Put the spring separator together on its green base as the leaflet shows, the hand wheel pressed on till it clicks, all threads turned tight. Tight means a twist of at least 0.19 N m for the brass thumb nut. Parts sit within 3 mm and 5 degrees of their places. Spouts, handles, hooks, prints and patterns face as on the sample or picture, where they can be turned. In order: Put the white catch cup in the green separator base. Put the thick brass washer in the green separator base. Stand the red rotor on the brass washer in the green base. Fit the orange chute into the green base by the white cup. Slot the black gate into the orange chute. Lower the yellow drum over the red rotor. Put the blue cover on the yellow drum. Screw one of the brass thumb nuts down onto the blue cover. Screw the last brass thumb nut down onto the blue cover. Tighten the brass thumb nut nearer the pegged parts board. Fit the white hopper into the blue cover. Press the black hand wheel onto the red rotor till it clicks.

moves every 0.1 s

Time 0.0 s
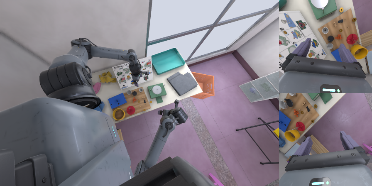C572 R553684267492599513598510481094e510647187 L503698344514599495466500406094e424605350

hold
R501500497500500499500 L501501500501498500500
R503501492501500498500 L502503500501495499500
R506503483501500496500 L504507499503490497500
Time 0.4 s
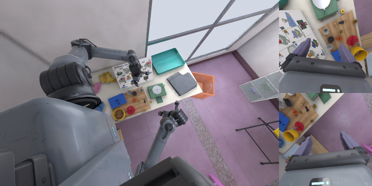C572 R554685264494599514598508481094e509648185 L504699344516599497472502404094e423606349

R508505474502501493500 L506510499505485496500
R512506464503501490500 L509514498506479494500
R515507456503501489500 L512517498507474492500
R517507452503501488500 L513518497508472490500
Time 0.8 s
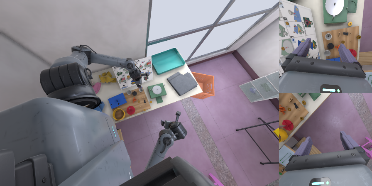C572 R559687250507598517598496480094e505650169 L508705344522597511501511401094e421612344

R517507452504501487500 L513518498508471488500
R516507452504501487500 L512518498507471486500
R516507452504501487500 L512518498506472485500
R517507452504501486500e437488495 L512517499506473484500
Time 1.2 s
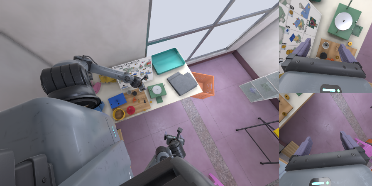C572 R567690226529593524594476478094e488648155 L514714342532588535551515415094e417621335

R517507452503501486500e433483514 L511517499506474482500
R518507450503501487500e440481528 L510515499505477483500
R517507450503501487500e458483522 L509511500504481485500
R515507450503501487500e479489492 L508508499504486488500
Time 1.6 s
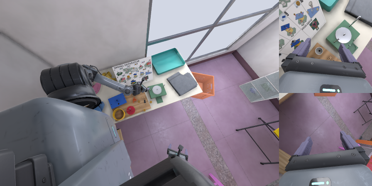C572 R574692206546585527588460475094e463640163 L518720342537578550576505435094e422631326

R515506451503501487500e491493474 L505506498503491492500
R514505456503501488500e495494476 L503504499501495496500
R512504464503501490500e497495481
R509503473502501492500e499497486
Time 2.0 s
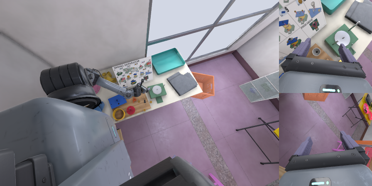C572 R580695186560574529580446472094e460638153 L519721342538574555582500443094e424634322

R506502482501501495500
R503502492
R501500498501500499500
hold
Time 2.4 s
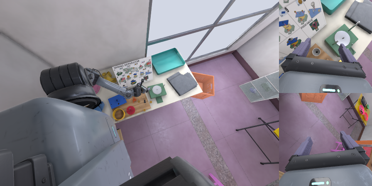C572 R581695182564571530577443471094e460637151 L519721342538574555582500442094e424634322

hold
hold
B501499502
B504497507
R501500500 B507494513
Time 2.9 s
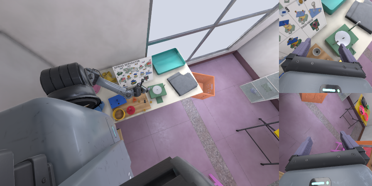C572 R581695181564571530577443471094e461637151 L519721342538574555582500442094e424634322

B511490520
B514487527
B518484533
B521482539
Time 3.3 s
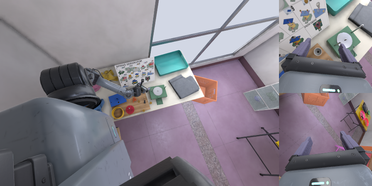C572 R580696185564571531577443472094e460638152 L516722344538574555583500444094e421635323

B525480545
B528477551
B530475556
B533473560
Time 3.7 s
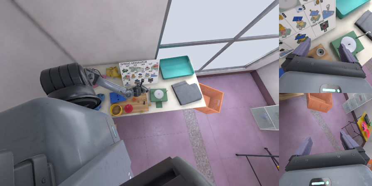C571 R581694187564571531577443472094e463636153 L516720346538574555582500443094e422633323

B535471564
B538469568
B540468572
B542467575
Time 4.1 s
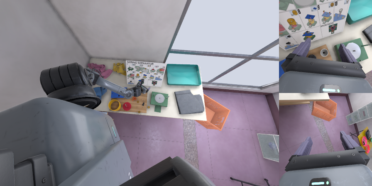C572 R583697183563571532578443473094e463639148 L515723341537574556584500445094e421636318

B543466577
B544465580
B545464581
B546464582
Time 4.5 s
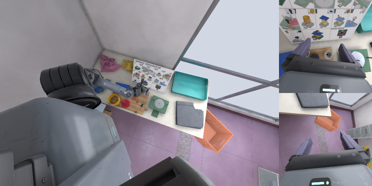C572 R586695188563571533578443475094e466637151 L515721344536574557585500447094e422634320

B546464582
B545464582
B545465581
B544465579
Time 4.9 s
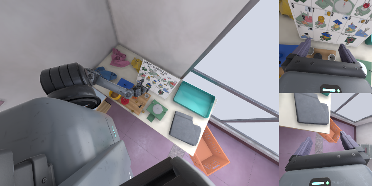C572 R583696187563571533578443474094e463638152 L514722345536574556584500446094e420635321

B543466577
B542467575
B540468573
B538469569
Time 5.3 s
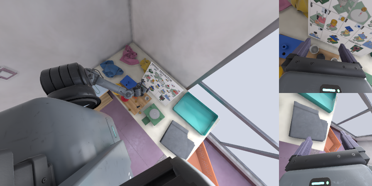C572 R577697184563571532577443473094e457639149 L510723342537574556583500445094e415636319

L499500500 B536471565
B533473560
B531474556
B528477551
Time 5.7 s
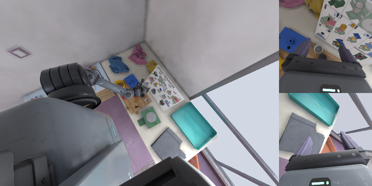C571 R580696184563571532577443473094e459638150 L514722343537574556583500444094e419634321

B525479546
B521482540
B518484534
B515487527
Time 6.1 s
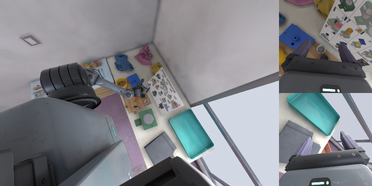C572 R577697182564571530577443471094e458639150 L514723342538574555582500443094e419636320

B511490521
B507493515
B504496508
hold
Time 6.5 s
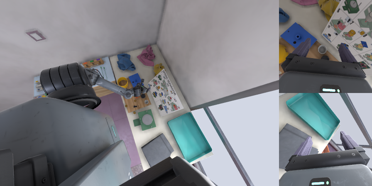C572 R580697184564571531577443471094e459639152 L516723343538574555582500443094e421636323

hold
hold
hold
hold
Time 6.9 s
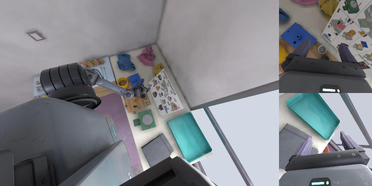C572 R579697184564571531577443471094e458639152 L516723343538574555582500443094e421636323

L500504500500500500476
L500510500
L500519501
L501527502
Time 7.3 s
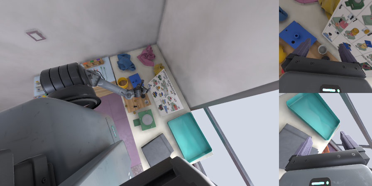C572 R579697184564571531577443471094e458639152 L516727344538574555582500443094e423637321

L501535501
L500539501
L500537501
L500530501
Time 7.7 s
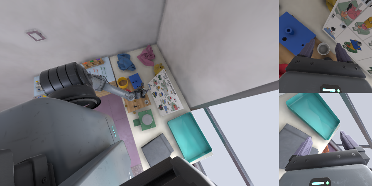C572 R579697184564571530577443471094e458639152 L516745344538574555582500443070e431643315

L500520501
L500512501
hold
L500501500
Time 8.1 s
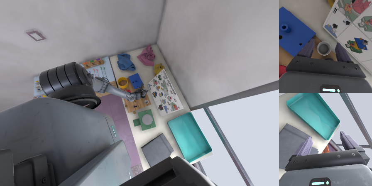C572 R579697184564571531577443471094e458639152 L516750345538574555582500443070e435645312

hold
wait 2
L500505500
L500511500500500499500
L501516500
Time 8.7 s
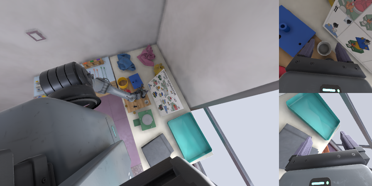C572 R579697184564571531577443471094e458639152 L516753344538574555582500443070e437645311

L500519501
L500515500
L500508499
L500503500
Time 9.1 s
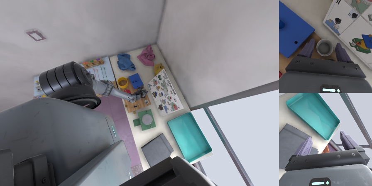C572 R579697184564571530577443471094e458639152 L516758345539574555582500443070e442647307

hold
hold
L500500500500500500496
hold
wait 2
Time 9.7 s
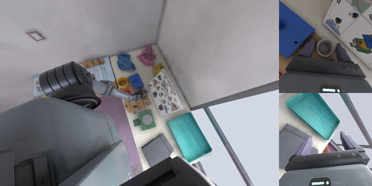C572 R579697184564571531577443471094e458639152 L516759345539574555582500443070e443647307

hold
L500500500500500500496
hold
L500500500500500500496
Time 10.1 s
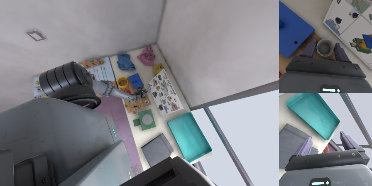C572 R579697184564571531577443471094e458639152 L516759345539574555582500443062e443647307

hold
L500500500500500500496
hold
L500500500500500500496
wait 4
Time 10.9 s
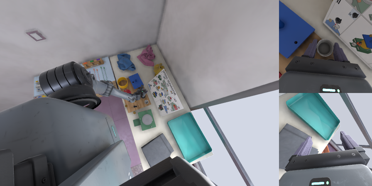C572 R579697184564571531577443471094e458639152 L516759345539574555582500443055e443647307

L500496500
L500491499
L499481498
L498471494500502500500
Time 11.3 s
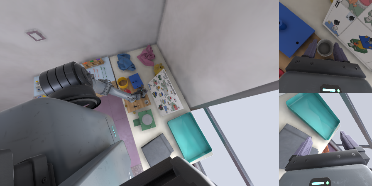C572 R579697184564571531577443471094e458639152 L516754344539574555582500443055e438646310

L496465486500504500500
L494464476500506500500
L492473463500509500500e474491505
L491483455500511500500
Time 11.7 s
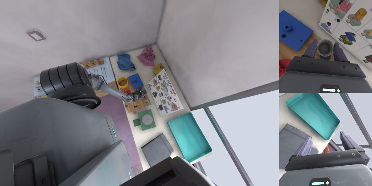C572 R579697184564571531577443471094e458639152 L514740334543574551576500436055e425641315

L490493448500513500500
L489499447501514499500
L488501446500514499500
L488501445500513500500
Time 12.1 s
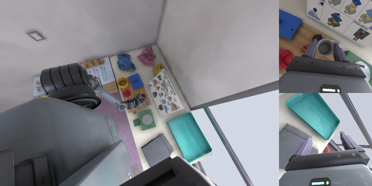C572 R579697183564571531577443471094e458639152 L509738310553574541561500421055e420640312

L489501446500513500500
L489502445500513500500
L488502446500513500500
L488502446500514500500
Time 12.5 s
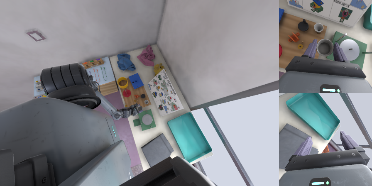C572 R579697184564571531577443471094e458639152 L504739286560574530544500410055e418642306

L488502446500514500500
L488504447499513500500
L489511452499512500500
L491520460500510500500
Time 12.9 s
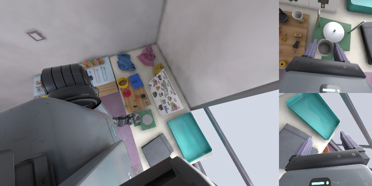C572 R579697184564571530577443471094e458639152 L498741262565574517525500403055e418644299

L494527472500507500500
L496530483499504500500
L498523493500502500500
L499513498
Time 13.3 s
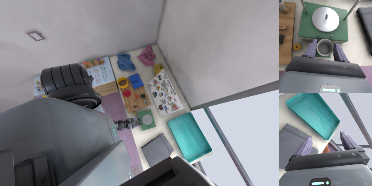C572 R579697184564571530577443471094e458639152 L496752254567574512518499402055e423648289

L500506499
hold
hold
hold
hold
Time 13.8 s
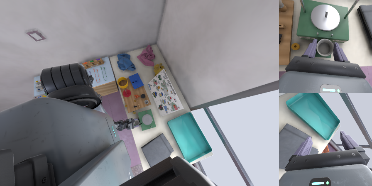C572 R579697184564571531577443471094e458639152 L496754253567574512518500402055e424648288

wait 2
L500501501
L500503502
L500506503
L500508502
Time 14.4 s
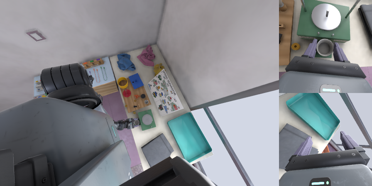C572 R579697184564571531577443471094e458639152 L496756254567574512518500402055e424648287

L500509501499500501500
L500509500
L500508500500500500500
L501505500
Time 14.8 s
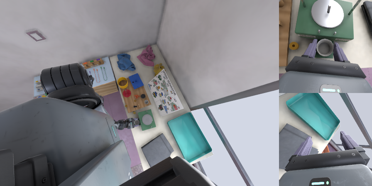C572 R579697184564571531577443471094e458639152 L496760254566574511518499402055e426649285

L500502500
L500501501
hold
hold
L500501501500500500513
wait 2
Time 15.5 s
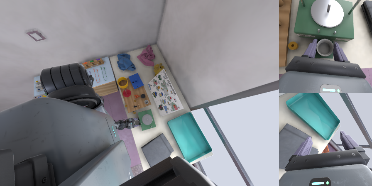C572 R579697184564571531577443471094e458639152 L496760254566574512518499402055e427649285

hold
hold
hold
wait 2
L500497500
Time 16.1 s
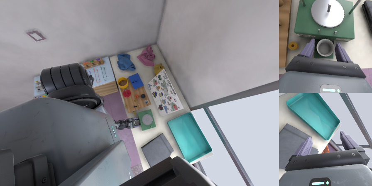C572 R579697184564571531577443471094e458639152 L496760255566574512518499402068e427649285

L500492500
L499482503
L499474508500498500500
L498474521500495500500
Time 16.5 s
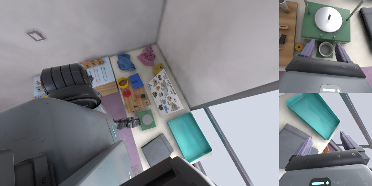C572 R579697184564571531577443471094e458639152 L496751257566574513520499402068e422647291

L497478533500492500496
L496488545500489500500
L495498552500487500500
L495505555500486501496
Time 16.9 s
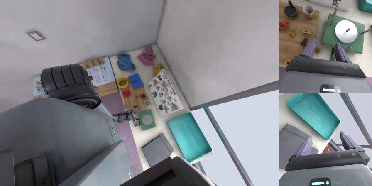C572 R579697184564571531577443471094e458639152 L494747278562574524537499407060e417643301

L494509555500486501500
L494510555500486500496
L494510554500486500500
L494509551500487501496
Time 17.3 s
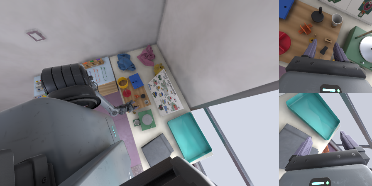C572 R579697184564571531577443471094e458639152 L492752302555575537556499417052e416641306

L495508545500489501500
L496506532500492500496
L498504518500495500500
L499502508500498500496
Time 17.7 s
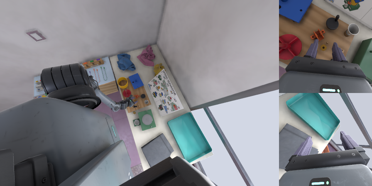C572 R579697184564571531577443471094e458639152 L490754315551575542565499424044e417641309

hold
L500499500501500501496
hold
L500500499500500500500
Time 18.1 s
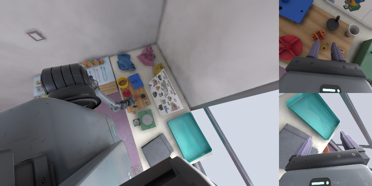C572 R579697184564571531577443471094e458639152 L490754315550575543565500424040e417641309

hold
hold
hold
L501505500
L501511501
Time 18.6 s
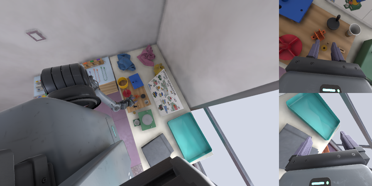C572 R579697184564571531577443471094e458639152 L490755315550575543565500424040e417641308

L502516501
L501518501
L500514500
L500508500
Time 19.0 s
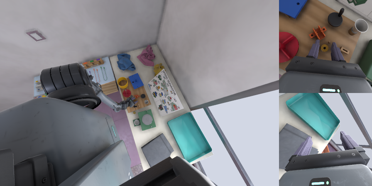C572 R579697184564571530577443471094e458639152 L491762315550575543565500424040e422644304

L499504500
hold
hold
L500500500500500500460
L500500500
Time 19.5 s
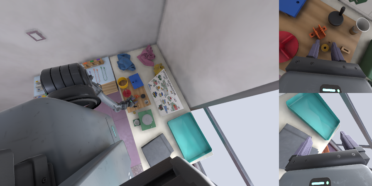C572 R579697184564571531577443471094e458639152 L490763315550575543565500424040e423645303

hold
hold
hold
hold
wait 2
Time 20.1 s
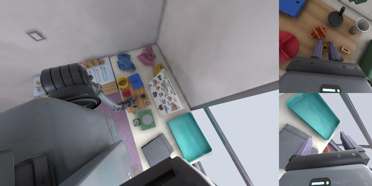C572 R579697184564571531577443471094e458639152 L490763315550575543565500424025e423645303

L500497500
L501494499500501500500
L503488495500503500500
L507483489500505500500
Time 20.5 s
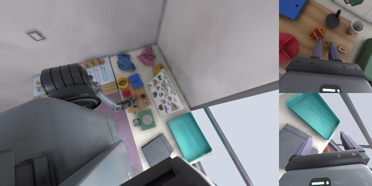C572 R579697184564571531577443471094e458639152 L491760314551575542563500423025e421644305

L512477481500508500500
L518473474500511500500
L521471468500513500500
L524471464500515499500
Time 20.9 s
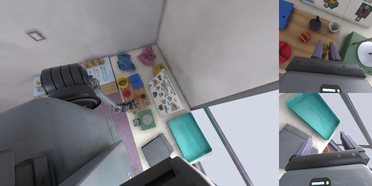C572 R579697184564571531577443471094e458639152 L500747301558575531548500412025e418640311

L525471462500516499500
L524471462500516500500
L524472461500516500500
L524475462500516500500
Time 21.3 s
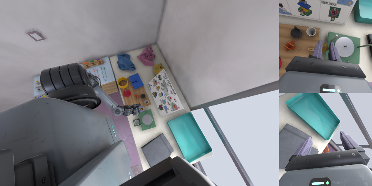C572 R579697184564571531577443471094e458639152 L510734284564575517525501403025e420639315

L524483462500516500500
L523494463499516499500
L521509466499514500500
L518520470500512500500
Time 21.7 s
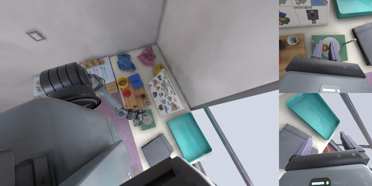C572 R579697184564571531577443471094e458639152 L519733270566575503504500400025e426642314

L515525476500510500500
L509525483500507500500
L505519490499504500500
L502512495499502500500
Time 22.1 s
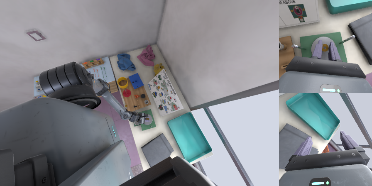C572 R579697183564571530577443471094e458639152 L524743261566575495493500400025e434646308

L501505499500501500500
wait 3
L500500500
hold
hold
L500501500
L500503500
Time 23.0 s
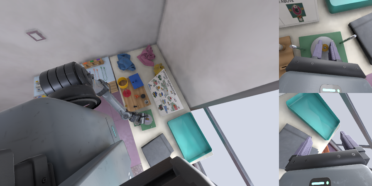C572 R579697184564571531577443471094e458639152 L524744261566575495492500400025e435646308

L500505500500500501500
L499508500
L500509500
L500510500
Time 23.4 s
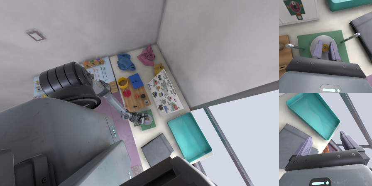C572 R579697184564571531577443471094e458639152 L524748261565575495492500400025e436647306

L500511500
L500511500
L500508500
L500505500
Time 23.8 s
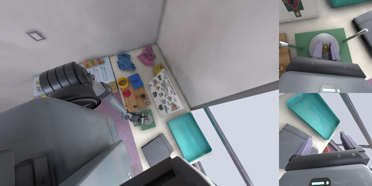C572 R579697184564571530577443471094e458639152 L524752261565575495492500400025e438648303

hold
hold
hold
L500503500500500500510
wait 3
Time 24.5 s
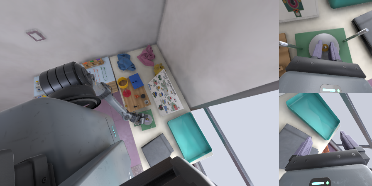C572 R579697184564571531577443471094e458639152 L524752261566575495492500400025e438648303

hold
hold
hold
hold
L501499502
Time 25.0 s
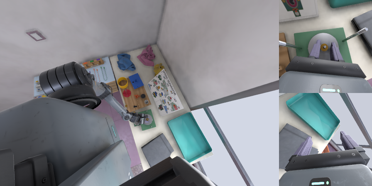C572 R579697184564571531577443471094e458639152 L524752260566575495492500400034e438648303

L500494503
L499484504500499500500
L496475506500497500500
L491466511500495500500e477490517
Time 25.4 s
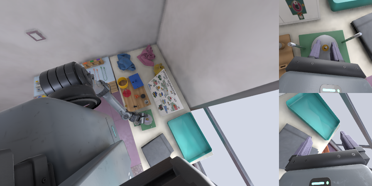C572 R579697184564571531577443471094e458639152 L523746262566575496494500400035e435646307

L487460516500492500500
L483462523500489500500
L480468529500486500500
L476478533500484500500
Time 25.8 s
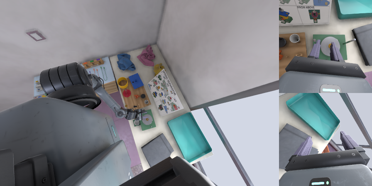C572 R579697184564571531577443471094e458639152 L516729272565576507511500401035e423640315

L473487535500483499500
L472494538501482499500
L471498539501481500500
L470499539500481500500
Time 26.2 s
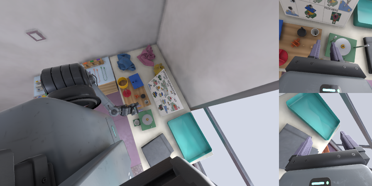C572 R579697184564571531577443471094e458639152 L503726289561575524537500407035e414635317

L470499539500481500500
L470500539501481500500
L470500538501481500500
L469499539500481500500
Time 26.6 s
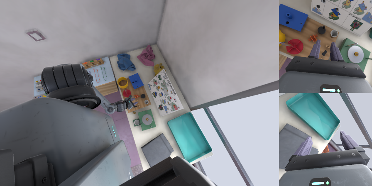C572 R579697184564571531577443471094e458639152 L490725306552575541562500422035e407631319

L469499539500481500500
L469499538500481500500
L469500537500481500500
L470503536501482501500
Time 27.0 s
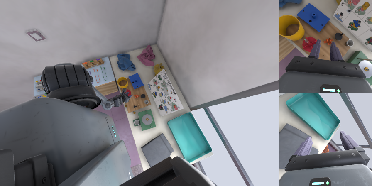C572 R579697184564571531577443471094e458639152 L476725323538575554582499443035e402626321

L472507534501483501500
L477517528500486500500
L482527521500489500500
L489531512500493500500
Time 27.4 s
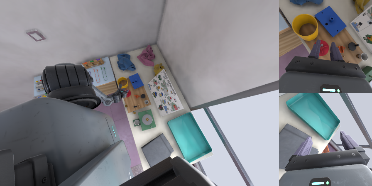C572 R579697184564571531577443471094e458639152 L465732336525575561593500463035e401626320

L494531506500496500500
L497523503
L499513501
L500506500
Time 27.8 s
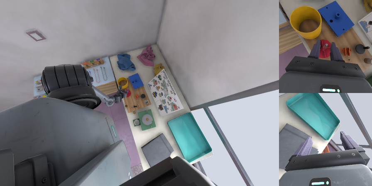C572 R579697184564571530577443471094e458639152 L464742338523575562594500466035e405631316

L500502500
hold
hold
hold
L501505499
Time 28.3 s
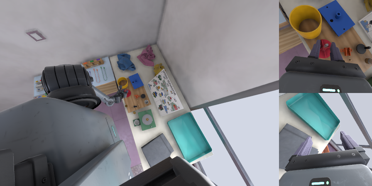C572 R579697184564571531577443471094e458639152 L464743338523575562594500466035e405631316

L502510499
L502516499
L501519500
L500515499
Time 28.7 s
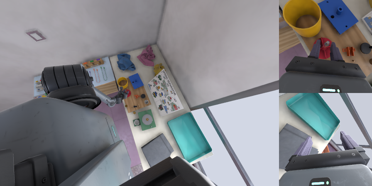C572 R579697184564571530577443471094e458639152 L464750338523575562594500466035e408635312

L500508499
hold
hold
L500500500500499500465
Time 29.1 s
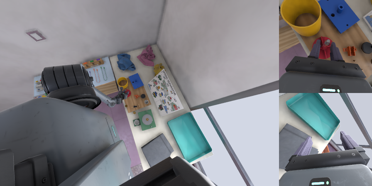C572 R579697184564571531577443471094e458639152 L464752338522575562594500466035e409636311

hold
hold
hold
hold
hold
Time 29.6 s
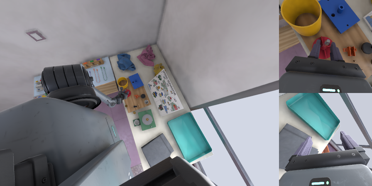C572 R579697184564571531577443471094e458639152 L464752337522575562594500467028e409636311

hold
hold
hold
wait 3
L500497501
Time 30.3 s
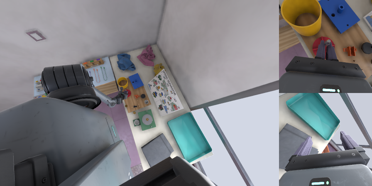C572 R579697184564571531577443471094e458639152 L464752337522575562594500467011e409636311

L501494500500501500500
L504489495500503500500
L509484489500506500500
L515479481500510500500
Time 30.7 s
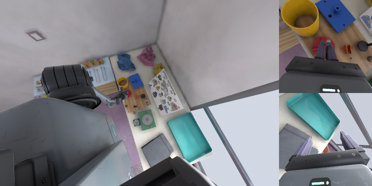C572 R579697184564571531577443471094e458639152 L466748336524575561593500464011e407634313

L521476475500513500500
L526477468500516500500
L529478465500518500500
L530477464500518499500
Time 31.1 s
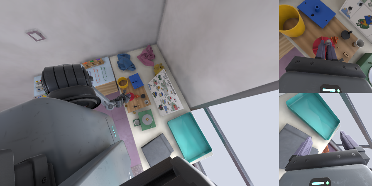C572 R579697183564571531577443471094e458639152 L477737321538576553581500441011e406632317

L530477464500518499500
L529478463500518500500
L529478463500518500500
L529477463500519499500
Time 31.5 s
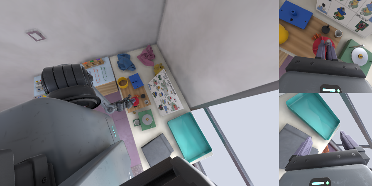C572 R579697183564571531577443471094e458639152 L490727305551576540562500421011e408632319

L529477463500519499500
L529477463500518500500
L528478463500518500500
L528479463500519499500
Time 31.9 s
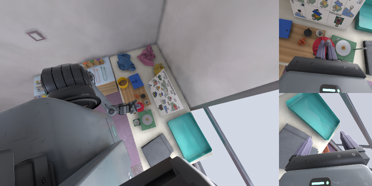C572 R579697184564571530577443471094e458639152 L503717288561576524537500407011e412633320

L528481463500519499500
L527488463499518500500
L525496464499517500500
L522508469500515500500
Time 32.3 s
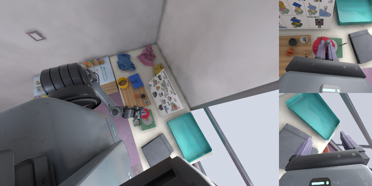C572 R579697184564571530577443471094e458639152 L515711272565575506509500400011e419636321

L519521473500513500500
L514532480500510500500
L509537487500507500500
L505534492499504500500
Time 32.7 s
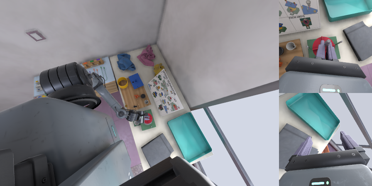C572 R579697184564571530577443471094e458639152 L522724262566575496493500400011e427641316

L502527495499502500500
L501517499500501500500
L500509500
hold
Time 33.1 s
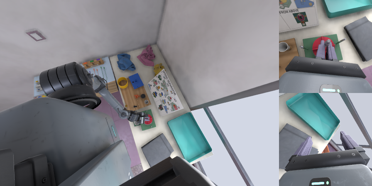C572 R579697184564571531577443471094e458639152 L523733261566575494491500400011e430643313

L499501500
hold
hold
L500499500
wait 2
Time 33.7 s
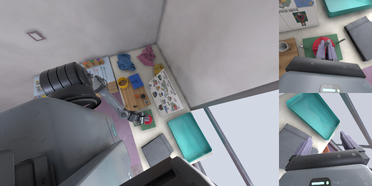C572 R579697184564571531577443471094e458639152 L523733261566575494491500400011e430643313

L500501500
L500503500500501500500
L500506500
L500508501
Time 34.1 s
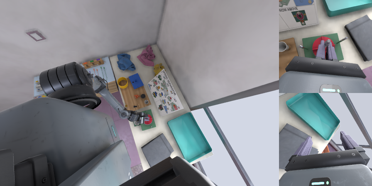C572 R579697184564571531577443471094e458639152 L523735261565575493490500400011e430644313

L500510500
L500511500
L500508500
L500505500
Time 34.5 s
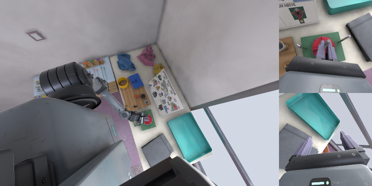C572 R579697184564571531577443471094e458639152 L523740261565575493490500400011e432645311

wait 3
L500501500500500500510
L500501500500500501509
hold
hold
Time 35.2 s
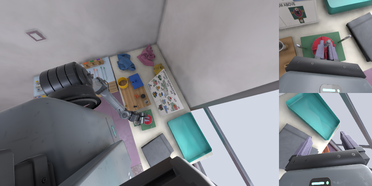C572 R579697184564571531577443471094e458639152 L523740261565576493490500400015e432645311

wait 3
L500500500
hold
hold
L500497500
L500493500
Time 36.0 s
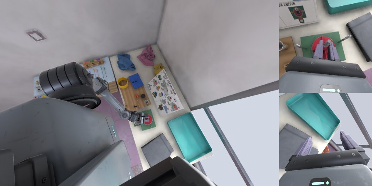C572 R579697184564571531577443471094e458639152 L523739261565576493490500400020e432645311

L500486500
L500477501500500500518
L499466502501499500500
L498458504501497500500
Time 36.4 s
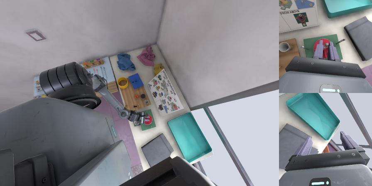C572 R579697184564571531577443471094e458639152 L523729262565576494491500400020e429642315

L496458509500494500500
L495463515500491500500
L492477523500486499500
L489493530500481499500
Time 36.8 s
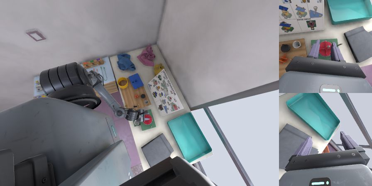C572 R579697184564571531577443471094e458639152 L520714268565576503505500400038e423638319

L486509537500476500500
L484521541500474500500
L482528542501473500500
L482531542501472500500
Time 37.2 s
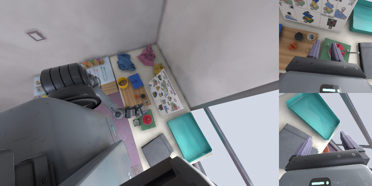C572 R579697184564571531577443471094e458639152 L513721286559576528542500409038e419640313

L482531542500472500500
L481531542500473501500
L480531542500473501500
L480531540500473500500
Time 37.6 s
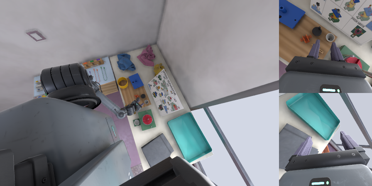C572 R579697184564571531577443471094e458639152 L504735305542576549576500435038e420643305

L480530540500473500500
L481529539500473501500
L483526533500477501500
L486521526500482500500
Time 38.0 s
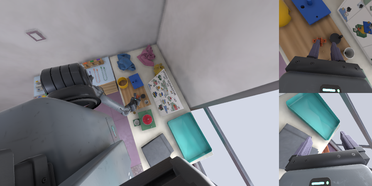C572 R579697184564571530577443471094e458639152 L496748321520576562595500469038e426647297

L489514518500487500500
L494508510500492500500
L498503505
hold
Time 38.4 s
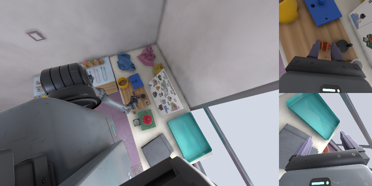C572 R579697184564571531577443471094e458639152 L493753327511576564599500483038e429648295

hold
hold
hold
L501505500
L501511500
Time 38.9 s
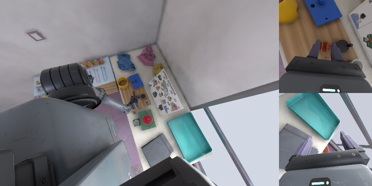C572 R579697184564571531577443471094e458639152 L493753327511576564598500483038e430649295

L501516500
L500518501500499500500
L501514501
L501508500
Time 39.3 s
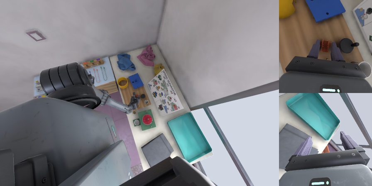C572 R579697184564571530577443471094e458639152 L493760327511576564599500483038e436650292

hold
L499501500
L499500500500500500462
L500500500
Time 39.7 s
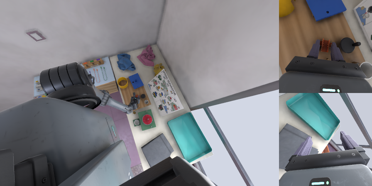C572 R579697184564571531577443471094e458639152 L493761327511576564599500483038e437650291

hold
hold
hold
hold
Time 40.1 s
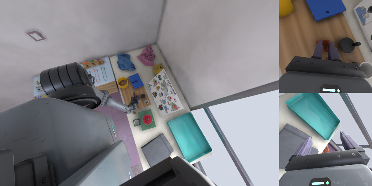C572 R579697184564571531577443471094e458639152 L493761327511576564599500483023e437650291

hold
hold
L500497500
L500493499500501500500
L500486496500503500500
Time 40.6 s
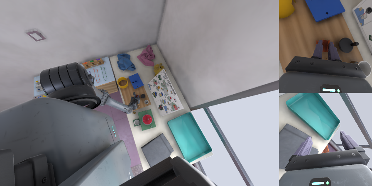C572 R579697184564571531577443471094e458639152 L493759327512576564598500482023e435650292

L502481490500505500500
L503479480500509500500
L505480472500513500500
L505485466500516500500
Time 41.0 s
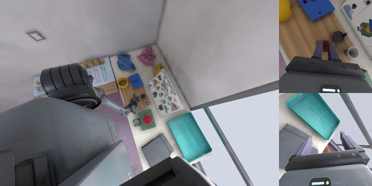C572 R579697184564571531577443471094e458639152 L495751319520576562595500470023e427648295

L507491462500518500500
L507493460500519500500
L507493460500519500500
L506494460500519500500
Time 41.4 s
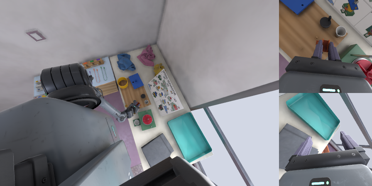C572 R579697184564571531577443471094e458639152 L498747299538576552581500441023e423647296

L506494460500519500500
L506494459500519499500
L506494459500518499500
L506494459500518500500
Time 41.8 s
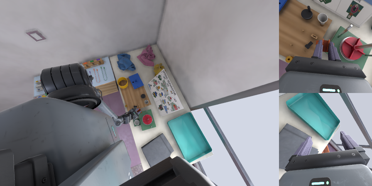C572 R579697184564571531577443471094e458639152 L500744281552576540561500420023e422646296

L506494458499519500500
L506496459499519500500
L505500461500518500500
L505505466500516500500
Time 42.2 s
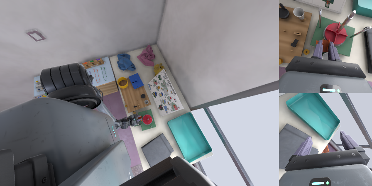C572 R579697184564571531577443471094e458639152 L503743265560576525539500408023e423647295

L503508473500512500500
L501508483499508500500
L501507491499504500500
L501504497
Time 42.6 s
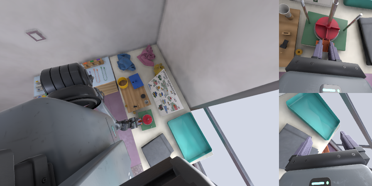C572 R579697184564571531577443471094e458639152 L504746256563576517526500403023e426648294

L500502499
hold
hold
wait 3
L500501501
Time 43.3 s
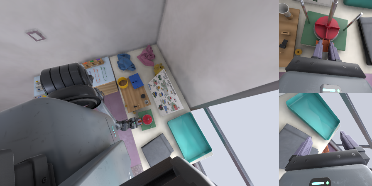C572 R579697184564571531577443471094e458639152 L504747256563576517526499403023e426648293

L500503501
L500505501
L500507500
L500509501
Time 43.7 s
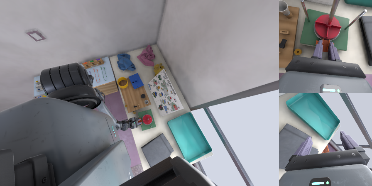C572 R579697184564571531577443471094e458639152 L503749257563576517526499403023e427648292

L500510500
L500508500
L500505500
hold
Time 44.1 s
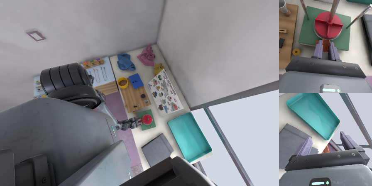C572 R579697184564571531577443471094e458639152 L504752257563576517526500404023e428649290

hold
hold
L500502500500501500510
hold
L500502500500500501500
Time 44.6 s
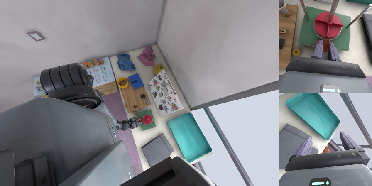C572 R579697184564571531577443471094e458639152 L504752257563576517526500403023e428649290

hold
hold
hold
hold
hold
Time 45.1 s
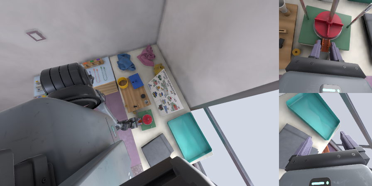C572 R579697184564571531577443471094e458639152 L504753257562576517526500403033e428649290

L500496500
L500491501
L498483504
L496476508500501499500
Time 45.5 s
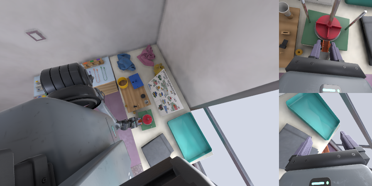C572 R579697183564571531577443471094e458639152 L503747258563576517526500403033e426648293

L492477518500503498500
L488483529501505497503
L485496539501506496500
L482509543501506496500
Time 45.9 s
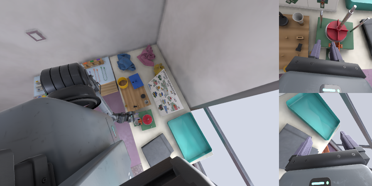C572 R579697184564571531577443471094e458639152 L497742272567573513518500402035e420642308

L482517545501507495500
L482520544500507495500
L483520541500506496500
L485518536500505497500
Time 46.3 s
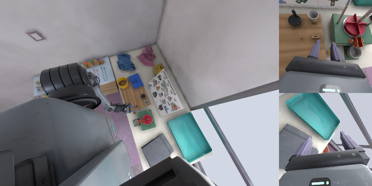C572 R579697184564571531577443471094e458639152 L490751290573568506508500400036e419638317

L489513525500504498500
L493507515
L497503506501501500500
hold
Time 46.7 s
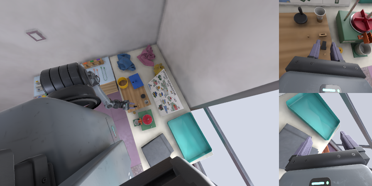C572 R579697184564571531577443471094e458639152 L487754296574567504505500400036e419638318

L500500500500500500500
hold
hold
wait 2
L501506500500499500500
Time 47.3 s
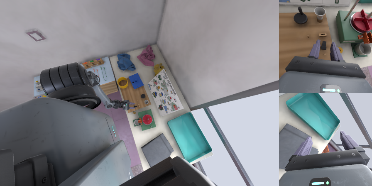C572 R579697184564571531577443471094e458639152 L487754297574567504505500400036e419638318

L501512501
L502517501500499500500
L501519501
L500515500
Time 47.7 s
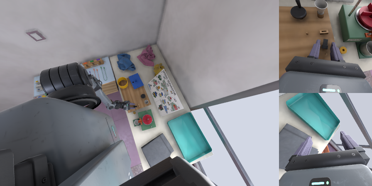C572 R579697184564571530577443471094e458639152 L487761297574567505507500400036e423642311

L500508500
L500503501
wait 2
L500500500500500500464
hold
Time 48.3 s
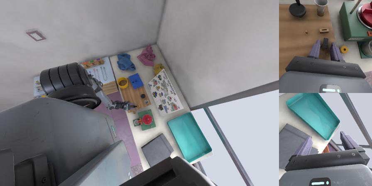C572 R579697184564571531577443471094e458639152 L487763297574567505507500400036e424643309

hold
hold
hold
hold
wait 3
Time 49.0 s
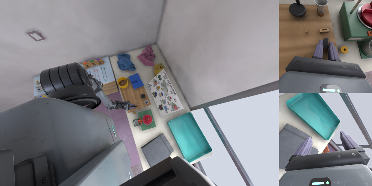C572 R579697184564571531577443471094e458639152 L487763297574567505507500400021e424643309

Le509502504
Le515502506
Le515502506
Le514502505
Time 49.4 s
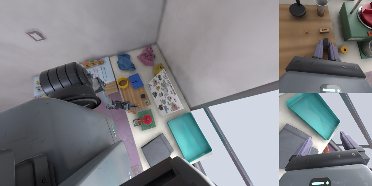C572 R579697184564571531577443471094e458639152 L487763297574567505507500400021e429644311

Le514502504
Le514502503
Le515502502
Le515502502
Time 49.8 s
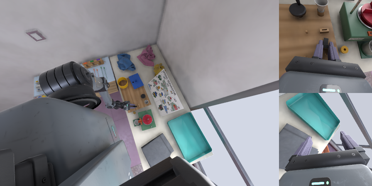C572 R579697184564571531577443471094e458639152 L487763297574567505507500400021e435644313

Le514502502
Le514502501
Le515502500
Le515502500
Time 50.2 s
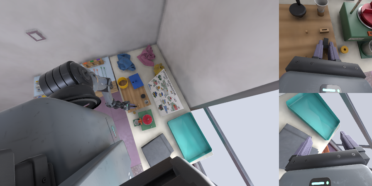C572 R579697184564571531577443471094e458639152 L487763297574567505507500400021e442645313

Le515501500
L500499500
L500496500
L499493500500497501500
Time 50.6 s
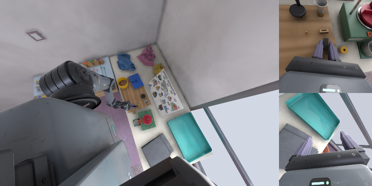C572 R579697183564571531577443471094e458639152 L487762297574567505507500400021e446645314

L500490499499494503500
L502489497498489505500
L501491496498483507500
L501493493497479510500
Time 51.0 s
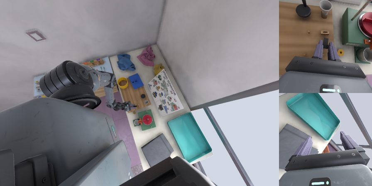C572 R579697184564571531577443471094e458639152 L488758296567573516524499403021e447642321

L501494491496477511500
L501495492495475511500
L500496490493474511500
L499496489492473511500
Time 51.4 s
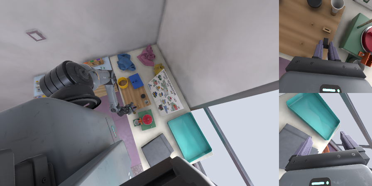C572 R579697183564571531577443471094e458639152 L488755292544584530559498419021e447640324

L499496488491473510500
L500495487490472509500
L500494486488471508500
L501494486487471507500
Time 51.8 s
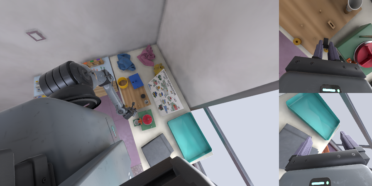C572 R579697184564571531577443471094e458639152 L488753286518594530588499452021e439640322

L502494485486471505500
L504494484485470503500
L504493484485469502500
L505492483485468500500
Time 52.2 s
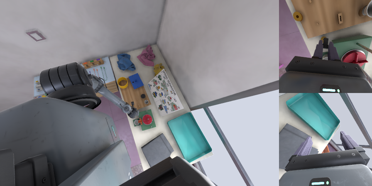C572 R579697184564571531577443471094e458639152 L488751279503599514600498491021e425643311

L506493483485468498500
L506493484485469496500
L507492485485469495500
L508492485486468493500e478497464
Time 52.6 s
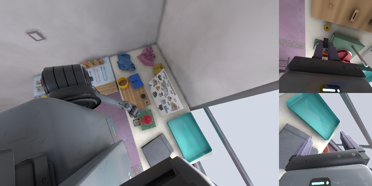C572 R579697184564571531577443471094e458639152 L491747272505600492592499539021e414644295

L509492485488469491500e478495466
L509492485490470490500
L509491487490470489500
L509492488492471488500
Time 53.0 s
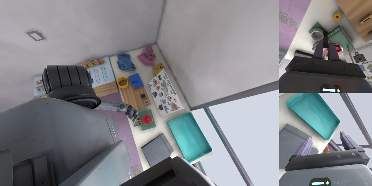C572 R577695182564571531577443472094e456637150 L493741262529594480558499582021e402639278

L509494488494472487500
L509495489495472487500
L508497490496473487500
L508499492498474487500
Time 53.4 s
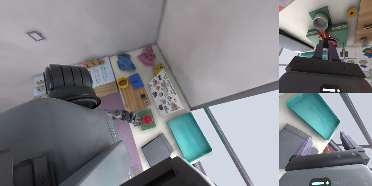C572 R577695182564571531577443472094e456637150 L496739258553584491518500598021e398634264

L507501493500474487500
L505502493501477489500
L504502494501482491500
L503503497501487494500
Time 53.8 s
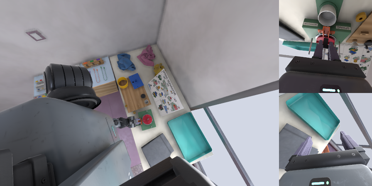C572 R577695182564571531577443472094e456637150 L499740255566574512483499599021e402632249

L502503498501493496500
L501502499500497498500
hold
L500500500
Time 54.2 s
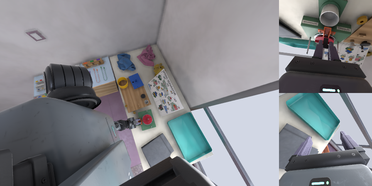C572 R577695182564571531577443472094e456637150 L499741254568571517476500597021e404632246

hold
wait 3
L500501500500499500500
L500503500
L501506499500499500500
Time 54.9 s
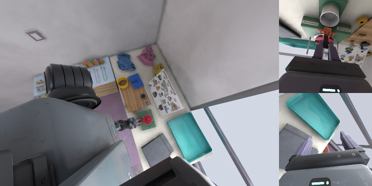C572 R577695182564571531577443472094e456637150 L499741254568571517475500597021e404632246

L501508500
L501509500500499501500
L500510500499499502500
L500508500499500502500
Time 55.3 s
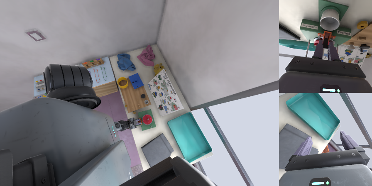C572 R577695182564571531577443472094e456637150 L499745254567572518474500597021e407634246

L500505501
L500503501
hold
hold
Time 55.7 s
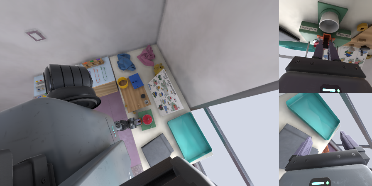C572 R577695182564571531577443472094e456637150 L500747254566573517474500597021e408635246

hold
L500500499500500500510
L500500499500500500509
hold
hold
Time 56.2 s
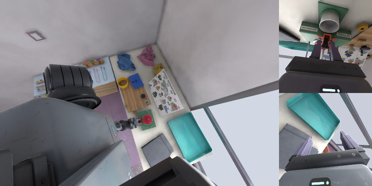C572 R577695182564571531577443472094e456637150 L500747254566573517474500597030e408635246

hold
hold
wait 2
L500500501500500500470
hold
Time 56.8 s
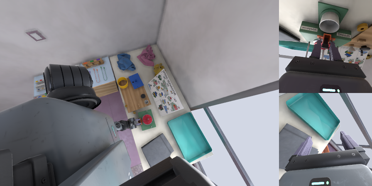C572 R577695182564571531577443472094e456637150 L500747254566573517474500597030e408635246

hold
hold
hold
hold
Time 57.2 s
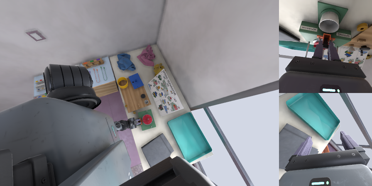C572 R577695182564571531577443472094e456637150 L500747254566573517474500597021e408635246

hold
hold
L500498500499500502500
L501497500499500505500
L501498500499500506500
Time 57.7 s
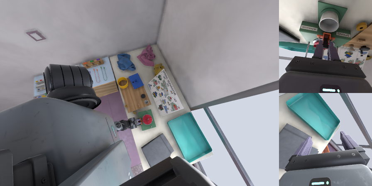C572 R577695182564571531577443472094e456637150 L500746254562576517474500597021e408634246

L502500500498500506500
L501502500499500505500e502502504
L501502501499500503500
L500502501499500502500
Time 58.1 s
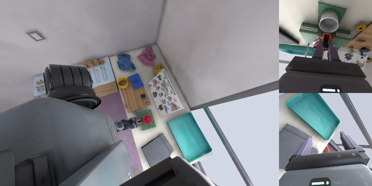C572 R579697184564571531577443471094e458639152 L502748256558580515475500597021e411636249

L500501500500500501500
hold
hold
L500500499500500500510
L500500499500500500509
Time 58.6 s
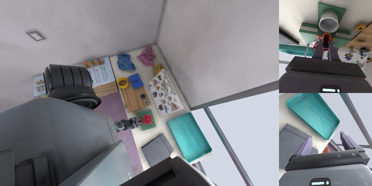C572 R579697184564571531577443471094e458639152 L502748256557581515475500597021e411636248

hold
hold
hold
hold
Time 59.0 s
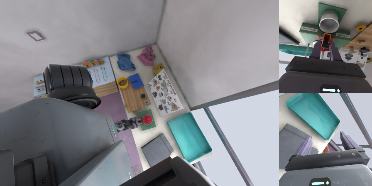C572 R579697184564571531577443471094e458639152 L502748256557581515475500597030e411636248

hold
hold
hold
hold
L500497500
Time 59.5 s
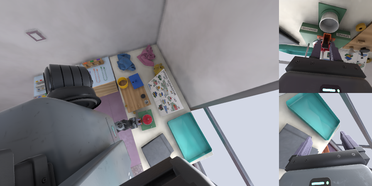C572 R579697184564571531577443471094e458639152 L503748256557581515475500597030e411636248

L500492501
L499483503500501501500
L497476507499503503500
L494476517499507506500
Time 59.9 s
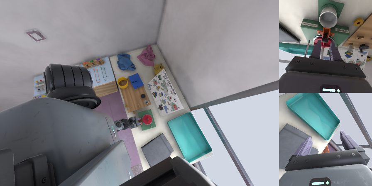C572 R579697183564571531577443471094e458639152 L502741258556582513477500597030e406634248

L490480527499512510496
L486489538499517514500
L483498545499520516500
L482503549500521518500
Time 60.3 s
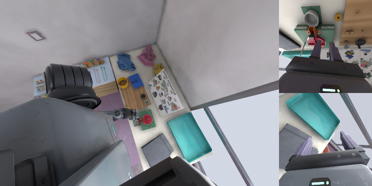C572 R579697184564571531577443471094e458639152 L496736273540592501501499600030e399635263

L481505550502522519500
L480505552504522518500
L480505553505522518500
L480505553506521518500
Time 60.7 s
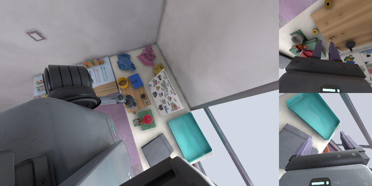C572 R579697184564571531577443471094e458639152 L487738296512599497535498594026e404640282

L481504554508521517500
L480504555509522516500
L481504555510522516500
L482503555512521515500
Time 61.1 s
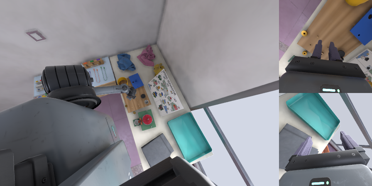C572 R579697184564571531577443471094e458639152 L479739318491599509561499579026e410640300

L483503555513521513500
L483502555514521512500
L485502555515521510500
L486502554515521509500
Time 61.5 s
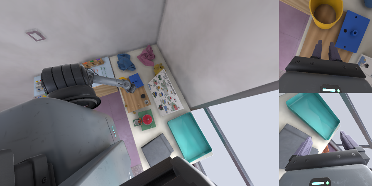C572 R579697184564571531577443471094e458639152 L471741345478590538586499551026e415632324

L486501553515521508500
L487501548515519506500
L489500541513516504500
L492500527509511503500
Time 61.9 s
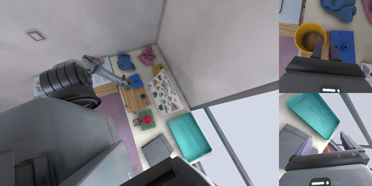C572 R579697184564571531577443471094e458639152 L466741367485576563597499524026e423624339

L495500516505507502500
L498501506502504501500
hold
hold
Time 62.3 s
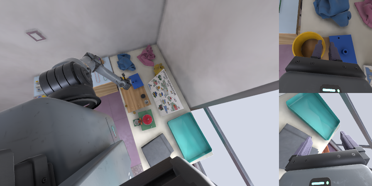C572 R579697184564571531577443471094e458639152 L465741372488573567598500518026e425623340

hold
hold
L501505499
L502511499
L502516498
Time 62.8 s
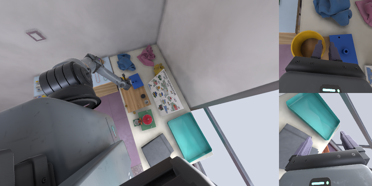C572 R579697184564571531577443471094e458639152 L465743372488573567598500518026e426625339

L501519498
L501515499
L501508500
hold
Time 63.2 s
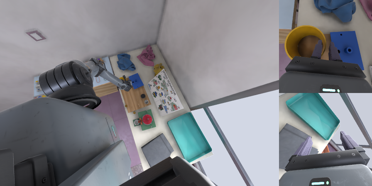C572 R579697184564571530577443471094e458639152 L465750371488573567598500518026e430629335

L500501499
L500500499500500500474
hold
hold
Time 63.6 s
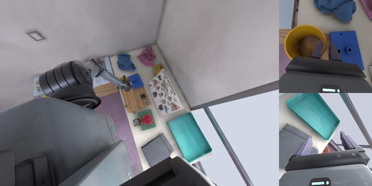C572 R579697184564571531577443471094e458639152 L465750371488573567598500518026e430629335

hold
hold
hold
hold
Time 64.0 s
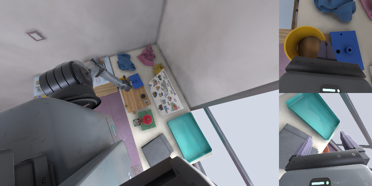C572 R579697184564571531577443471094e458639152 L465750371488573567598500518006e430629335

hold
L500497500
L500493499500501500500
L503487494500505500500
L507483487500510500500
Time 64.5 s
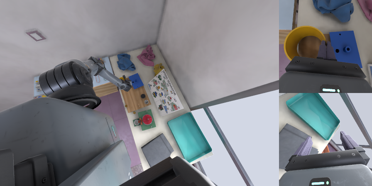C572 R579697184564571531577443471094e458639152 L466747370490573568599500514005e428627338

L513480477500517500500
L517479469500523500500
L518479463500527500500
L518479461501528500500
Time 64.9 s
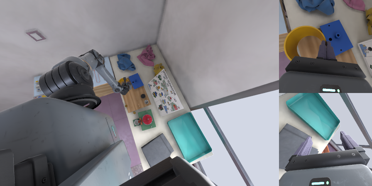C572 R579697184564571531577443471094e458639152 L473737357513573567598500481005e430620345

L519480461501529500500e510497505
L520480460500529500500
L519480459500529500500
L519480459501529499500
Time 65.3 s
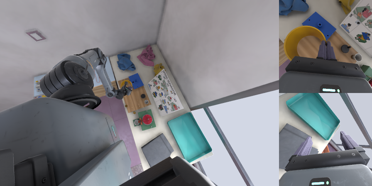C572 R579697184564571531577443471094e458639152 L480729341537574557584500445005e434618347

L519480458500529499500
L519480457500529500500
L518480458500529500500
L517480456500530500500e497489507
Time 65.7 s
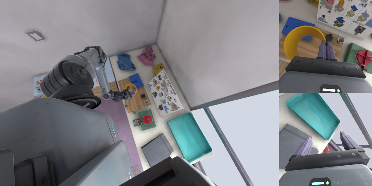C572 R579697184564571531577443471094e458639152 L489719320560573532547500412005e435615349

L516480456500530500500e497487508
L516480457500529500500
L517479457500529500500
L515480456500529500500e500485509
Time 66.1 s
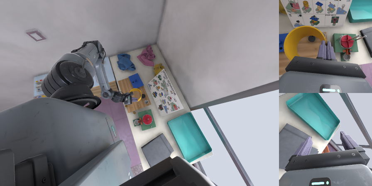C572 R579697184564571531577443471094e458639152 L496710300568573503504501400005e435610353

L514480456499529500500e500486508
L514480456499529500500
L514480457500530500500
L513480456500530501500
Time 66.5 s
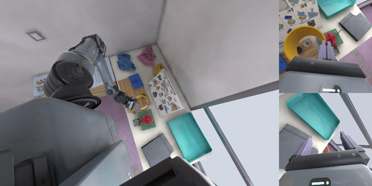C572 R579697184564571531577443471094e458639152 L502701280563573473460500409005e437604356

L512483457500529501500
L512489459500528500500
L510503464500525500500e539506497
L508519470500521501500
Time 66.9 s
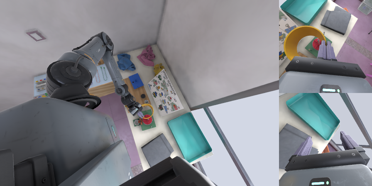C572 R579697184564571530577443471094e458639152 L507696264549573451429500430005e451604357

L507534477500517501500
L505545483501513500500
L502550488501509500500
L502549492500505500500
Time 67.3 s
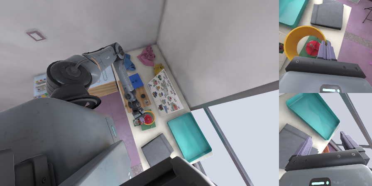C572 R579697183564571530577443471094e458639152 L509716254534573441413500450005e465615348

L501543496
L500535499501501500500
L500524500
L501513501
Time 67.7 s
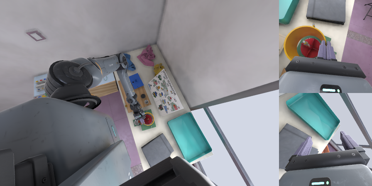C572 R579697184564571530577443471094e458639152 L510732252532573440412500453005e468624340

L500505501
hold
hold
hold
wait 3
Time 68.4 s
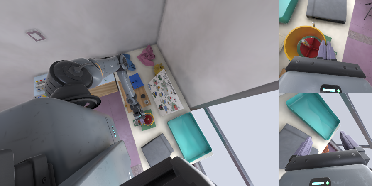C572 R579697184564571531577443471094e458639152 L510733252532573440412500452005e468624340

L501501500499501500500
L501502500
L502504500500501500500
L501506500500502501500
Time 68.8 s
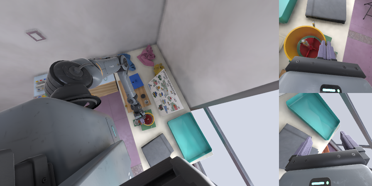C572 R579697184564571531577443471094e458639152 L510734252531573439411499454005e468625339

L501508500
L500510501500500500500
L499511500
L500510499
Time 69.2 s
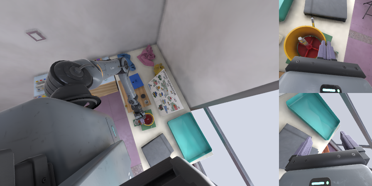C572 R579697184564571531577443471094e458639152 L510739252530573439411498455005e469627337

L501507500
L500505501
hold
L500501500
hold
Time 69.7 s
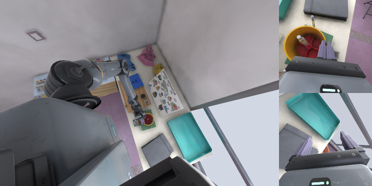C572 R579697184564571531577443471094e458639152 L510741252530573438411498455005e469628335

hold
L500501500500500500511
hold
hold
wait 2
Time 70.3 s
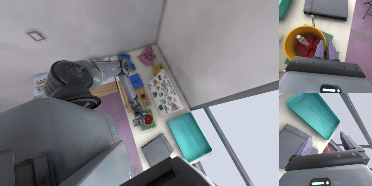C572 R579697184564571531577443471094e458639152 L510741252530573438411498455016e469628335

hold
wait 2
L500497500
L500493500
L500486502500498500500
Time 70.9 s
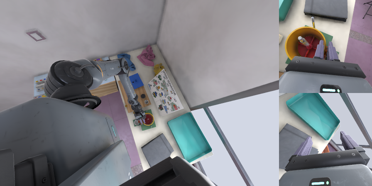C572 R579697184564571531577443471094e458639152 L510739252530573439411498454016e469627336

L500479506500496500500e496487515
L500475514500491500500
L500476521501486501524
L498484529501480501500
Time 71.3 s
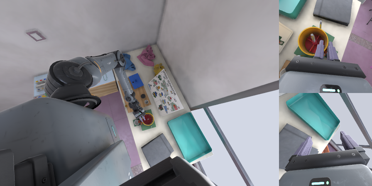C572 R579697184564571531577443471094e458639152 L510728260540574445420498440016e464621344

L498493535500475500500
L497500539500472500500
L498505541501471500500
L498508542501471501500
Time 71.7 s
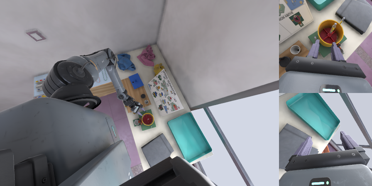C572 R579697184564571531577443471094e458639152 L509729278558575467453498412040e450620347

L497509542501471501500
L496509543501471500500
L495508543501471501500
L495508543500470501500e490506494
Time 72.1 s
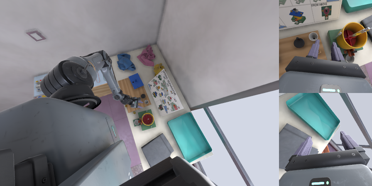C572 R579697184564571531577443471094e458639152 L507732297565576496496498400040e441622345

L495509542500470501500
L494509542501471501500
L493508542501471501500
L493508543500471501500
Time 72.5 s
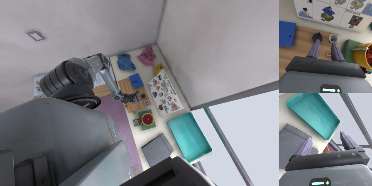C572 R579697184564571531577443471094e458639152 L504736316559577525541499409040e437625342

L492509543500470501500
L491509542500470501500
L491508541500471501500
L491508542499470501500
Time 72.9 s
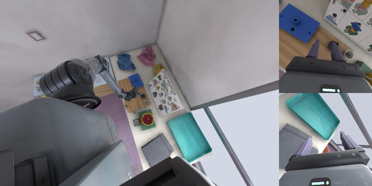C572 R579697184564571531577443471094e458639152 L501740333543578546574499432040e435627339

L491508542499470501500
L490509541499470501500
L491508540499470501500
L490508540499470501500
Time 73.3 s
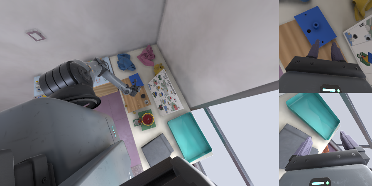C572 R579697184564571531577443471094e458639152 L496744354514579560598499479040e434630336

L490508540499470501500
L490508540499470501500
L490508538499471500500
L491507532499474500500
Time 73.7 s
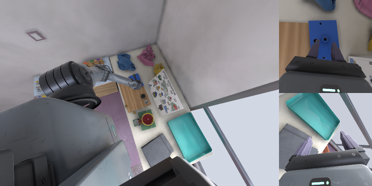C572 R579697184564571530577443471094e458639152 L491748371486580558597500524040e438636329

L493506525499479500500
L496503518499485500500
L498501511500491500500
L499501505
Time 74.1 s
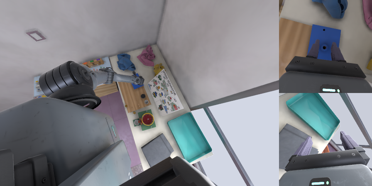C572 R579697184564571531577443471094e458639152 L489749378475581554590500543040e445639326

hold
L500500500500500500500
hold
hold
L500505499
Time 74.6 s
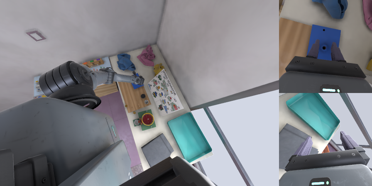C572 R579697184564571531577443471094e458639152 L489750378475581554590500543040e446639325

L500511499
L501516499
L501518499
L501514499
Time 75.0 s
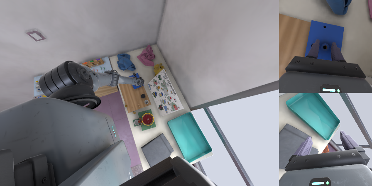C572 R579697184564571530577443471094e458639152 L489756378475581554590500543040e454641322

L500507500
hold
L500501500
L500501500500500500460
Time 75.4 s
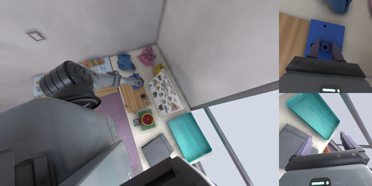C572 R579697184564571531577443471094e458639152 L490758377475581554590500543040e457641321

hold
hold
hold
hold
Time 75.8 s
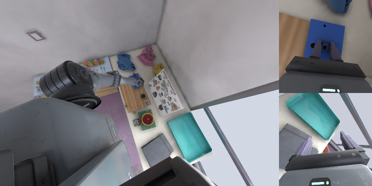C572 R579697184564571531577443471094e458639152 L490758378475580554590500543029e457641321

hold
hold
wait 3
L500497500
L501494499500501500500
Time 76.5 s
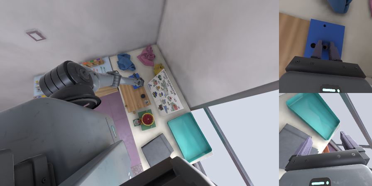C572 R579697183564571531577443471094e458639152 L490758377475581554590500543025e456641321

L502490496500505500500
L505487490500509500500
L507484483500516500500
L510482476500522500500
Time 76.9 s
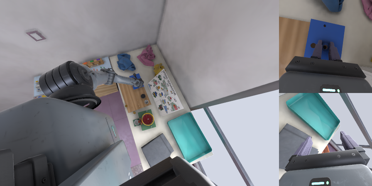C572 R579697184564571531577443471094e458639152 L492752373483581557596500529025e445639326

L512483470500527500500
L514485465500530500500
L514486464500530500500
L515486464500530500500
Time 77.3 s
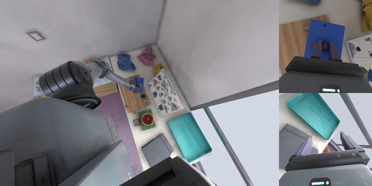C572 R579697184564571531577443471094e458639152 L497746360505580559600500491025e436631335

L514486464500531500500
L514485463500531500500
L513485462500531500500
L514486462499531499500
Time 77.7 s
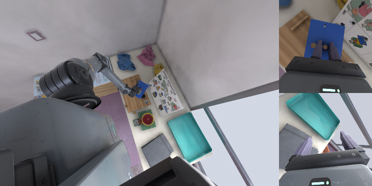C572 R579697184564571531577443471094e458639152 L503739343532580550584500446025e436624342

L514486462499531499500
L513485462500530500500
L513485460500530500500
L512485461500531500500
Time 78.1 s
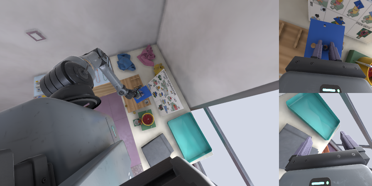C572 R579697184564571531577443471094e458639152 L509732324553581526545500411025e436619346

L511485461500531500500
L510486460500531500500
L510486459499531500500
L510485460499531500500
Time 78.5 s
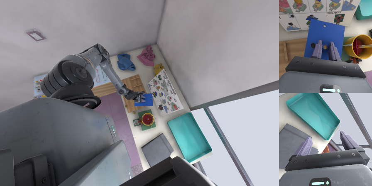C572 R579697183564571531577443471094e458639152 L514725306559581499498500400025e439615350

L509485461500531500500
L509485461500530500500
L508487460500530500500
L508489460499531500500
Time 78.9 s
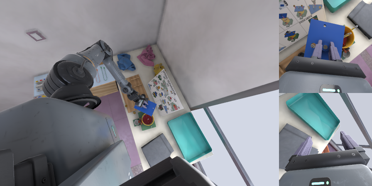C572 R579697184564571531577443471094e458639152 L517719290554580475458500409025e445612352

L507493461499531500500
L507496462500530501500
L506499462500530501500
L506500464500529500500
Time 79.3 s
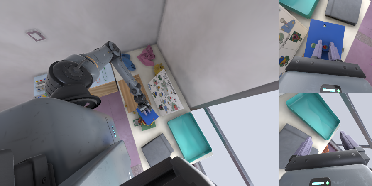C572 R579697184564571530577443471094e458639152 L520717272536580453421500439025e459613351

L505502471500524500500
L504503477500519500500
L502503485500513500500
L501502492500507500500
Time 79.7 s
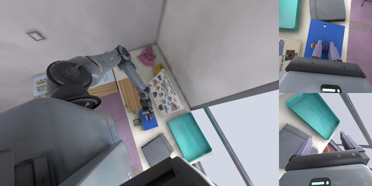C572 R579697183564571530577443471094e458639152 L522718260517580443404500472025e472615346

hold
hold
hold
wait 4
L501501500
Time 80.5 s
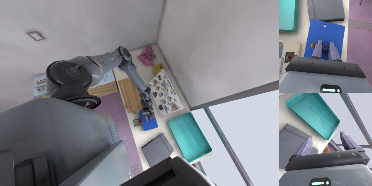C572 R579697184564571531577443471094e458639152 L522718259516580443404500474025e473616345

L501504499
L500507499
L500509500500500501500
L500510500
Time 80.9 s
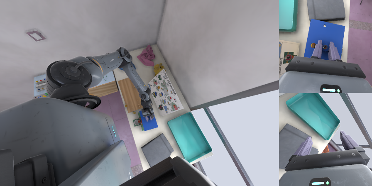C572 R579697184564571531577443471094e458639152 L522721259515580443404500474025e474617344

L500511500
L499512500
L500512500
L500510500
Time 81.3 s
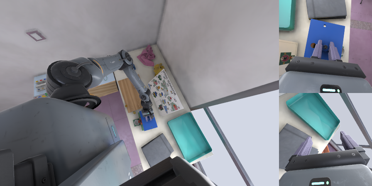C572 R579697184564571531577443471094e458639152 L522726259515580443404499474025e475620341

L500506500
L500503500
hold
hold
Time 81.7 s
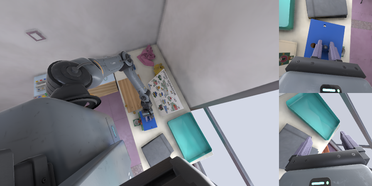C572 R579697184564571531577443471094e458639152 L522728259515581443404499474025e475621340

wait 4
L500501501
L500503501500501500500
L500506500
L500508500
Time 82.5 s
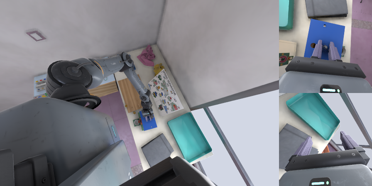C572 R579697184564571531577443471094e458639152 L522730259515581443403499475025e476621339

L500510500
L500511500
L500509500
L500505500
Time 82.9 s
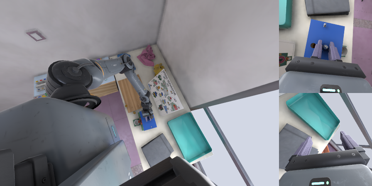C572 R579697184564571531577443471094e458639152 L522734259515581444403500474025e476623337

L500504500
hold
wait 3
L499501501
L499500500
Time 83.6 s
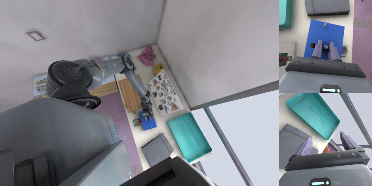C572 R579697184564571531577443471094e458639152 L522734259515581443403500475025e476623337

L499499500
hold
L499501500500500500500
L500502500
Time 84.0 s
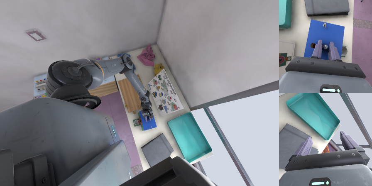C572 R579697184564571531577443471094e458639152 L522734259515581443403500475025e476623337

L500502500
L500502501
hold
L500502500
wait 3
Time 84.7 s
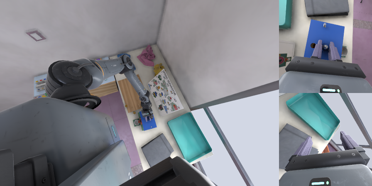C572 R579697184564571531577443471094e458639152 L522734259515580442403500475025e476624337

L500502501500500500500
L500501501499500499500
L500501501499500500500
hold
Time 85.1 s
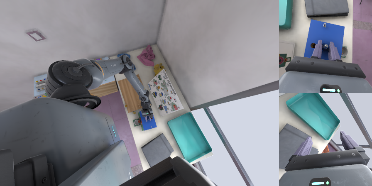C572 R579697184564571531577443471094e458639152 L522734259515579440403500475025e475624337

hold
L500501500500500500510
L500501500500500500509
hold
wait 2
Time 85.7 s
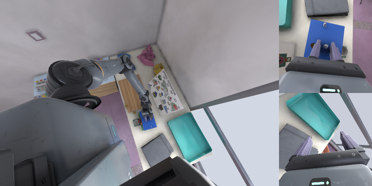C572 R579697184564571531577443471094e458639152 L522735259515579440403500475034e475624337

hold
hold
hold
L501497499
L500493500
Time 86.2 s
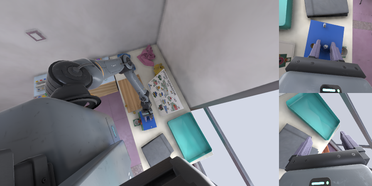C572 R579697184564571531577443471094e458639152 L522734259515579440403500475034e475624337

L500485501500499501500
L498476501501498501500
L495469503501496503500
L491467506501493506507
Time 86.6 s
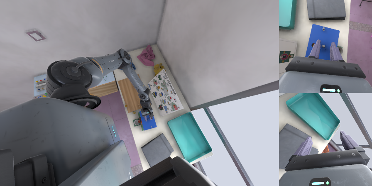C572 R579697184564571531577443471094e458639152 L521722260515580442405497470034e473619343

L485474510502487511500
L479485513503480515500
L473501517504475517500e481495509
L469514520505471519500
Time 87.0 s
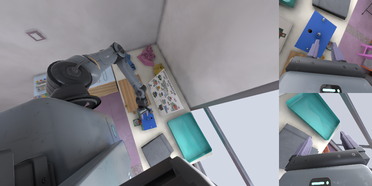C572 R579697184564571531577443471094e458639152 L510718267514586452423479440041e465614349

L467521521505468520500
L467525522506466519500
L467527522507466517500
L466527522507465515500
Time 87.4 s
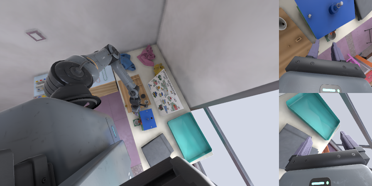C572 R579697184564571531577443471094e458639152 L496730276510594466471470409041e455617349

L466527522507465514500
L466527522507465513500
L468527523508464511500
L466527522509463510500
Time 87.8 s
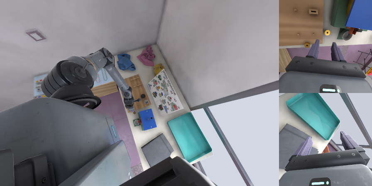C572 R579697184564571531577443471094e458639152 L480742287506598482529481406041e445620347

L467527522509463509500
L468526521508464507500
L472522519508469505500
L476518515507475504500
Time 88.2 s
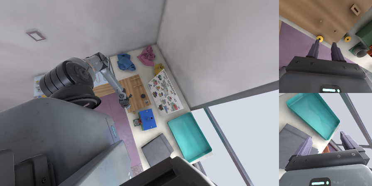C572 R579697184564571531577443471094e458639152 L468752295502600495570495429041e437624342

L485512510505483502500
L491507506503490501500
L496503503501495501500
hold
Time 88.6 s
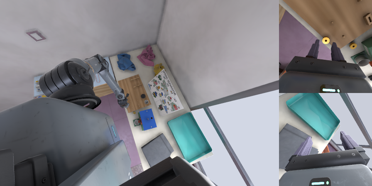C572 R579697184564571531577443471094e458639152 L463755298500600500582500443041e435626340

hold
hold
hold
L501505500
L501511501e507506496
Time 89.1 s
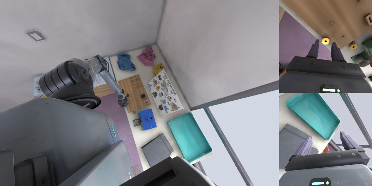C572 R579697184564571531577443471094e458639152 L464757298500600500582500443041e435627340

L501516501
L502518501
L501514500
L500508500
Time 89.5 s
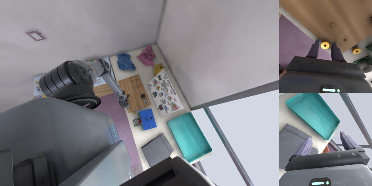C572 R577695182564571531577443472094e456637150 L461761296500600500582500443041e435629334

L500504501
hold
hold
L500499500501500499495
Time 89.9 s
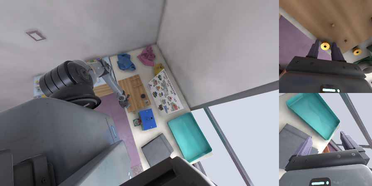C572 R577695182564571531577443472094e456637150 L462762296500600500582500443041e436629333

hold
L500500500500500500500
L500500500500500500495
L500500500500500500500
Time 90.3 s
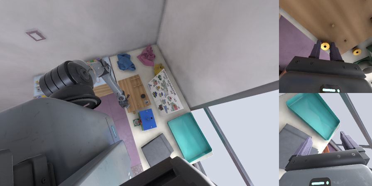C572 R577695182564571531577443472094e456637150 L462762296501600501582500443032e435629333

L500500500500500500495
hold
L500500500500500500495
hold
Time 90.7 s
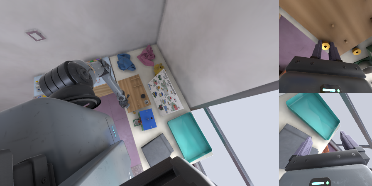C572 R577695182564571531577443472094e456637150 L462762296500600501582500443026e435629333

hold
hold
L500500500500500500495
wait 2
L500497500
L501493499500498500500
L505487499500492500500
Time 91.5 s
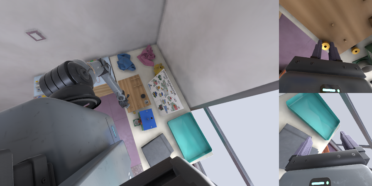C572 R577695182564571531577443472094e456637150 L462760296500600501584500446026e435629334

L508483498500483500500
L513482496500472500500
L518482494500464500500
L521482492500459500500
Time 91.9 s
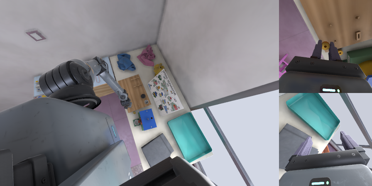C572 R577695182564571531577443472094e456637150 L469752294500600501599500489026e431627335

L522482493500456500500
L522483493500455500500
L522483493500455500500
L522483492500455500500e494508488
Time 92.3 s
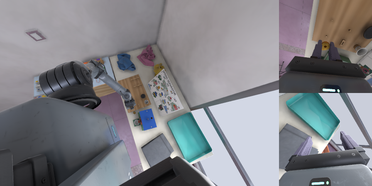C572 R577695182564571531577443472094e456637150 L478744291500600501583500555026e426629331

L522483493500455500500
L523483493500455500500
L522483492500455500500
L522484492500455500500
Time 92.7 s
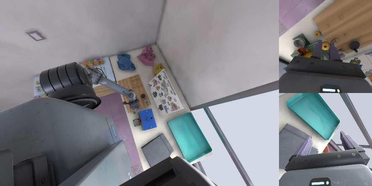C572 R577695182564571531577443472094e456637150 L488736288500600500528500596026e423634323

L522484493500455500500
L522485493500455500500
L522488493500455500500
L523490493500455500500
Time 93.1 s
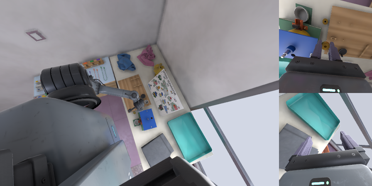C572 R577695182564571531577443472094e456637150 L497731285500600500468500595026e421642305

L523491492501455500500
L522491493501455500500
L522491493500456500500
L522492493500456500500
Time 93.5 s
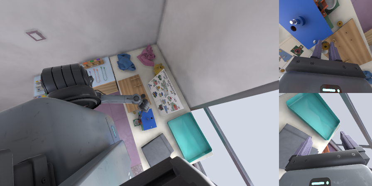C572 R577695182564571531577443472094e456637150 L508726281499600499410500544026e423647287

L523492493501457499500
L520493494501461499500
L516496495500467500500
L511499496500478500500
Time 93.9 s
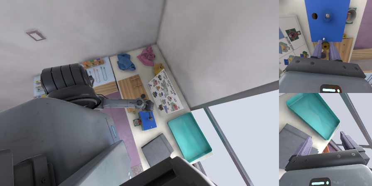C572 R577695182564571531577443472094e456637150 L515724279500600499400500493026e428648281

L507500498500489499500
L502500500500496499500
L500500500500499500500
hold
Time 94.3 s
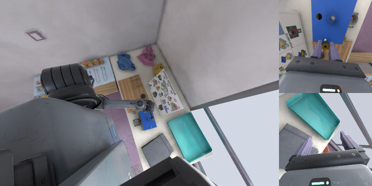C572 R577695182564571531577443472094e456637150 L517724278500600499402500482026e429649280

hold
hold
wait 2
L500503500
L499506500
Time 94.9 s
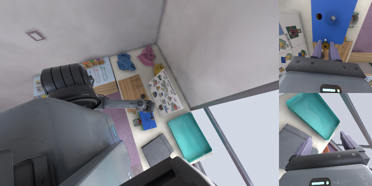C572 R579697184564571531577443471094e458639152 L520727280500600499401500483026e432650282

L499509500
L499511500
L500510500
L500509500e503500507
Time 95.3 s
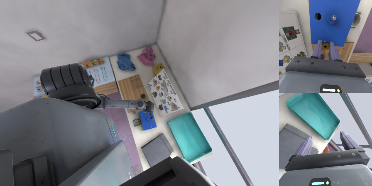C572 R577695182564571531577443472094e456637150 L517730278500600499402500483026e430649281

L500509500e503500507
L500508501e502500503
L500507499e502500501
L500504500e501500501
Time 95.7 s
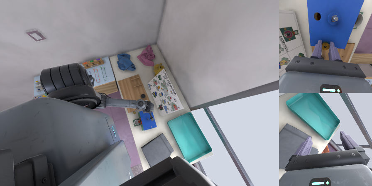C572 R579697184564571531577443471094e458639152 L519734280500600499401500483026e434650285

L500502500
hold
L500502500500500500505
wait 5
L500502500500508500500
L499502500500519500500
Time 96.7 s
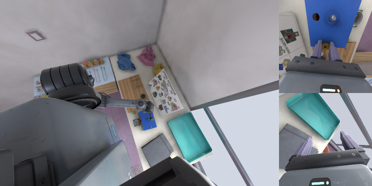C572 R579697184564571531577443471094e458639152 L519734280500600499400500492026e434650286

L499502500500533500500
L499502500500545500500
L499502500500550500500
L500502500501552500500
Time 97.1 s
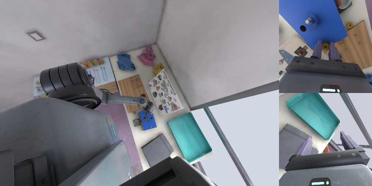C572 R579697184564571531577443471094e458639152 L519735280500600499412500548026e436650292

L500502501500552500500e515496529
L500502501500551500500
L500502501500551500500
L500502500500552500500
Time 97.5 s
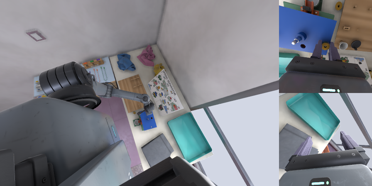C572 R579697184564571531577443471094e458639152 L519735280499600500481500598026e443648304

L501501500500552500500
L501501500500551500500
L501501500500551499500
L501501500500552500500
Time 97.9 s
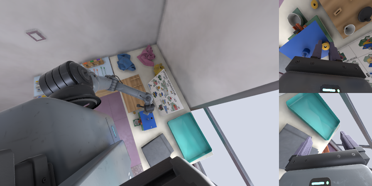C572 R579697184564571531577443471094e458639152 L519735281500600500548500588026e452644315

L501501500500552500500
L501501500500551500500
L501501499500551500500
L501501499500552500500
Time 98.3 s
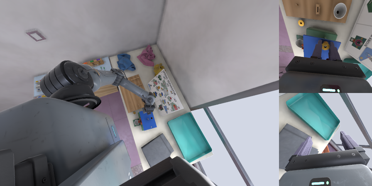C572 R579697184564571531577443471094e458639152 L519735281500600501598500518026e461639323

L501501499500551500500
L501501499500551500500
L500501499500551500500
L500501499500551500500
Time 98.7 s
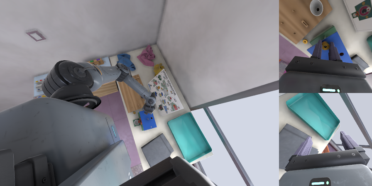C572 R579697184564571531577443471094e458639152 L520735281501600501582500443026e470633329

L500501498500551500500
L500501498500551500500
L500501498500551500500
L499501499500551500500
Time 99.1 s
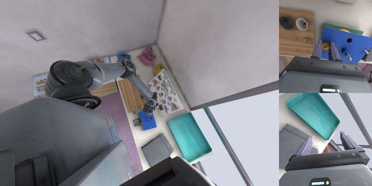C572 R579697184564571531577443471094e458639152 L520735281501600500518500402026e478627332

L499501499500551500500e523485503
L499501499500551501500
L499501499500550500500
L499501499500551500500
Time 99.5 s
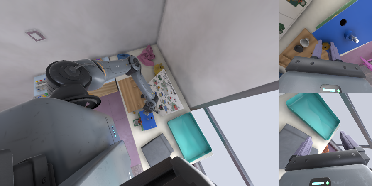C572 R579697184564571531577443471094e458639152 L520735280501600500443500418026e487620333

L499501499500551500500
L499501500501548500500
L499501500501537500500
L499501500500524500510
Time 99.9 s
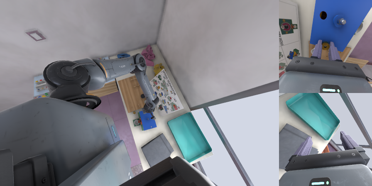C572 R579697184564571531577443471094e458639152 L520735280501600500405501469026e496615332

L499501500500512500509
hold
hold
hold
hold
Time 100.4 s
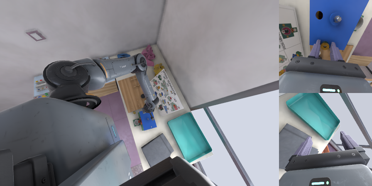C572 R579697184564571531577443471094e458639152 L519735280501600500403501475035e497614331

hold
hold
L500500501500492500500
L500500501500481501500
L500500501500467501500
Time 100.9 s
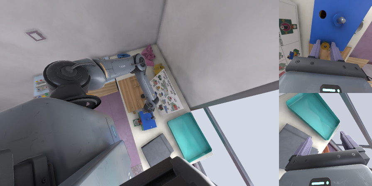C572 R579697184564571531577443471094e458639152 L519735280500600500408500461035e495615332

L500500500500455500500
L500500500501450500500
L500500500500450500500
L500501500500450500500
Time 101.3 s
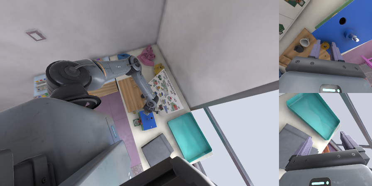C572 R579697183564571531577443471094e458639152 L520735280500600500457500410035e487621333

L499501500500449500500
L500500500500449500500
L500500500501450500500
L500500500501450500500
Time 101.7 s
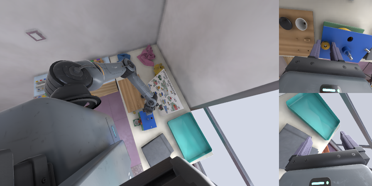C572 R579697184564571531577443471094e458639152 L519735280500600500534500406035e478628332

L500500500500449500500
L500500500500449499500
L500500500500449499500
L500500499500449500500
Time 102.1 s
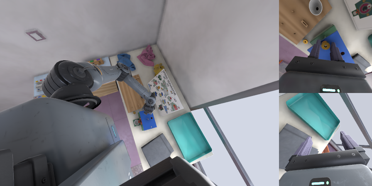C572 R579697184564571531577443471094e458639152 L519735280500600500591500458035e469633329

L500500500500450500500
L501500499500450500500
L500501499500449500500
L500501500500450500500
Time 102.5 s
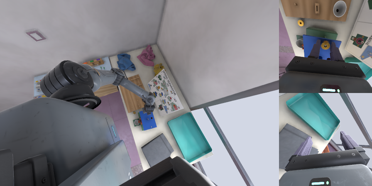C572 R579697184564571531577443471094e458639152 L520735280500600500597500525035e460639323

L500500500500450500500
L500500500500449500500
L500500500501449500500
L500500500501450500500e482510480
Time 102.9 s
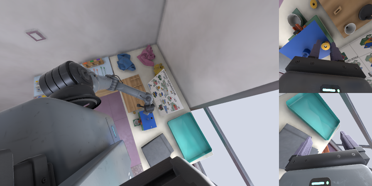C572 R579697184564571531577443471094e458639152 L519735281500600500551500586035e451645314

L501500499500450499500
L501500500500449499500
L499500500500450500500
L500500500500450500500
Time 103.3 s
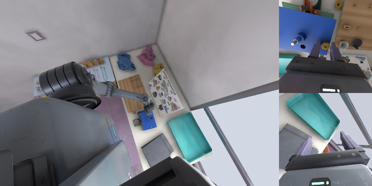C572 R577695182564571531577443472094e456637150 L517733279500600500474500597035e440647301

L501500500500450500500
L500500500500450500500
L500500500501450500500
L500500500501450499500e491501484
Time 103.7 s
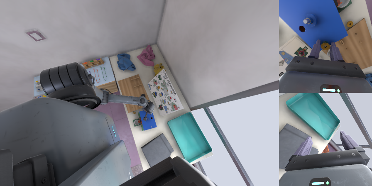C572 R577695182564571531577443472094e456637150 L517734279499600500409500541035e434649289

L501499499501452499500
L500500500500463500500
L500500499500477500500
L500500501501489500500
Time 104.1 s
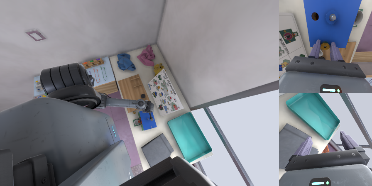C572 R577695182564571531577443472094e456637150 L517734279500600500401500485035e432649283

hold
L501500500
L501500500500501499495
hold
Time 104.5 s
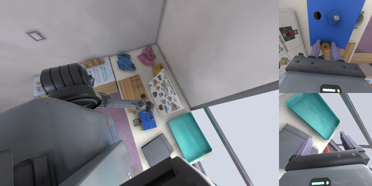C572 R577695182564571531577443472094e456637150 L517733279500600500402500482035e432649283

hold
hold
L500500499500500500495
hold
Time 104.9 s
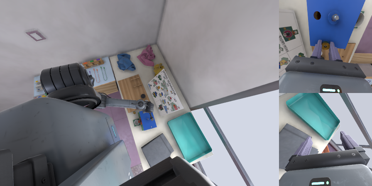C572 R577695182564571531577443472094e456637150 L517734279501600500402501483027e431649284

L500500500500500500495
hold
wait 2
L500500500500508500500
L500500500500519500505
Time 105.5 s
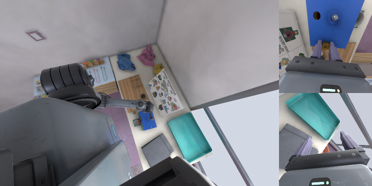C572 R577695182564571531577443472094e456637150 L517734279501600500401501488026e431649284

L500500499500533500500
L500500499500545501500e508499520
L500500499500550501500
L500500499500551500500
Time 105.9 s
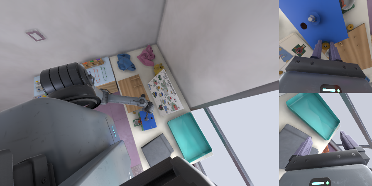C572 R579697184564571531577443471094e458639152 L519735280500600500408500540026e437650293

L500500499500550500500
L500500499500550500500e517495528
L500500499500551500500
L500500499500551500500
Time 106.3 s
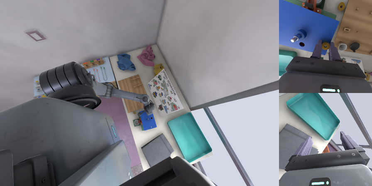C572 R579697184564570531577443471094e458639152 L519735280500600500464500593026e444648305

L500500499500550500500
L500500499500550500500
L500500499500550500500
L500500499500550500500
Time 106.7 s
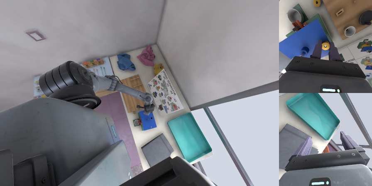C572 R579697184564570531577443471094e458639152 L519735280500600500549500587026e453644316

L500500499500550500500
L500500499500551500500
L500500499500551500500
L500500499500550500500
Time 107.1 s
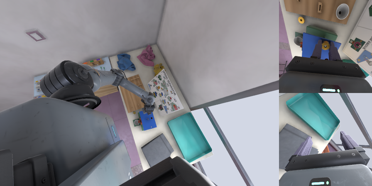C572 R579697184564571531577443471094e458639152 L519735281500600500593500536026e462638324

L500500499500550500500
L500500499500550500500
L500500499500551500500
L500499499500551500500
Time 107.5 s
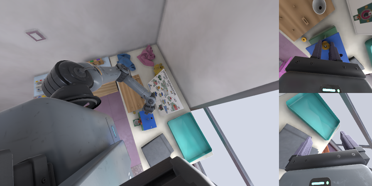C572 R579697184564571531577443471094e458639152 L519735281500600500592500460026e470633329

L500499499500550500500e521485508
L500499499500550500500
L500499499500551500500
L500499499500551500500
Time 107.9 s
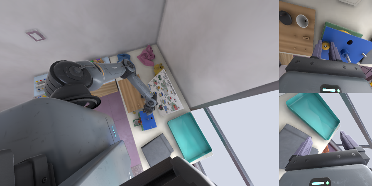C572 R579697184564571531577443471094e458639152 L520735280500600500527500404026e479627332

L500499499500550500500
L500499499500550500500
L500499499500551500500
L500499500500551500500
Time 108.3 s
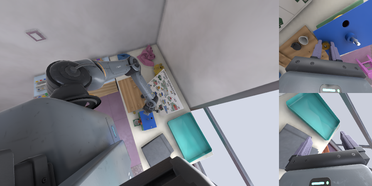C572 R579697184564571531577443471094e458639152 L520736280500600500451500413026e488621332

L500499500500551500500
L500499500500548500500
L500499500500537500500
L500500500500524500510
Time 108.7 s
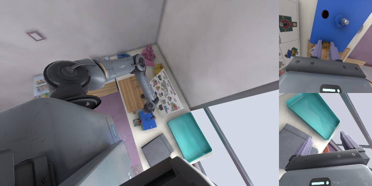C572 R579697184564571531577443471094e458639152 L519736280501600500406500465026e496615331

L500500500500511500508
L500500500500503500500
hold
hold
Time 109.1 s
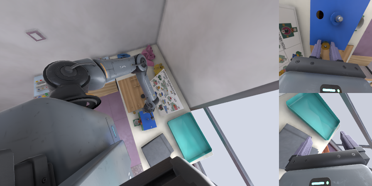C572 R579697184564571531577443471094e458639152 L519736280500600500403500475034e497614331

hold
hold
hold
L500500500500492500500
L500500500500481500500
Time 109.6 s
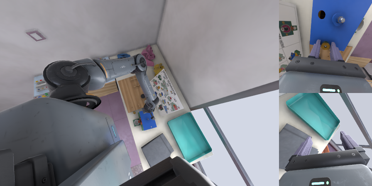C572 R579697184564571531577443471094e458639152 L520736280500600500406500466034e496614331

L499500500500467500500
L499500500500456500500
L500500500500451500500
L500500500500449500500
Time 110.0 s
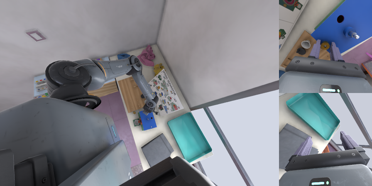C572 R579697184564571531577443471094e458639152 L519735280500600500440500420034e489620333

L500500500500449500500
L500500500500449500500
L500500500500450500500
L500500500500450500500
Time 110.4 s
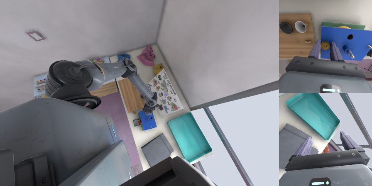C572 R579697184564571531577443471094e458639152 L519735280500600500515500401034e480626332

L500500500500449500500
L500500500500449500500
L500501500500449500500
L500501499500449500500
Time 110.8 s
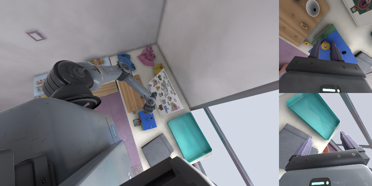C572 R579697184564571531577443471094e458639152 L519736281500600500586500449034e471632330

L500500499500450500500e485511492
L500500500501450500500
L501500500501449500500
L500500499500449500500
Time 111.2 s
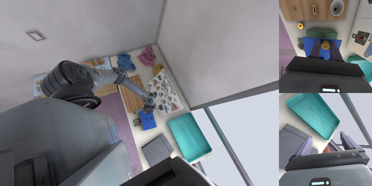C572 R579697184564571531577443471094e458639152 L519735280500600500597500525034e464637325

L500500500500450500500
L500500501500450500500
L500500500500449499500
L500500499500449499500
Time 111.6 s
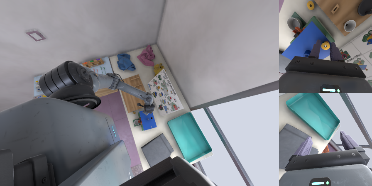C572 R579697184564571531577443471094e458639152 L519735281500600500551500586034e454643318

L500500499500450500500
L501500500500450500500
L500500500500449500500
L500500500501450500500
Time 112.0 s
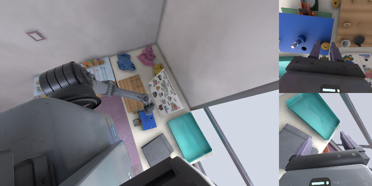C572 R579697184564571531577443471094e458639152 L519735280500600500475500597034e445648307

L500500500501450500500
L500500500500450499500
L500500500500450499500e486503479
L501500500500450500500
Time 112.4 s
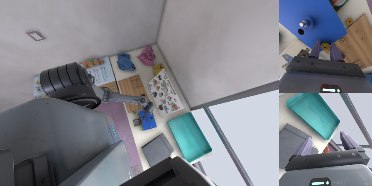C572 R579697184564571531577443471094e458639152 L519735281500600500414500551034e438650295

L501499500500450500500
L500500499501452500500
L500500500501463500500
L500500500501477499500
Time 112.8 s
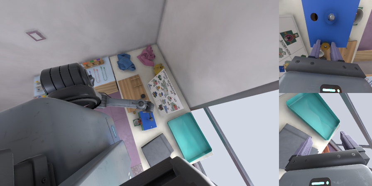C572 R579697184564571531577443471094e458639152 L519735280500600500401500489034e435650286

L500500500500489499500
L500500500500497500500
hold
L500500500500501500495
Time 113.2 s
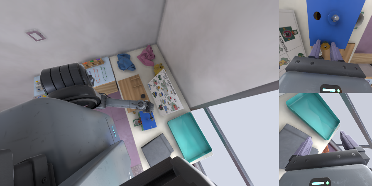C572 R579697184564571531577443471094e458639152 L519735280500600500401500483034e434650285

L500500500
hold
hold
L500500500500500500495
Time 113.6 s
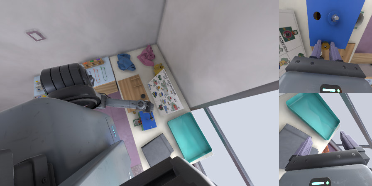C572 R579697184564571531577443471094e458639152 L519735280500600500401500483027e434650285

hold
L500500500500500500495
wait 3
L500500500500508500500
L500500500500519500500e503500512
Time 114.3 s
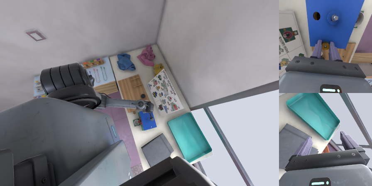C572 R579697184564571531577443471094e458639152 L519735280500600500401500488027e434650285

L500501500500533500500
L500501500500545500500
L500500500500550500500
L500500500500551500500
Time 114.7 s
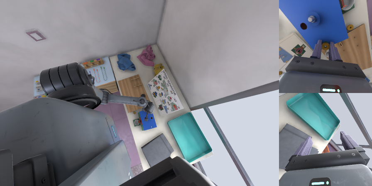C572 R577695182564571531577443472094e456637150 L517734279500600500412500548027e435648291

L501500500500551500500
L501500500500551500500e517494530
L501500500500551499500
L501500500500551499500
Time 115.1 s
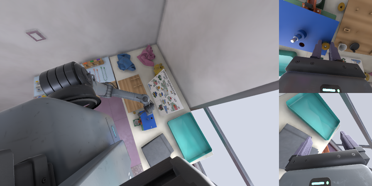C572 R579697184564571531577443471094e458639152 L519736280500600500473500596027e444648305

L501500500500551500500
L501500499500551500500
L501500499500551500500
L501500499500551500500
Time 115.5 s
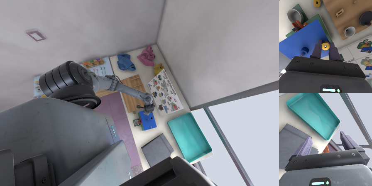C572 R579697184564571531577443471094e458639152 L519736281500600500549500587027e453644316

L501500499500551500500
L501500499500551500500
L500500499500550500500
L500500499500550500500
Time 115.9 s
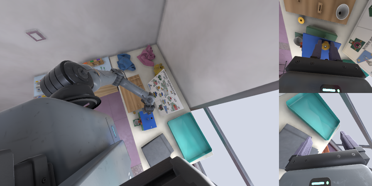C572 R579697184564571531577443471094e458639152 L519736281500600500596500527027e462638324

L500500498500550500500
L500500498500550500500
L500500498500551500500
L500500499500551500500
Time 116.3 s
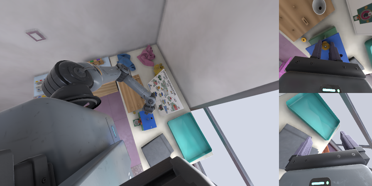C572 R579697184564570531577443471094e458639152 L520736281500600501587500451027e471633329

L499500499500550500500
L499500499500551501500
L499500499500551501500
L499500499500551500500e522485504
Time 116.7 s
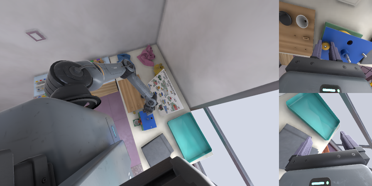C572 R579697184564570531577443471094e458639152 L520736281500600500527500404027e479627332

L499500499500551500500
L499500499500550501500
L499500500500550501500
L499499500500551500500
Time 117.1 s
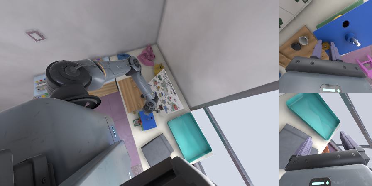C572 R579697184564570531577443471094e458639152 L520736280500600500451500413027e489620332

L499499500500551500500
L499499500500548500500
L499500500500537500500
L499500500500524500510
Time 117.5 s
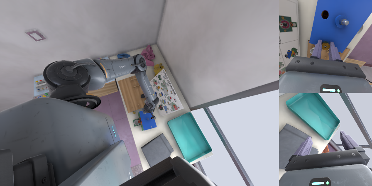C572 R579697184564571531577443471094e458639152 L520736280500600500408500460027e496614331

L499500501500511500507
L499500501500503500500
L500500500
hold
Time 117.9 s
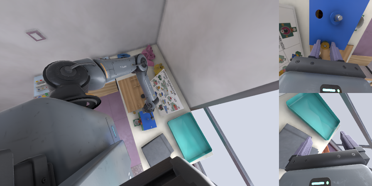C572 R579697184564571531577443471094e458639152 L519736281500600500403500475034e498614331

hold
hold
hold
hold
L500500500500492500500
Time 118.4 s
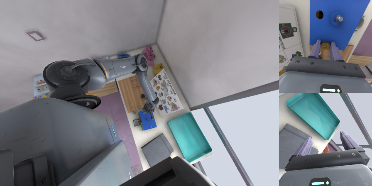C572 R579697184564571531577443471094e458639152 L519736280500600500404500473034e498614331

L500500500500481500500
L500500500500467500500
L500500500500455500500
L500500500500450500500
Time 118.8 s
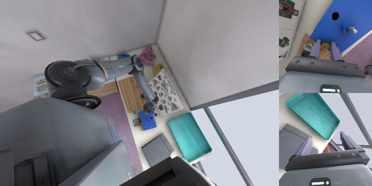C572 R579697184564571531577443471094e458639152 L519736280500600500433500426034e492618332

L500500500500450500500
L500500500500450500500
L500500500500449500500
L500500501501449500500
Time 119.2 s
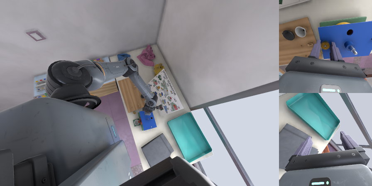C572 R579697184564571531577443471094e458639152 L519736280500600500505500400034e483624332

L500500500500450500500
L500500499500450500500
L500501500500449500500
L500501500500449500500
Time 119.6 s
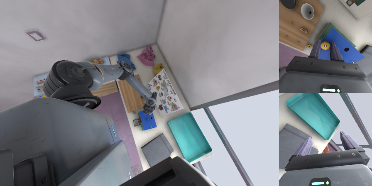C572 R579697184564571531577443471094e458639152 L519736280500600500575500433034e474630330

L500500500500450500500
L501500500500450500500
L500500500500449500500e484511491
L500500499501449500500
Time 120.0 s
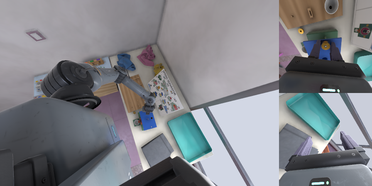C572 R579697184564571531577443471094e458639152 L519736281500600500600500506034e466636327

L501500499501449500500
L500500500500450500500
L499500500500450499500
L500500500500450499500
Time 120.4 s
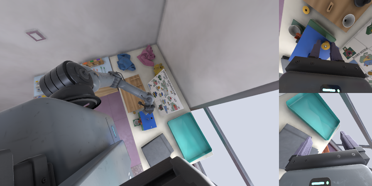C572 R579697184564571531577443471094e458639152 L519736280500600500574500568034e457641320

L500500499500449500500
L501500500500450500500
L500500500500450500500
L500500500500449500500
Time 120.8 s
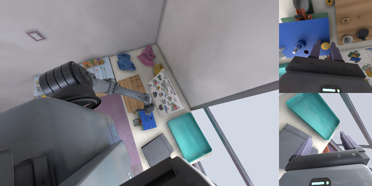C572 R579697184564571531577443471094e458639152 L519736281500600500494500600034e448646310

L500500499500450500500
L500500500501450500500
L500500500501450499500
L501500500500450499500e486503480
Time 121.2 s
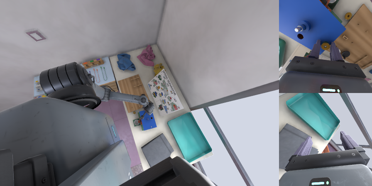C572 R579697184564571531577443471094e458639152 L519736280500600500425500566034e439649298

L501500500500450500500
L501500500501450500500
L499500499501453500500
L500500500500464499500
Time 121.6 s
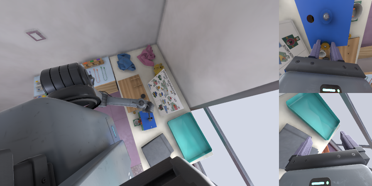C572 R579697184564571531577443471094e458639152 L519736280500600500400500498034e435650288

L501500500500477499500
L500500501501489500500
hold
L500499500500500500500
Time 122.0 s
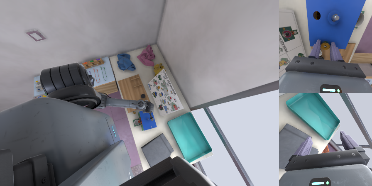C572 R579697184564571531577443471094e458639152 L519736280500600500401500483034e434650286

L500500500500500500495
hold
hold
hold
hold
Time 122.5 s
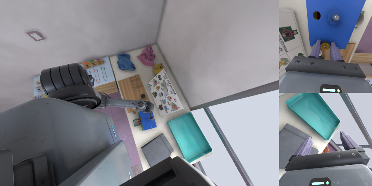C572 R579697184564571531577443471094e458639152 L519736280500600500401500483034e434650286

hold
L500500500500500500495
hold
hold
hold
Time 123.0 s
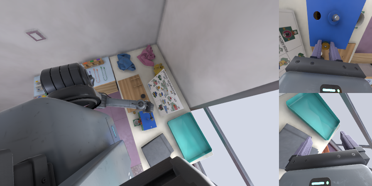C572 R579697184564571531577443471094e458639152 L519736280500600500401500483027e434650286

L500500500500508500495
L500500500500519500500
L500500500500533500500e505499516
L500500500500545500500
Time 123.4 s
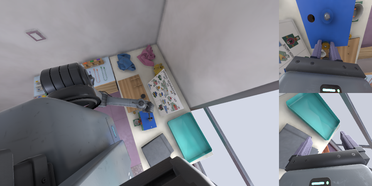C572 R579697184564571531577443471094e458639152 L519736280500600500401500512027e435650290

L500500500500550500500
L500500500500551500500
L500500500500551500500e515496527
L500500499500551500500
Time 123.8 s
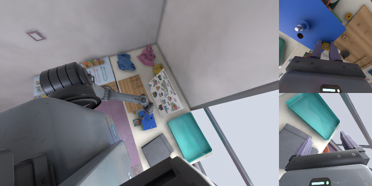C572 R579697184564571531577443471094e458639152 L519736280500600500438500578027e440649300

L500500499500551500500
L500500499500551500500
L500500499500551500500
L500500499500550500500
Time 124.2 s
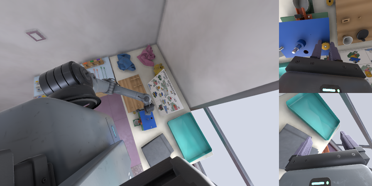C572 R579697184564571531577443471094e458639152 L519736280500600500502500600027e449646312

L500500499500550500500
L500500499500551500500
L500500499500551500500
L500500499500550500500e523487519
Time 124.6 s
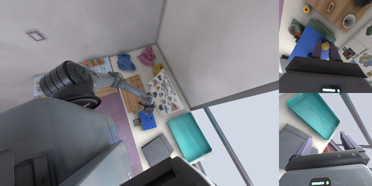C572 R579697184564571531577443471094e458639152 L519736281500600500579500561027e458641321

L500500499500550500500
L500500499500550500500
L500499499500550500500
L500499499500551500500
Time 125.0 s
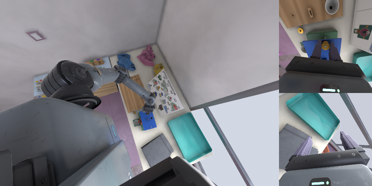C572 R577695182564571531577443472094e456637150 L517734279500600500599500489027e465633325

L500499499500551500500
L500499499500550500500
L500499499500550500500
L500499499500551500500
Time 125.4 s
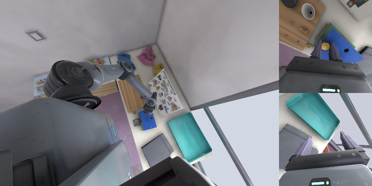C572 R577695182564571531577443472094e456637150 L517734279500600500562500422027e473628329

L500499499500551500500
L499499499500551500500
L499499499500550500500
L499499499500550500500
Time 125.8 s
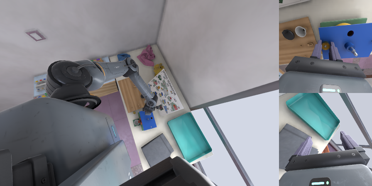C572 R577695182564570531577443472094e456637150 L517734279500600500498500400027e481622330

L499499500500551500500e523483500
L499499500500551500500
L500499500500551500500
L500499500500548500500
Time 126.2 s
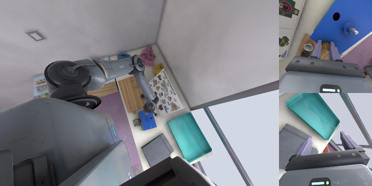C572 R579697184564571531577443471094e458639152 L519736280500600500421500439027e494617331

L500499500500537500500
L500499500500524500510
L500499500500512500507
hold
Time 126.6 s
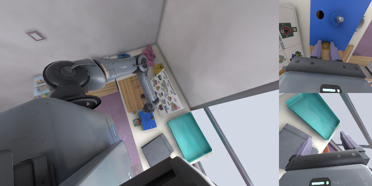C572 R577695182564571531577443472094e456637150 L517734279500600500403500474027e496612328

hold
L500500500
hold
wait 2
L500497500
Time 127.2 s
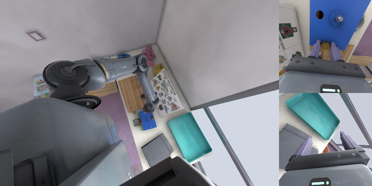C572 R579697184564571531577443471094e458639152 L519736280500600500403500475034e499613330

L500493500
L499486500500498500500
L496481500500494500500
L490478500500486500500
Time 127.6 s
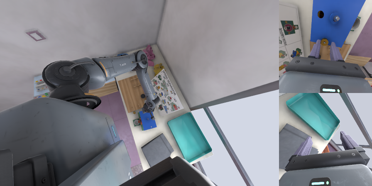C572 R579697184564571531577443471094e458639152 L518729280500600500405500468034e498610333

L483479499500478500500
L476487499500470500500
L471497498500463501507
L469508498500459501500
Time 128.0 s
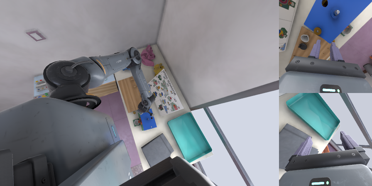C572 R579697184564571531577443471094e458639152 L507725280500600500432500426034e489612340

L469516498500459500500
L470525498500461500500
L473532499500464500500
L476539499500468500500
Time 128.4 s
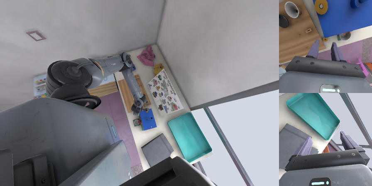C572 R577695182564571531577443472094e456637150 L493733277500600500479500402041e472620338

L479543499501473500500
L484540498500479499500
L489533499500484499500
L493523501500490500500
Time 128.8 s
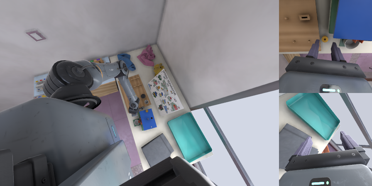C572 R579697184564571531577443471094e458639152 L488754279500600500515500401041e467630333

L497513499500495500500
L499506500
hold
hold
hold
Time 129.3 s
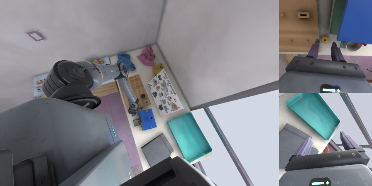C572 R579697184564571531577443471094e458639152 L487756279500600500518500402041e467632331

hold
L500504501
L500510501
L500516501
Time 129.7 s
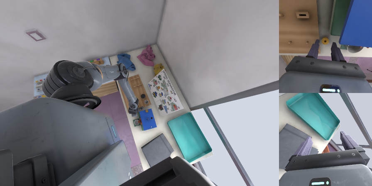C572 R579697184564571531577443471094e458639152 L487759279500600500518500402041e467633330

L501519501
L501514501
L500508500
hold
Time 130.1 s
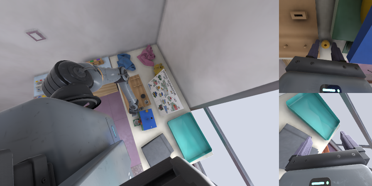C572 R579697184564571531577443471094e458639152 L487765279500600500518500402041e468636326

hold
L501500501500500499495
hold
hold
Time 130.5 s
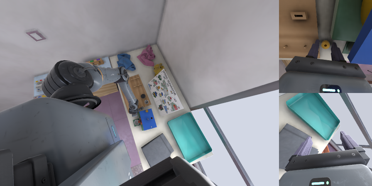C572 R579697184564571531577443471094e458639152 L487765279501600500518500402038e468636326

hold
L500500500500500500495
hold
L500500500500500500495
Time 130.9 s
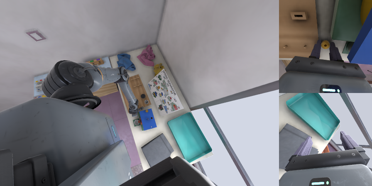C572 R579697184564571531577443471094e458639152 L487765279501600500518500402027e468636326

hold
L499500500500500500495
hold
L500500500500500500495
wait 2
L500497500
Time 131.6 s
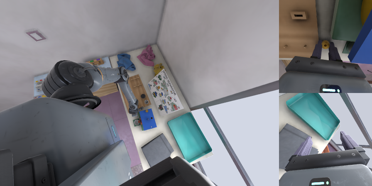C572 R579697184564571531577443471094e458639152 L487765279501600500518500402026e467636326

L500493499500499500500
L501485499500496501500
L503475498500492500500
L505464497500486500500e493488519
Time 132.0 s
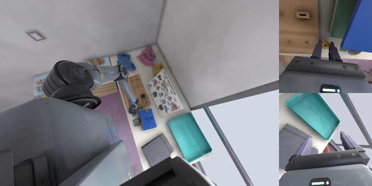C572 R577695182564571531577443472094e456637150 L486756277501600500524500403026e463632328

L506457495500480500500e490488519
L509453492500474500500
L509454491500470501500
L511460491500466500500
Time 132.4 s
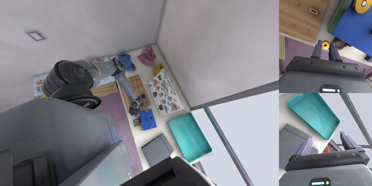C572 R577695182564571531577443472094e456637150 L489736274500600500559500419026e457628335

L513468490500462500500
L513478488500459500500
L514487487500457500500
L514491487500456501500
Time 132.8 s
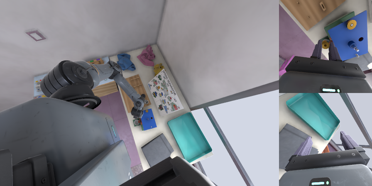C572 R577695182564571531577443472094e456637150 L494726270501600500592499460026e452632330

L514493487500456501500
L514494487500456500500
L514495488500456500500
L515495488500455500500
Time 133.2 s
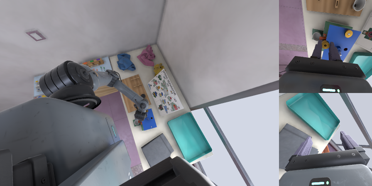C572 R577695182564571531577443472094e456637150 L500722264500600500596500527026e449640319

L515495487501455500500e495514469
L514495487501456500500
L514495487500456500500
L514495487500456500500e485513457
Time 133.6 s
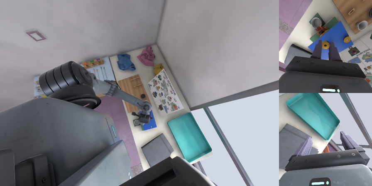C572 R579697184564571531577443471094e458639152 L510722259500600500550500587026e449648305

L515496488500456500500e484510458
L514497488500456500500
L515497488501456499500
L515499488501456499500
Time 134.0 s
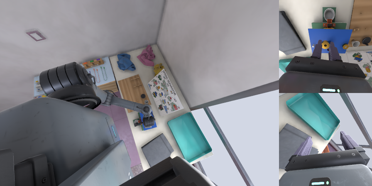C572 R579697184564571531577443471094e458639152 L517720254499600500483500599026e444651290

L515500487500456500500
L515501488499456500500
L515503487500456499500
L514504488500457499500
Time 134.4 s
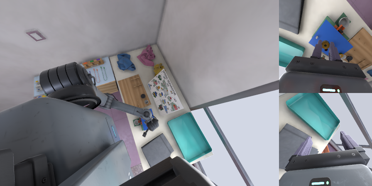C572 R579697184564571530577443471094e458639152 L523721248499600500424500565026e445651285

L514504488500459499500
L512505490500465499500
L509505492500472500500
L506504495500482500500
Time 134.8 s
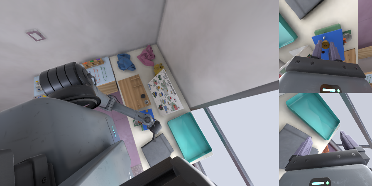C572 R579697184564571531577443471094e458639152 L528724244500600499401500516026e449652282

L503503497500491500500
hold
L500500500500499499500
L500500500
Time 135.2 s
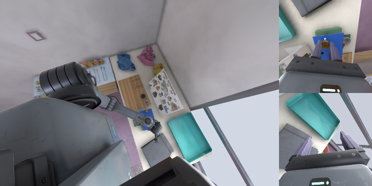C572 R579697184564571531577443471094e458639152 L529724243501600499400501507026e449652282

hold
hold
hold
hold
L500503500500500501500
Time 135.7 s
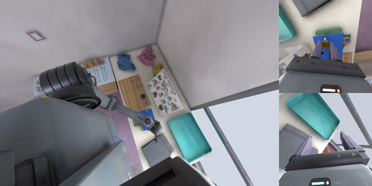C572 R579697184564571531577443471094e458639152 L529725243501600499400501507026e449652282

L501506500
L501509500e507500503
L500511501
L500511501
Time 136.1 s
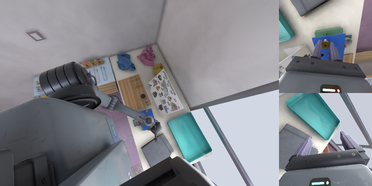C572 R579697184564571531577443471094e458639152 L529728243500600500400500507026e451652283

L500509499
L500508499
L500508501
L500507501
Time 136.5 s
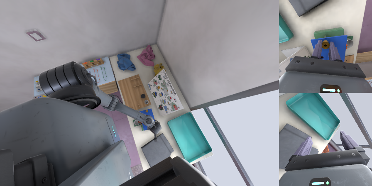C572 R579697184564571531577443471094e458639152 L529733243500600499400500507026e453651283

L500504500
L500502500
hold
L500502500500500500505
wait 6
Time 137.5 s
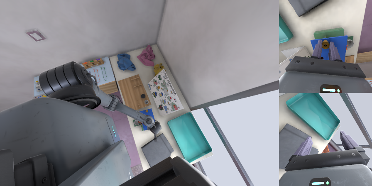C572 R579697184564571531577443471094e458639152 L529733243500600499400500507026e453651283

L500502500500508500500
L500502500500519500500
L500502500500533500500
L500502500500545500500
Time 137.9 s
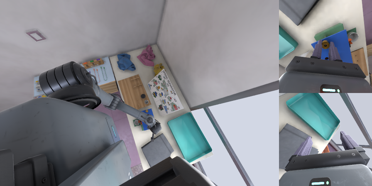C572 R579697184564571531577443471094e458639152 L529733243500600499410500543026e455651285

L500502500500551499500
L501502500500552499500e523495517
L501502500500552499500
L501502500500552499500
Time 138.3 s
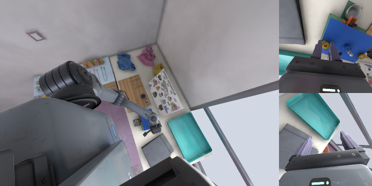C572 R579697184564571531577443471094e458639152 L529733243500600499467501594026e464649291

L501502500500552499500
L501502500500552500500e530489516
L501501499500552500500
L501501499500552499500
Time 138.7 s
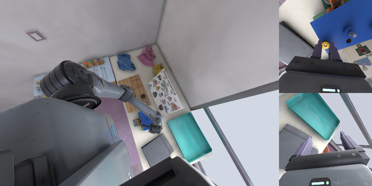C572 R579697184564571531577443471094e458639152 L529733243500600500544500590026e475645297

L501501499500551499500
L501501499500551499500
L501501499500552499500
L501501499499552500500
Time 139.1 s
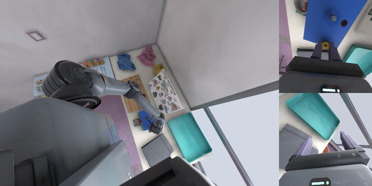C572 R579697184564571531577443471094e458639152 L529733243500600500595500532026e486639302

L500501499500552500500
L500501499500552499500e525483504
L500501499500552499500
L500501499500552499500
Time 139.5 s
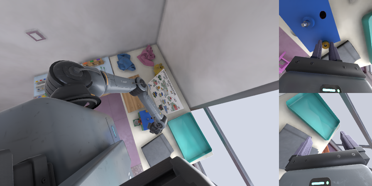C572 R579697184564570531577443471094e458639152 L529733243500600500589500455026e497632304

L500501499499552500500
L500501499499551500500
L500501499499551499500
L499501499499551499500
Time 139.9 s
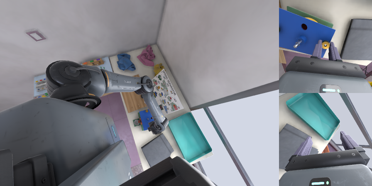C572 R579697184564571531577443471094e458639152 L529733243500600500540500408026e506625303

L499501499499551499500
L499501499500551500500e520480491
L499501500500551500500
L499501500500551500500e510489494
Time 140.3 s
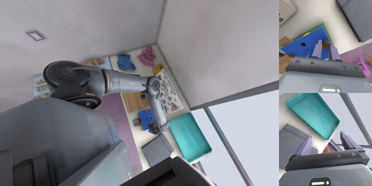C572 R577695182564570531577443472094e456637150 L527732241500600500454500411026e512615297

L499501500500551500500e502497497
L500501500500550500500e499500500
L500501500500551500500e499501501
L500501500500551500500e499501501
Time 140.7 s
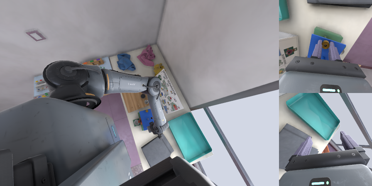C572 R579697184564571531577443471094e458639152 L529733243500600500408500461026e515615298

L500500500500551500500e499501501
L500500500500548500500
L500501500500537500500
L500501500500524500510
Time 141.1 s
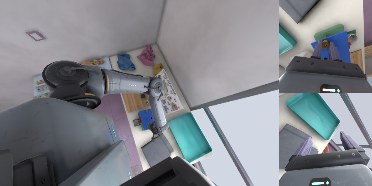C572 R577695182564571531577443472094e456637150 L527732241500600500404500528026e514612295

L500501500500512500509
hold
hold
hold
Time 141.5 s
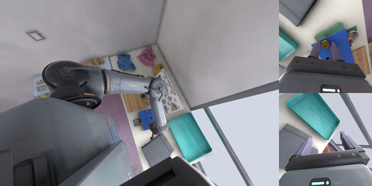C572 R577695182564571531577443472094e456637150 L527732242500600500408500539035e515610294

hold
hold
hold
L501502500500492500500
L501505500500481500500e487516508
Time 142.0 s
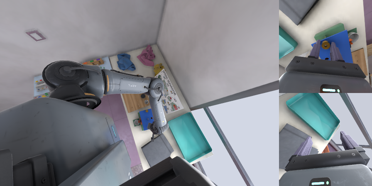C572 R577695182564571531577443472094e456637150 L527732241500600500406500534035e515611294

L499504500500467500500e479524513
L499501501500455500500e479522513
L500500501500450500500
L500501500501450500500
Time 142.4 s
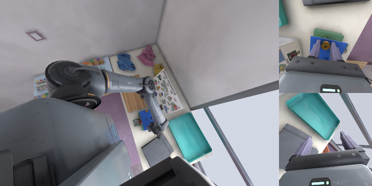C572 R577695182564571531577443472094e456637150 L527733242499600500407499463035e506621299

L500501500501449500500
L500500499500449500500
L500500501500449499500
L500500500500450499500
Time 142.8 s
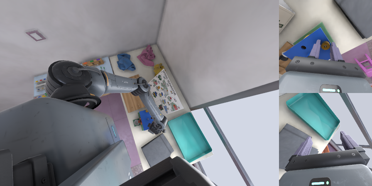C572 R577695182564571531577443472094e456637150 L527733242500600500461500408035e497628301

L500500500500449500500
L500500500500449500500
L500500500501450500500
L500500499500450500500
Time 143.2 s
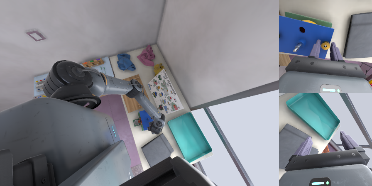C572 R577695182564571531577443472094e456637150 L527733241500600500538500407035e488635300

L500501500500449500500
L500501501500449500500
L500500499500449500500e472515490
L500500499501450500500
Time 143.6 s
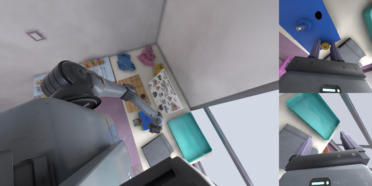C572 R579697184564571531577443471094e458639152 L530735243500600499588500453035e479643299

L500500499501450500500
L501500500500450499500
L500500500500449499500
L499500500500449500500
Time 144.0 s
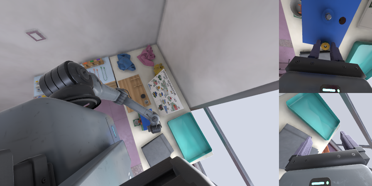C572 R579697184564571531577443471094e458639152 L529735243500600500592500539035e467648293

L500500499500450500500
L501500500501450500500
L500500500501450500500
L500500499500450499500
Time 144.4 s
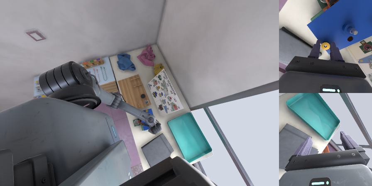C572 R579697184564571531577443471094e458639152 L529735243499600500537500593035e458651287

L500500500500450499500
L501500500500450500500
L501500500501450500500
L500500500501450500500
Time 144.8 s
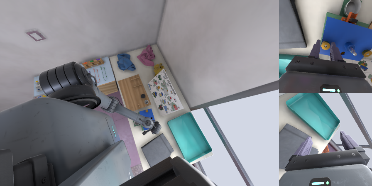C572 R579697184564571531577443471094e458639152 L529735243499600500461500592035e452652280

L500500500500450500500
L500500500500449499500
L500500500501450500500
L500500500501452500500
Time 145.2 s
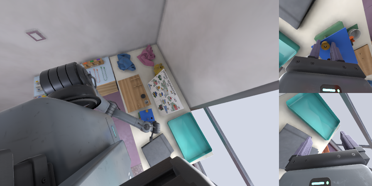C572 R579697184564571531577443471094e458639152 L529735243499600500407500537035e449651273

L501500500501463500500
L500500500500477500500
L500499500500489500500
hold
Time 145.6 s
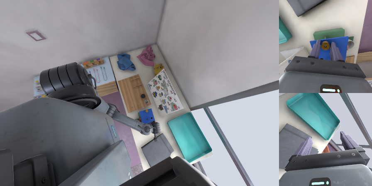C572 R579697184564571531577443471094e458639152 L529735243499600499400499507035e449651268

hold
L500501501501501500495
hold
L500500500500500500500
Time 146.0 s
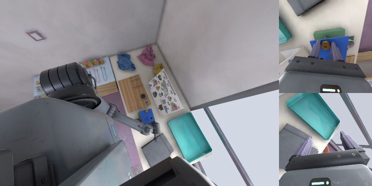C572 R579697184564571531577443471094e458639152 L529735243500600500400499507035e450651269

hold
L500500499500500500495
hold
L500500500500500500495
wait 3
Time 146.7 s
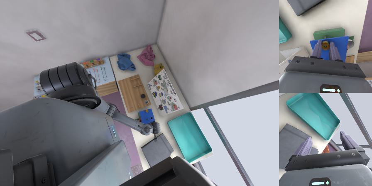C572 R579697184564571531577443471094e458639152 L529735243499600500400499507027e450651268

L500500500500508500500
L500500500500519500505
L501501500500533500500e500502516
L501501500499545500500
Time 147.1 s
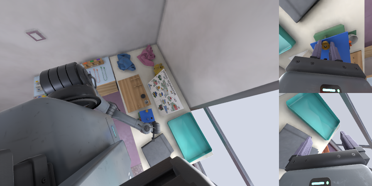C572 R579697184564571531577443471094e458639152 L529735243499600500406499535027e450651272

L501500500499550500500
L500500500500551499500
L500500500500551499500
L500500500500552500500
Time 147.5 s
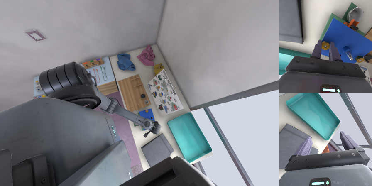C572 R577695182564571531577443472094e456637150 L527733242500600500449500586027e449650277

L501500500500551500500
L501500500500551500500
L500500500500551500500e516497516
L500500500499551500500
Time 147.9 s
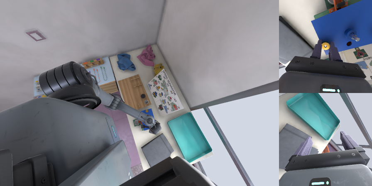C572 R577695182564571531577443472094e456637150 L527734242500600500525500597027e454649284

L500500500499551500500
L500500500500551500500
L500500499500551500500
L500500499499551500500
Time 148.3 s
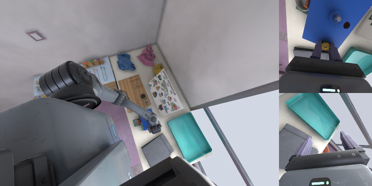C572 R579697184564571531577443471094e458639152 L529735243500600500591500541027e466649292

L500500499499551500500
L500500500500551500500
L500500500500551500500
L500500500500551500500
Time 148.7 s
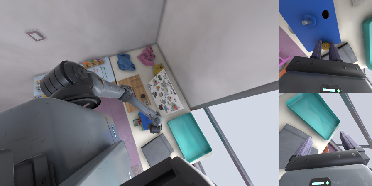C572 R579697184564570531577443471094e458639152 L529735243500600500596500473027e477644298

L500500500500550500500
L500500500500550500500
L500500500500551500500
L500500500500550500500
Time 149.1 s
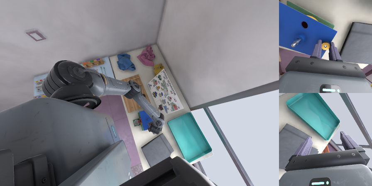C572 R579697184564571531577443471094e458639152 L529735243500600500540500408027e489638302

L500500500500550500500
L500500500500551500500
L500500500500551500500
L500500500500550500500
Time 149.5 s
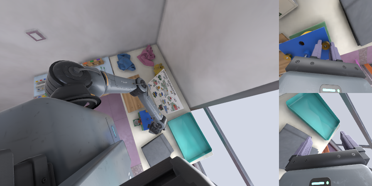C572 R579697184564571531577443471094e458639152 L529735243500600500463500407027e499631303

L500500500500551500500
L500499500500551500500
L500499500500551500500
L500499500500550500500
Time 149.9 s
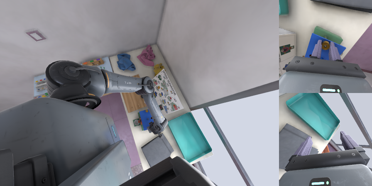C572 R579697184564571530577443471094e458639152 L529735243500600500408500461027e508623301

L500499500500550500500
L500499500500548500500
L500500500500538500500
L500500500500524501510
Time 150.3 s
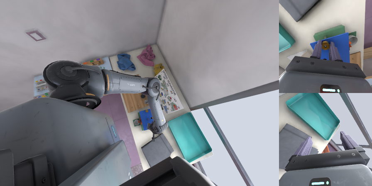C572 R579697184564571530577443471094e458639152 L529736243500600500404500529027e515616297

L500500500500512500507
hold
hold
hold
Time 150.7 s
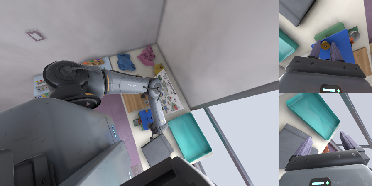C572 R579697184564571531577443471094e458639152 L529736243500600500408500539034e516615296

hold
hold
hold
L500500500500492500500
L500500500500481500500
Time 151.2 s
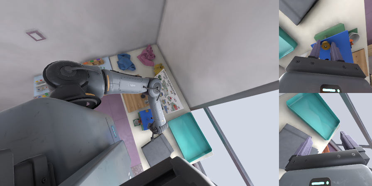C572 R579697184564571531577443471094e458639152 L529735243500600500405500530034e515615297

L500500500500467501500e487514508
L500500500500455500500
L499501501501450500500
L500500500500449500500
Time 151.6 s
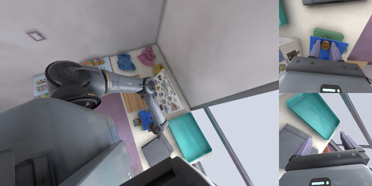C572 R579697184564571531577443471094e458639152 L529736243500600500407500463034e509622300

L501500499500449500500
L500500500500450500500
L500500500500449500500
L500500500501449500500
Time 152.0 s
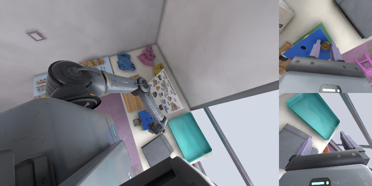C572 R579697184564571531577443471094e458639152 L530736243500600500461500408034e500630303

L500501500501450500500
L500500499500450499500
L500500500500449500500
L500500500500449500500
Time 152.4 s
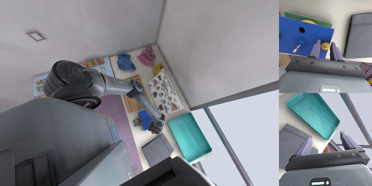C572 R579697184564571531577443471094e458639152 L530736243500600500538500407034e491637302

L500500499500449500500
L499500500500450500500
L500500500501450500500e473516491
L501500500501449500500
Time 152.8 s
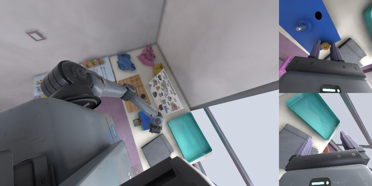C572 R579697184564571531577443471094e458639152 L529735243499600500592501462034e480643299

L500500499500449500500
L500500500500450499500
L500501500501450499500
L500501500501449500500
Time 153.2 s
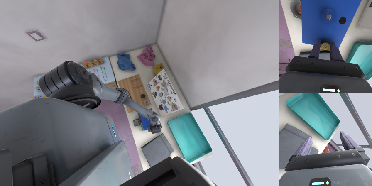C572 R577695182564571531577443472094e456637150 L527734242500600500595500530034e465647292

L500500499500450500500
L500499500500450500500
L500500500500450499500
L501500499500450499500
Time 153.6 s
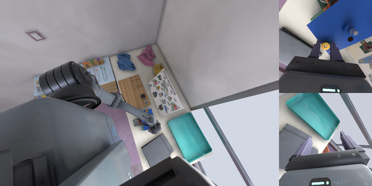C572 R577695182564571531577443472094e456637150 L527734242500600500537500593034e456649285

L500500500501450500500
L500500500501450500500
L501500500500449499500
L500500500500449500500
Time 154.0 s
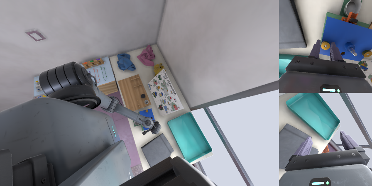C572 R577695182564571531577443472094e456637150 L527734242500600499460500592034e450650279

L500500500501450500500
L500500499501450500500
L500500500500450500500
L500500500500452500500
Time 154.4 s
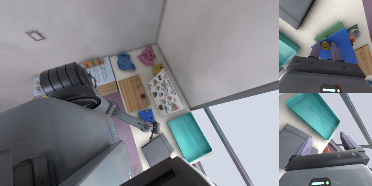C572 R577695182564571531577443472094e456637150 L527734242499600499407500537034e447650271

L501500501501463500500
L500500500501477499500
L500500500501489499500
hold
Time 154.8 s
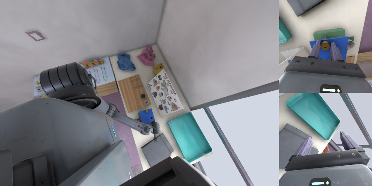C572 R577695182564571531577443472094e456637150 L527734241500600500400500507034e447649267

L501500500500500500500
L500500500500500500495
hold
hold
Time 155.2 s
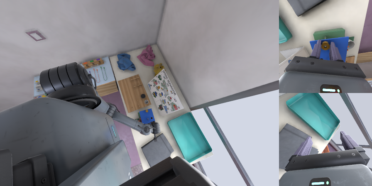C572 R577695182564571531577443472094e456637150 L527734241500600500400500506029e447649266

L500500501500501500495
hold
L500500501500500500495
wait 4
L500500500500508500505
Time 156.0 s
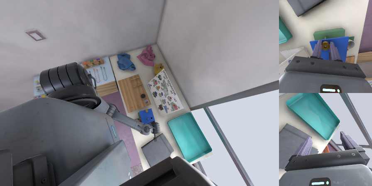C572 R577695182564571531577443472094e456637150 L527734241500600500400500507027e447649267

L500500500500519500500
L501500500500533500500
L501500500500545500500
L501500500500550500500
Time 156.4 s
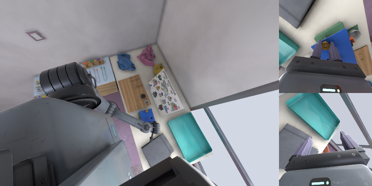C572 R577695182564571531577443472094e456637150 L527734241500600500410500543027e447650272

L501500500500551500500e507500520
L501500500500552500500
L501500500500552500500
L501500500500551500500
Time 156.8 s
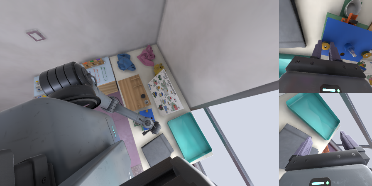C572 R579697184564571531577443471094e458639152 L529736243500600500477500597027e453651281

L501500500500552500500
L501500500500552500500
L501500499500551500500
L501500499499552500500
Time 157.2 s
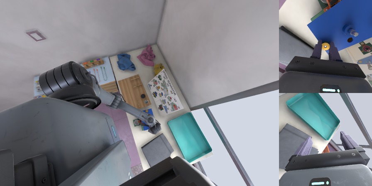C572 R579697184564571531577443471094e458639152 L529736243500600500552500585027e459651287

L501500499499552500500
L501500499500552500500
L501500499500552500500
L501500499499551500500
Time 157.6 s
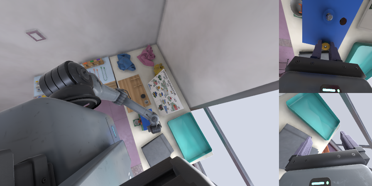C572 R579697184564571531577443471094e458639152 L529736243500600500597500522027e468648294

L501500499499551500500
L500500499500552500500
L500500499500552500500
L500500499500551500500
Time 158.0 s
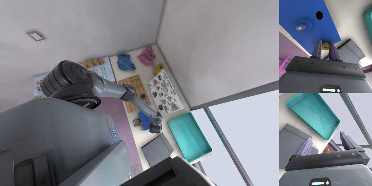C572 R579697184564570531577443471094e458639152 L529736243500600500584500446027e480643299

L500500499500551500500
L500500499499551500500
L500500499499551500500
L500500499500551500500
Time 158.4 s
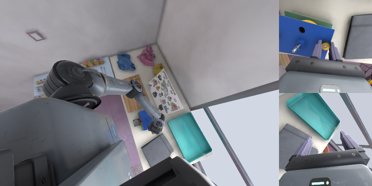C572 R579697184564571531577443471094e458639152 L530736243500600500521500402027e491636302

L500499500500551500500
L500499500499551500500
L500499500499550500500
L500499500500550500500
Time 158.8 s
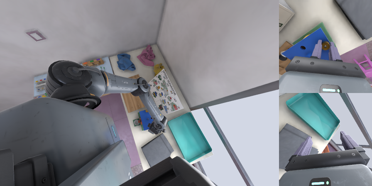C572 R579697184564571531577443471094e458639152 L529736243500600500445500416027e501629302

L500499500500551500500
L500499500500551500500
L500499500500551500500
L500499500500550500500
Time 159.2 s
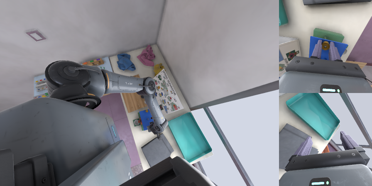C572 R579697184564571530577443471094e458639152 L529736243500600500402500480027e510621300

L500499501500548500500
L500499501500537500500
L500500501500524500510
L501500501500512500508
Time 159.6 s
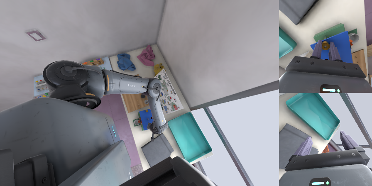C572 R579697183564571530577443471094e458639152 L529736243500600500406500533027e515615296

hold
hold
hold
L499500499
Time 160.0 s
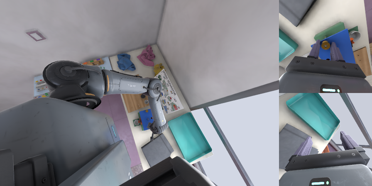C572 R579697184564571531577443471094e458639152 L530736243500600500408500539037e516615296

hold
hold
hold
hold
hold
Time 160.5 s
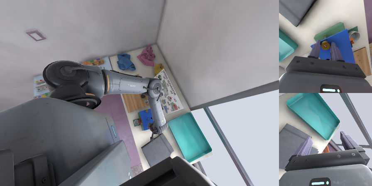C572 R579697184564571531577443471094e458639152 L529736243500600500408500539035e516615296

L500500500500492500500
L500500500500481500500
L500500500500467500500
L500500499500455500500
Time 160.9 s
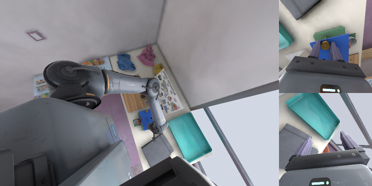C572 R579697184564571531577443471094e458639152 L529736243500600500401500510035e513618298

L500500500500451500500
L500500500500450500500
L500500500501449500500
L500500500501449500500
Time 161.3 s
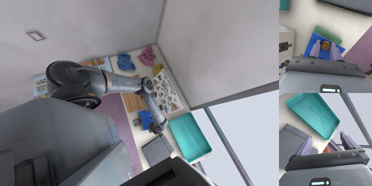C572 R579697184564571531577443471094e458639152 L529736243500600500422500438035e505626301

L500500500500449500500
L500501500500449500500
L500501500500449500500
L500500499500450500500
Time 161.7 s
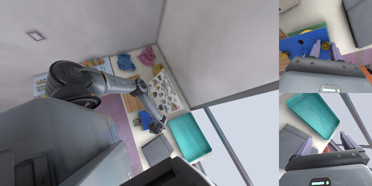C572 R579697184564571531577443471094e458639152 L529736243499600500490500401035e496633302

L500500500501450500500
L500500500501449500500
L500500500500449499500e473517495
L500500500500450499500
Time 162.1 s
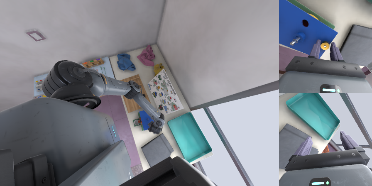C572 R579697184564571531577443471094e458639152 L530736243500600500555500417035e486640301

L499500500500450500500
L501500499500449500500
L500500499500449500500
L500500500501450500500
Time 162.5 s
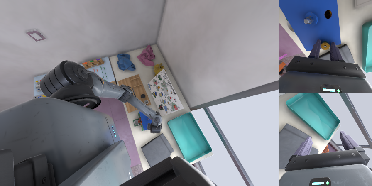C572 R579697184564571531577443471094e458639152 L529736243500600499600500491035e474646297

L500500500501450500500
L500500499500450499500
L500500500500450499500
L500500501501450500500
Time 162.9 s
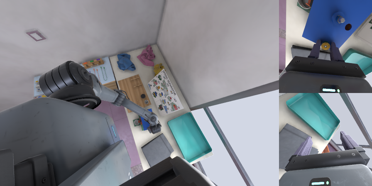C572 R579697184564571531577443471094e458639152 L529736243500600500583500556035e463650291

L501500500500449500500
L500500499500450500500
L500500499501450500500
L500500500501450499500
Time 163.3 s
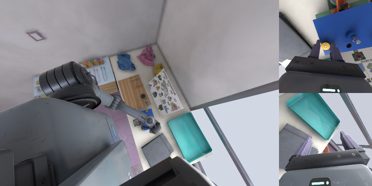C572 R579697184564571531577443471094e458639152 L529736243499600500509500600035e455651284

L501500500500450499500
L500500500500450500500
L500500499501450500500
L500500500501450500500
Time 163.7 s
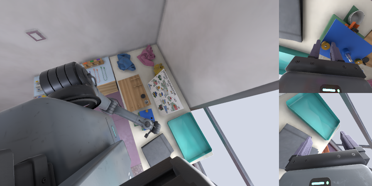C572 R579697184564571531577443471094e458639152 L529736243499600500443500582035e451651277

L500500501500449500500
L500500500500452499500
L501500500501463499500
L500500500501477500500e501500495
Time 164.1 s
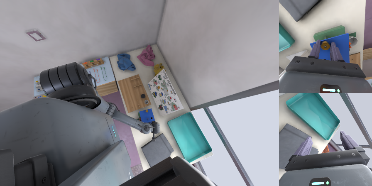C572 R579697183564571531577443471094e458639152 L529736243500600499401500517035e449651269

L501500500501489500500
L500500501
hold
L500500500500501500495
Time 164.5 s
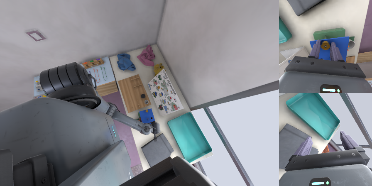C572 R577695182564571531577443472094e456637150 L527734242500600500400500506035e447649267

hold
hold
hold
hold
L500500500500500500495
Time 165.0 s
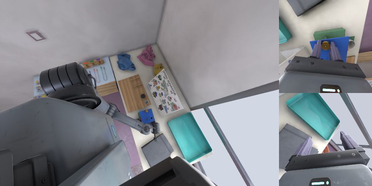C572 R577695182564571531577443472094e456637150 L527734242500600500400500507030e447649267

hold
L500500500500500500495
hold
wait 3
L500500500500508500504
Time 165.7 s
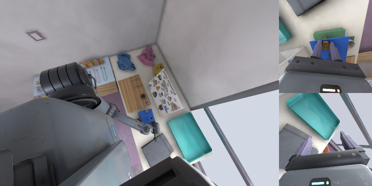C572 R577695182564571531577443472094e456637150 L527734242500600500400500509027e447649267

L500500500500518500500
L501500500500533500500
L501500500500545500500
L501500500500550500500
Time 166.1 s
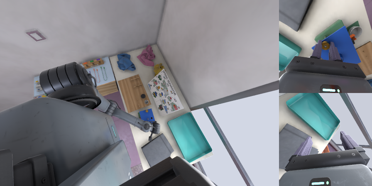C572 R577695182564571531577443472094e456637150 L527734242500600500415500552027e448650272

L500500500500551500500
L500500500500551500500
L501500500500551500500
L501500500500551500500
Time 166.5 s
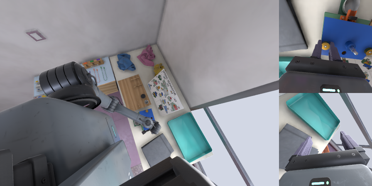C572 R577695182564571531577443472094e456637150 L527734242500600500486500599027e450650279

L501500500500551500500e515498516
L501500500500551500500
L501500500500551500500
L501500500500551500500
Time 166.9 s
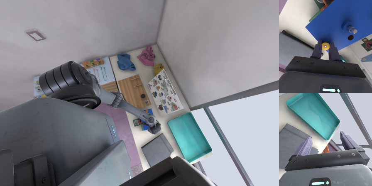C572 R579697184564571531577443471094e458639152 L529736243500600500561500580027e459651288

L500500499500552500500
L500500499500552500500
L500500499500551500500
L500500499500551500500
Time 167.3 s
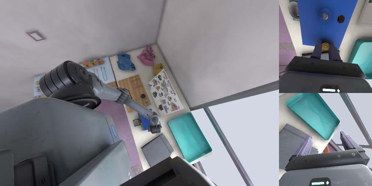C572 R579697184564570531577443471094e458639152 L529736243500600500599500512027e469648294

L500500499499551500500
L500500499499551500500
L500500499500551500500
L500500500500550500500
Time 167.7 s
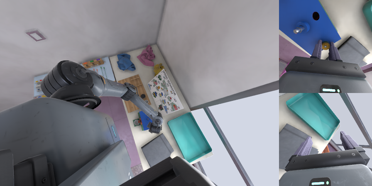C572 R579697184564570531577443471094e458639152 L529736243500600500578500438027e481642300

L500499500500550500500
L500499500500551500500
L500499500500551500500
L500499500500550500500
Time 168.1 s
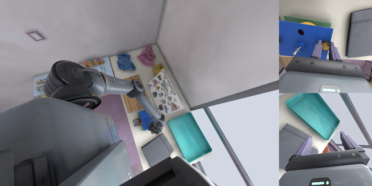C572 R579697184564571531577443471094e458639152 L529736243500600500521500402027e492636302

L500499500500550500500
L500499500500551500500
L500499500500551500500
L500499500500551500500
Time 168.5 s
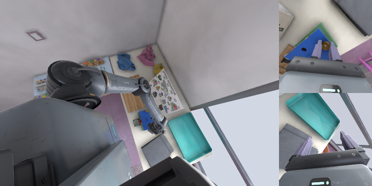C572 R579697184564571530577443471094e458639152 L529736243500600500438500422027e502629302

L500499500500551500500
L500499500500551500500
L500499500500551500500
L500499499500551500504
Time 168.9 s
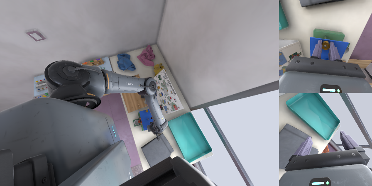C572 R579697184564571531577443471094e458639152 L529736243500600500401500488026e510621299

L500499499500550500500
L500499500499539500504
L500499500500526500504
L500499500500513500500
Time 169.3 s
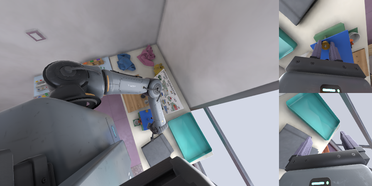C572 R579697184564571531577443471094e458639152 L529736243500600500407500537027e516615296

hold
L500500500500502500504
hold
hold
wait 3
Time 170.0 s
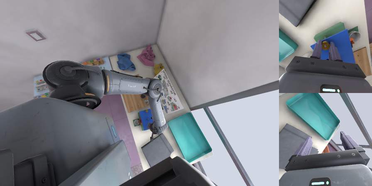C572 R579697184564571531577443471094e458639152 L529736243500600500408500539027e516615296

hold
L500500500500500500510
L500500500500500500509
hold
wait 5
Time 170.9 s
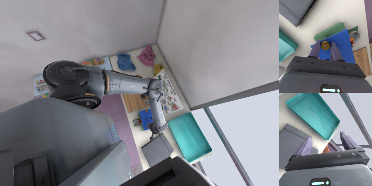C572 R579697184564571531577443471094e458639152 L529736243500600500408500539036e516615296

L500496500
L500492500500499500500
L500486503500494500500
L499480507500487500500
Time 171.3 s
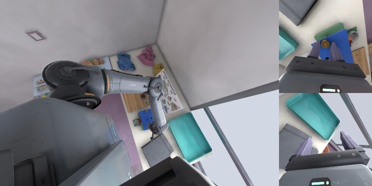C572 R579697183564571531577443471094e458639152 L529733244500600500406500535036e517613298

L497477512500477501500
L496477516500468501500
L495482520500461500500
L494488522500457500500
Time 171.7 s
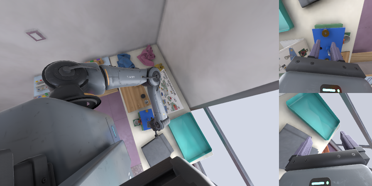C572 R579697184564571531577443471094e458639152 L528723251500600500401500489036e513611311

L493493522500455500500
L494496522501455500500
L494498522501455500500
L494499522500455500500
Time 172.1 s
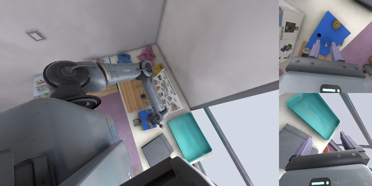C572 R579697184564571531577443471094e458639152 L525720260500600500431500428036e504615322

L494500522500455500500
L494502522500455500500
L495505522500455500500
L494509522500456500500
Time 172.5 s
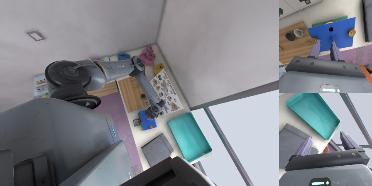C572 R579697184564571531577443471094e458639152 L523721269500600500485500401036e492619331

L494514521500458500500
L495519519500461500500
L496521515501468500500
L497520511500477500500
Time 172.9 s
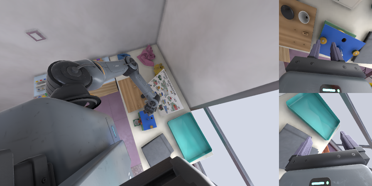C572 R579697184564571531577443471094e458639152 L520729279499600500550500414036e482624333

L499518506500487500500
L499514503
L500509500500499499500
L500505500500500499493
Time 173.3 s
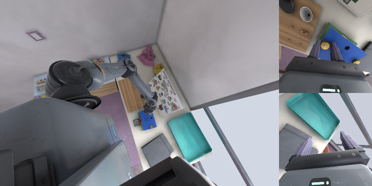C572 R579697183564571530577443471094e458639152 L520735281500600500561500420036e480626332

hold
hold
L500500500500500500493
L500500500500500500493
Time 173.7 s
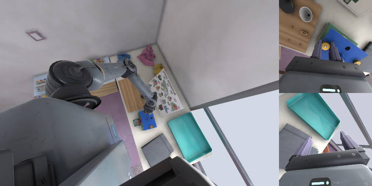C572 R579697184564571531577443471094e458639152 L520736281500600500560500420027e480626332

hold
hold
L500500500500500500493
L500500500500500500504
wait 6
L500500500500508500500
L500500500500518500500
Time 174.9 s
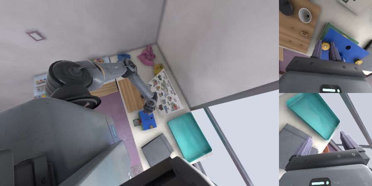C572 R579697184564571531577443471094e458639152 L520736281500600500556500417026e480626332

L500500500500529500500
L500500500500537500500
L500500500500541500500
L500500500500542500500
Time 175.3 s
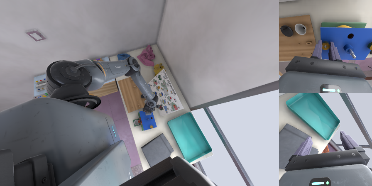C572 R579697184564571531577443471094e458639152 L520736280500600500500500400026e486622332

L500500500500542500500
L500500500500542500500
L500500500500543500500
L500500501500542500504
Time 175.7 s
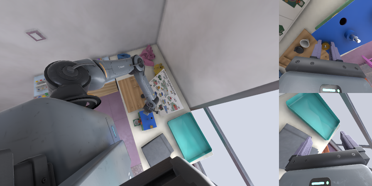C572 R579697184564571530577443471094e458639152 L520736280500600500441500419028e493617332

L500500501500533501504
L500500501500523500500
L500499501500513500500
hold
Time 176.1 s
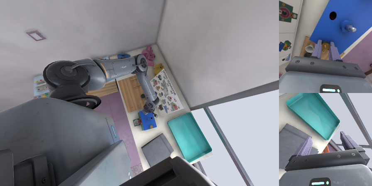C572 R579697183564571531577443471094e458639152 L520736280500600500420500439027e497614331

L500499501500501500504
hold
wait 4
L500500501500508500500
L500500501500517500500
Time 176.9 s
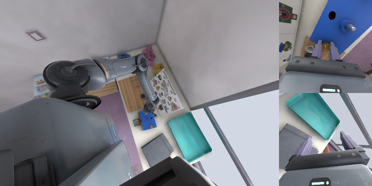C572 R579697184564571531577443471094e458639152 L520736280500600499417500444026e498614330

L501500501501526500500e505497498
L501499500500532500504e501500499
L501499500500533500504e501499500
L501500500500529500504
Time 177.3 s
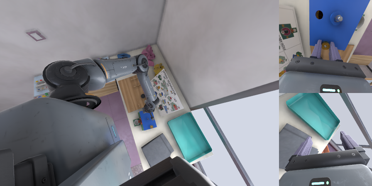C572 R579697183564571531577443471094e458639152 L520736281500600500403500476028e499613330

L501500500500518500500
hold
hold
hold
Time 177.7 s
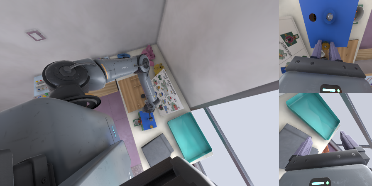C572 R577695182564571531577443472094e456637150 L517734279500600500400500497027e498610327

hold
L501500501500501500510
L501500501500501500509
hold
hold
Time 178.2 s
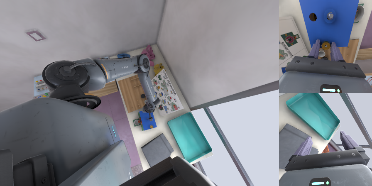C572 R577695182564571531577443472094e456637150 L517734279500600500400500498036e498610327

hold
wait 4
L500497500
L500493500500499500500
L501488503499495498500
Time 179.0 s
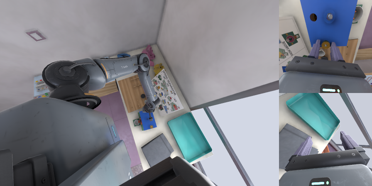C572 R577695182564571531577443472094e456637150 L517732279500600500400500496036e498610328

L501484506499491495500
L501483511498485492500
L501486514497478489500
L501490517495473487500
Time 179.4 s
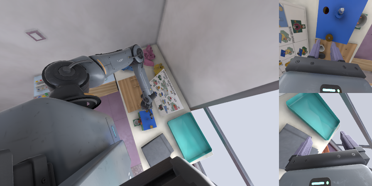C572 R577695182564571531577443472094e456637150 L518725284515599498406513469036e490606338

L502495518492471485500
L503500519491470485500
L502505520489470485524
L503511519487471485500e457514507
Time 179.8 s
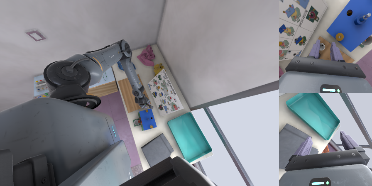C572 R577695182564571531577443472094e456637150 L519726293538593496435523428036e472607348

L502518520486471485500e457521499
L502525520484472485500
L502530520483474485500
L502528518484478486500
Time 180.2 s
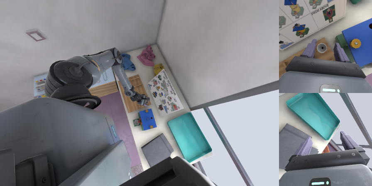C572 R579697184564571531577443471094e458639152 L522738303556583495470514406060e460619347

L501524514486482488500
L500517509489488492500
L500510505493493495500
L501505503
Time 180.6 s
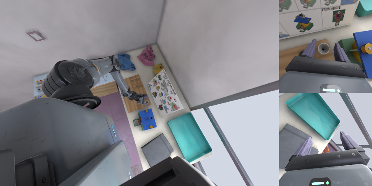C572 R579697184564571531577443471094e458639152 L523745307568574494491500400060e455627340

L500502500499499499500
hold
hold
hold
L501505500
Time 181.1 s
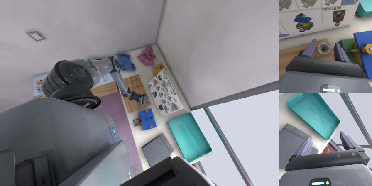C572 R579697184564571531577443471094e458639152 L523746307568573494492500400060e455628339

L501511500
L501517500
L500519500
L500514500501500501500
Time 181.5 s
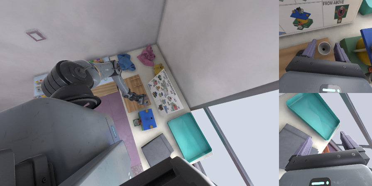C572 R579697184564571530577443471094e458639152 L523752308568573494491500400060e456632334

L500508501
L500504501
hold
hold
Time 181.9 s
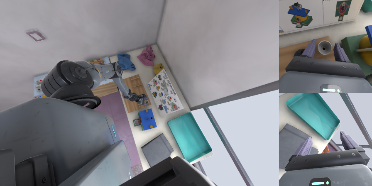C572 R579697184564571531577443471094e458639152 L523755308568573494492500400060e457634332

L500499500500500500495
hold
hold
hold
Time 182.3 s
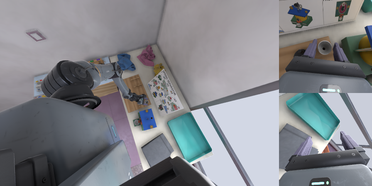C572 R579697184564571531577443471094e458639152 L523754308568573494492500400055e457633332

L500500500500500500495
hold
L500500500500500500495
hold
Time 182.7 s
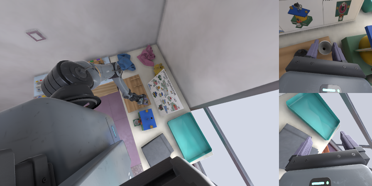C572 R579697184564571531577443471094e458639152 L523754308568573494492500400045e457633332

L500500500500500500495
hold
L500500500500500500495
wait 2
L500498500
L501494500
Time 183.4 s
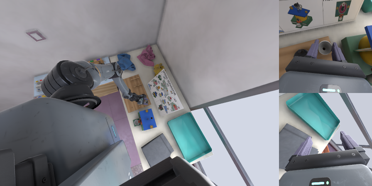C572 R579697184564571531577443471094e458639152 L523754308568573494492500400045e457633333

L501485500
L500477498
L501469494
L503462489
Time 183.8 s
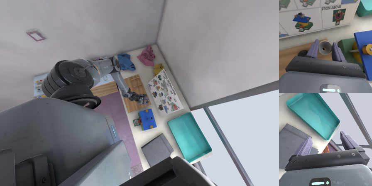C572 R579697184564571531577443471094e458639152 L523744306567574495492500400045e455627340

L506459482
L507460476e500485514
L508464469e504491508
L508469465e506498502
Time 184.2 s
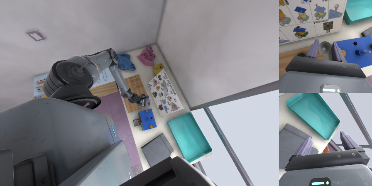C572 R579697184564571531577443471094e458639152 L526728298568574495492500400045e454620347

L510477460e509506494
L511486457e513513487
L511496456
L510505457
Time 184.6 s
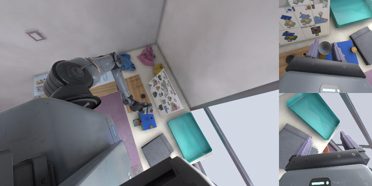C572 R577695182564571531577443472094e456637150 L528718276568574495492500400045e457623339

L509510463
L507511471
L504509482
L502506491
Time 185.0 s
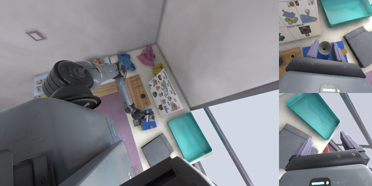C572 R577695182564571531577443472094e456637150 L531722263568573495492500400045e462631330

L501503496
hold
hold
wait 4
L500501501
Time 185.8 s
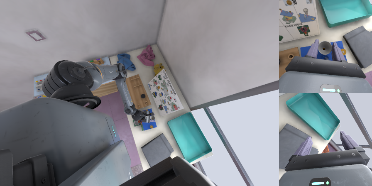C572 R577695182564571531577443472094e456637150 L531723262568573495492500400045e462632328

L500502501
L500505501
L500507500
L500509500
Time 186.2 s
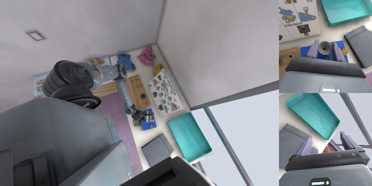C572 R577695182564571531577443472094e456637150 L531725262568573495492500400045e462632328

L500509500
L500507500
L500505500
hold
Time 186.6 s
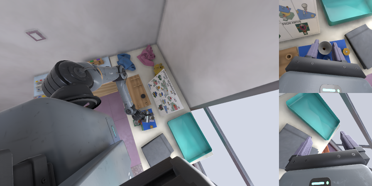C572 R577695182564571531577443472094e456637150 L531728262568573495492500400045e462634326

hold
hold
L500501500500500501514
hold
hold
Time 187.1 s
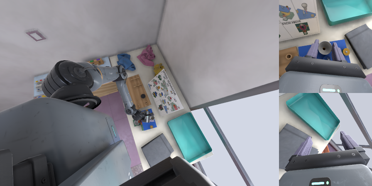C572 R577695182564571531577443472094e456637150 L531728262567574495492500400045e462633326

hold
L500500500
hold
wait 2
L500497500
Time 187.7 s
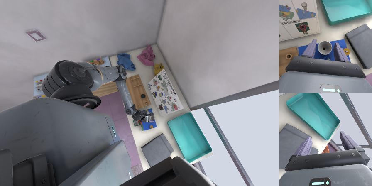C572 R577695182564571531577443472094e456637150 L531729262567574495492500400059e462633326

L500493501
L499485503501501501500
L497478507501502502500
L495476515503503505500
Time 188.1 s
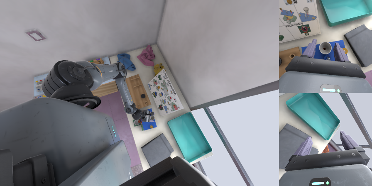C572 R577695182564571531577443472094e456637150 L531723263566575495491501400059e461630331

L492478525504504508510
L489488534505506511500
L486500541507508513500
L485512543507510514500e497476521
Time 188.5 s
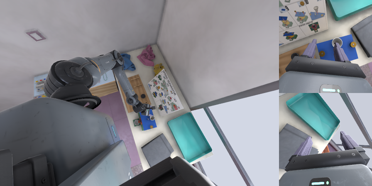C572 R577695182564571531577443472094e456637150 L526717278553585496481507402059e458619343

L484520544506510515500
L484525545505509516500
L484528544505509516500
L485531543504510515500
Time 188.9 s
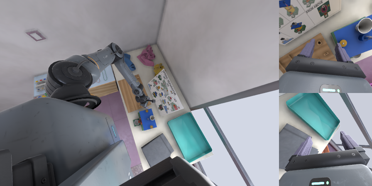C572 R577695182564571531577443472094e456637150 L520726295534594497466509406069e459613348

L485533542504510514500
L484534541503509514500
L485534538503509514500
L488531533502508512500
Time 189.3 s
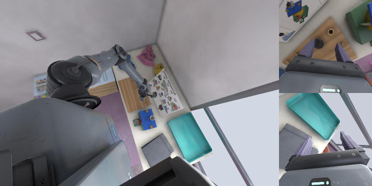C572 R577695182564571531577443472094e456637150 L512742316510599499450504414069e465615345

L491526526501506509500
L493518517501504506500
L496511509501503503500
L499505504
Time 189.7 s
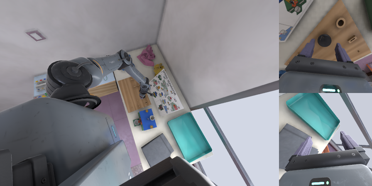C572 R577695182564571531577443472094e456637150 L509751324500600500443500418069e471618340

hold
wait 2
L500500500
hold
hold
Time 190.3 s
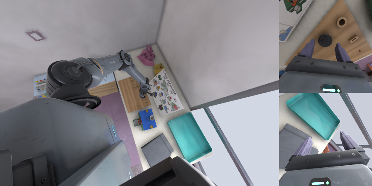C572 R577695182564571531577443472094e456637150 L509751324500600500443500418069e471618340

L500505500
L501511501
L501517500
L500519500
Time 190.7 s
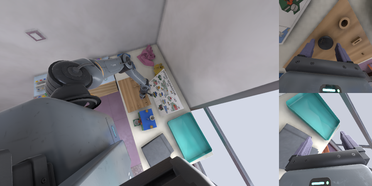C572 R577695182564571531577443472094e456637150 L509756325500600500443500418069e472622336

L499515500
L500508500
L500503501
L500501500
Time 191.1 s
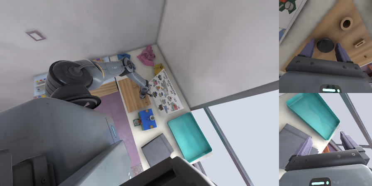C572 R577695182564571531577443472094e456637150 L509760325500600500443500418069e473625332

hold
L500500500500500500460
L500500500500500500460
L500500500500500500460
L500500500500500500460
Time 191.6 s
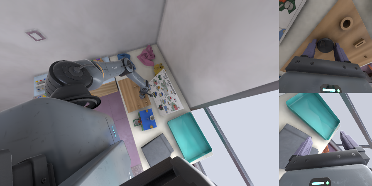C572 R577695182564571531577443472094e456637150 L509761325500600500443500418054e473625332

L500500500500500500460
L500500500500500500490
L500500500500500500490
L500500500500500500490
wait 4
L500497500
L501493500
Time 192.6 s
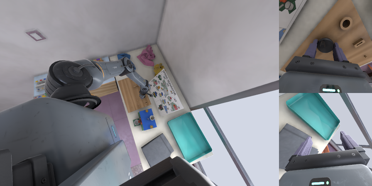C572 R577695182564571531577443472094e456637150 L509760325500600500443500418053e473624333

L501486499
L501480496500502501500
L501474491500506501500
L503470485500509500500
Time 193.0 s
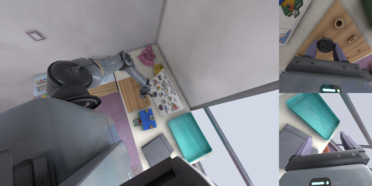C572 R577695182564571531577443472094e456637150 L510751322500600500440500420053e472619339

L503471478500513500500
L504473472500516500500
L505475469500517500500
L504477469500518501500
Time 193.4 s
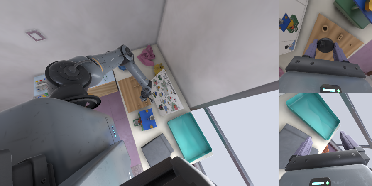C572 R577695182564571531577443472094e456637150 L512738309500600501421500439053e474612343

L504478469499518501500
L505478469499518500500
L505479469500518500500
L505479468500518500500
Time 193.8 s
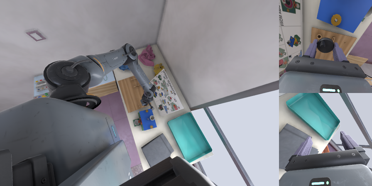C572 R577695182564571531577443472094e456637150 L514728295500600500407500464053e480609343

L505478469500518500500
L505478470500517501500
L505479469500517501500
L505479468500518500500
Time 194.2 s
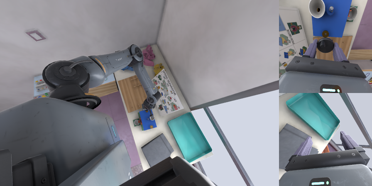C572 R577695182564571531577443472094e456637150 L516718281500600500400500491053e488607339

L504478469500518500500
L504478470500518500500
L505479470500518500500e525491482
L505481471500517501500
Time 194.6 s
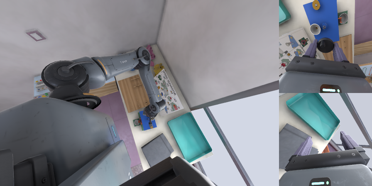C572 R579697184564571530577443471094e458639152 L520710269500600500402500519053e501606334

L504485475500514501500
L503489480500511500500
L501493487500507500500
L501497494500504500500
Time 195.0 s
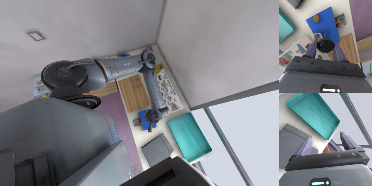C572 R579697184564571530577443471094e458639152 L521706262500600500406500533053e508604327

L500499498
L500500499
hold
hold
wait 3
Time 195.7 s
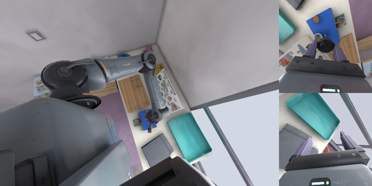C572 R579697184564571531577443471094e458639152 L521706261500600500406500534053e509604326

L500504500
L500509500
L500516499
L500522499
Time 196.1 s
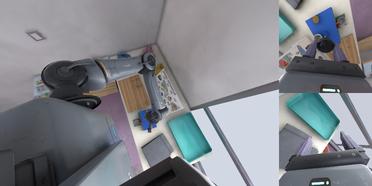C572 R579697184564571531577443471094e458639152 L521710261500600501406499534053e508606325

L500524499
L500524500
L500519501
L500513500
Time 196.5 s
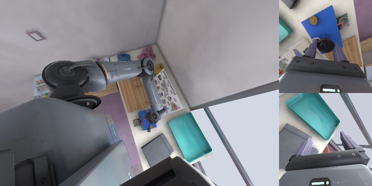C572 R579697184564571530577443471094e458639152 L521720261500600500406500534053e507611323

L501511500
L500511500
L499509500
L500505500
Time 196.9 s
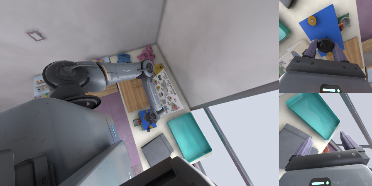C572 R579697184564571531577443471094e458639152 L521725261500600500406500534053e506613321

L501502500
hold
hold
L500504500
L500506500
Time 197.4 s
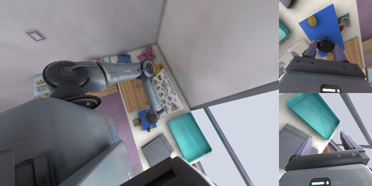C572 R579697184564571531577443471094e458639152 L522725261500600500406500534053e506613321

L500508500
L499511501
L499514501
L499516500
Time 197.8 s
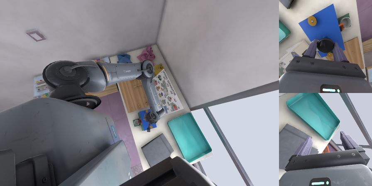C572 R579697184564570531577443471094e458639152 L522725261500600500406500534053e506614321

hold
hold
L499512500
L499509500
L499505500
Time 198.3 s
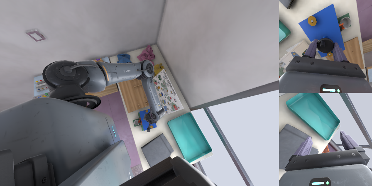C572 R579697184564570531577443471094e458639152 L522725261500600500406500534053e506613321

L499502500
hold
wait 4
L500502501500500500514
hold
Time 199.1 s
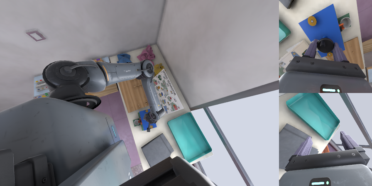C572 R579697184564571531577443471094e458639152 L522725261500600500406500534053e506613321

hold
hold
hold
hold
hold
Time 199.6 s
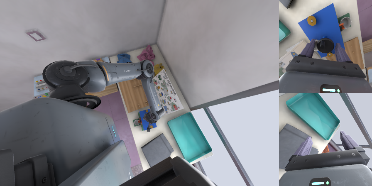C572 R579697184564571531577443471094e458639152 L522726261500600500406500534067e506613321

hold
L500496500
L500491500
L501485500
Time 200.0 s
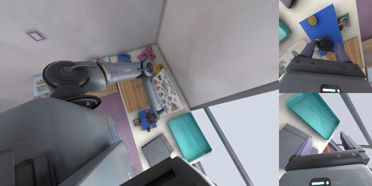C572 R579697184564571531577443471094e458639152 L522723261500600500406500534067e506612322

L500479499500500499528
L501475499499500496500
L502474500498500492500
L503477500497500488500
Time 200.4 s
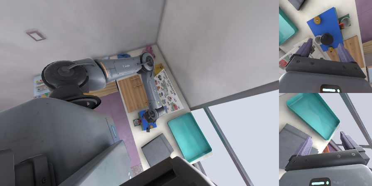C572 R579697184564571531577443471094e458639152 L522712261509600498406509534091e506607327

L504481499496500486500
L504483499495500484500
L504484499495500482500
L504484499495500482500
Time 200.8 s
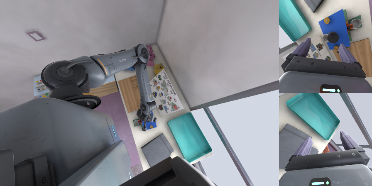C572 R579697184564571531577443471094e458639152 L524704260534594491412535533094e499604337

L504483498495500483500
L504485498496500485500e506483505
L503488499497500488500e528475488
L503492500498500492500e528478485
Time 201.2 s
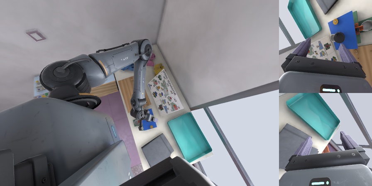C572 R579697184564571531577443471094e458639152 L525698260551585487420552530094e503596338

L503496500e514490491
L501499500
hold
hold
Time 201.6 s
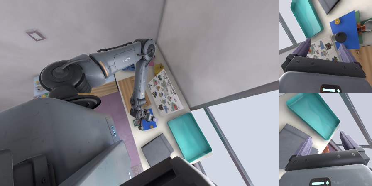C572 R577695182564571531577443472094e456637150 L524695258553583486422555530094e503591335

L500500499
hold
hold
hold
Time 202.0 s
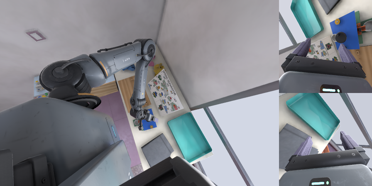C572 R577695182564571531577443472094e456637150 L524695258553583486422555530094e503591335

hold
hold
hold
hold
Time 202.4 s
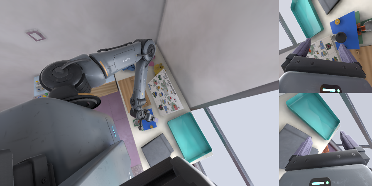C572 R577695182564571531577443472094e456637150 L524695258553583486422555530094e503591335

done
